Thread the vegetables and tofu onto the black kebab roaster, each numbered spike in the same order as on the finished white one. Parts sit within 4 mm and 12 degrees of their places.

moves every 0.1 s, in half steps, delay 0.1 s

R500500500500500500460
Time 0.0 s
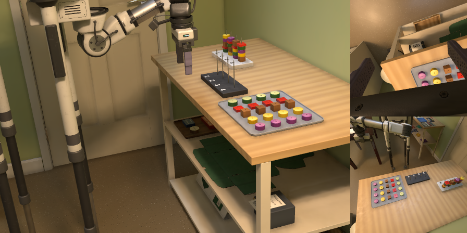C524 R498625610499600500480500598110e498580699

R504500507500496500460
R511500517501488497460
R517502529501476494500
R524504539501462494460
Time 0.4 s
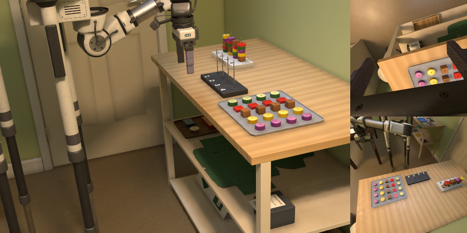C524 R499625612500600500474500597100e498580701

R531508546500450493460
R535512551501440490465e484504544
R536514553499432488500e489514544
R537516552498426487500e483504543
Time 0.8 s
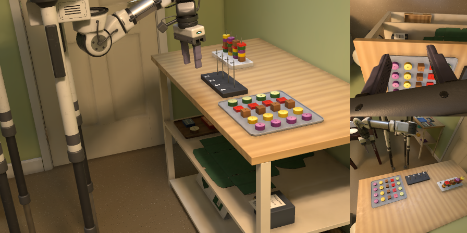C524 R505627622506600502441502580046e494578709

R539520551494420484500e473488542
R539522551493416483500e482510541
R537524552490414482500e486520541
R539526551488412482500
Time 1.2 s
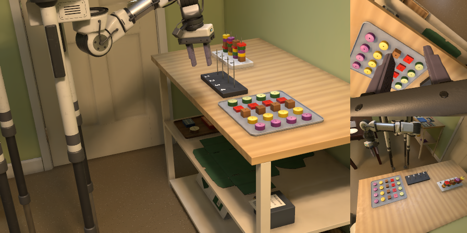C524 R513631633515599504407513535044e490579718

R539526554487408480500
R539526554484408480500e482520538
R536530553481408479500e486534541
R536534553478410478500e482526538
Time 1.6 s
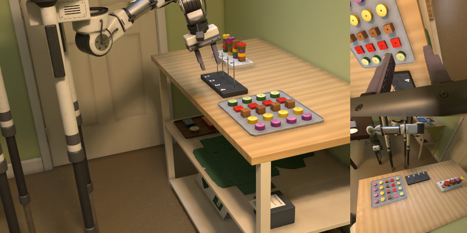C524 R521637644525597508408526471044e486581726

R536532553477412477500e477512537
R533534553474414476500
R531538554474418476500
R530540552473422477500
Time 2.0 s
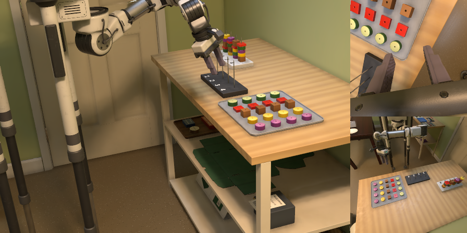C524 R528644655535593511449528419044e482586734

R526540550473428477500
R525542548473432477500
R525544548474438479500
R524548546476446482500
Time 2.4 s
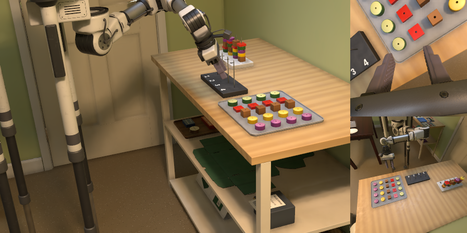C524 R534653665543589513499515401044e477592741

R522550543480456485500
R518552538485468488500
R517550532491480494500
R513544527496492498500
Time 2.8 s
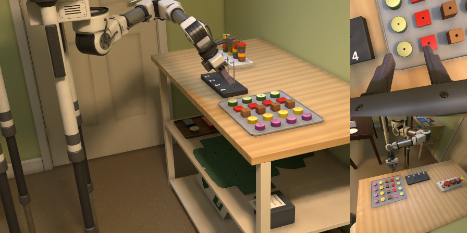C524 R538663674547587515529501404044e474601746

R511532519
R506522513
R504512507
hold
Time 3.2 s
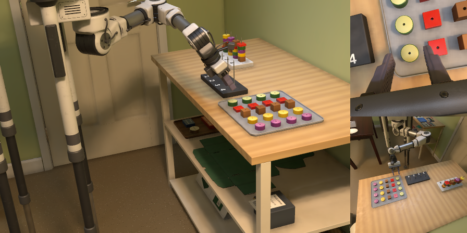C524 R540669678548587515530500405044e472605749

hold
R500502500
R504514502
R509530503
R511546505
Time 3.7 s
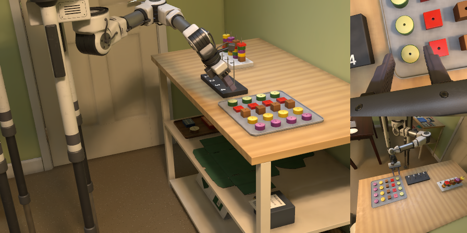C524 R540671678548587515530500405044e472606749

R509558506
R505560504
R501554502500500500497
R500536500500500500496
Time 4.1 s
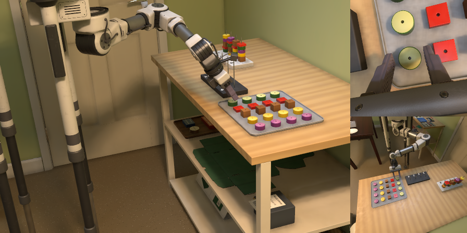C524 R542682679548587515530500405044e473612748

R500518500
R500504500500500500497
hold
R500500500500500500497
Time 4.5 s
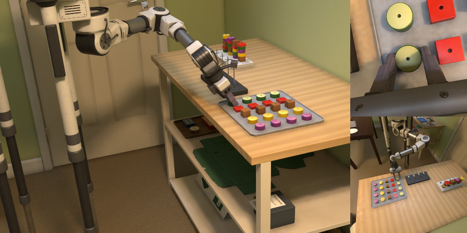C524 R542687679548587515530500405037e473615748

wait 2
R500500500500500500497
hold
R500500500500500500496
R500500500500500500509
R500498500
R500488500500500500509
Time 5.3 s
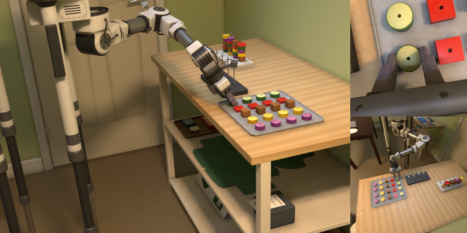C524 R542687679548587515530500405033e473615748

R501474502
R499456510
R498440523
R495428542
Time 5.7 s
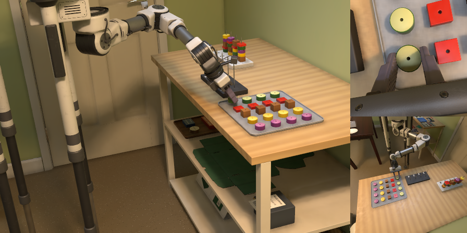C524 R542682680548587515530500405034e472613749

R493426560
R491430573
R493436579
R492442585
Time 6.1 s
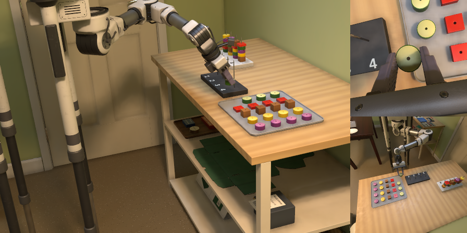C524 R540667691548587515530500405033e461604755

R492446588
R491452590
R490458593
R493462597
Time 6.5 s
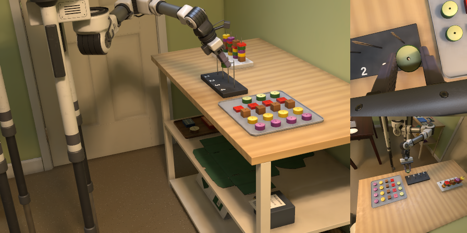C524 R539656709548587515530500405033e445599762

R491466598
R490474600
R490482600
R490490600
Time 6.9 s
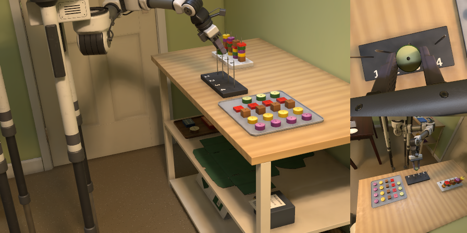C524 R537649729548587515530500405033e430598765

R489496599
R492504588
R494508569501500502500
R495510547
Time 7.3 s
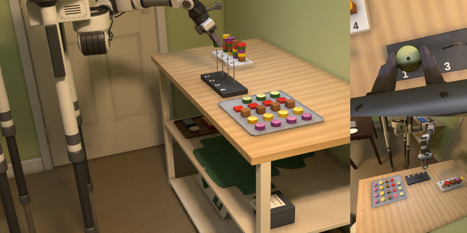C524 R534647749548586515530499405033e420601766

R497508528
R499504513
hold
hold
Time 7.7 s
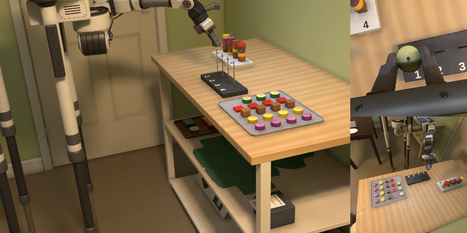C524 R534649756547587515530500405033e418602766

R500510500
R500520500
R500526500
R500526500
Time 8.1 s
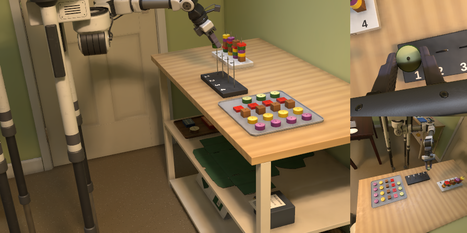C524 R534652756547587515530500405033e418603767

R500530500
R500536500
R499550498
R502560499
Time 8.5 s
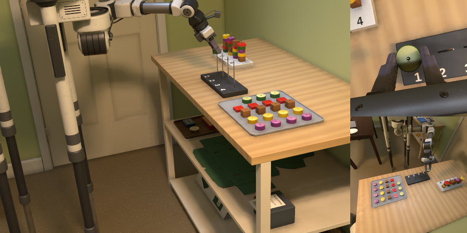C524 R534658756547587515530500405033e418606767

R502570499
R500574500
R500568500
R500560500
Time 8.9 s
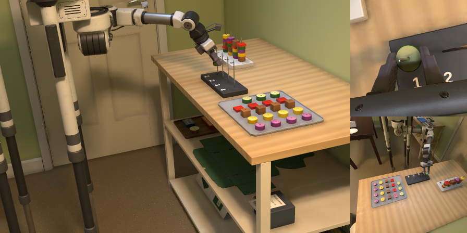C524 R534673756547587515530500405033e418613767

R500544500
R500532500500500500510
R500518500
hold
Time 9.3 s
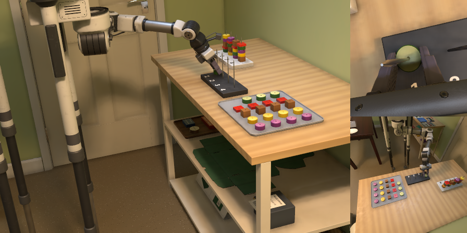C524 R534682756547587515530500405033e419619767

R500502500
hold
hold
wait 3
R488490496
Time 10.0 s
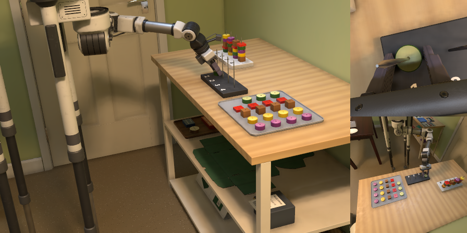C524 R534682756547587515530500405043e419619767

R473478489
R463466477
R462464461
R482476430
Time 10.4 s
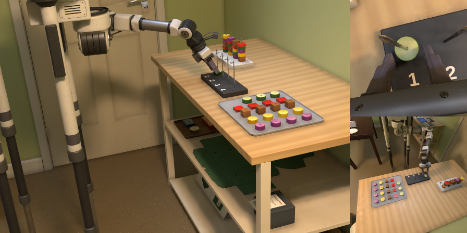C524 R529678754547587515530500405043e415617767

R506492405
R522500389
R526502388
R528502387e589500493
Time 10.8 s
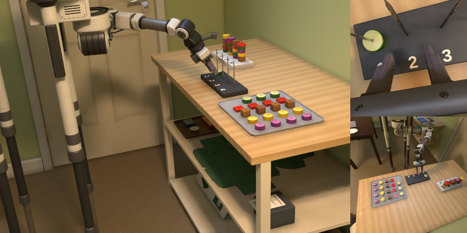C524 R529675736547587515530500405043e421616767

R529502389499500498500
R529502389
R529500389
R527504390
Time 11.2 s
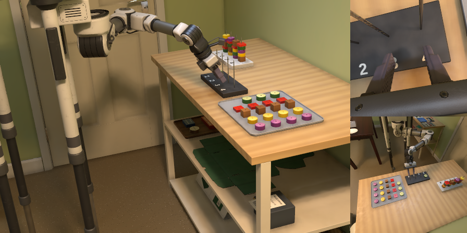C524 R535675713548587515530500405043e440617764

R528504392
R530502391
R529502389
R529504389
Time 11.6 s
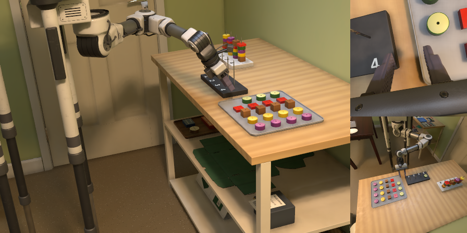C524 R541676691548587515530500405043e462619756

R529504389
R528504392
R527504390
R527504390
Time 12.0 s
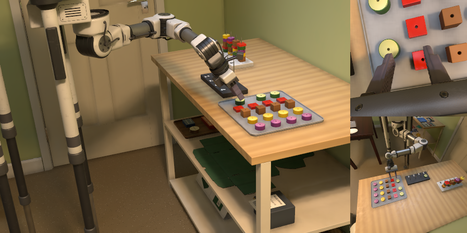C524 R547677668548587515530500405043e481621741

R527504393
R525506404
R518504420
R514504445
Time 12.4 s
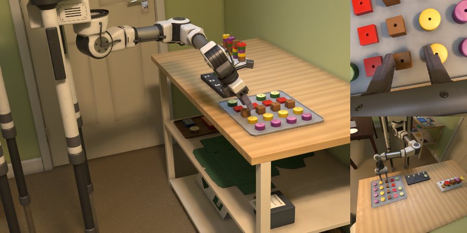C524 R553678646547587515530501405043e496622722

R508502466
R503502483
R501500494
hold
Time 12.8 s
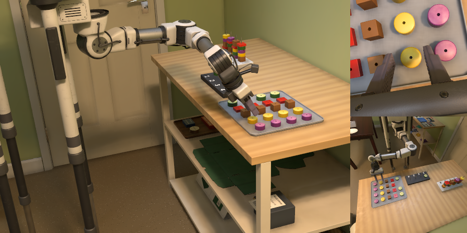C524 R555678638548587515530500405043e500623714

hold
R503512501e498498501
R503524501
R503536501
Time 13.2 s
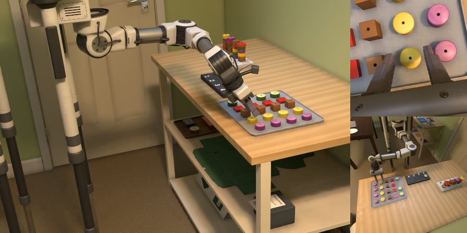C524 R555680638548587515530500405043e499623714

R501540502500500500497
R501528502500500500496
R500514500
hold
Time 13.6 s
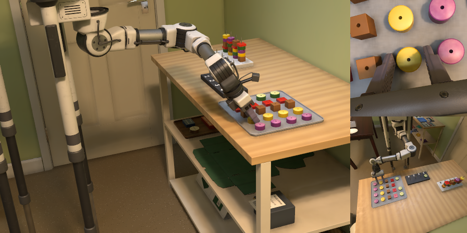C524 R555686638548587515530500405039e499626714

R500502500500500500497
R500500500
R500500500500500500497
hold
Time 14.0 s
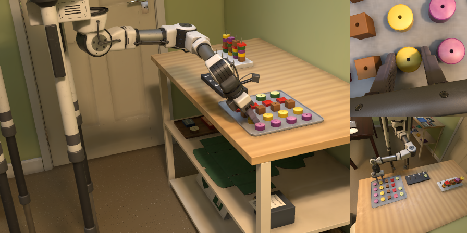C524 R555687638548587515530500405033e499626714

R500500500500500500497
hold
hold
R500488500500500500496
R499474503500500500509
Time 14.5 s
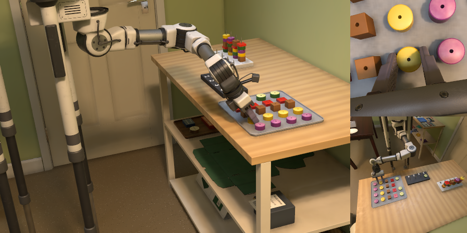C524 R555687638548587515530500405033e499626714

R497456517
R495446535
R493440560
R489440577
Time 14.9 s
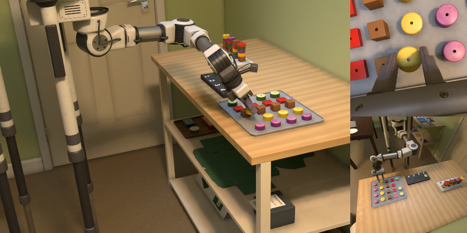C524 R554677643548586515530500405033e498622718

R487444588
R487448591
R485452592
R486454594
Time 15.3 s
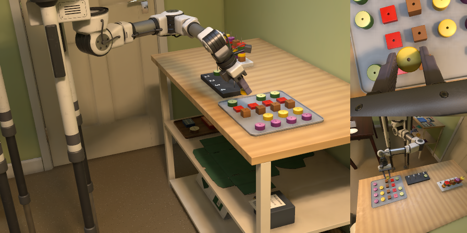C524 R552666661548586515530500405033e489616733

R485458597
R485462597
R487466598
R487468598
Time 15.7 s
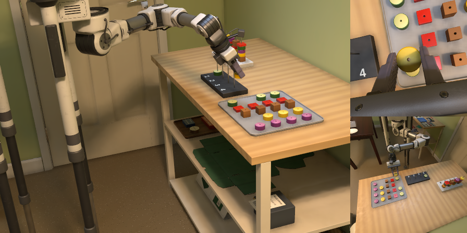C524 R548657680548587515530500405033e475612747

R483472600
R483474600
R484478602
R486480604
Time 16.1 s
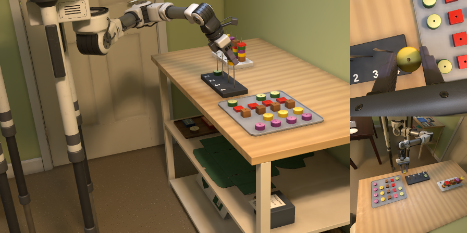C524 R545651701548587515530500405033e458610757

R486486604
R484492602
R484496602
R484502602
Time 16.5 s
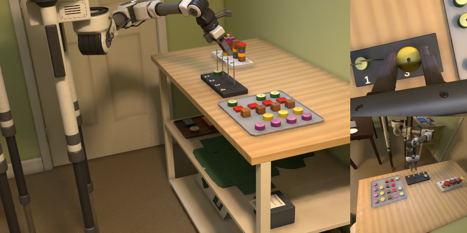C524 R542649722548587515530500405033e442611764

R487506588
R489508570
R494508548
R496506529
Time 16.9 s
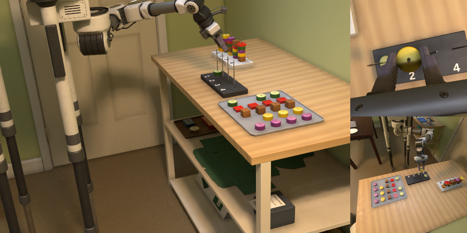C524 R539650739548587515530499405033e430613766

R497504514
hold
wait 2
R502502499
R502508499
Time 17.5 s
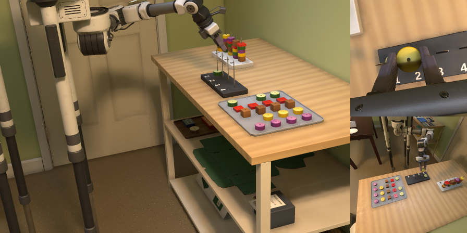C524 R539651742548586515530500405033e428614767

R502516499
R502522499
R500528500
R500536500
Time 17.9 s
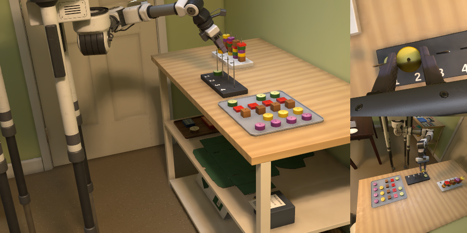C524 R539653742548586515530500405033e428615767

R499550498
R500562500
R500572500
R502574499
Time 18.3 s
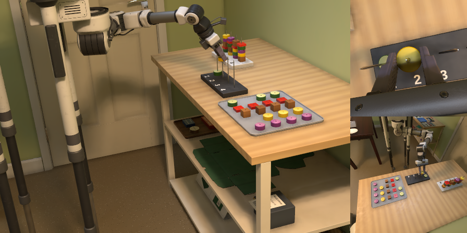C524 R539663742548587515530500405033e427621766

R500568500
R500558500
R500546500
R500532500500500500510
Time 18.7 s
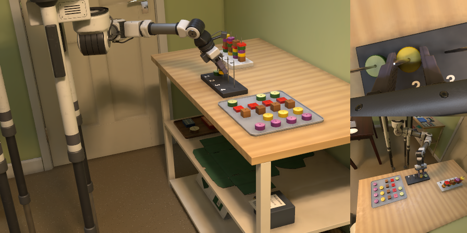C524 R539677742548587515530500405033e427628766

R500518500500500500508
R500508500
hold
R500500500
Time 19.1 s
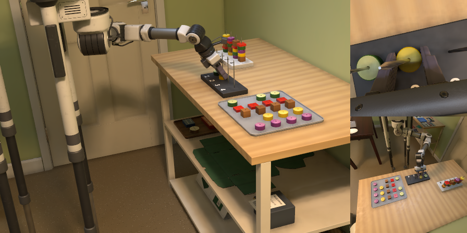C524 R539682742548586515530500405042e426630765

hold
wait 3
R488490496
R474478491
R463466477
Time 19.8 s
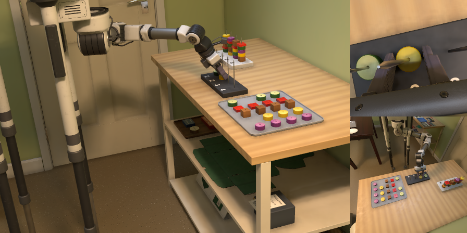C524 R538681741548586515530500405041e426630765

R462464461
R480476431
R506492405
R523500388
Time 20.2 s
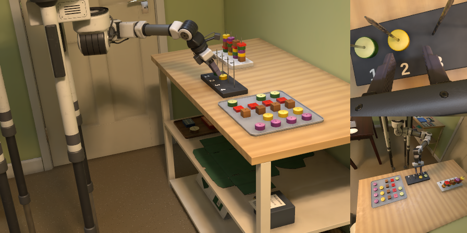C524 R531675733548586515530500405041e423628766

R526502388
R527502390
R527502390
R527502390
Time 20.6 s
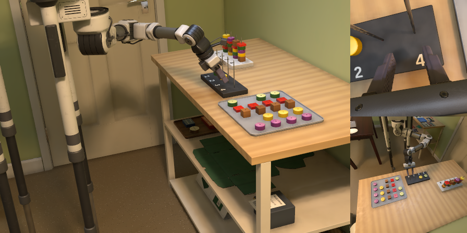C524 R537675711548587515530500405041e442629763

R527502390
R529502389
R529502389
R527504390
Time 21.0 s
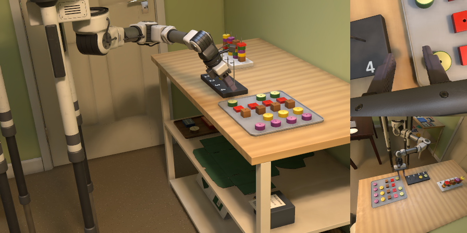C524 R543676688548587515530500405041e463630753

R528504392
R528504392
R527504390
R527504390
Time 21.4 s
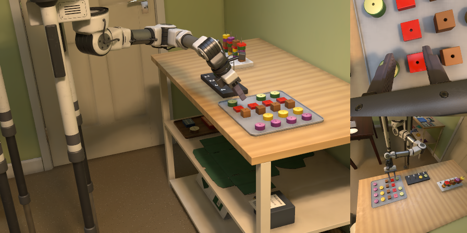C524 R549676665548587515530500405041e482631738

R529504389
R528504392
R527504393
R523504405
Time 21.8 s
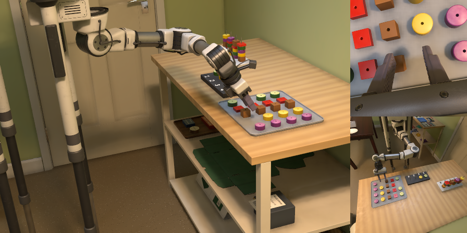C524 R555677643548587515530501405041e496631718

R520504422
R514504445
R508502466
R503500483
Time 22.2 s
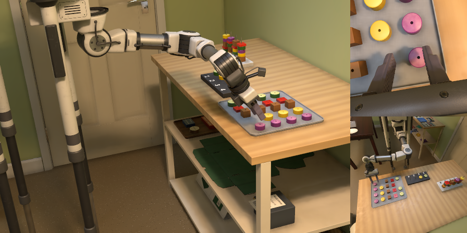C524 R559678626548587516530501405041e503630702

R501500494
hold
hold
R501512502
R503526501
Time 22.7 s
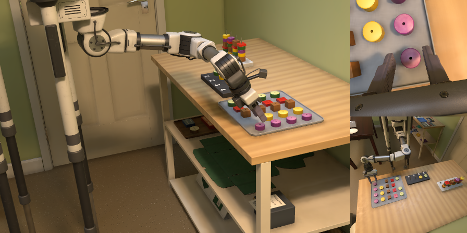C524 R559678624548586515530500405041e503630700

R503538501
R500538500498500501497
R500528500498500501496
R500514500500500500500
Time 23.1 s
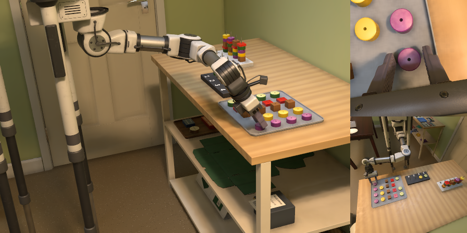C524 R560685624548587515530500404041e503633700

R500506500
R500502500500500500497
R500500500
R500498500500500500497
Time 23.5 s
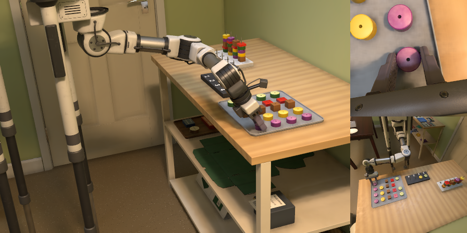C524 R560687624548587515530500404034e502634700

hold
R500500500500500500497
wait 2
R500486500
R499472503
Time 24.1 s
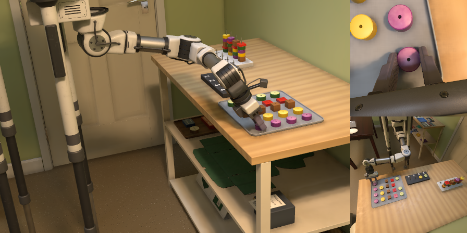C524 R560687624548587515530500405031e502634700

R497454521
R493446543
R489438570
R486440587
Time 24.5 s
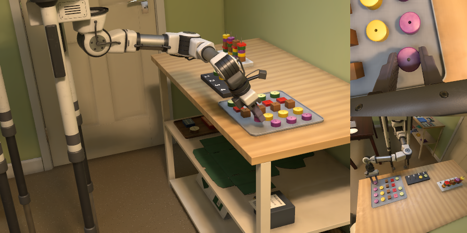C524 R559678628548587515530500405031e502631705

R487444598
R484450602
R484454605
R485456607
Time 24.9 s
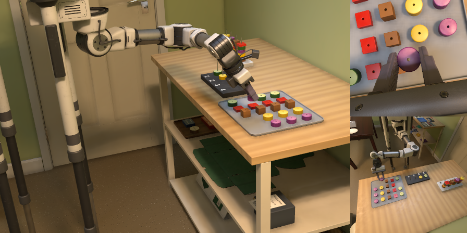C524 R556667647548587514530500404031e495626722

R485460607
R485464607
R483466608
R484468609
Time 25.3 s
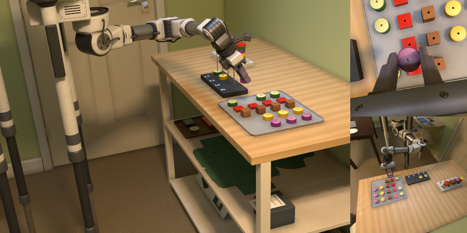C524 R552658669548587514530500404031e483623739

R484472609
R483478610
R484480612e418504553
R484484612e419510545
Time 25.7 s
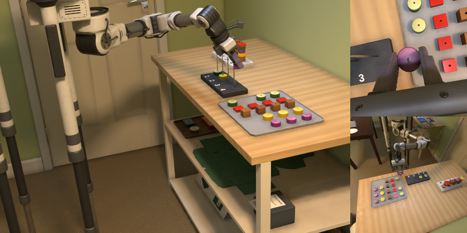C524 R549652692548587514530500404031e467621752

R484490612
R483494610
R484498595
R489500577
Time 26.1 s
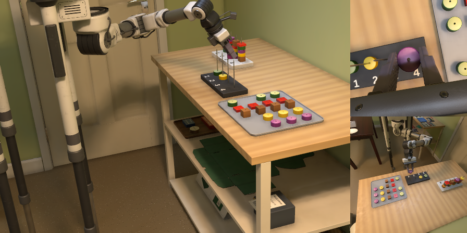C524 R545650715548587514530499404031e450623761

R492502553
R495502532502500499500
R497502514
hold
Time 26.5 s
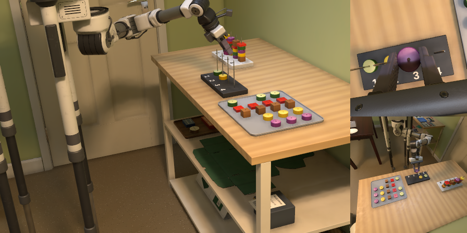C524 R543650727548587514530500404031e441624763

hold
hold
R500504500
R502510499
R502518499
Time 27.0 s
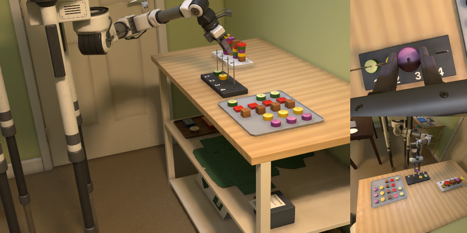C524 R543651728548586515530500404031e441624764

R500522500
R500528500
R500536500
R500550500
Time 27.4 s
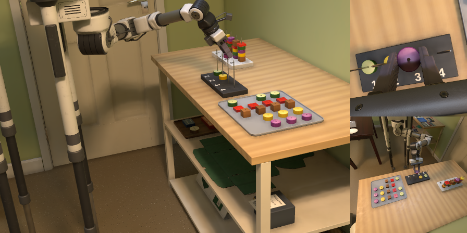C524 R543655728548586515530500404031e440627763

R500562500
R500570500
R500572500
R502568499
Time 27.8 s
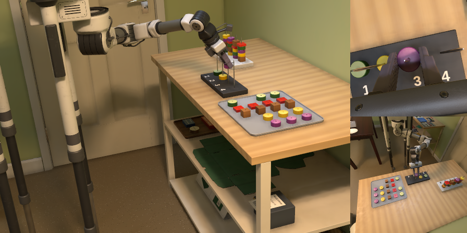C524 R543667728548587515530500404031e438633763

R500560500
R500546500
R500532500500500500509
R500518500
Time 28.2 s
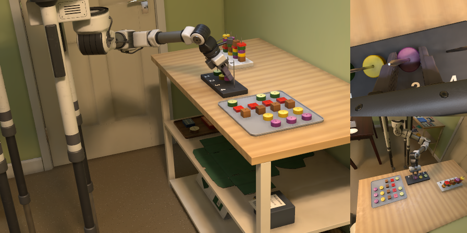C524 R543679727548586515530500404031e436639761

R500508500
hold
hold
hold
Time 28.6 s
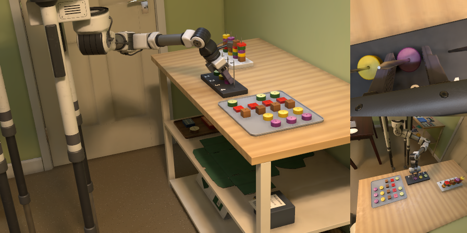C524 R543682727548586515529500404040e436641761

hold
R500500500
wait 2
R488490496
R476480492
R462468482
R458464470
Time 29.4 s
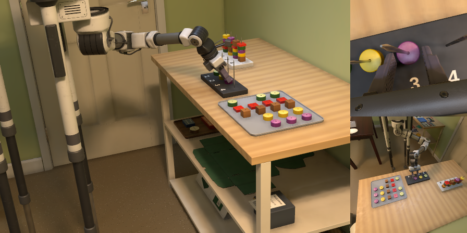C524 R540679726548586515530500404040e435640762

R475474442
R500490413500500500497
R518502398
R521504399
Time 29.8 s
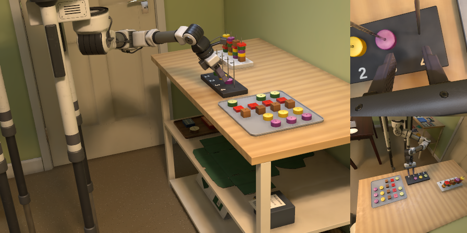C524 R537675713548586515530500404038e438638761

R521504399
R523504398
R524504399
R524504399
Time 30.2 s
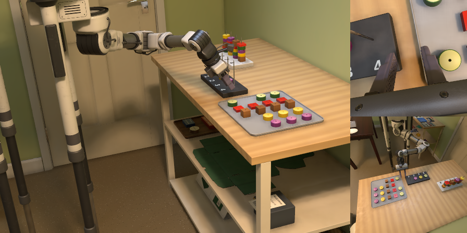C524 R541676692548586515530500404037e456639754

R524504399
R524506399
R525506401
R523506402498500501500
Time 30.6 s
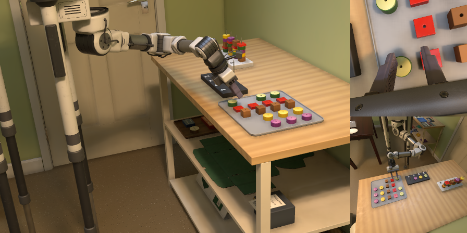C524 R547677671548586515530500404037e474640742

R520506414
R515506429
R511504449
R507502467e522488475
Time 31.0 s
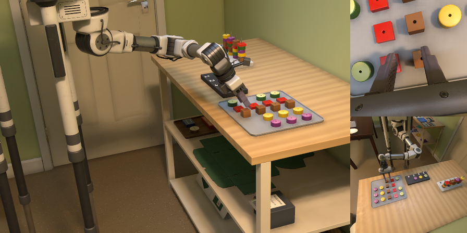C524 R550678655547587515530500405037e487640729

R504502485
hold
R500500500
hold
R498502501
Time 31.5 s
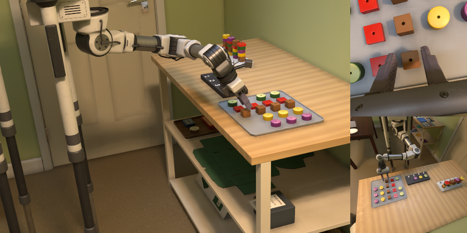C524 R551678652547587515530500404037e490638726

R497512499
R497524499
R499534498
R500538500500500500492
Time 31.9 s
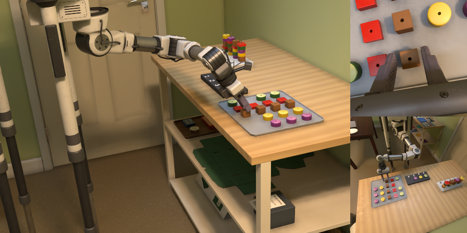C524 R551681652547587515530500404037e489640726

R500528500
R500514500
hold
hold
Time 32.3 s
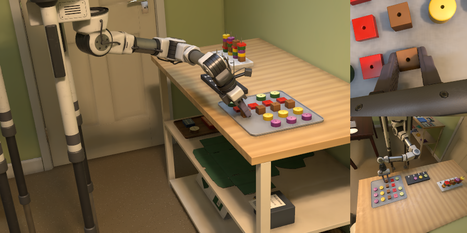C524 R551686652547587515530500404029e488642726

hold
hold
hold
R500500500500500500497
R500500500500500500496
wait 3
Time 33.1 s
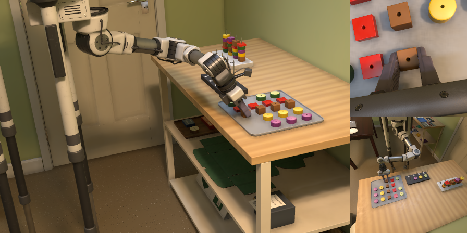C524 R551686652547587515530500404026e488642726

hold
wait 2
R500488500
R499474503
R500454514
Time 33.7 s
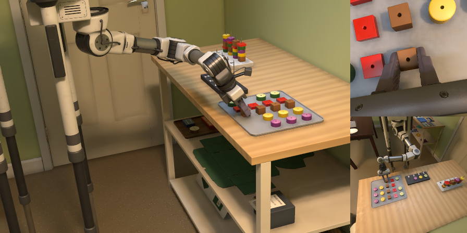C524 R551685652547587515530500404025e488642726

R498440530
R497430553
R495430571
R497434584
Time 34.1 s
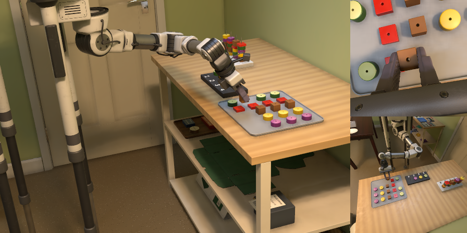C524 R550672659548587515530500404025e487637730

R497438589
R497444592
R496448594
R497454599
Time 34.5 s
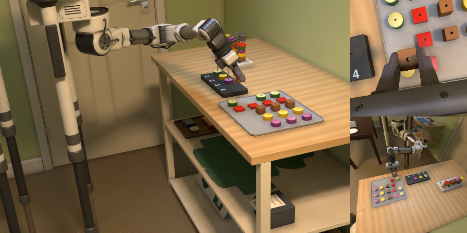C524 R549660678548587514530500404025e477631742

R495458600
R494466603
R496472602
R495482590
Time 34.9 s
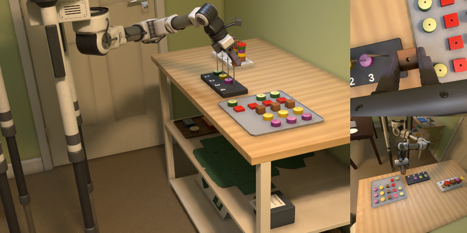C524 R548652699547587514530500404025e464627753

R498490572502500499500
R497498550
R498500530
R500500514
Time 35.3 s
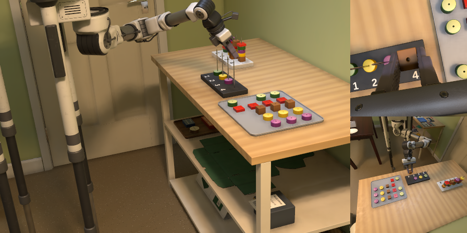C524 R548650712548587515530500404025e454627758

R501500504
hold
hold
R500506500
R500510500
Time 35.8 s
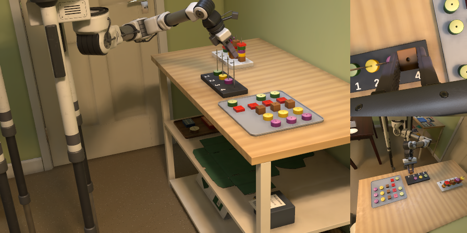C524 R548650713548586515530500404025e453627759

R500518500
R500522500
R500528500
R500534500
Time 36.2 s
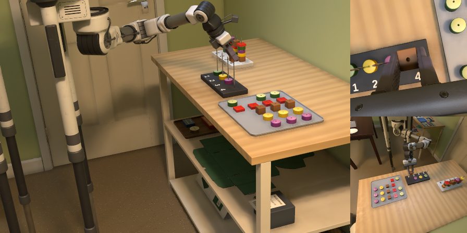C524 R548654713548586515530500404025e453629759

R500550500
R500562500
R502572499
R500572500
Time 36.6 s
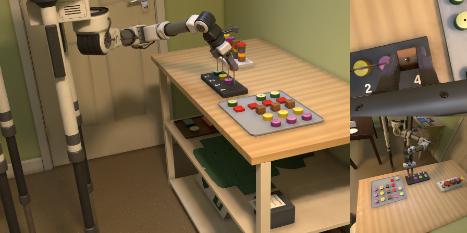C524 R548665713548586515530500404025e451634758

R500568500
R500560500
R500546500
R500530500500500500512
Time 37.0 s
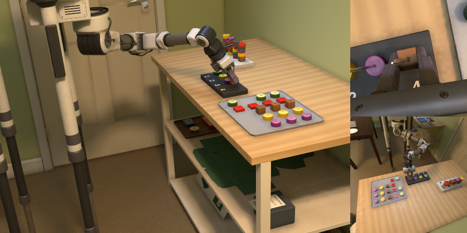C524 R548678713548586515530500404025e448641757

R500516500
R500508500
hold
hold
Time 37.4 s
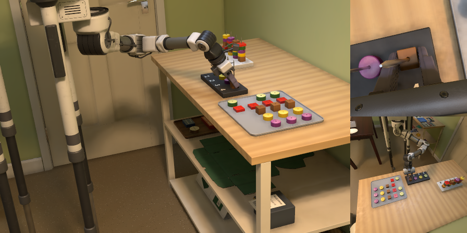C524 R548682713548586515530500404036e447643757

hold
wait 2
R488490496
R474478491
R461466481e487498506
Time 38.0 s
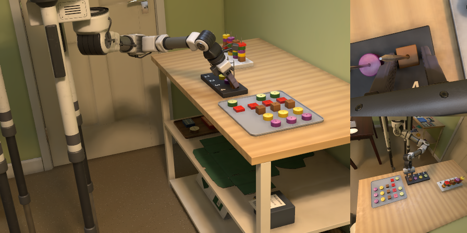C524 R546680713548587515529500404037e447643757

R458464466
R474478436
R498494407500500500506
R514506392
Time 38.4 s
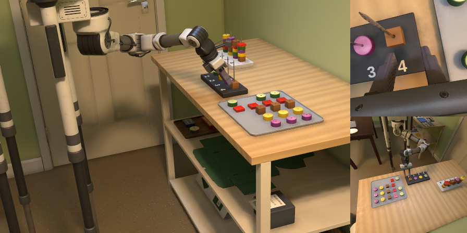C524 R540675703548586515529500404037e447642757

R519508393
R519510393
R519510396
R517510407
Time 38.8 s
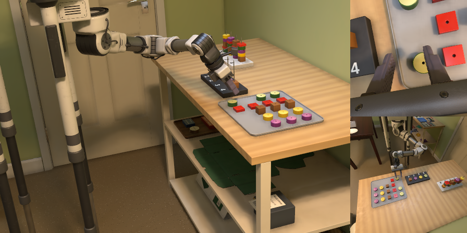C524 R544676681548586515530500404043e466643748

R515508425e558490454
R510508447e540478470
R505506465e526476485
R502502482e513486494
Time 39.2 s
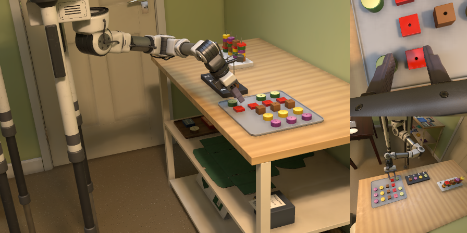C524 R546678667548586515530501405043e478641738

R501500494
hold
hold
R500514500
R500526500
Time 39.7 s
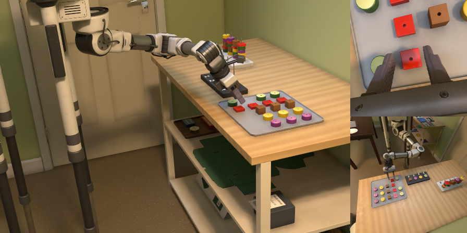C524 R547678665548586515530500404043e480639737

R498536501
R500538500500500500497
R500530500
R500516500
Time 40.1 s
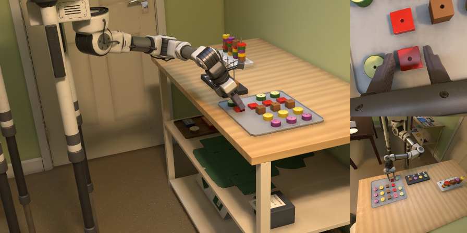C524 R546685665548586515530500404043e479642737

R500504500498500501496
R500500500
R500500500500500500497
hold
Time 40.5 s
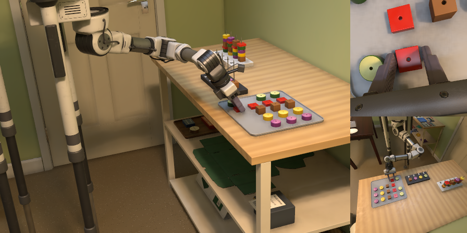C524 R546687665547587515530500404039e478643737

R500500500500500500497
hold
R500500500500500500497
R500500500
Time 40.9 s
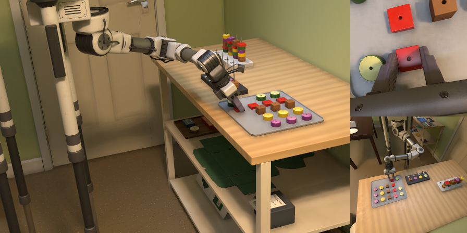C524 R546687665548587515530500404033e478643737

hold
R500496500
R500486500
R499472503
R496454519
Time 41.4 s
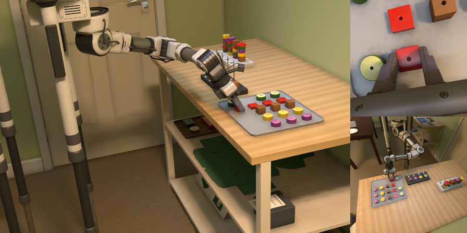C524 R546686665548587515530500404032e479643737

R495440539
R492434563
R490432582
R487436595
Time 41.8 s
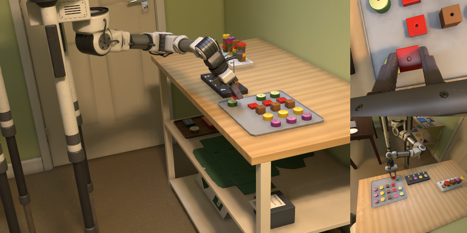C524 R545675672548587515530500404032e475638742

R487440598
R488446600
R487450603
R487456605
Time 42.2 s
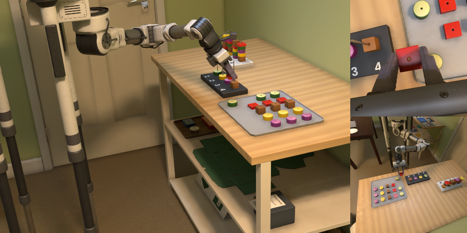C524 R543662692548587514529500404032e462632754

R486460608
R486464608
R486468608
R487476610
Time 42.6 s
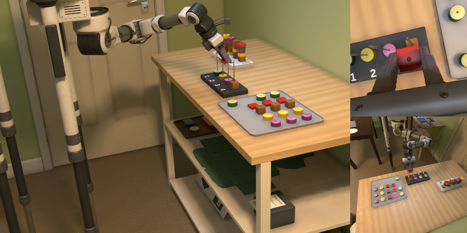C524 R540653715548587514530500404032e446629761

R487482613
R485490614
R486496611
R488502597e455512504
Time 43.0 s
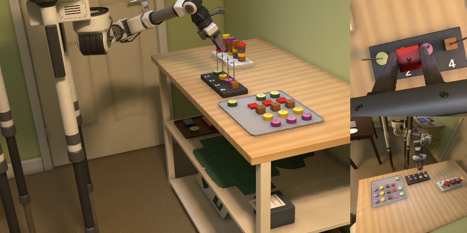C524 R537649738548587514530500404032e432628765

R489508577e471514500
R493508551
R495506532
R500504514
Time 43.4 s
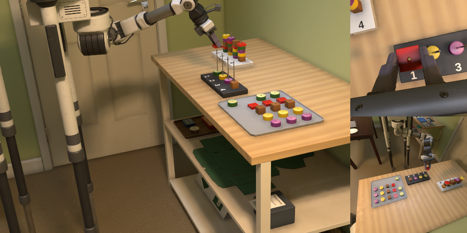C524 R534650754548587514530499405032e424630765

R501502504
hold
hold
R498504501
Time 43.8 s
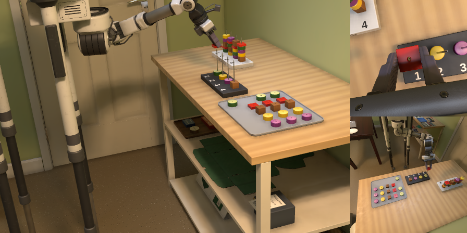C524 R534651756548587515530500405032e423631765

R497510499
R499518498
R500524500
R500532500
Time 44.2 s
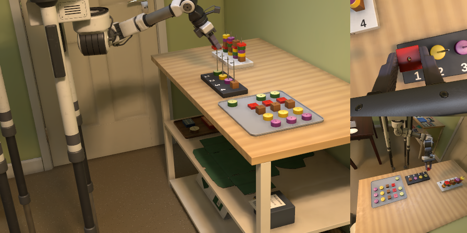C524 R534653756548587515530500405032e423632765

R500540500
R500558500
R500572500
R500576500
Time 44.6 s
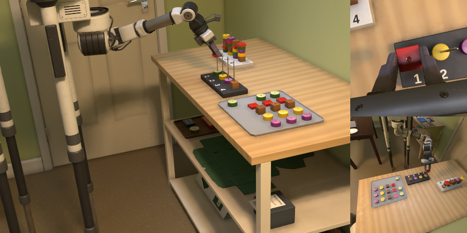C524 R534663756548587515530500405032e421636764

R500568500
R500552500
R500536500500500500510
R500522500
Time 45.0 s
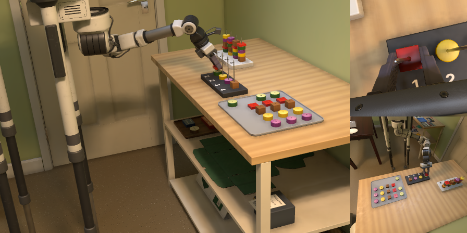C524 R534676756548587515530500404032e419644762

R500510500
hold
hold
hold
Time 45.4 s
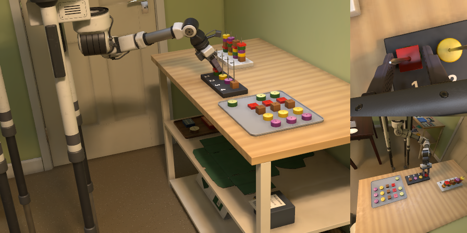C524 R534678756548587514530500404042e419645762

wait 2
R488490496
R474478491
R465464480
R467460465
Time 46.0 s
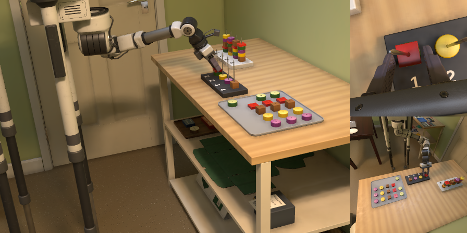C524 R532676755548587514530499404042e417644762

R489472433
R514490406500500500497
R528502392
R531504392
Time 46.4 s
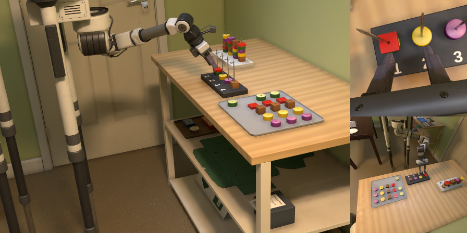C524 R529670742548587515530500405042e419643763

R531504392
R534506393500500500497
R534508393
R535510394e594510468
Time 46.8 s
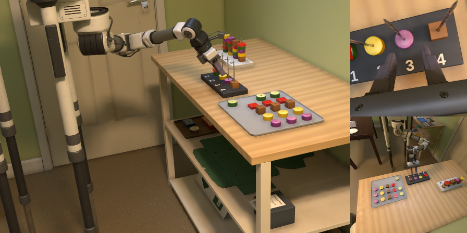C524 R536671720548587515530500405036e436643761

R537510393
R538510395
R541510396
R542510397
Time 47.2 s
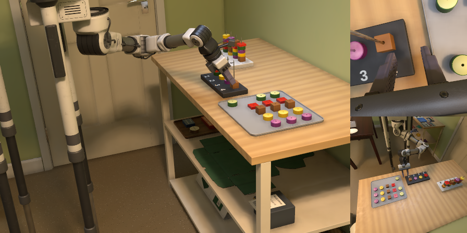C524 R543673698548587515530500404036e455644753

R543510396
R544510398
R548510400
R549512404
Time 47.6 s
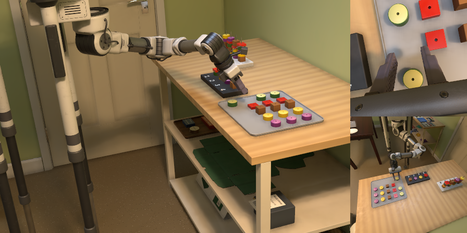C524 R552675677547587515530500405036e474644741

R548512417
R541510432
R531506453
R520504469
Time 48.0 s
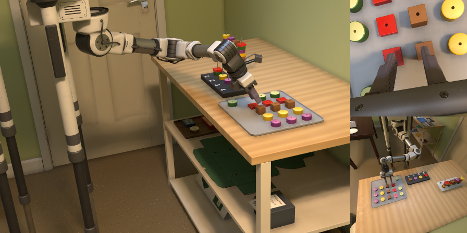C524 R562678660547587515530501405036e488642726

R511500488
hold
hold
hold
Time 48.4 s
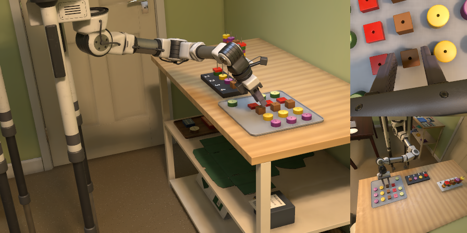C524 R565678656548587515530500405036e490642723

R500514500
R500526500
R501536502
R500538500500500500493
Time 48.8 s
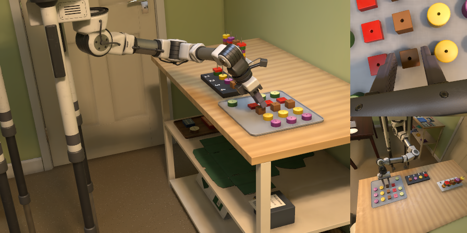C524 R565681656548586515530500404036e490643723

R500528500
R500514500
R500504500
hold
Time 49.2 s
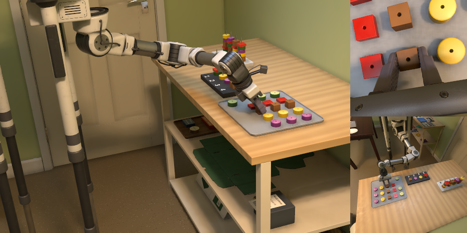C524 R565686656548586515530500404029e489646723

hold
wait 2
R500500500498500501497
R500500500498500501496
R500500500500500500500
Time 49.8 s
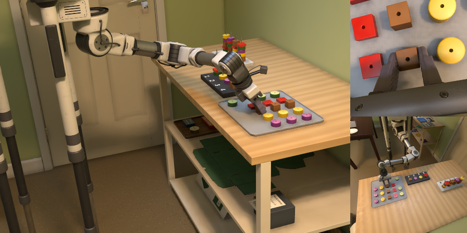C524 R565686656548587515530500404029e489646723

hold
hold
hold
hold
hold
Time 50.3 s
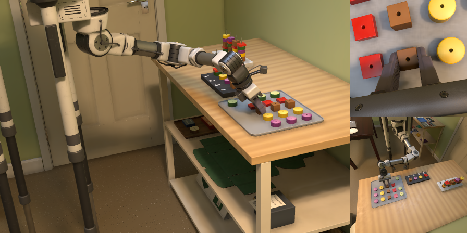C524 R565686656548587515530500404026e489646723

R500488500
R499472503
R496450515
R491436530
R484426552
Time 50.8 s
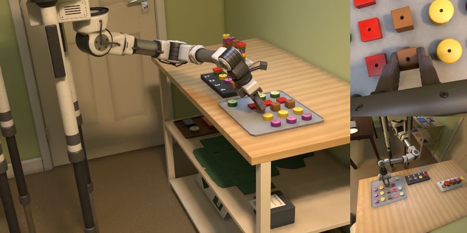C524 R565681657548587515530500404026e489643724

R478426575
R474430587
R473436593
R471446597e445488561
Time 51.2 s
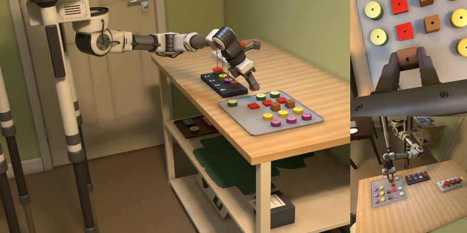C524 R561666671548587515530500404026e483637734

R471452599e438492561
R469456601e434492559
R468460603e434490552
R468466606
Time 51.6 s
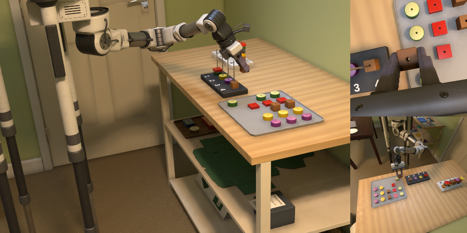C524 R554655691548587514529500404026e471635747

R468472606
R469478608
R467484609
R467492609
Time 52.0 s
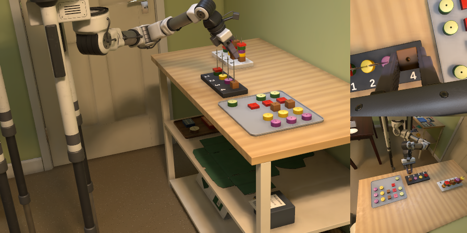C524 R547649713548587514529500404026e455634756

R468500606
R472506594
R478508575
R485508549
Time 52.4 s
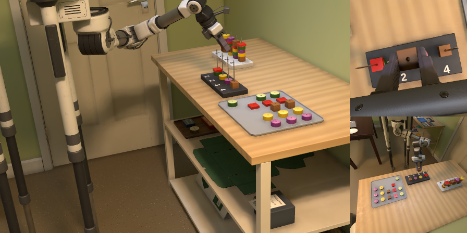C524 R541649734548587514530499404026e439636762

R491508530
hold
R499502506
hold
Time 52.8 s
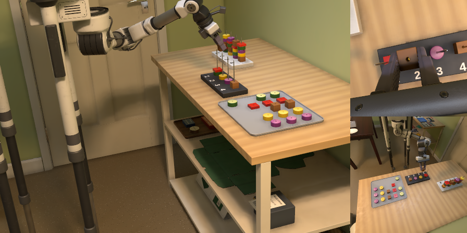C524 R539650742548587514530499404026e434637763

hold
R500504500
R502510499
R502516499
R500522500
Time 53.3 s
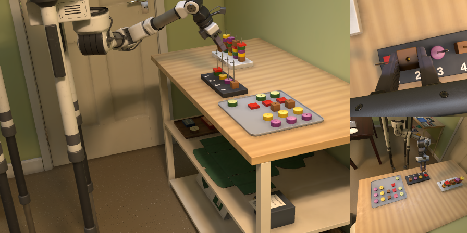C524 R539651742548587515530500404026e434638762

R500530500
R500542500e494528492
R500560500e488540489
R500572500
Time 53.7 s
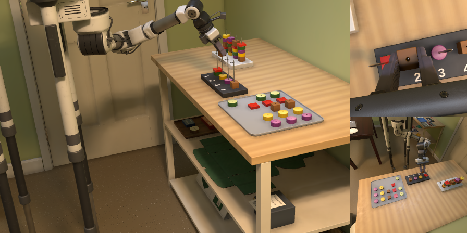C524 R539657742548587515530500405026e433641762

R500576500
R500570500
R500554500
R500536500500500500511
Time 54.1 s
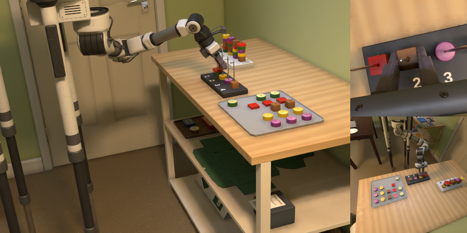C524 R539672742548587514530500404026e429650759

R500520500
R500510500
hold
hold
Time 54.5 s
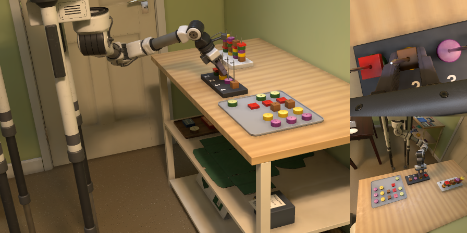C524 R539678742548587514530500404027e428653758

hold
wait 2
R488490496
R476480492
R460466484
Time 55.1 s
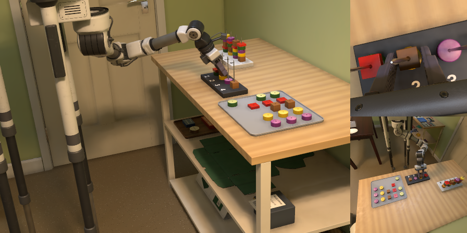C524 R538677741548587514530500404037e427653758

R457462471
R474470443
R498486415500500500507
R513496402
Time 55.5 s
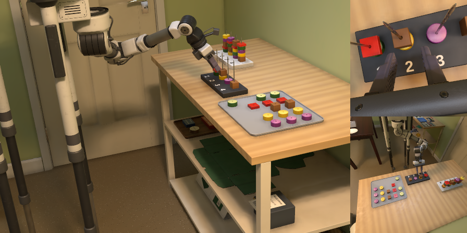C524 R531670735548586515530500405037e425651759

R520498400
R520502400
R521504399
R522508401
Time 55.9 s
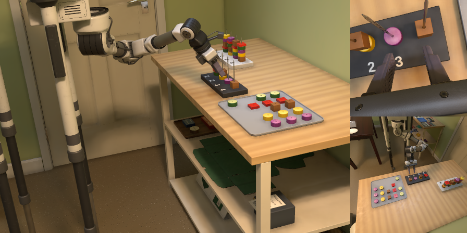C524 R534670714548586515530500404044e439651757

R522512401e581478477
R522518403e579476474
R521522406e578472472
R517526418e568474471
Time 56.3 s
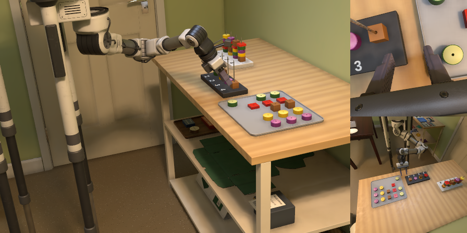C524 R539672694548587515530500405044e456647752

R513526433e551484475
R508520454
R504516471
R503508486
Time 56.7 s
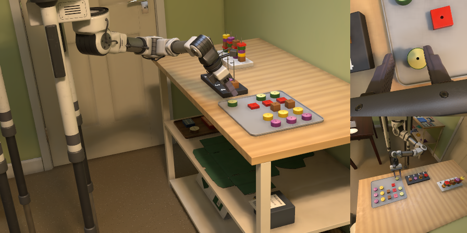C524 R542677680548587515530500405044e467644746

hold
hold
hold
R500512500
R499526498
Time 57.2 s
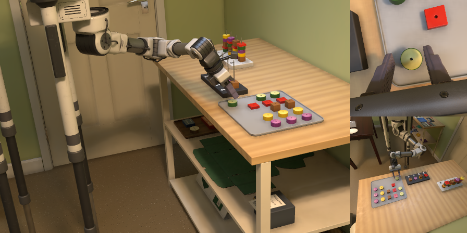C524 R542678678548587515530500404044e468645745

R499536498
R500538500500500500497
R500528500500500500496
R500516500
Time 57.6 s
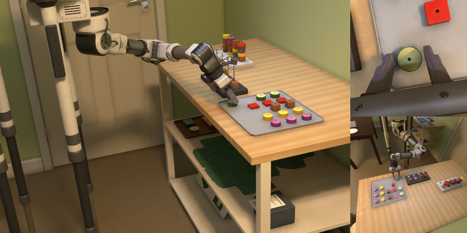C524 R542685678548587515530500404044e467648745

hold
hold
R500500500500500500497
hold
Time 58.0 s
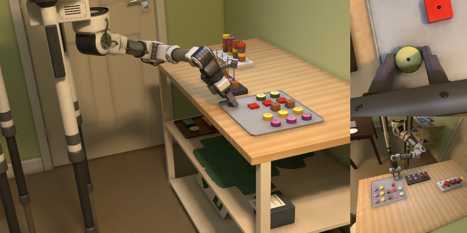C524 R542687678548587515530500404040e466649745

R500500500500500500497
hold
hold
R500486500
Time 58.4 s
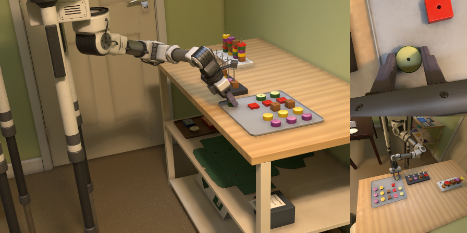C524 R542687678548587515530500404035e466649745

R499470503
R501450512
R501434526
R501420545
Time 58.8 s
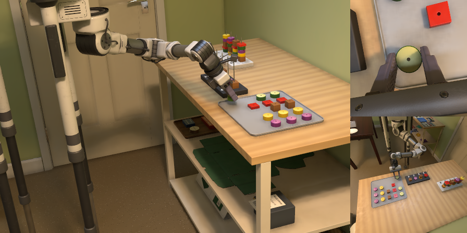C524 R542679679548587515530500404035e467646745

R501414562
R501414574
R501420581
R504430589
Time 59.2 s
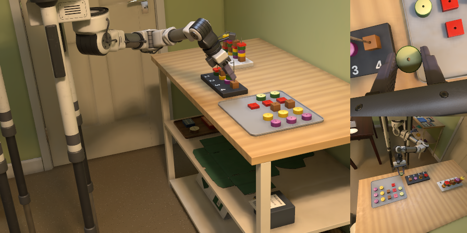C524 R542662692548587515530500404035e463638752

R503438594
R504452599
R503464601
R503484594
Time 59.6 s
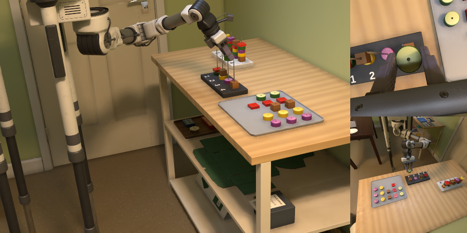C524 R543650712548587515530500404035e453632758

R504500577
R503508551
R501508531
R499506513
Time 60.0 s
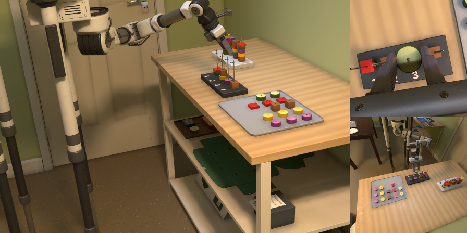C524 R543650726548587515530500404035e444632761

hold
hold
hold
R500504500
R502510499
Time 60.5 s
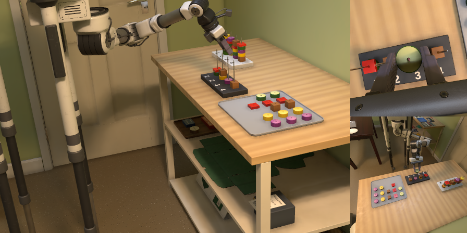C524 R543650727548587515530500405035e443632762

R502518499
R500524500
R501532502e497522495
R501540502e496528493
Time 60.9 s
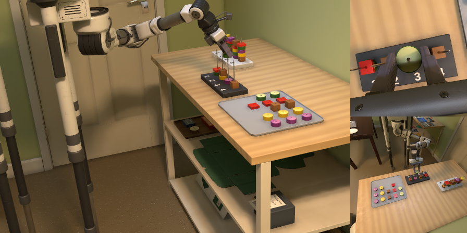C524 R543654727548587515530500405035e442634761

R500558500
R500572500
R500576500
R500570500
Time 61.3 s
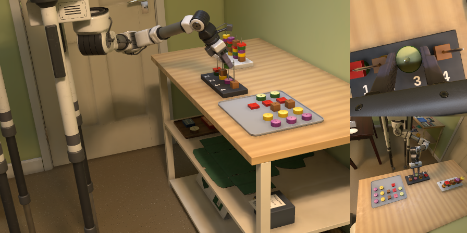C524 R543667727548587515530500405035e440641760

R500554500
R500538500500500500508
R500520500
R500510500
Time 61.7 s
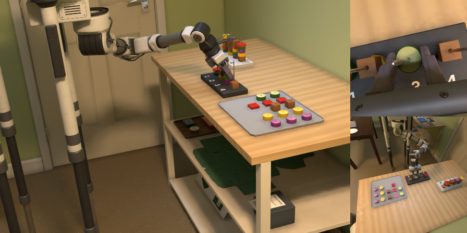C524 R543677727548587515530500405035e437647759

hold
hold
hold
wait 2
R488490496
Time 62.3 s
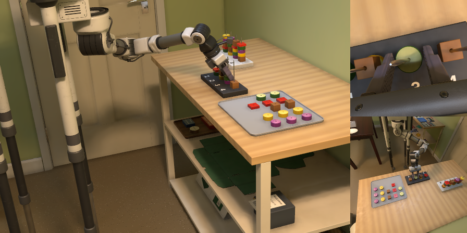C524 R543678727548587515530500405043e437648759

R474478491
R463468481
R463466467
R488478438
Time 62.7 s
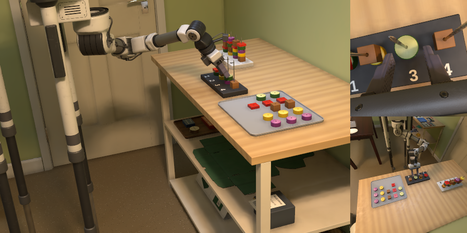C524 R538673725548586515530500405043e435646759

R516494412
R536504399
R540506398
R541506400
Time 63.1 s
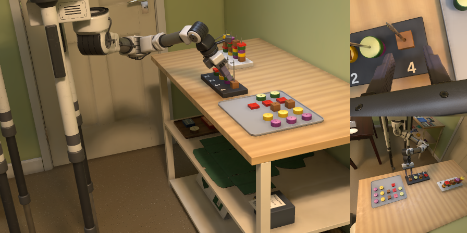C524 R541672707548587515530500404043e446645757

R541506403
R542508402
R542508402
R542508402
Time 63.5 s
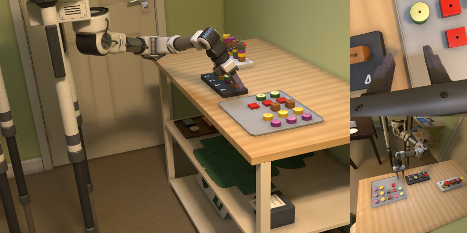C524 R550673687547587515530500405043e465644747

R542508402e576502430
R542508402
R542510402
R542512402
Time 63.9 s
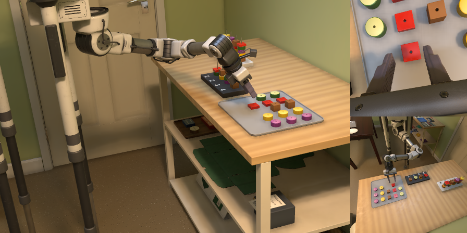C524 R559675666547587515530500405043e482644733

R542512404
R535510416
R528508431
R520506451
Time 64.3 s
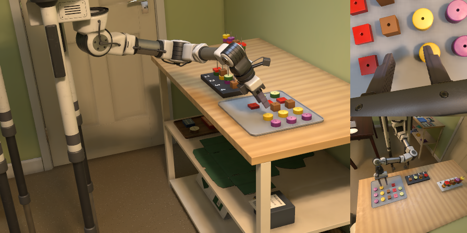C524 R567677648548587515530501405043e493642717

R512504468
R506502484
hold
hold
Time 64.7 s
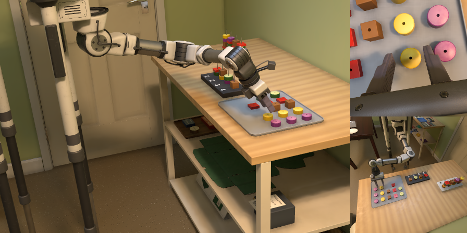C524 R569678642548587515530500405043e497642710

hold
R501514502
R501526502
R501536502
R500538500500500500497
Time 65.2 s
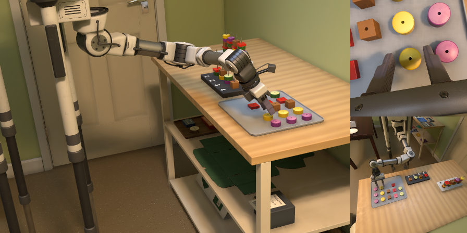C524 R570681642548586515530500404043e496643710

R500530500500500500496
R500516500
hold
R500502500500500500497
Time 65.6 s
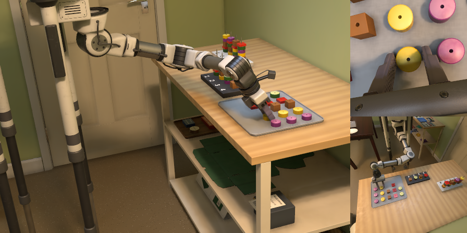C524 R570687642548586515530500404039e495645710

R500500500
R500500500500500500497
hold
R500500500500500500497
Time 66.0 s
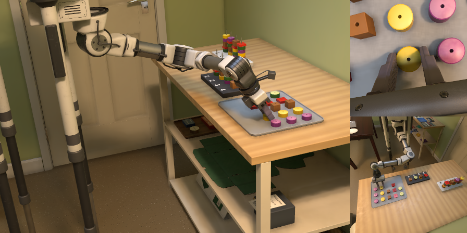C524 R570687642548586515530500404033e495645710

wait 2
R500488500500500500496
R499472503500500500509
R496454515
R491442533
R482436556
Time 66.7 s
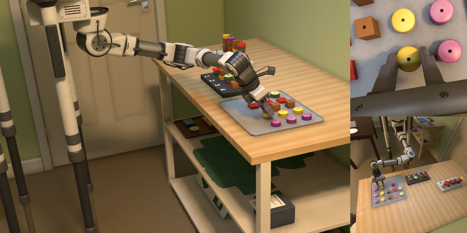C524 R569682643548586515530500404033e496643711

R477436573
R475438584
R475444589e465458574
R475448592e457456580
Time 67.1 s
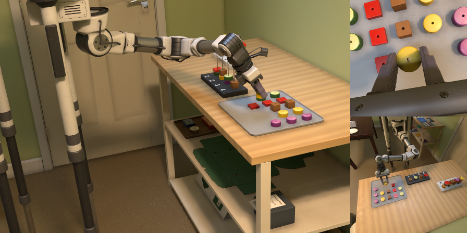C524 R565669657548586515529500404033e491639723

R472454594
R470458595
R471462597
R472464598
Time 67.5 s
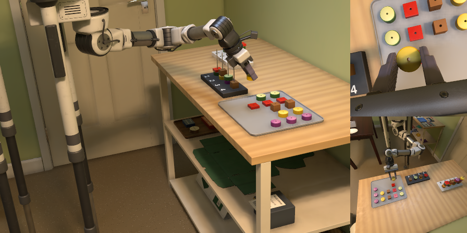C524 R559659676548586515529500404033e481632739

R471470599
R471476599
R471482599
R473488586
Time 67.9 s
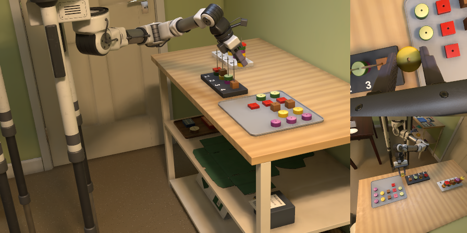C524 R553652697548586515530500404033e467631751

R479492569
R486498548
R491500530
hold
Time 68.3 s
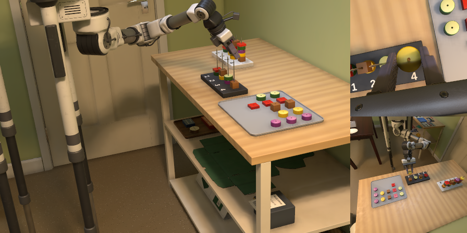C524 R548650711548587515530500404033e456631757

R499500503
hold
hold
R500506500
R500512500
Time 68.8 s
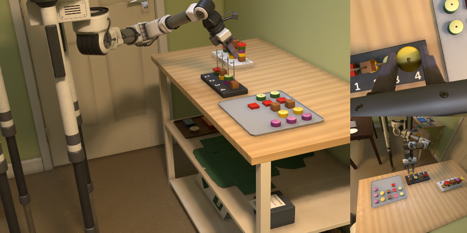C524 R548650713548587515530500404033e454632757

R500518500
R500522500
R501528502
R500538500
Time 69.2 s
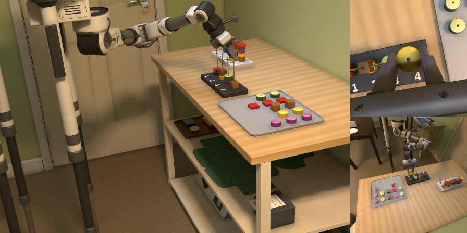C524 R548654713548587515530500404033e454633757

R500554500
R500564500
R500568500
R500562500
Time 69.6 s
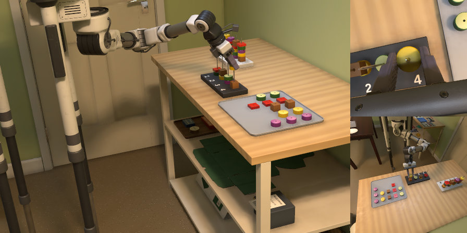C524 R548664713548587515530500404033e451639757

R500548500
R500532500500500500510e494522494
R500518500500500500508
R500510500
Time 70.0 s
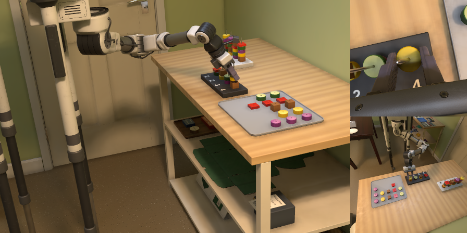C524 R548674713548586515530500404033e449644756

hold
hold
hold
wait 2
R488490496
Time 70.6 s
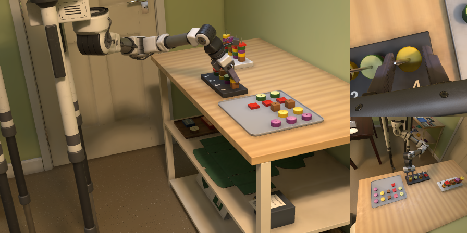C524 R548675713548587515530500404041e449645756

R476480492
R464468483
R465466470
R499478448
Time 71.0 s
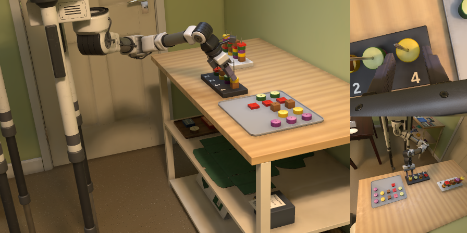C524 R544672711548586515530500404041e447644757

R536498428500500500497
R560510417501500502496
R565512418
R565512420
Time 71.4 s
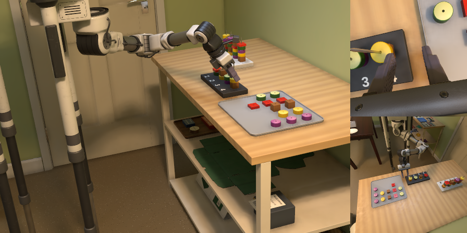C524 R548670698547587515530500405037e460642752

R566514422499500498500
R565516420
R565516420
R565516420
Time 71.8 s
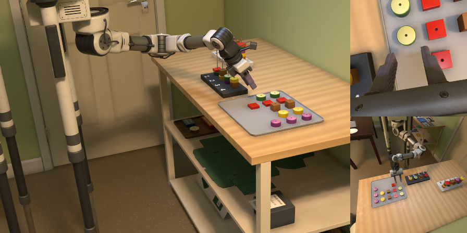C524 R562673682547587515530500405037e477641740

R564518423
R556518433
R547514444
R532510462
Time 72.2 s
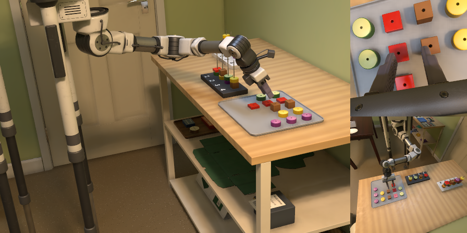C524 R575677666547587515530501405037e489640725

R521508474
R509504489
hold
hold
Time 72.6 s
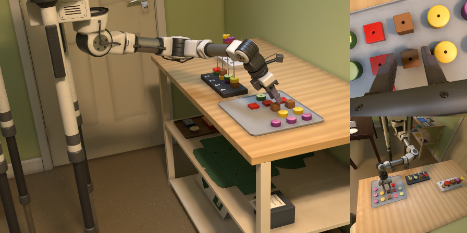C524 R580678660548587515530500405037e493639719

R500512500
R500526500
R500536500
R500538500500500500492
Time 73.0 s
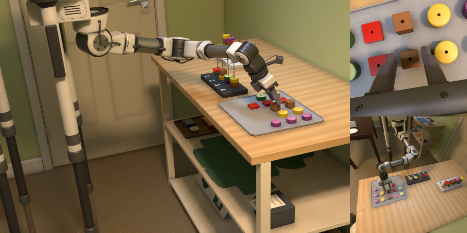C524 R580681661548586515530500405037e493640719

R500528500
R500514500
hold
hold
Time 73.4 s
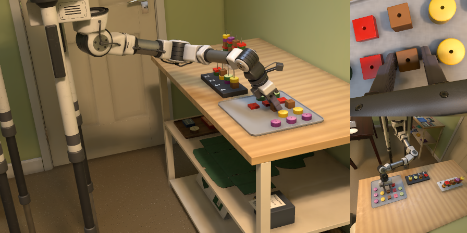C524 R580686661548586515530500405032e492643719

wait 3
R500500500500500500497
R500500500500500500496
hold
hold
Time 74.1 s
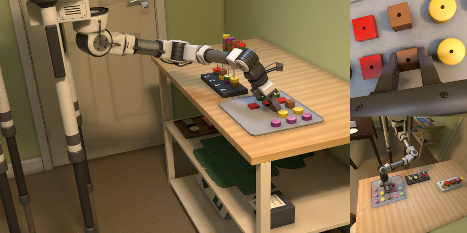C524 R580686661548586515530500405027e492643719

hold
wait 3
R498488501
R498474504
R492456517
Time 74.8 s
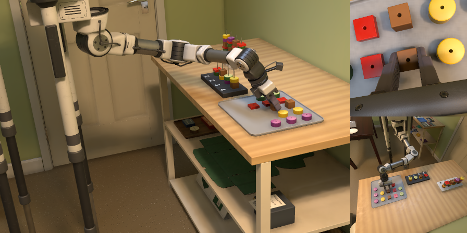C524 R580685661548586515530500405026e492643719

R485446532
R476440554
R468440570
R464442582e456490563
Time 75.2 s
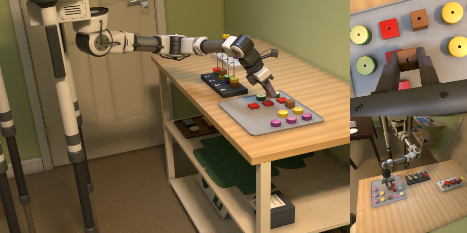C524 R576674669548586515530500405026e490639725

R460448584
R460454584
R460456587
R461458589
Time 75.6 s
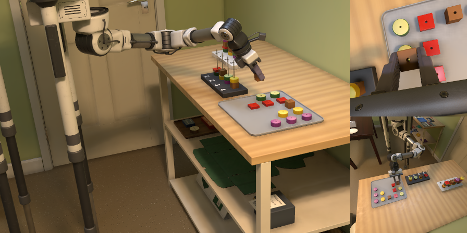C524 R567663686548586515530500404026e480636738

R459460590
R458464588
R458468591
R459472593
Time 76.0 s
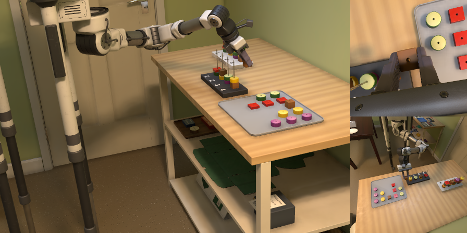C524 R559655704548586515530500404026e468634749

R457474594
R456478592
R457482594
R457488594
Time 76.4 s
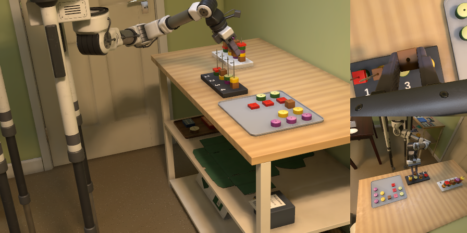C524 R550650724548586515530500404026e453633758

R456490595e431510520
R456496595
R457502594
R464506582
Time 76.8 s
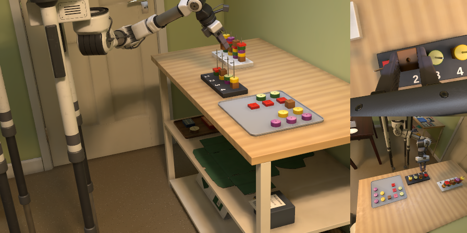C524 R541649743548586515530500404026e438635762

R470508566
R480508542
R486506526
R495502513
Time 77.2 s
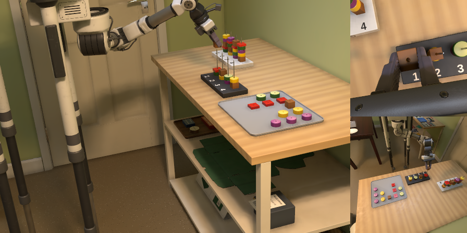C524 R535650755548586515530500404026e427637764

hold
hold
hold
R501504497
R501510497
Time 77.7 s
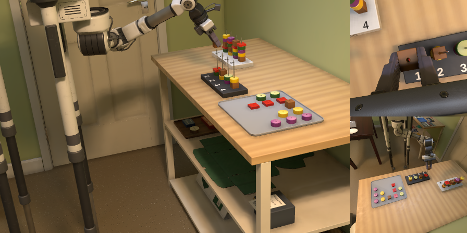C524 R535650756548586515530500405026e426637764

R499518498
R500522500
R500530500
R500538500
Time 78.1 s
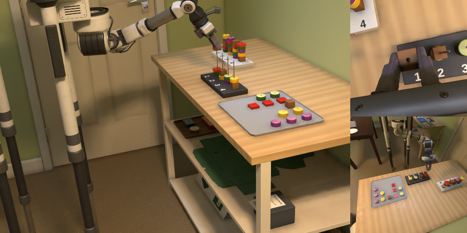C524 R535654756548586515530500405026e426639763

R500552500
R500562500
R500566500
R500560500
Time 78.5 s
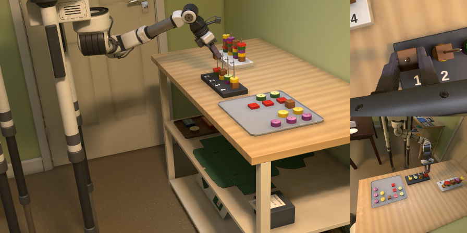C524 R535665756548587515530500405025e424645762

R500548500
R500532500500500500511
R500518500
R500508500
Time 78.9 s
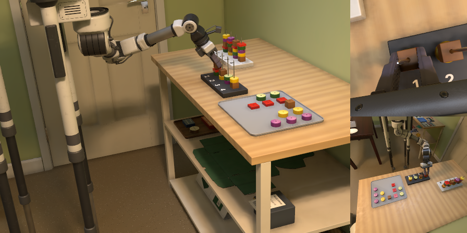C524 R535674756548586515530500405025e421650760

hold
hold
hold
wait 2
R488490496
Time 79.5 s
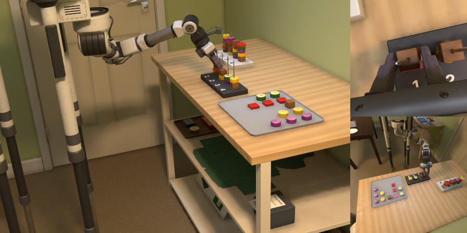C524 R535674756548586515530500405036e421651759

R474478491
R462464482
R460460469e481498501
R474468440
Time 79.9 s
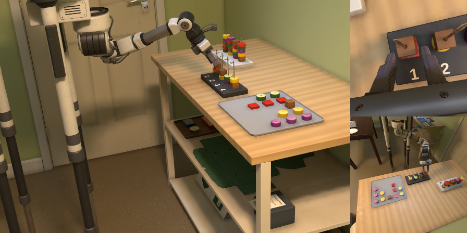C524 R529669753548586515530500405036e418650760

R493482411500500500507
R507494396
R514500396
R523506398
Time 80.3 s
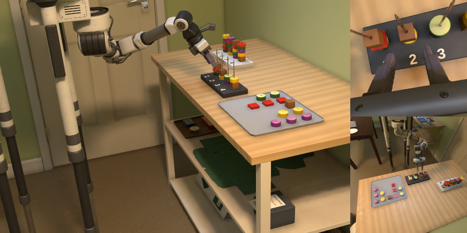C524 R528666735548586515530500405044e422650760

R530508398
R537510401
R546512407
R555516413
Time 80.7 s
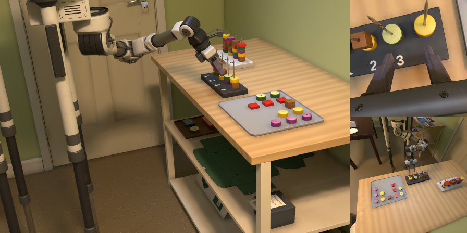C524 R534668715548587515530500405043e437650757

R562520417
R572522425
R578522433
R585524443
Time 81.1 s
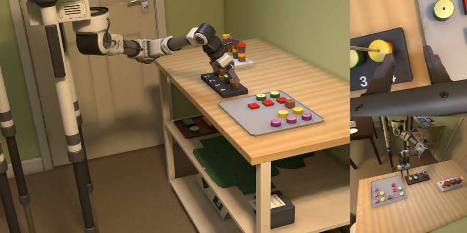C524 R548672698548587515530500405043e457649751

R587524454
R583522466
R569518477
R550514488499502498500
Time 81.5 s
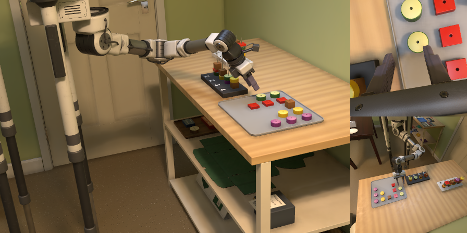C524 R565677689547587515530501405043e472647741

R533508495
R516504499
R506500501500500500500
hold
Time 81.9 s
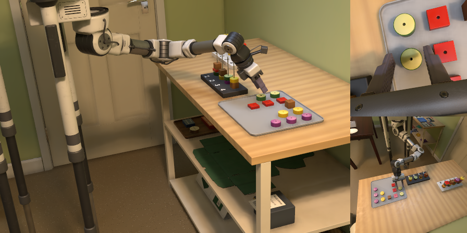C524 R571678688548587515529500404043e476646737

hold
R499512498
R499526498
R499538498
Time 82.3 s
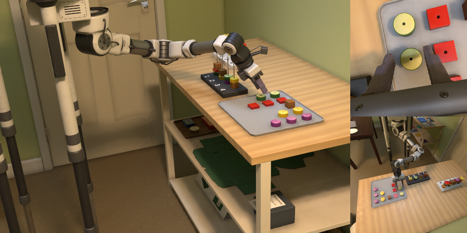C524 R571680688548587515529500404043e476647737

R500538500500500500497
R500528500500500500496
R498514501
R498506501
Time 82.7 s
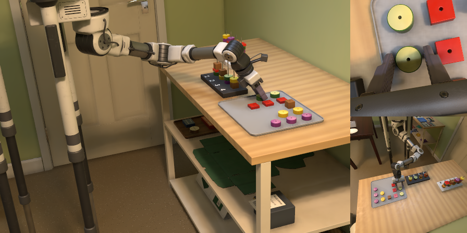C524 R571686688548587515529500404043e475650737

R500502500
R500500500500500500497
hold
R500498500500500500497
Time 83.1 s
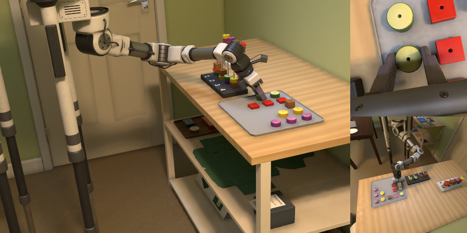C524 R571687688548587515529500404036e475650737

hold
hold
hold
R500488500500500500497
R499472503500500500496
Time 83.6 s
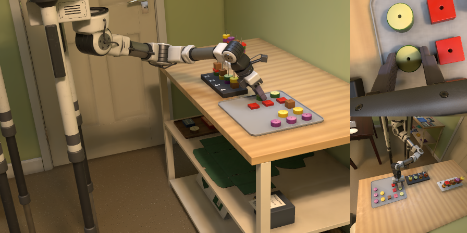C524 R571686688548587515529500404034e475650737

R493450512500500500509e498488508
R483436526500500500509e491482518
R474426544
R465422560
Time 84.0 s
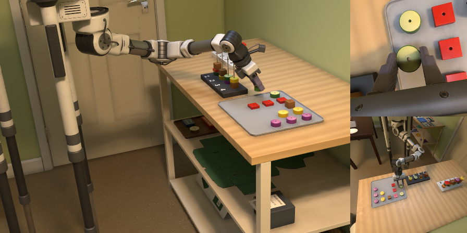C524 R569676691548587515529500404033e474647739

R459424571
R457428575
R454436579
R451442581
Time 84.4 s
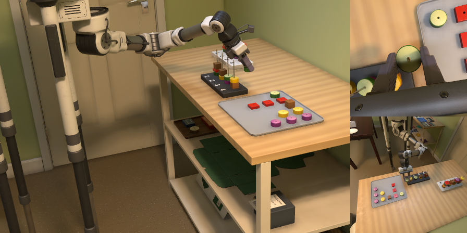C524 R560660706548587515529500404034e466641748

R449450585
R448458588
R446470592
R446482592
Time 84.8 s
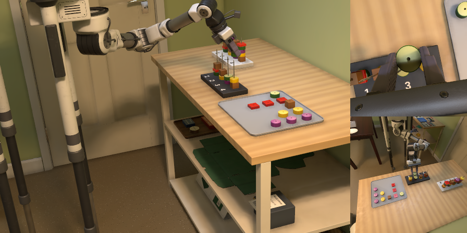C524 R549650724548587515529500404034e453638756

R451494581
R463506566
R474510544
R485508527
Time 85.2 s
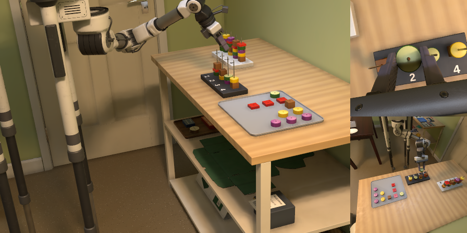C524 R540649739548587514529500404034e439639761

R493504512
hold
hold
hold
R500504500
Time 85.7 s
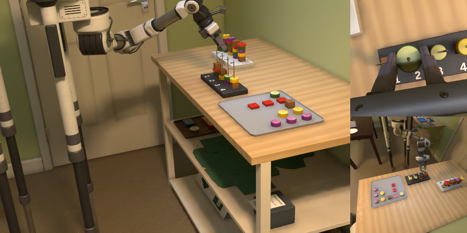C524 R539650742548587515529500404034e436640761

R500510500
R500518500e498520494
R500522500e498520494
R502526499
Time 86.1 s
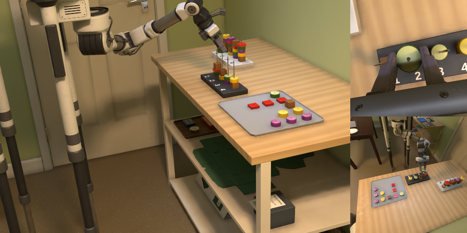C524 R539653742548587514529500404034e435642761

R500530500
R500542500
R500554500
R500556500
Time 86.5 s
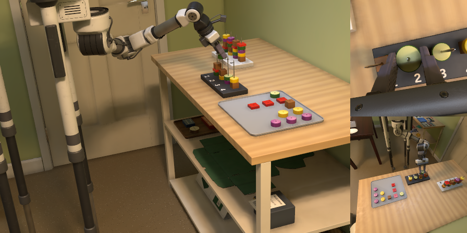C524 R539660742548587515529500404034e434646760

R500550500
R500538500
R500526500500500500510
R500516500
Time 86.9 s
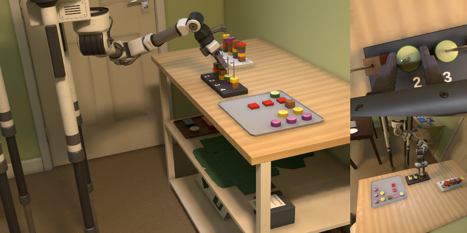C524 R539670742548587515529500404034e431652758

R500508500
hold
hold
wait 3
R488490496
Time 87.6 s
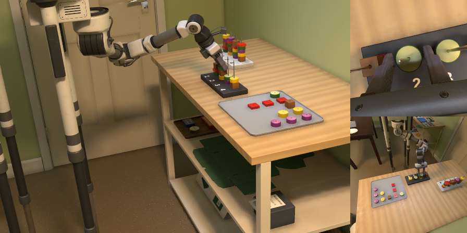C524 R539671742548587515529500404044e430653757

R472478490
R458466477
R457464461
R481478433
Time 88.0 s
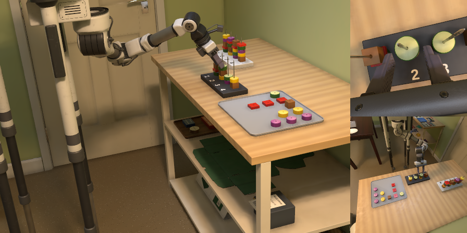C524 R534667739548587515529500404044e428652758

R512496407
R536508392
R546510392
R551512396
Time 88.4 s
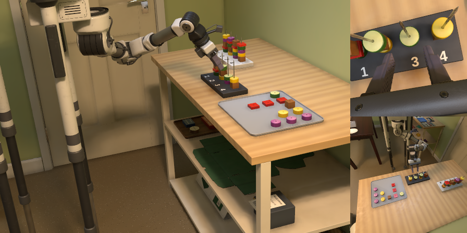C524 R534665722548587515529500404044e437651757

R553514397e595482470
R553514397e594468471
R556512400
R556514400
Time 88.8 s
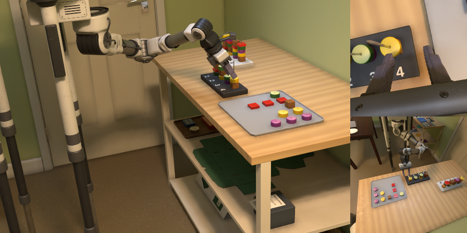C524 R545668701547587515529500404044e457647751

R558514400
R559516402
R561516404
R563516404
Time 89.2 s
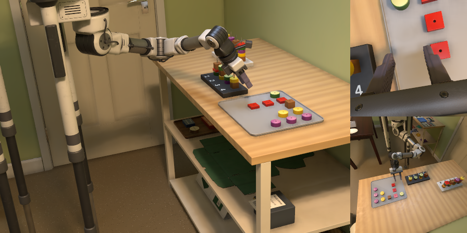C524 R557671680547587515530501404044e475645739

R567516406
R568518408
R566520412
R562518424
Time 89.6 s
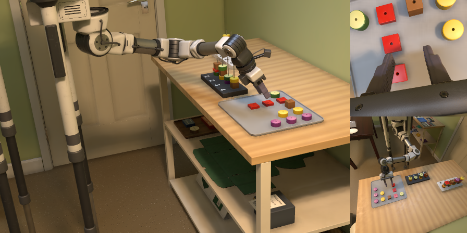C524 R571675661547587515530501404044e490642723

R554514440
R538510460
R524508474
R511504488
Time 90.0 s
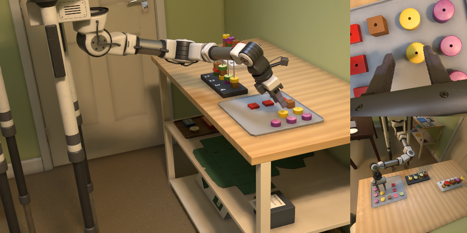C524 R582678648547587515530501404044e498640708

hold
hold
R501500502
R501502502
R503512501
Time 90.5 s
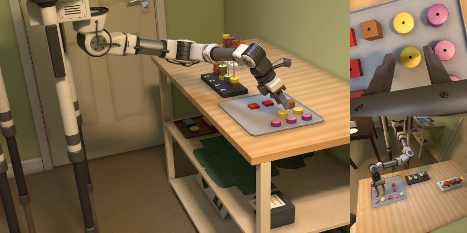C524 R583678646548587515529500404044e499640707

R504524502
R503536501
R501538502500500500497
R500528500
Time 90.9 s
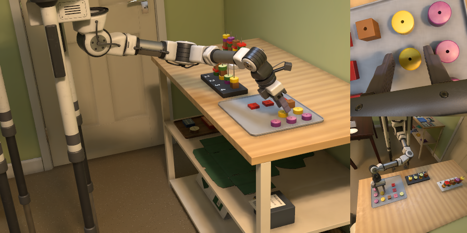C524 R584683647548587515529500404044e498641707

R500514500500500500496
R500506500
hold
R500500500500500500497
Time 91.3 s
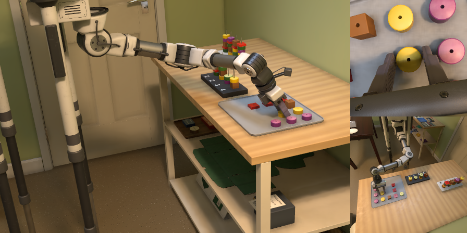C524 R584686647548587515529500404040e498643706

hold
R500500500500500500497
hold
R500500500498500501497
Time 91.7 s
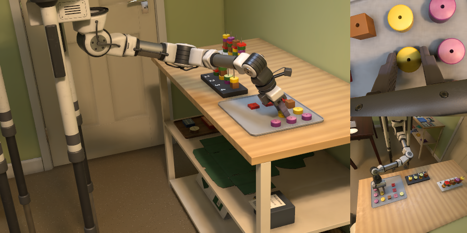C524 R584686647548587515529500404034e498643706

hold
hold
R500488500500500500496
R498472504502500499509
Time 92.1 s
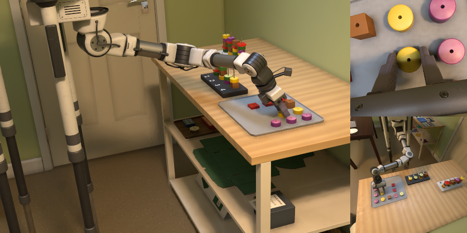C524 R584686647547587514529500404033e498643706

R491454518
R483442536
R473434557
R463436573
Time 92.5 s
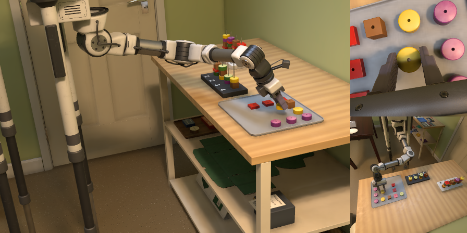C524 R582678650548586515529500404033e497640710

R459440586e463494573
R458444591
R456450592
R454454593
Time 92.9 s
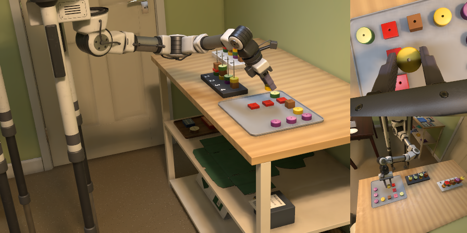C524 R574666667548586515529500404033e490638725

R453458595
R454462596
R454466596
R452470597
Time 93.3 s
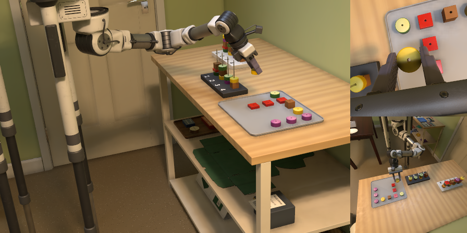C524 R564657686548586515529500404033e479637739

R452474597
R451478598
R452484600
R452490597e422516538
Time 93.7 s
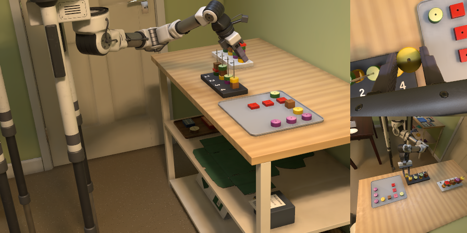C524 R554651706548587515529500404033e464637751

R459498586
R466502568
R476502547
R486502529
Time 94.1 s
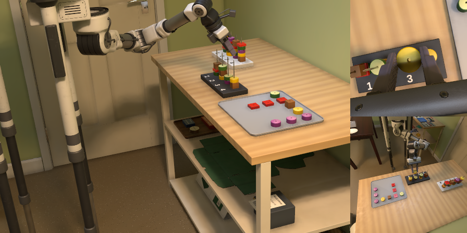C524 R546650723548587514529500404033e449639758

R495502513
hold
R500500500
hold
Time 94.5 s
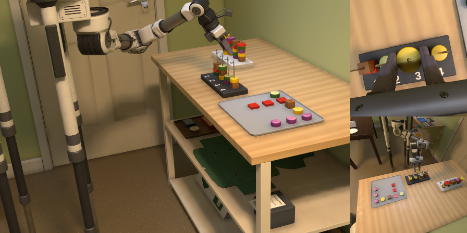C524 R544650727548587515529500404033e446640759

R500500500
R500504500
R500510500
R500518500
R500522500
R500528500
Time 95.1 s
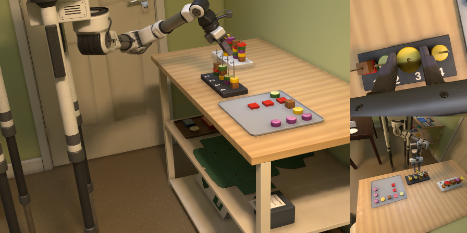C524 R544652727548587515529500404033e445641759

R500536500
R500548500
R500558500
R500562500
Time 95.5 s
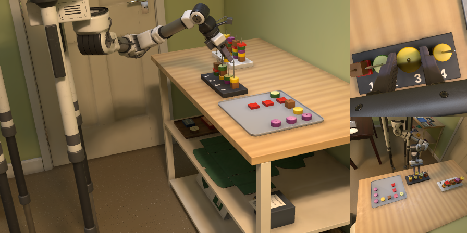C524 R544660727548587515529500404033e443645758

R500558500
R500544500
R500530500500500500510
R500516500500500500508
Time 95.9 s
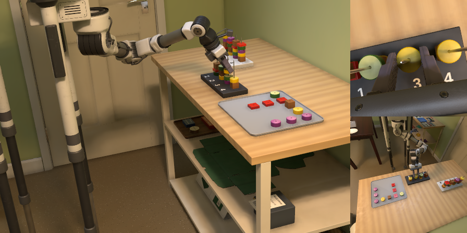C524 R544671727548587515529500404033e440651756

R500508500
hold
hold
R500500500
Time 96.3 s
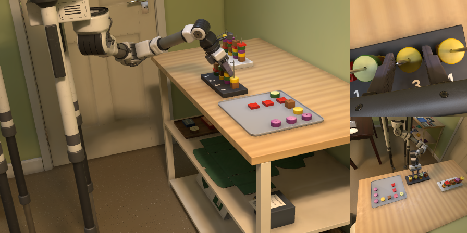C524 R544673727548587515529500404041e439653756

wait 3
R488490496
R474478491
R462468480
R464466464
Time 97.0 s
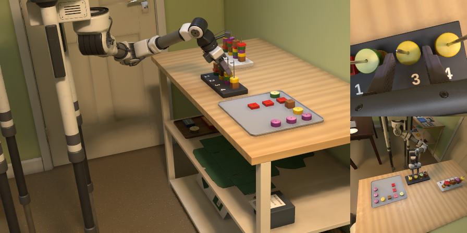C524 R540671726548587515529500404041e438652756

R488480436
R518496408
R536508396
R541510396e589482471
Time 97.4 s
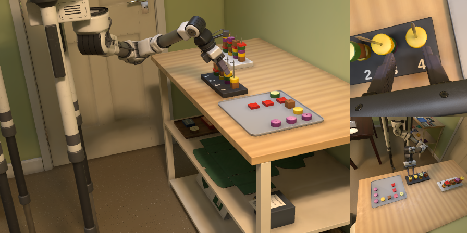C524 R540667711548587515529500404041e444651755

R541510396e589470471
R539508397e590474461
R542510397e587482451
R542510397e584466453
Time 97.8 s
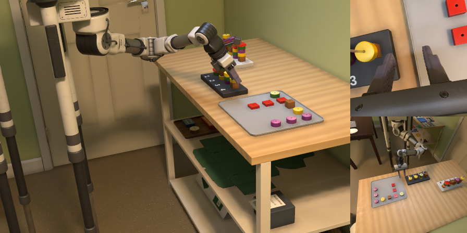C524 R548669690547587515529500404041e463646748

R543512399e582464447
R543510399
R542512397
R542512397
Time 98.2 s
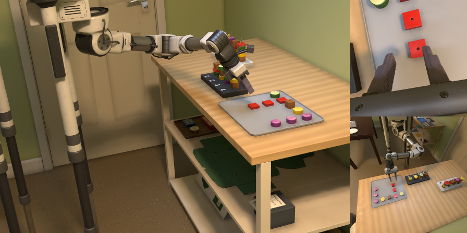C524 R557672669547587515530501404041e480640737

R541512400499500498500
R541514400
R540516398
R541516400
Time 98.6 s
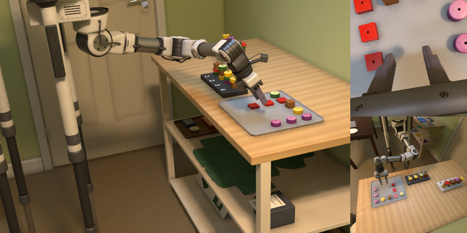C524 R566675648547587515530500405041e493639719

R535514412
R529512428
R520510451
R512506468
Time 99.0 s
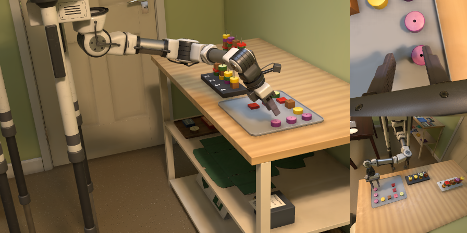C524 R573678631548587515530500405041e501638702

R506504484
hold
R501500502
hold
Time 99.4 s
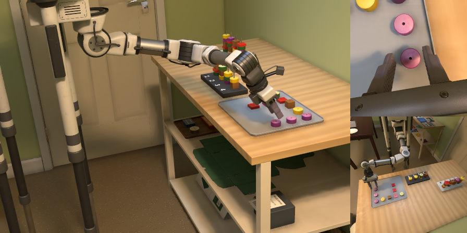C524 R574678628548586515530500405041e502637698

hold
hold
R500512500
R500526500
R500538500
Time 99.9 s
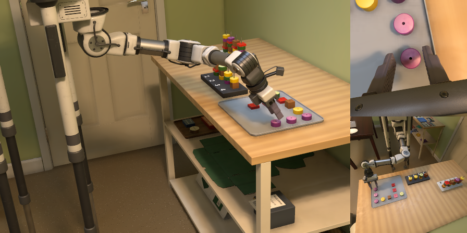C524 R574680628548586515530500404041e502638698

R500538500500500500497
R500528500
R500514500
hold
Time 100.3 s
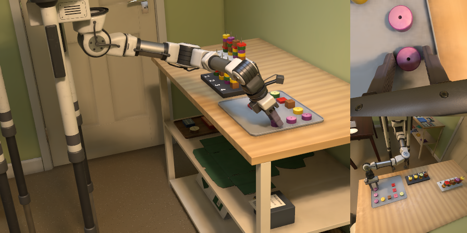C524 R574686628548586515530500404041e501641698

R500502500500500500497
hold
R500500500500500500497
hold
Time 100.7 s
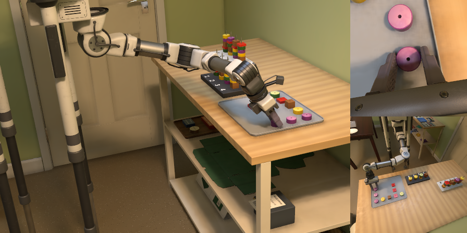C524 R574687628548586515530500404032e501641698

R500500500500500500497
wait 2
R500488500
R498472504
R495454518
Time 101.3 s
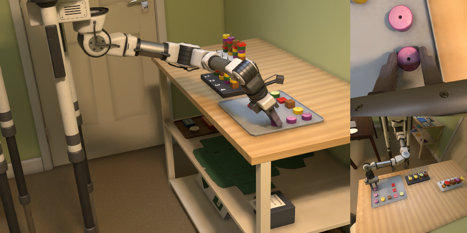C524 R574685628548586515530500404031e501641698

R490444538
R484438562
R476440579
R474444590
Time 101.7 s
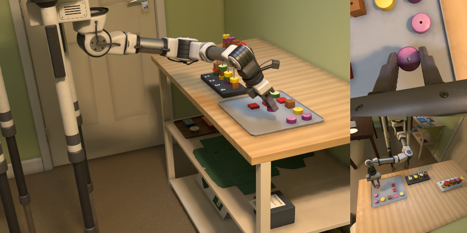C524 R571674638548586515530500404031e500637705

R472448594
R471454597
R471456597e457494575
R472460598e452500571
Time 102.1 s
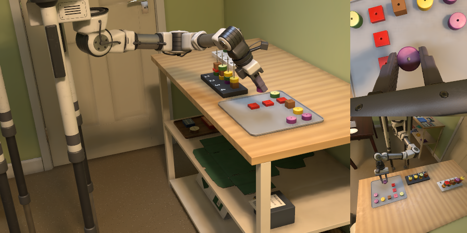C524 R565663657548586514529500404031e493634722

R469464598e448478576
R469468601e441460581
R469470601
R470472602
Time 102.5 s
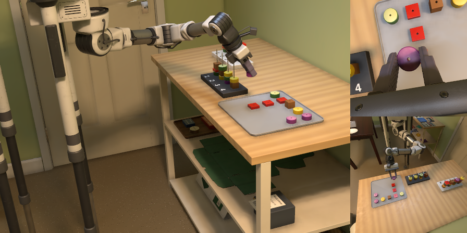C524 R559656677548586515529500404031e482630738

R470478602
R468482603
R469486601
R473490588501500502500
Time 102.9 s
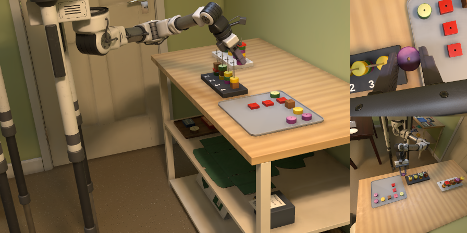C524 R552651699548586514529499404031e467629751

R479496572
R486498551
R491500530
R497500514
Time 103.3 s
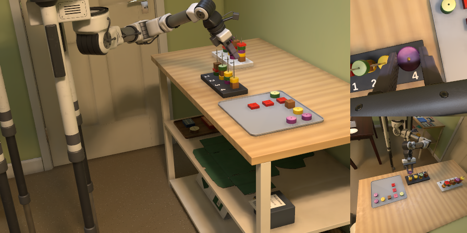C524 R548650712548587514529500404031e455629757

hold
R500500500
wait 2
R500506500
R500512500
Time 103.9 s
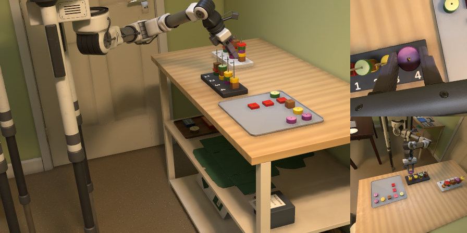C524 R548650713548587515530500404031e454630758

R500518500
R500522500
R500526500
R500532500
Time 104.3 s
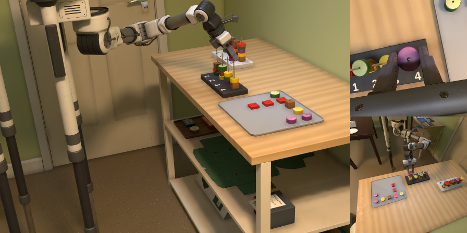C524 R548654713548587515529500404031e453631758

R500542500
R500552500
R500554500
R500552500
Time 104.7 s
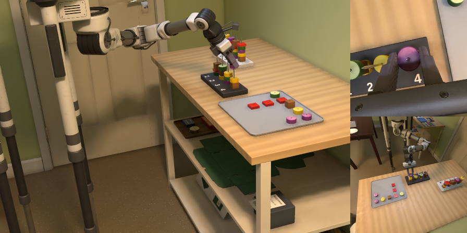C524 R548662713548587515530500404031e451636758

R500540500
R500526500500500500509
R500514500
R500508500
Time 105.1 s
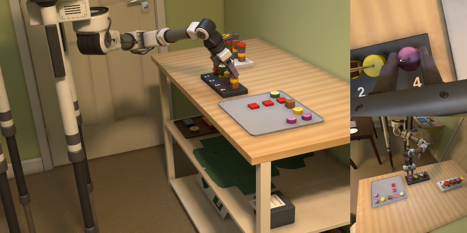C524 R548670713548587515529500404031e450640757

hold
hold
hold
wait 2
R488490496
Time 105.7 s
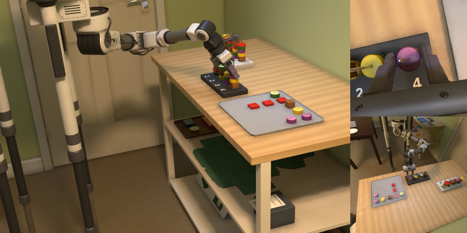C524 R548671713548587515529500404040e449641757

R474478491
R465468480
R468466464
R499480438
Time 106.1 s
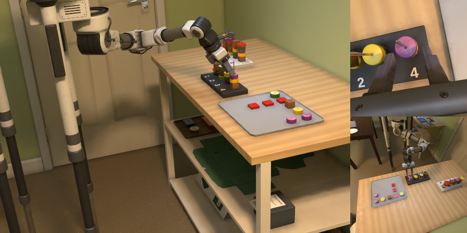C524 R542667710548587515529500404040e448639758

R532498416
R553510407e596502450
R556514404
R557514406
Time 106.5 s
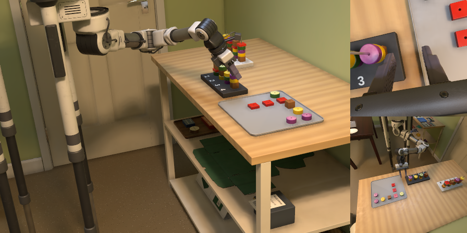C524 R549666693547587515529500404040e462638752

R560512407
R560514407
R558514408
R558514408
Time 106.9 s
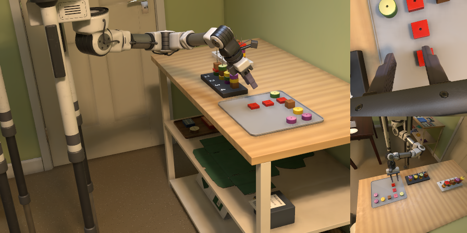C524 R561669674547587515530501404040e480637738

R559514409
R559516409499500498500
R559518409
R558520408
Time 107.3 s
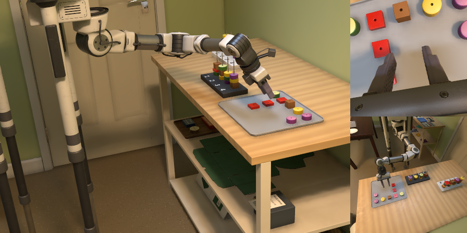C524 R574672655547587515530500405040e493635722

R556520412
R550520420
R541516436
R530512455
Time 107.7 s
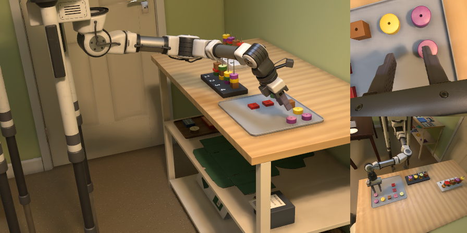C524 R585677638547587515530500405040e502634703

R520508472
R508504487
hold
hold
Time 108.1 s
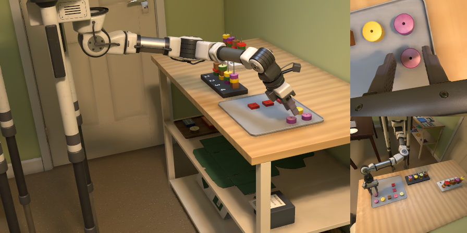C524 R588678633548586515530500405040e504633694

R500512500
R500526500
R501538502
R501538502500500500497
R500528500500500500496
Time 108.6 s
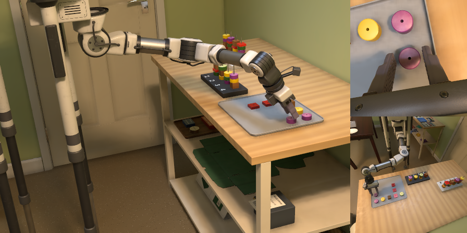C524 R588682633548586515530500405040e504635694

R499514498
R500504500
R500502500500500500497
hold
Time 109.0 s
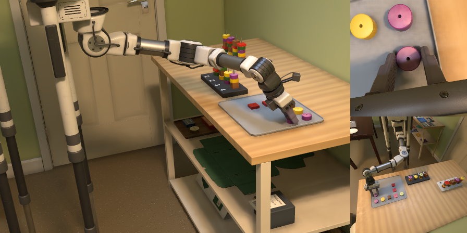C524 R588686633548586515530500404036e503637694

R500500500500500500497
hold
hold
R500486500
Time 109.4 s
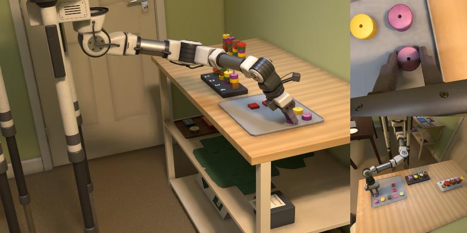C524 R588687633548586515530500404031e503637694

R498472504
R492458520
R484450540
R473446564
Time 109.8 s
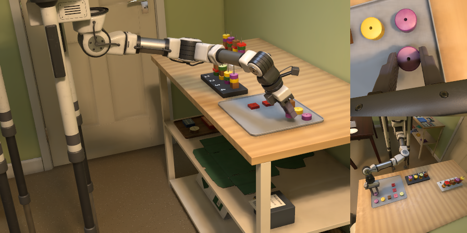C524 R587680635548586515530500404031e503635696

R466446578
R464448589e471494582
R462452593
R460458594
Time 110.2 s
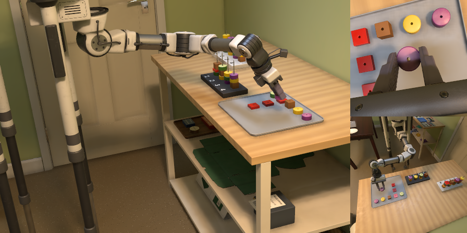C524 R580669652548586515530500404031e499633712

R460460594
R460462594
R458466596
R459468597
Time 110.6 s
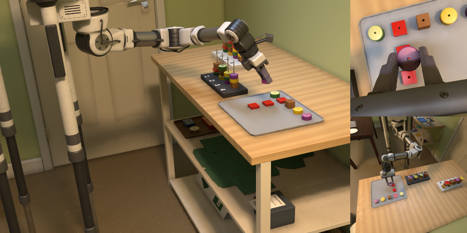C524 R571661671548586514529500404031e490631729

R459470597
R459472597
R458474598
R458476598
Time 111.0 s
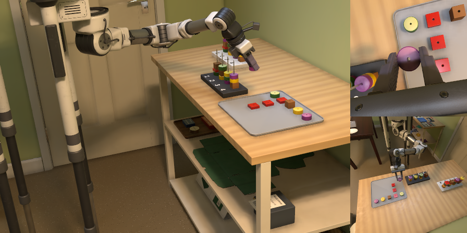C524 R563655691548586514530500404031e477631743

R458480598
R458482598e426508545
R459484600
R457488601501500502500
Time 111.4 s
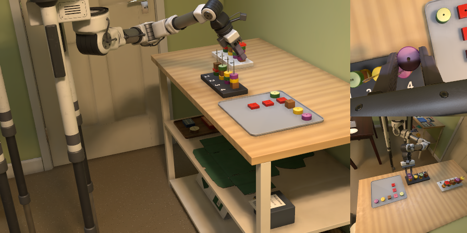C524 R554651711548586514530499404031e461631754

R457490601
R456492599
R456496599
R457500601
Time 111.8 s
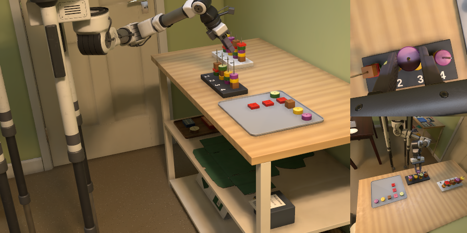C524 R545649732548587515529500404031e445632761

R458504598
R463506585
R471508568
R481506547
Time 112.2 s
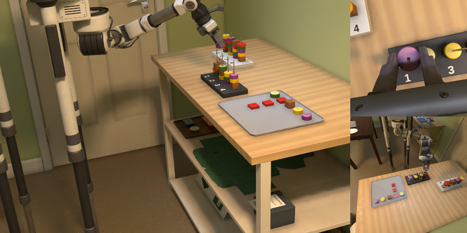C524 R536649751548587514529500404031e430635764

R487506528
R495502513
hold
R500500500
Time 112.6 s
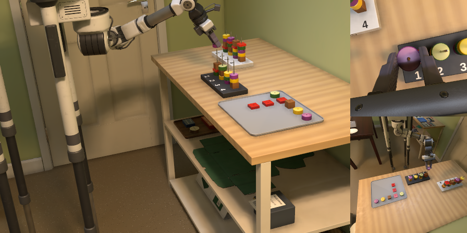C524 R534650756548587515529500404031e425636764

hold
hold
R500506500
R502510499
R502516499
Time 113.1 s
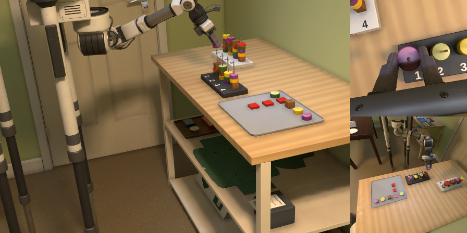C524 R534651756548587515530500404031e425636764

R500522500
R498530501e496526493
R500538500
R502550499
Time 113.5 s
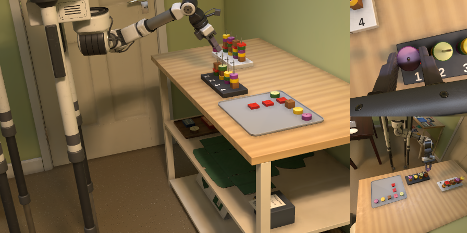C524 R534656756548587515530500404031e425639763

R500558500
R499550498
R500534500500500500509
R500518500
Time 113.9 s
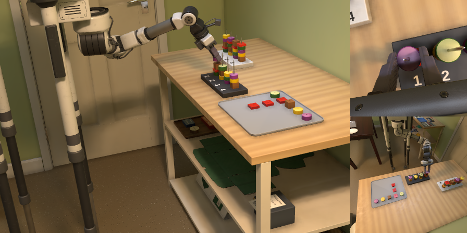C524 R534667756548587515530500404031e423645762

R500510500
hold
hold
hold
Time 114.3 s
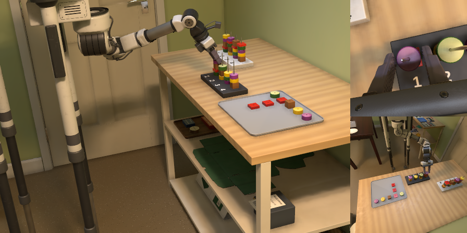C524 R534668756548587515529500404040e422647761

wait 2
R488490496
R474478491
R461466478
R460464462
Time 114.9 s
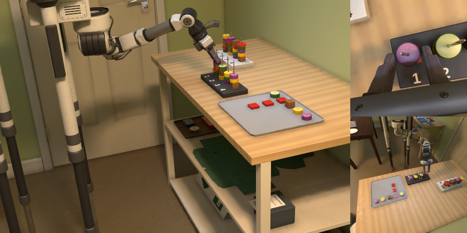C524 R532666755548587515529500404040e420646761

R481476433
R508494408500500500503
R527506393
R532508394
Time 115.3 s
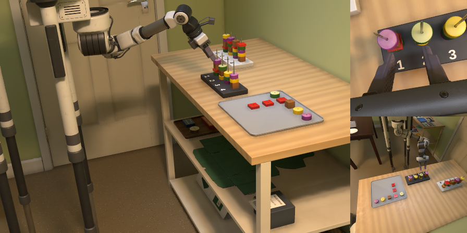C524 R528661742548587515529500404040e421645762

R533508396
R535510394
R538512395
R541514396e593508466
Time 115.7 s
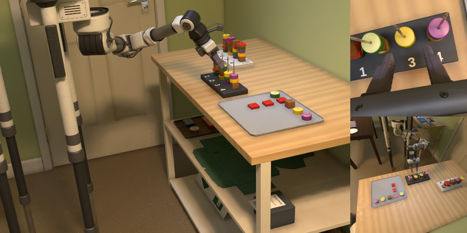C524 R535663720548587515530500404043e438644760

R543518399e591508460
R544520401
R545522402
R548526403
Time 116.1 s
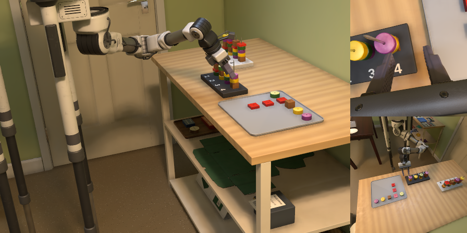C524 R544667699547587515530500404043e457645752

R550530406
R552532409
R548532424
R541530439
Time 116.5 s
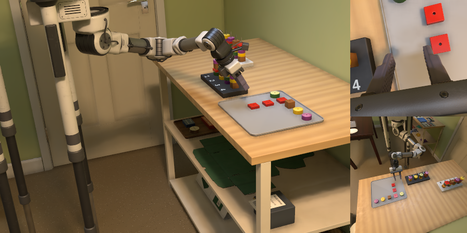C524 R554673680547587515530501404043e474645740

R530524458
R519516475
R510508491
hold
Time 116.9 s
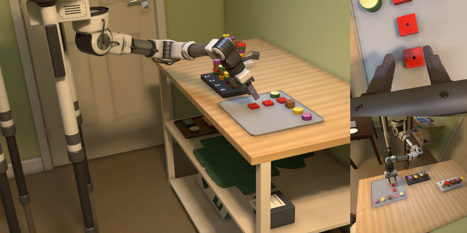C524 R561678670547587515530501404043e481646733

R500500500
hold
R500502500
R499512498
R499524498
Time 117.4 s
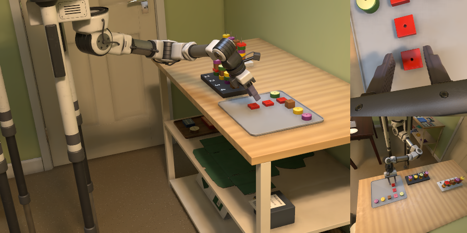C524 R561678670548587515529500404043e481646732

R497536499
R497540499500500500497
R499528498
R500514500
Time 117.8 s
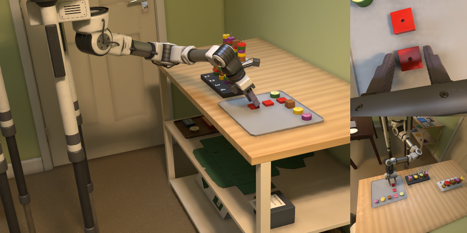C524 R561685670548587515529500404043e480649732

R500504500500500500496
R500502500
R500500500500500500497
hold
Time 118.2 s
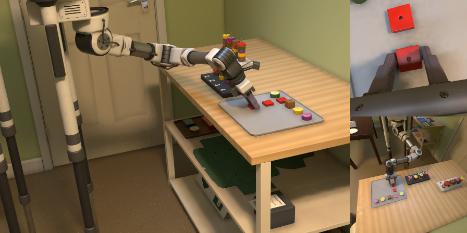C524 R561687670548587515529500404039e479650732

R500500500500500500497
hold
R500500500500500500497
hold
hold
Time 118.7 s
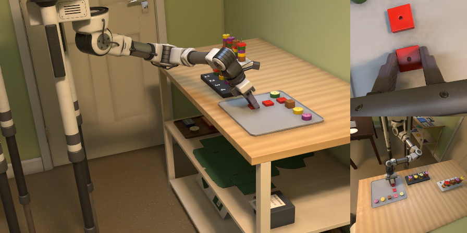C524 R561687670548587515529500404033e479650732

R500486500
R501470502
R497448509
R492432520
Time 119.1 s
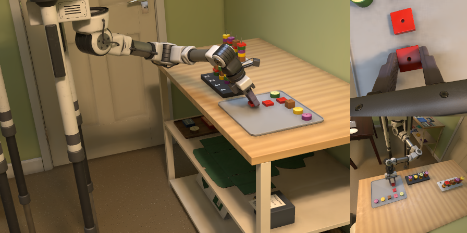C524 R561683670548587515529500404032e480648732

R487416542
R483414560
R478418575
R475428584
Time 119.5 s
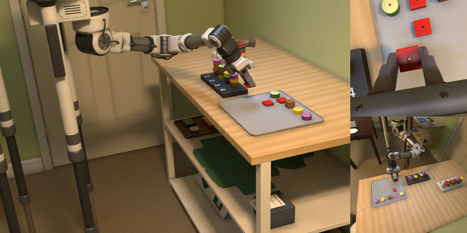C524 R558666679548587515529500404032e478642738

R473438593e445464558
R471446597e436456562
R470456602e428466558
R468464606
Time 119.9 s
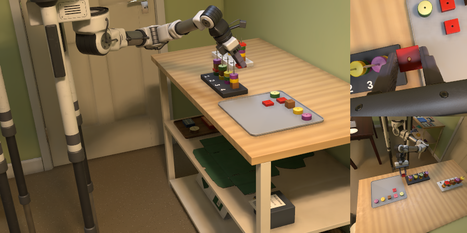C524 R552653699548587515529500404032e467634750

R469476608
R467484609
R466494610
R467500609
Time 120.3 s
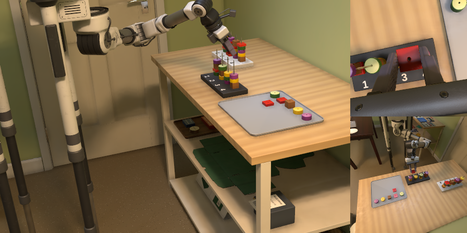C524 R545649721548587515529500404032e451632759

R472508594
R478510575
R486510551
R492506532
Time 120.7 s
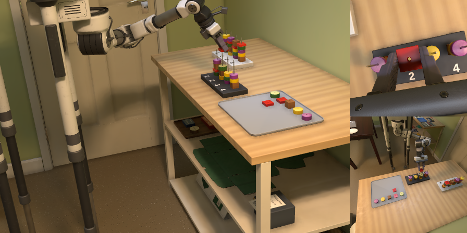C524 R539650739548587515529500404032e436634763

R496502512
R498500504
hold
hold
R500504500
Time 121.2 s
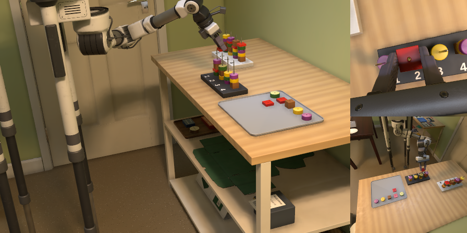C524 R539650742548587515529500404032e433635763

R500510500
R500518500
R500524500
R500530500
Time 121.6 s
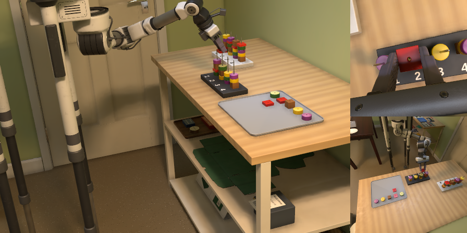C524 R539653742548587515530500404032e433636763

R500534500
R500544500
R500552500
R500546500
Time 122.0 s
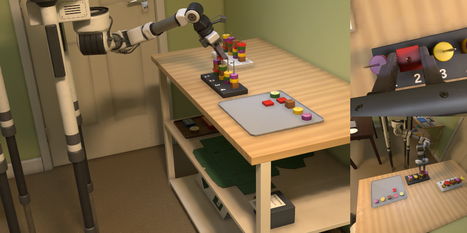C524 R539661742548587515529500404032e431640762

R500532500500500500510
R500518500
R500508500
hold
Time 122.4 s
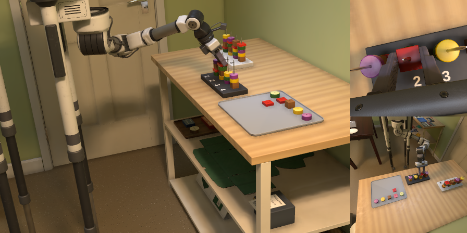C524 R539667742548587515529500404032e430644761

hold
hold
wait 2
R488490496
R474478491e491498501
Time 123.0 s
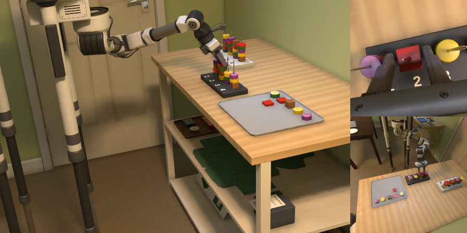C524 R539667742548587515529500404042e430644761

R466464477
R467462462
R489480433
R514502406
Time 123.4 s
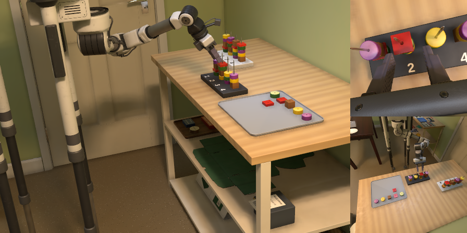C524 R532660736548586515530500404042e428643762

R532518394
R538522395
R543524396
R547524398
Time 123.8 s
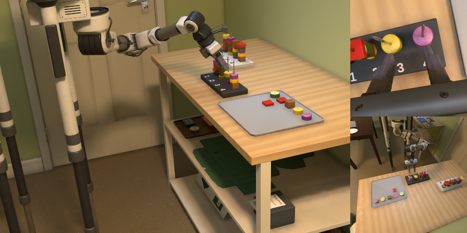C524 R539664714548587515529500404042e442643759

R552526402
R557528406
R562528410e587508444
R568528415
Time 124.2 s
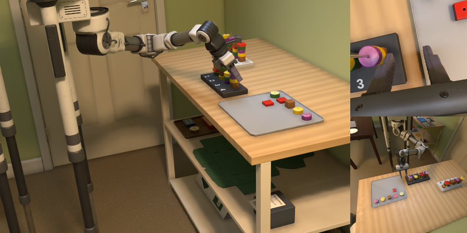C524 R550669694547587515530501404042e461643751

R576530423
R580530429
R576526444
R567520460
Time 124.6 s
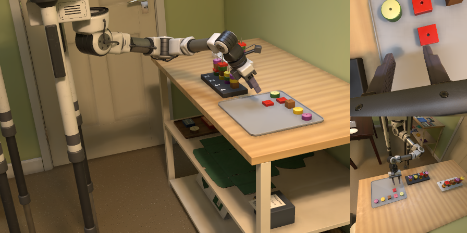C524 R566675679547587515530501404042e478643738

R549512476499500498500
R533508485
hold
R506500498
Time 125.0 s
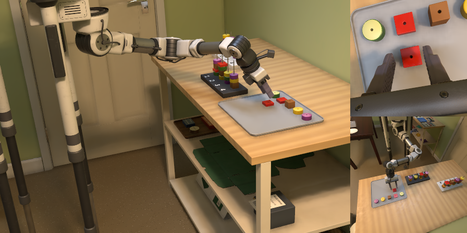C524 R575678674547587515530500405042e485642730

hold
hold
R499512503
R499526503
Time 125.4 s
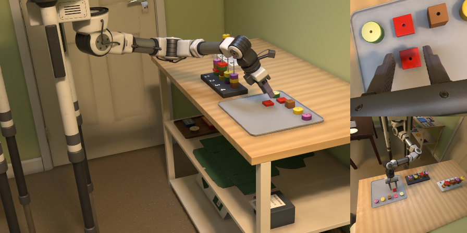C524 R575678674548587515530500404042e486642729

R499538503
R500540500500500500497
R500530500500500500496
R500514500
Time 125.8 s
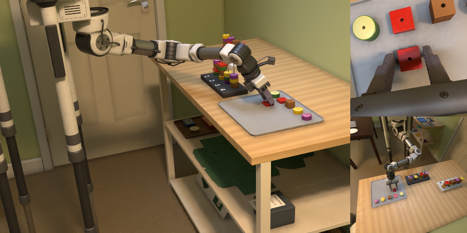C524 R575686674548587515530500404040e484645729

R500504500500500500497
hold
R500500500500500500497
R500500500
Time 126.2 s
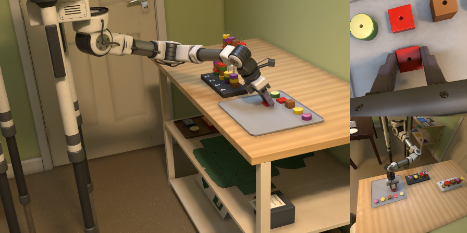C524 R575687674548587515530500404033e484646729

hold
hold
R500488500500500500497
R498472501500500500496
R493450512500500500509
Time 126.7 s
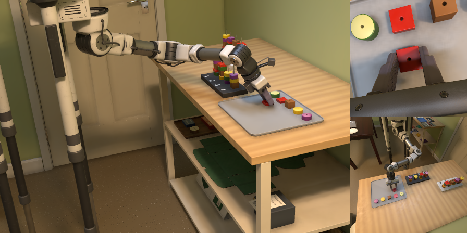C524 R575685674548587515530500405032e484646729

R483436526500500500509
R474426544
R465422560
R460422570
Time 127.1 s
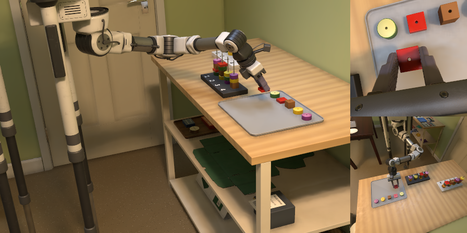C524 R571672681548586515530500404032e482641734

R457428575
R454436579
R451442581
R449450585e437490550
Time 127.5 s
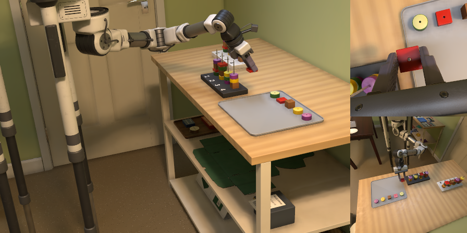C524 R562657696548586515530500404033e473635745

R448458588e432498546
R446470592
R446482592
R453496580
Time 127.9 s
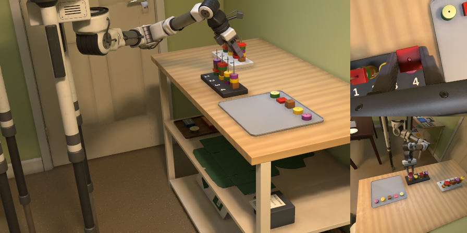C524 R551649715548587515530500404033e459634755

R464504565
R474508544
R485508527
R493506512
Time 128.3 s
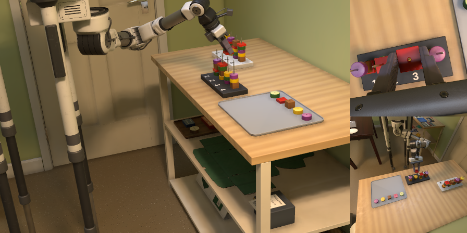C524 R544650727548587515530500404033e446636760

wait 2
R500500500
hold
R500506500
R500510500
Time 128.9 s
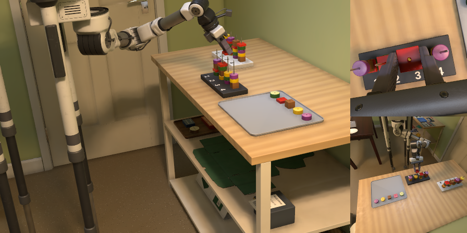C524 R543650727548587515530500404033e444637760

R500516500
R500522500
R500532500
R500542500
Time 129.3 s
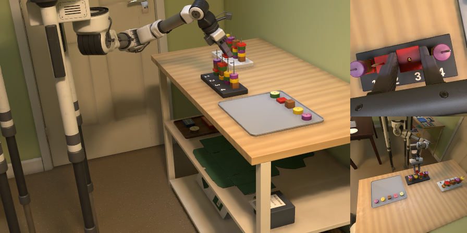C524 R543654727548587515530500405033e443639760

R500554500
R500562500
R500554500
R500538500500500500510
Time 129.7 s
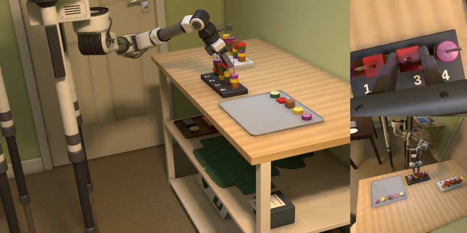C524 R543666727548587515530500404033e441645759

R500522500
hold
R500502500
hold
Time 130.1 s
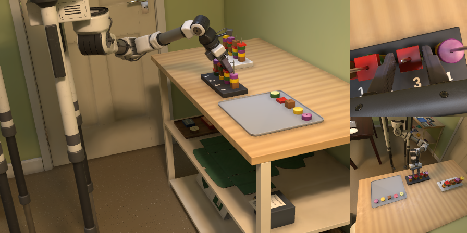C524 R543670727548587515530500404043e439647758

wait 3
Re498490504
Re496464515
R500500500e494438523
R502500499e495424525
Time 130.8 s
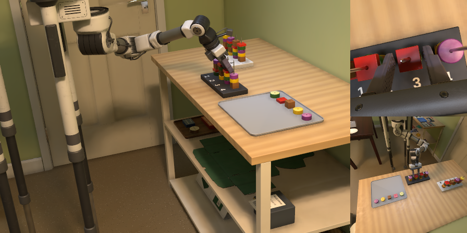C524 R543670727548587515530500404043e439644759

Re495426521
Re497424517
Re499420513
Re498440508
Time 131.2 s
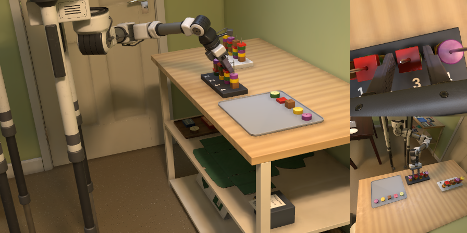C524 R543670727548587515530500405043e438629764

hold
hold
hold
R488488496
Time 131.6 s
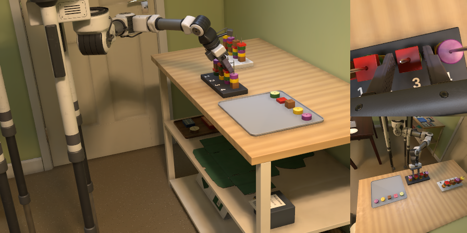C524 R543670727548587515530500405043e438621765

R472476490
R456460481
R452456467
R473468439
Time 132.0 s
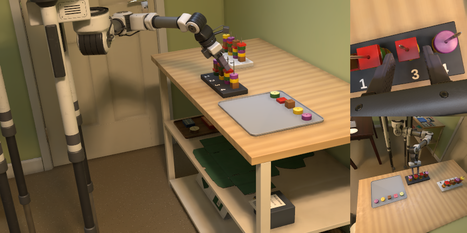C524 R538665725548587515530500405043e435619765

R506490412
R542508402
R563522412
R581528426
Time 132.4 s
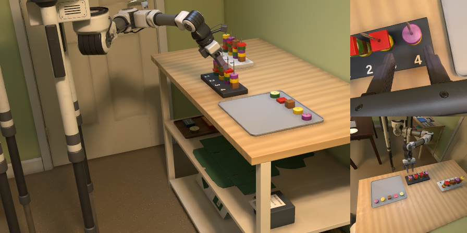C524 R538662710547587515530500405043e445617763

R587534439
R596534452
R601536463
R605536473
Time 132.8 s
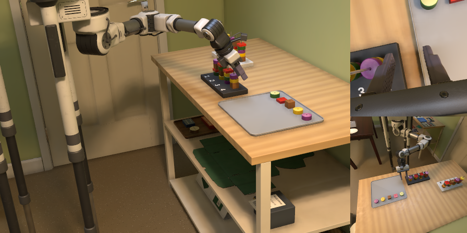C524 R556668697547587515530500405043e466619753

R603536481
R594532490
R578526498
R556518501
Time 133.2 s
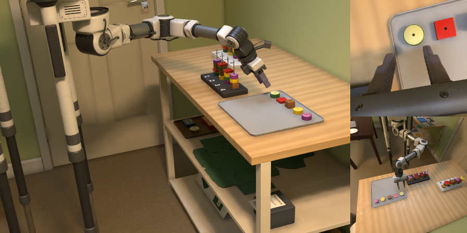C524 R577675692547587515530500405043e480622742

R536510503
R518504502
hold
R501500502
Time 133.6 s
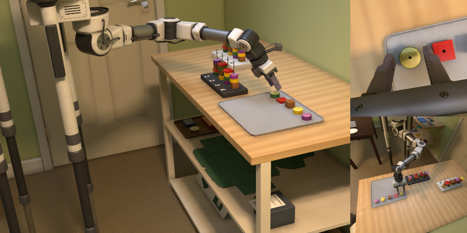C524 R585678693547587515530500405043e485624737

hold
hold
hold
R500512500
R498526501
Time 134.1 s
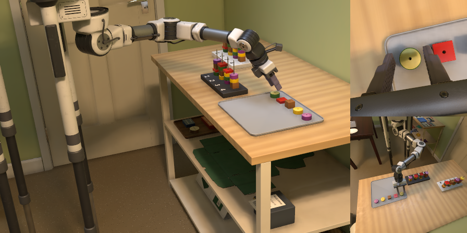C524 R585678693548587515530500405043e484624737

R499538503
R499538503500500500497
R500528500
R499514498
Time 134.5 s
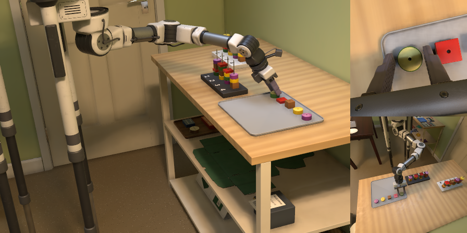C524 R585685693548587515530500405043e484627737

R500506500
R500502500500500500496
hold
R500498500500500500497
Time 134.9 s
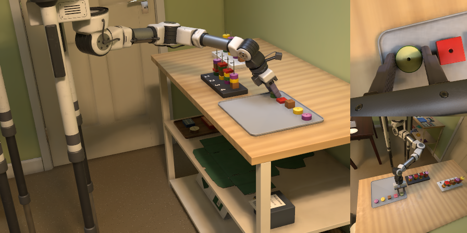C524 R585687693548587515530500405039e484628736

hold
R500500500500500500497
hold
hold
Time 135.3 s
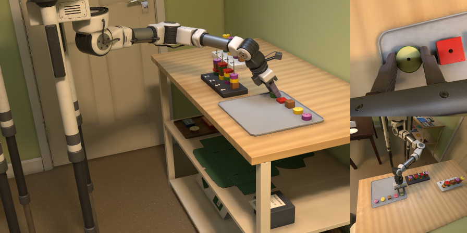C524 R585686693548587515530500405034e484628736

R500490500
R498474501
R492454506
R482438510
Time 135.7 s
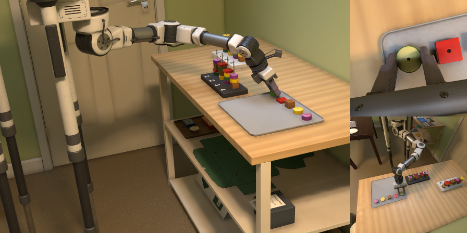C524 R585683693548587515530500405034e484627737

R468426517
R455420526
R444422531
R440426533
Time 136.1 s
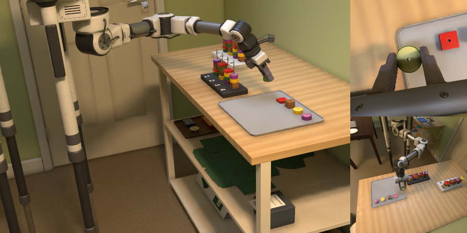C524 R577668697548586515530500405034e479620743

R435434536
R430440540
R425448543
R423458543
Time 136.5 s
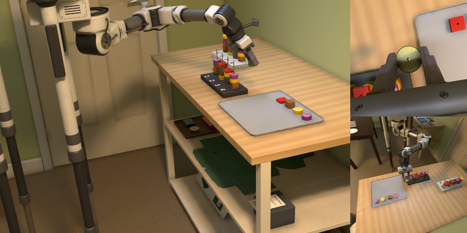C524 R564654704548586515530500405034e468613752

R429476541
R440490533
R460500522
R476502514
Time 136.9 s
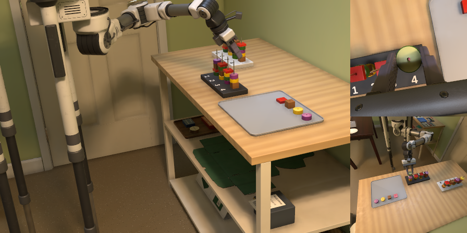C524 R550650712548587515530500405034e454611759

R490502507
R497502502
hold
hold
R501506502
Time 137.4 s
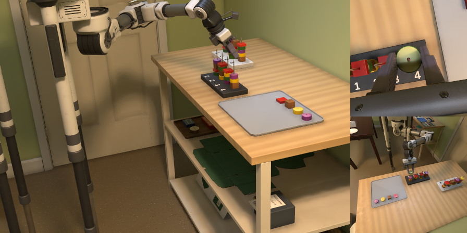C524 R548650713548587515530500405034e451611761

R499512503
R499518503
R500522500
R500530500
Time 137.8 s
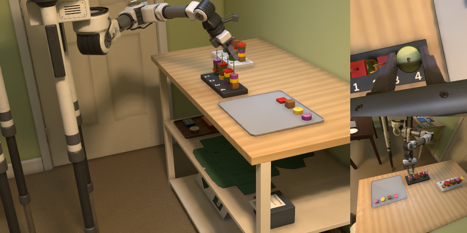C524 R548653713548587515530500405034e450612761

R500536500
R500546500
R500552500
R500546500
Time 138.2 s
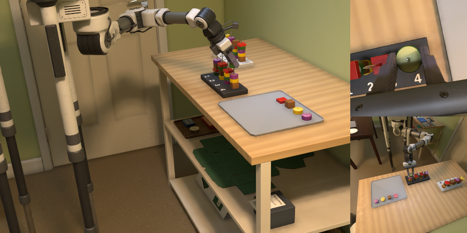C524 R548661713548587515530500405034e450616761

R500532500500500500509
R500518500
R500510500
hold
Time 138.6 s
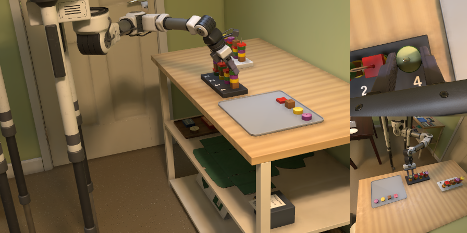C524 R548667713548587515530500405041e450620761

hold
hold
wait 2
R488488496
R474476491
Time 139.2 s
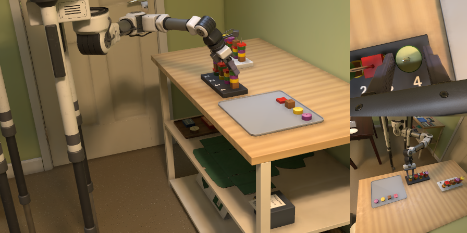C524 R547667713547587515530500405043e449620761

R468466478
R474466462
R506484438
R543502418
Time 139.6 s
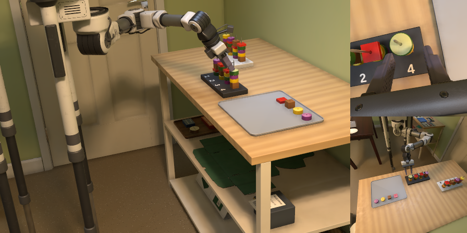C524 R542661707548587515530500405043e449617762

R568516408
R572520410
R572522413
R574524414
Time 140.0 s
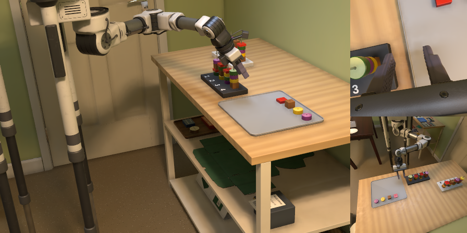C524 R556664689547587515530500405043e468617752

R577524414
R577524417
R579526420
R581528424
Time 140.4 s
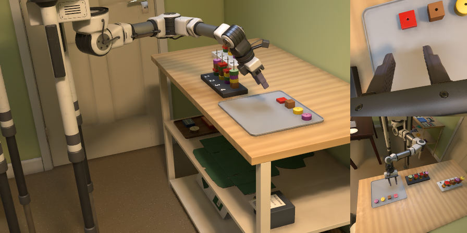C524 R571669672547587515530500405043e486619736

R585530426
R584530431
R576526441
R564522455
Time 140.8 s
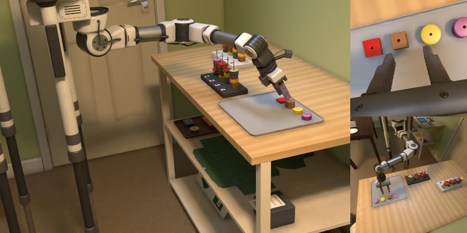C524 R589675657547587515530501405043e498621717

R548516470
R532512483
R517506493
hold
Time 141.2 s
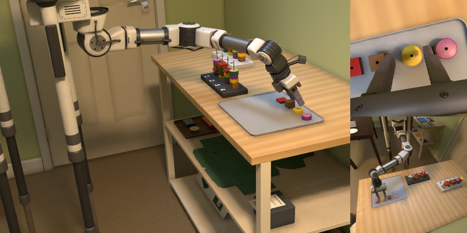C524 R598678652547587515530500405043e503623704

hold
hold
R501512502
R503526501
R503536501
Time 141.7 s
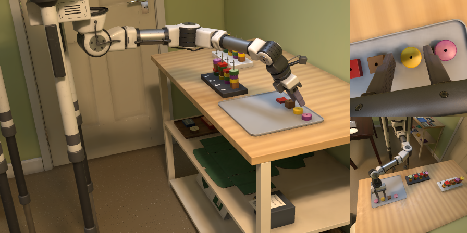C524 R598679652548587515530500405043e503623704

R502538499500500500497
R500528500
R500516500500500500496
hold
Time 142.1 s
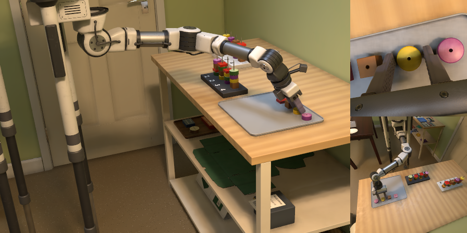C524 R598686652548587515530500405042e503627703

R500500500500500500497
hold
R500500500500500500497
R500500500
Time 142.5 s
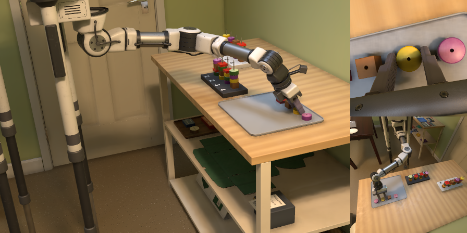C524 R598687652548587515530500405036e503627703

R500500500500500500497
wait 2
R500488500500500500496
R498474504500500500509
R491456518
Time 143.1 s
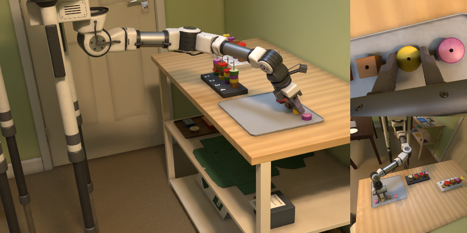C524 R598685652548587515530500405033e503627703

R479448536
R465446560
R455448573
R450452584
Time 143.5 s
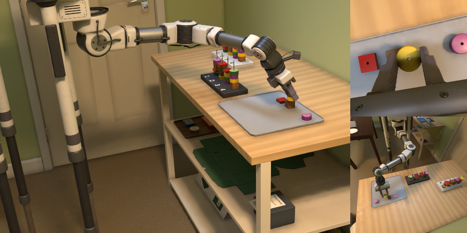C524 R593675660548586515530500405033e501622712

R450454587
R448458588
R448462588
R447464589
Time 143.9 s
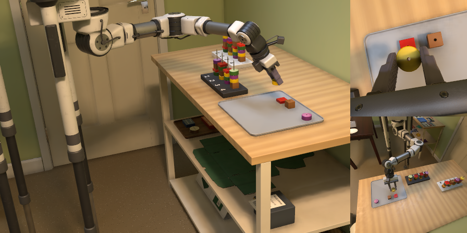C524 R582666678548587515530500405033e491618730

R447468589
R448470591
R448470591
R446472592500500500500
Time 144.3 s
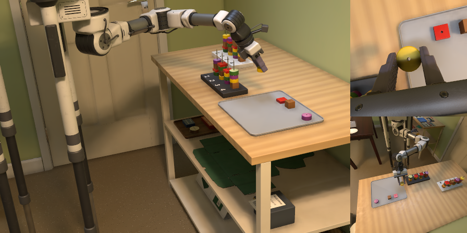C524 R571659696548587515530500405033e477615745

R446476592
R446478592
R446480592
R443484591
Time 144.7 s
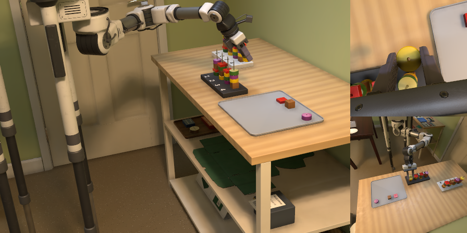C524 R559654715548586515530500404033e460613757

R444484593
R444488593
R444490593
R444494593
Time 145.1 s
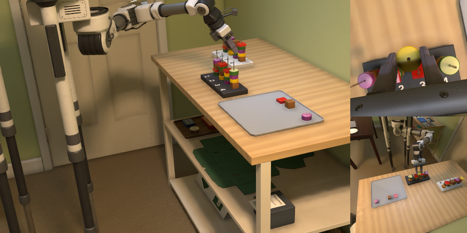C524 R548651734548587514530499404033e442614764

R446498592
R452502578
R460502563
R474502544501500502500
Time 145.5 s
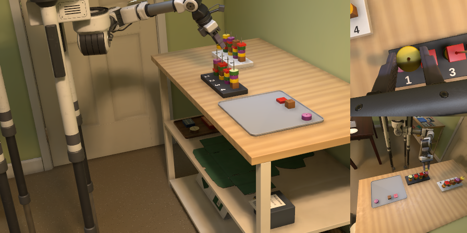C524 R537650751548587514530499405033e425615767

R485502527
R493502512
hold
hold
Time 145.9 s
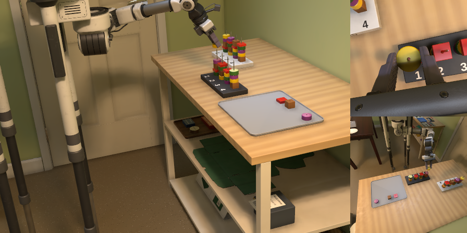C524 R534651756548587515530500404033e420616767

R502504499
R502510499
R500518500
R500522500
R500526500
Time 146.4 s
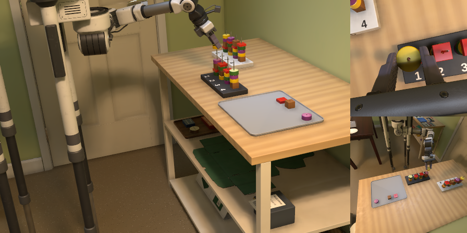C524 R534653756547587515530500405033e420617767

R500528500
R500536500
R500540500
R500534500
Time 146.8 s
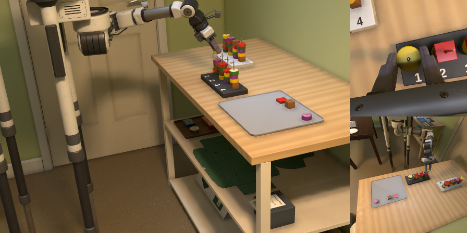C524 R534659756547587515530500405033e419620767

R500524500500500500510
R499514498500500500508
R500508500
hold
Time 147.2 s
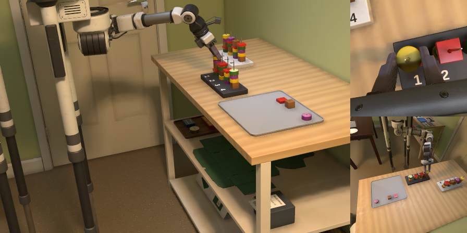C524 R534664756547587515530500404033e419623767

hold
hold
hold
hold
R488490496
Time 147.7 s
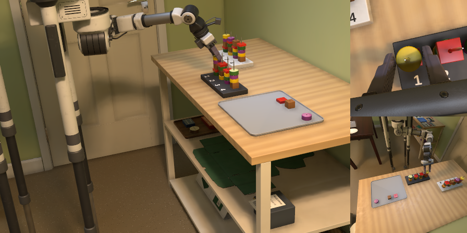C524 R534665756547587515530500405041e419623767

R473476489
R463464477
R466462460
R489478430
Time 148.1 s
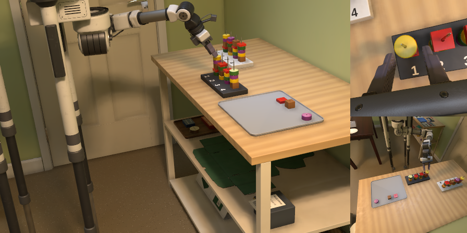C524 R529659753548587515530500405041e415621767

R515496403500500500500
R529508389
R533512388
R534514390
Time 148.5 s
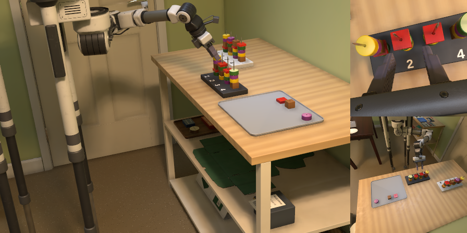C524 R532658733548587515530500405041e423619767

R538516392
R541516393e605512473
R544516393e604508468
R544516393e604506461
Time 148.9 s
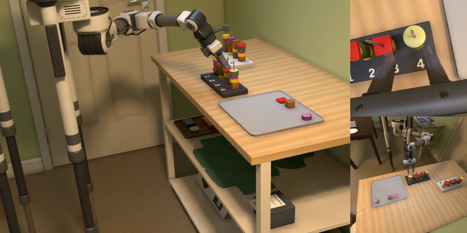C524 R540662711547587515530500405041e443619763

R548516395
R552516398499500498500
R554516401
R557518402
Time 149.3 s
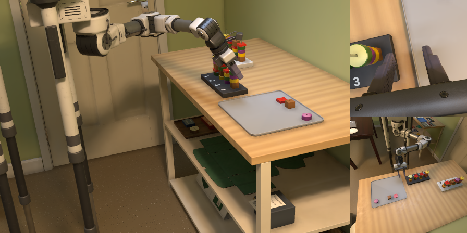C524 R550665690548587515530500405041e465620754

R559518402
R563520404
R567518409
R571518411
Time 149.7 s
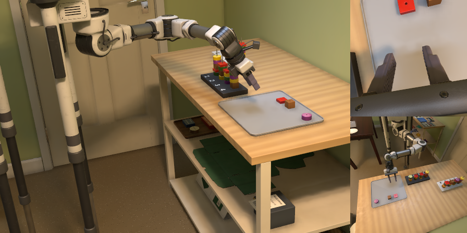C524 R563669670548587515530500405041e483621738

R576518415
R581520419
R584520424
R588522431
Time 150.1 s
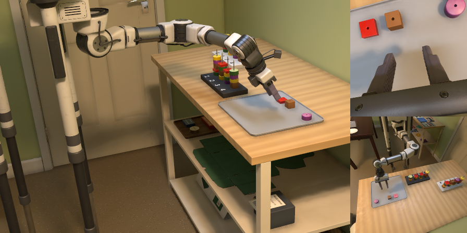C524 R579673653548587515530500405041e497622719

R590522437
R584518449498500501500
R571514462
R552510477
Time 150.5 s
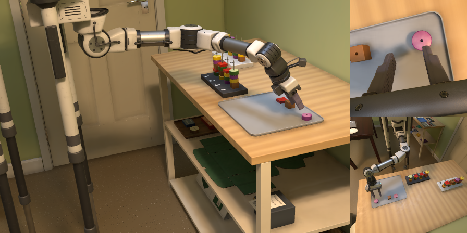C524 R596677640547587515530500405041e505623698

R534506487
R518502495
hold
hold
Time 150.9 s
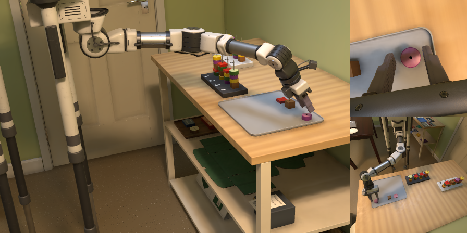C524 R603678638547587515530500405041e507624688

hold
R501512502
R503524501
R503536501
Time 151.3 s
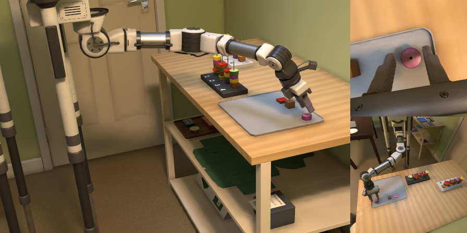C524 R603680638547587515530500405041e507624688

R502538499500500500497
R500530500500500500496
R500516500
hold
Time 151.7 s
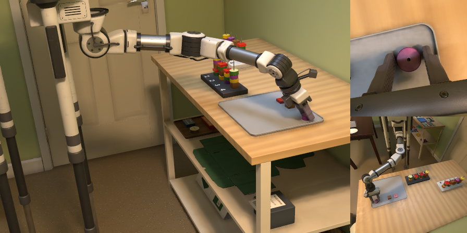C524 R603686638547587515530500405041e506627687

hold
R500500500500500500497
hold
R500500500500500500497
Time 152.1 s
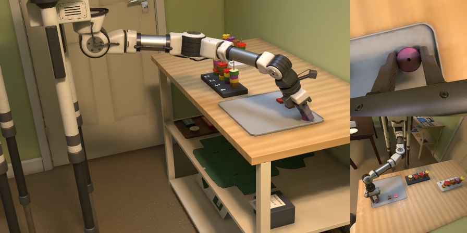C524 R603687638547587515530500405034e506628687

hold
hold
R500486500500500500497
R498472504
R488456518500500500496
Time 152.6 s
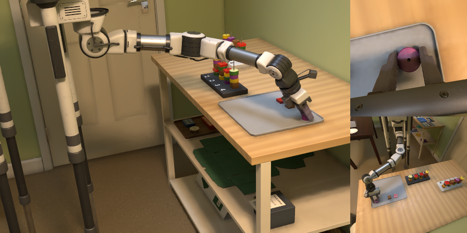C524 R603686638547587515530500405031e506627687

R479450536500500500509
R467446558
R458446574500500500509
R450450584
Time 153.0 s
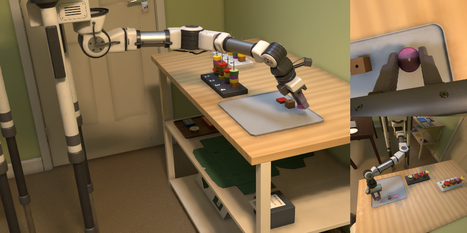C524 R599676645548587515530500405030e505623698

R449454585
R447458586
R448462588
R447466589
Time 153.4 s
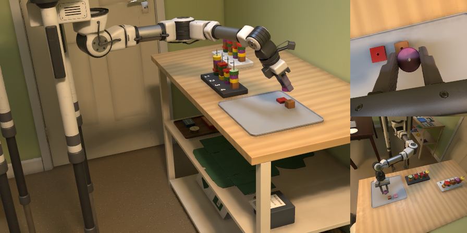C524 R588666662548587515530500405031e498619718

R447468589
R447470589
R448472591
R446472592
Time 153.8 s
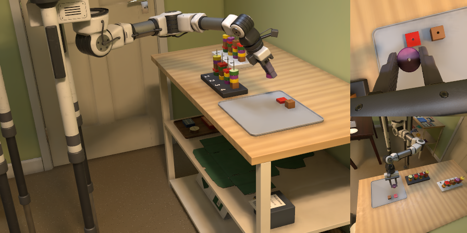C524 R577659680548587514530500405031e486616736

R446474592
R446478592502500499500
R446480592
R445482590
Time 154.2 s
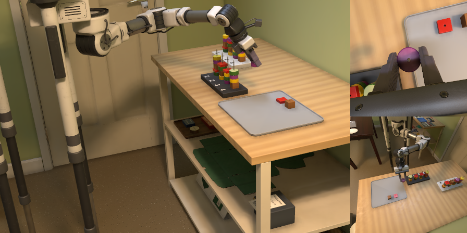C524 R566654699548586515530500405031e471615750

R443484591
R444488593
R444492593e413512535
R446496592e415514531
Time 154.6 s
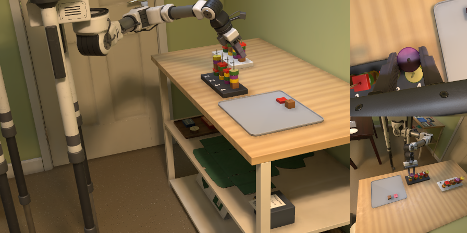C524 R554651717548586515530500405031e453615760

R447498589e413512525
R452502578501500502500e427512518
R461498565
R474506544
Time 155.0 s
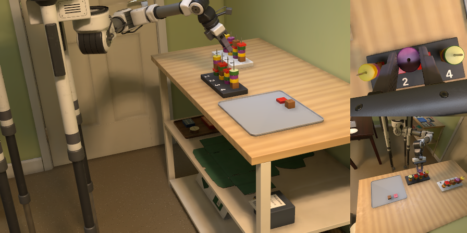C524 R543650735548586515530500405031e435618765

R486502526
R493502512
hold
hold
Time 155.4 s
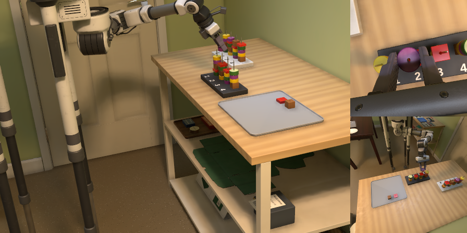C524 R539651742548587515530500404031e429619766

hold
R500504500
R500510500
R500516500
R500522500
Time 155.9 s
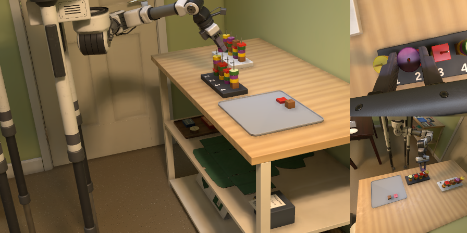C524 R539652742548587515530500405031e429619766

R500526500
R500528500
R500534500
R500540500
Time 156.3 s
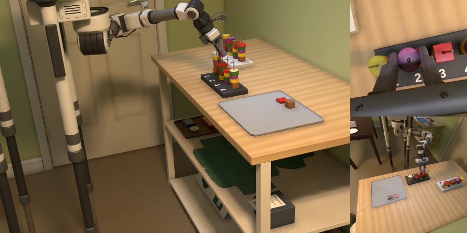C524 R539657742548587515530500405031e429622766

R500536500
R500526500500500500510
R500514500500500500509
R500508500
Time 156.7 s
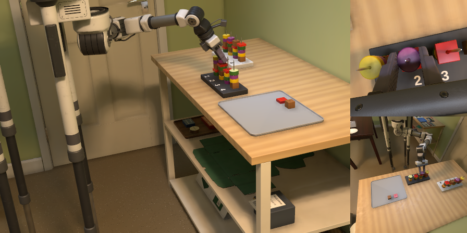C524 R539664742548587515530500405031e428626766

hold
hold
hold
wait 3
R488488496
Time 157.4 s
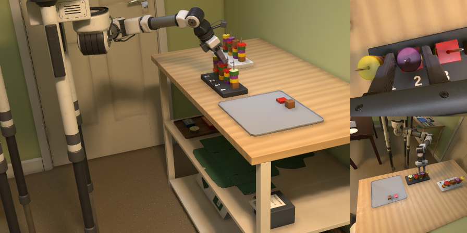C524 R539665742548587515530500405040e428626766

R473476489
R464464479
R465462463
R487474434
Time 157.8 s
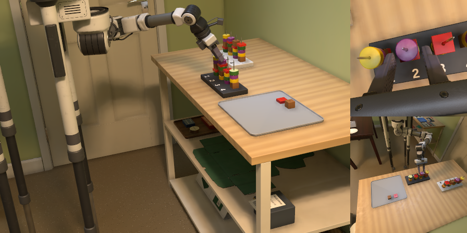C524 R534660740548587515530500405040e425624766

R511492406500500500497
R531504392
R537510393
R541514396
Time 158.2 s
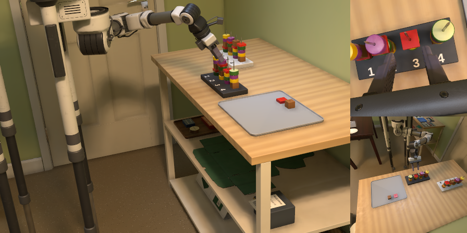C524 R535657723548586515530500405040e435621765

R547516398
R552518402
R557522406
R562524410
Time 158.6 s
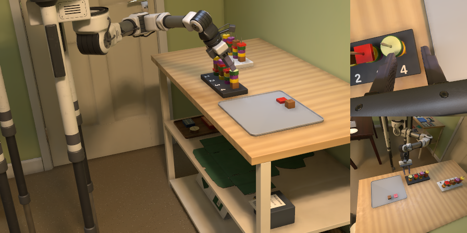C524 R545660702548587515530501405037e456621758

R568524415
R575526421
R580528425497500499500
R584530431
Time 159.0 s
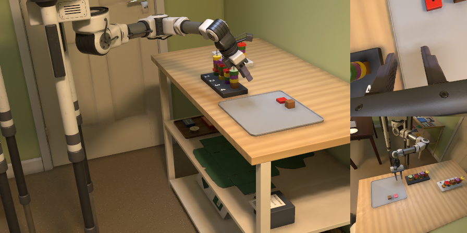C524 R559666684547587516530501405037e476622746

R587532439
R592532447
R595532455
R586530466
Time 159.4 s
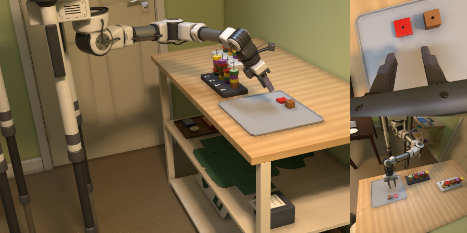C524 R577672671547587515530500405037e490624730

R572526478
R552518487
R534510494
R516504499
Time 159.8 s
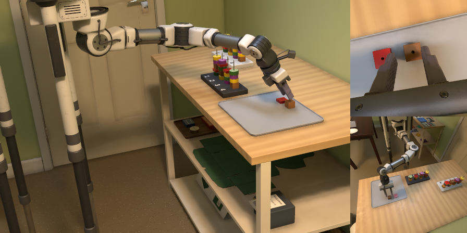C524 R592678666547587515530500405037e497626717

hold
hold
hold
hold
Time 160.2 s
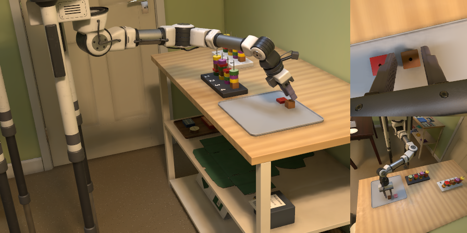C524 R594678666548587515530500405037e498626716

R500512500
R499524498
R499536498
R500538500500500500492
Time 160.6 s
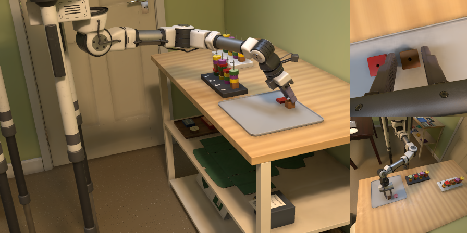C524 R594681665548586515530500405037e498627716

R500530500
R500514500
hold
hold
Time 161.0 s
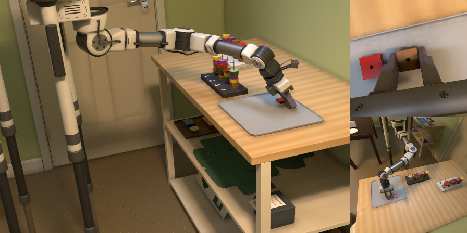C524 R594686665548586515530500405029e498630715

R500500500
hold
hold
R500500500500500500497
R500500500500500500496
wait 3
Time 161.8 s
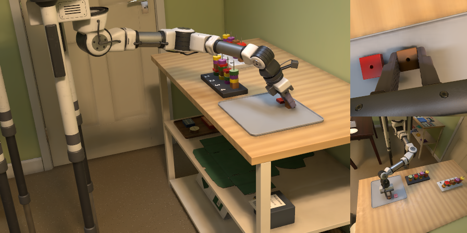C524 R594686665548586515530500405026e498630715

hold
R500486500
R497472502
R488452515
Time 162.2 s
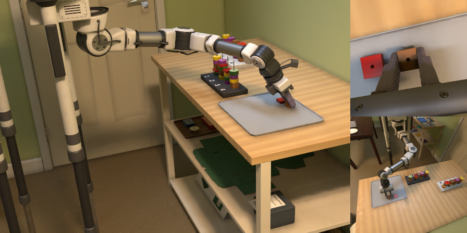C524 R594685665548587515530500405025e498630716

R475442531
R460434551
R448434566
R440438576
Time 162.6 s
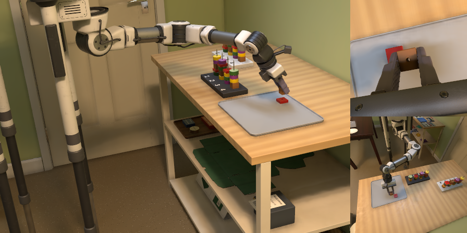C524 R588673673548586515530500405025e494624723

R438444580
R437450581501500502500
R433454584
R432458585
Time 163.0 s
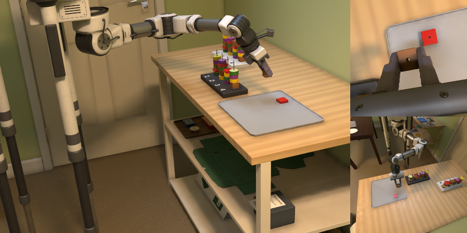C524 R575661689548586515530500405025e483620739

R433462586
R431468587
R431470587
R429476589
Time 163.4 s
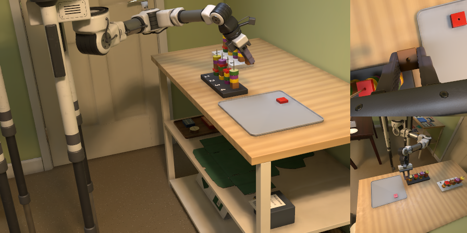C524 R560654706548587515530500405025e466617753

R432482585e405508545
R439490575e419514533
R452494561e434510523
R469498543e454504514
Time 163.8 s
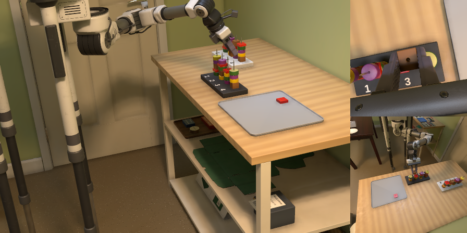C524 R547650723548587515530500405025e447618762

R481498525
R491504511
hold
hold
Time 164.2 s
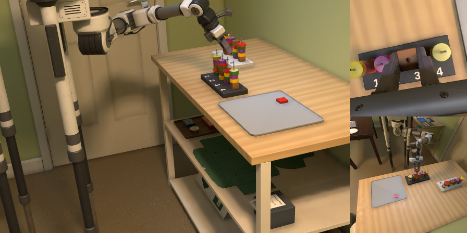C524 R543650727548587515530500405025e440619764

hold
R498504501
R498510501
R500518500
R500522500
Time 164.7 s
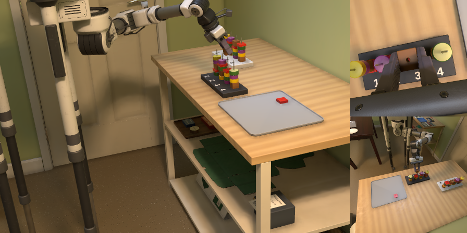C524 R543651728548587515530500405025e440619764

R500528500
R501534502
R500546500
R500550500
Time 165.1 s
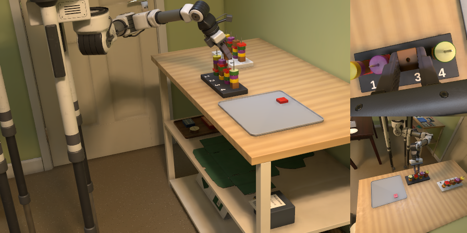C524 R543657728547587515530500405025e439622764

R500544500
R502530499500500500512
R500518500
R500510500
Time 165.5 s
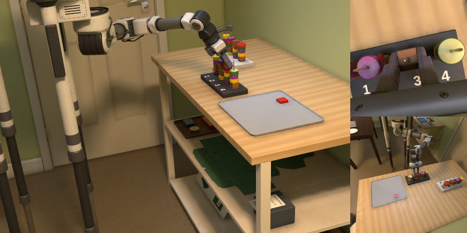C524 R543665728547587515530500405025e438627764

hold
hold
hold
hold
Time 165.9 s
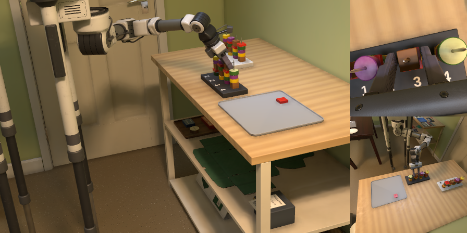C524 R543667728547587515530500405037e438627764

hold
R488488496
R474476491
R462464480
R463460467
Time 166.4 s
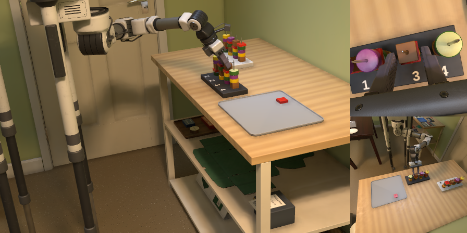C524 R540664726547587515530500405037e437626764

R486474437
R513494409500500500506
R537510398
R547516401
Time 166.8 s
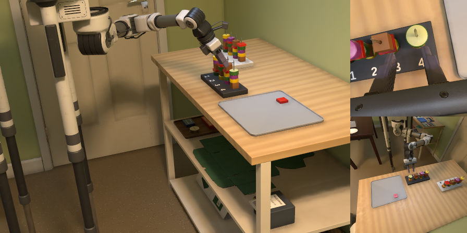C524 R539660712548587515530500405037e442623763

R558520410
R565526418
R575530425
R581532434
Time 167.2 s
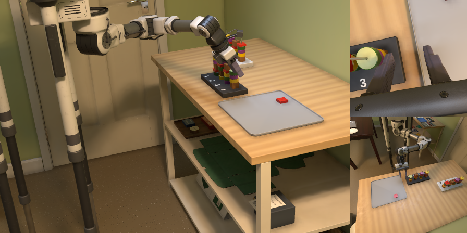C524 R551664694547587515530500405043e463623754

R588532445
R594532454
R598534463
R598536473
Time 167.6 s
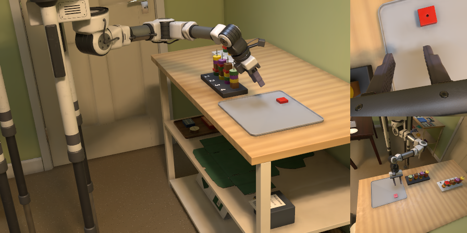C524 R570671683547587515530500405043e480625742

R587532482
R573526490
R553516496
R535510498
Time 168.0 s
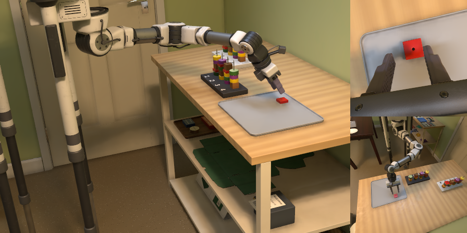C524 R587677679547587515530501405043e490627730

R518504502
hold
R501500502
hold
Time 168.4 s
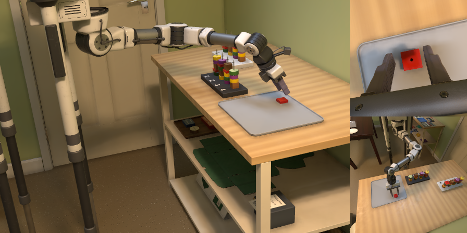C524 R590678679548587515530500405043e492627727

R500502500
R497512499
R497526499
R497536499
R497540499500500500497
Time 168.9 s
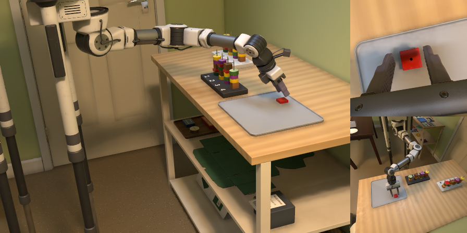C524 R590680679548587515530500405043e492628727

R500530500500500500496
R500516500
R500504500500500500497
hold
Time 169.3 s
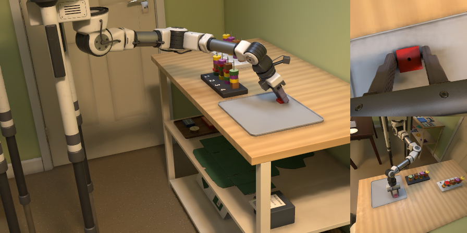C524 R590687679548587515530500405039e491631726

R500500500500500500497
R500500500
R500500500500500500497
hold
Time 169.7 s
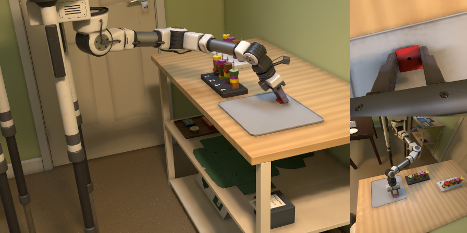C524 R589687679548586515530500405034e491632726

hold
R500486500
R498470501
R488450511
R476436521
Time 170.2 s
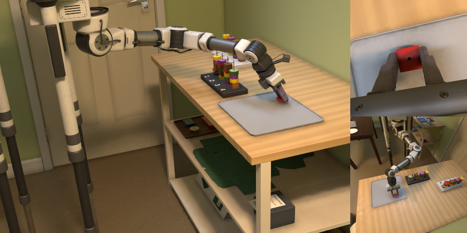C524 R589684679548587515530500405032e491630727

R457424536
R443422548
R434426556
R429432560
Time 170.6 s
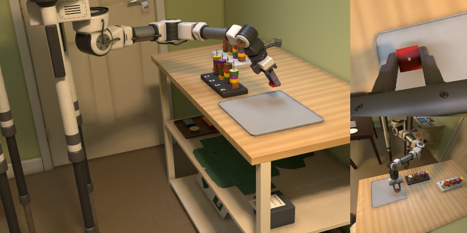C524 R581669686548586515530500405032e485624736

R424440563
R421446565
R419454569
R418462568
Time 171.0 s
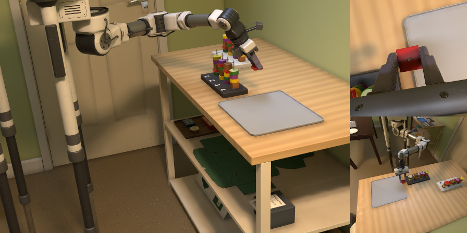C524 R566656698548586515530500405032e472619749

R428476561
R440488550
R459496535
R476500521
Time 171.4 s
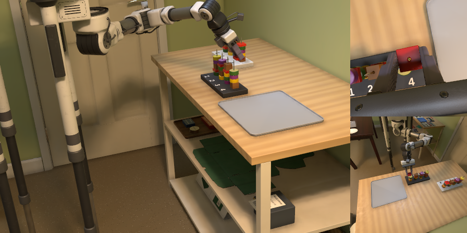C524 R551651710548586515530500405032e455617759

R490500509
hold
hold
hold
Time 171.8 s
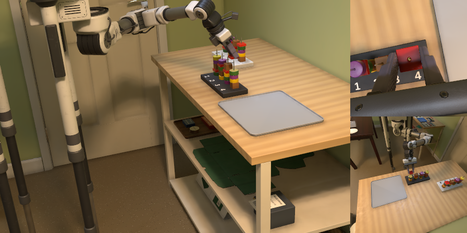C524 R548650713548587515530500405032e451618761

R500506500
R500512500
R500518500
R500522500
R500524500
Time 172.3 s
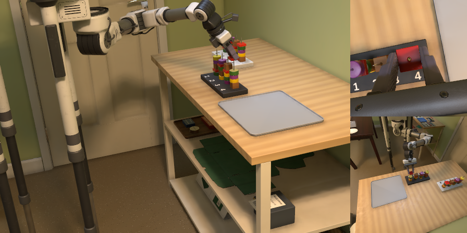C524 R548653713548587515530500405032e451619761

R500526500e499524498
R500532500e496522501
R500536500e494520502
R500530500e494514502
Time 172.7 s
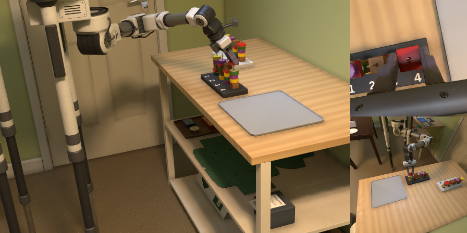C524 R548658713548587515530500405032e451623760

R500520500500500500509e496512501
R500512500e499510498
R500508500e500504500
R500504500e500502500
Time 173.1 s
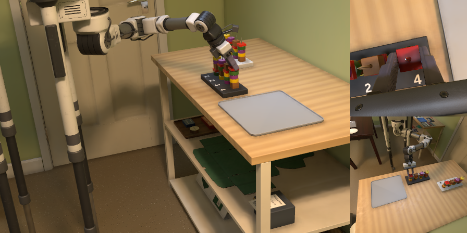C524 R547663713548587515530500405032e450625760

hold
hold
hold
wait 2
R493494497
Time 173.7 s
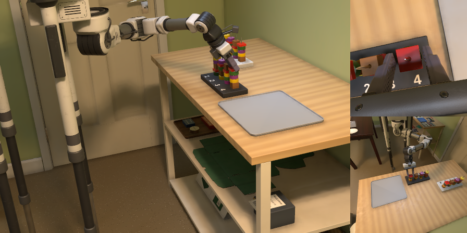C524 R547663713548587515530500405041e450625760

R485486496
R474476493
R464470490
R456464491502500492500
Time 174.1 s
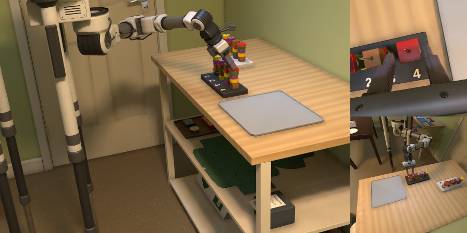C524 R544660712548587515530500405041e449624761

R449460496505500482540
R447462507509500474540
R447464521510500469540
R447470533511500466540
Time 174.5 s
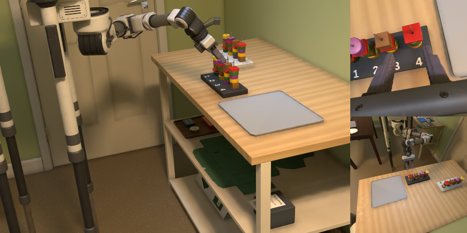C524 R533652712559579519530500405041e439623764

R449474535509500467540
R457478529507500474540
R477488516504500485534
R494496506
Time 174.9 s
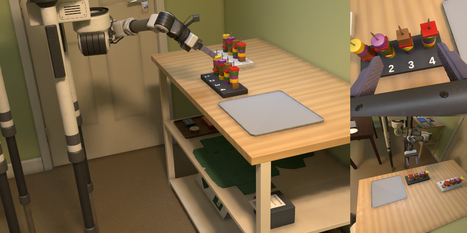C524 R524647718574563523530499405087e418628766

hold
hold
hold
hold
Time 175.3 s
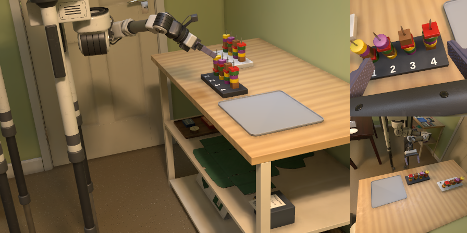C524 R524647719575562523530500405110e416629766

hold
hold
hold
hold
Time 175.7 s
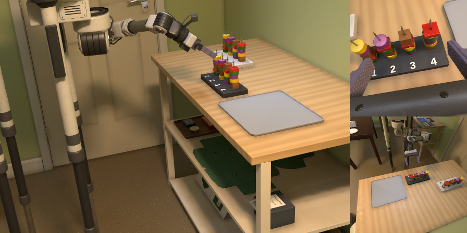C524 R524647719575563523530500405110e416629766

hold
hold
hold
hold
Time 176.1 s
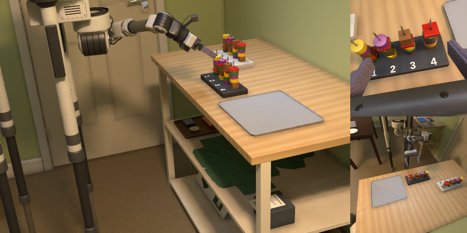C524 R524647719575563523530500405110e416629766

done
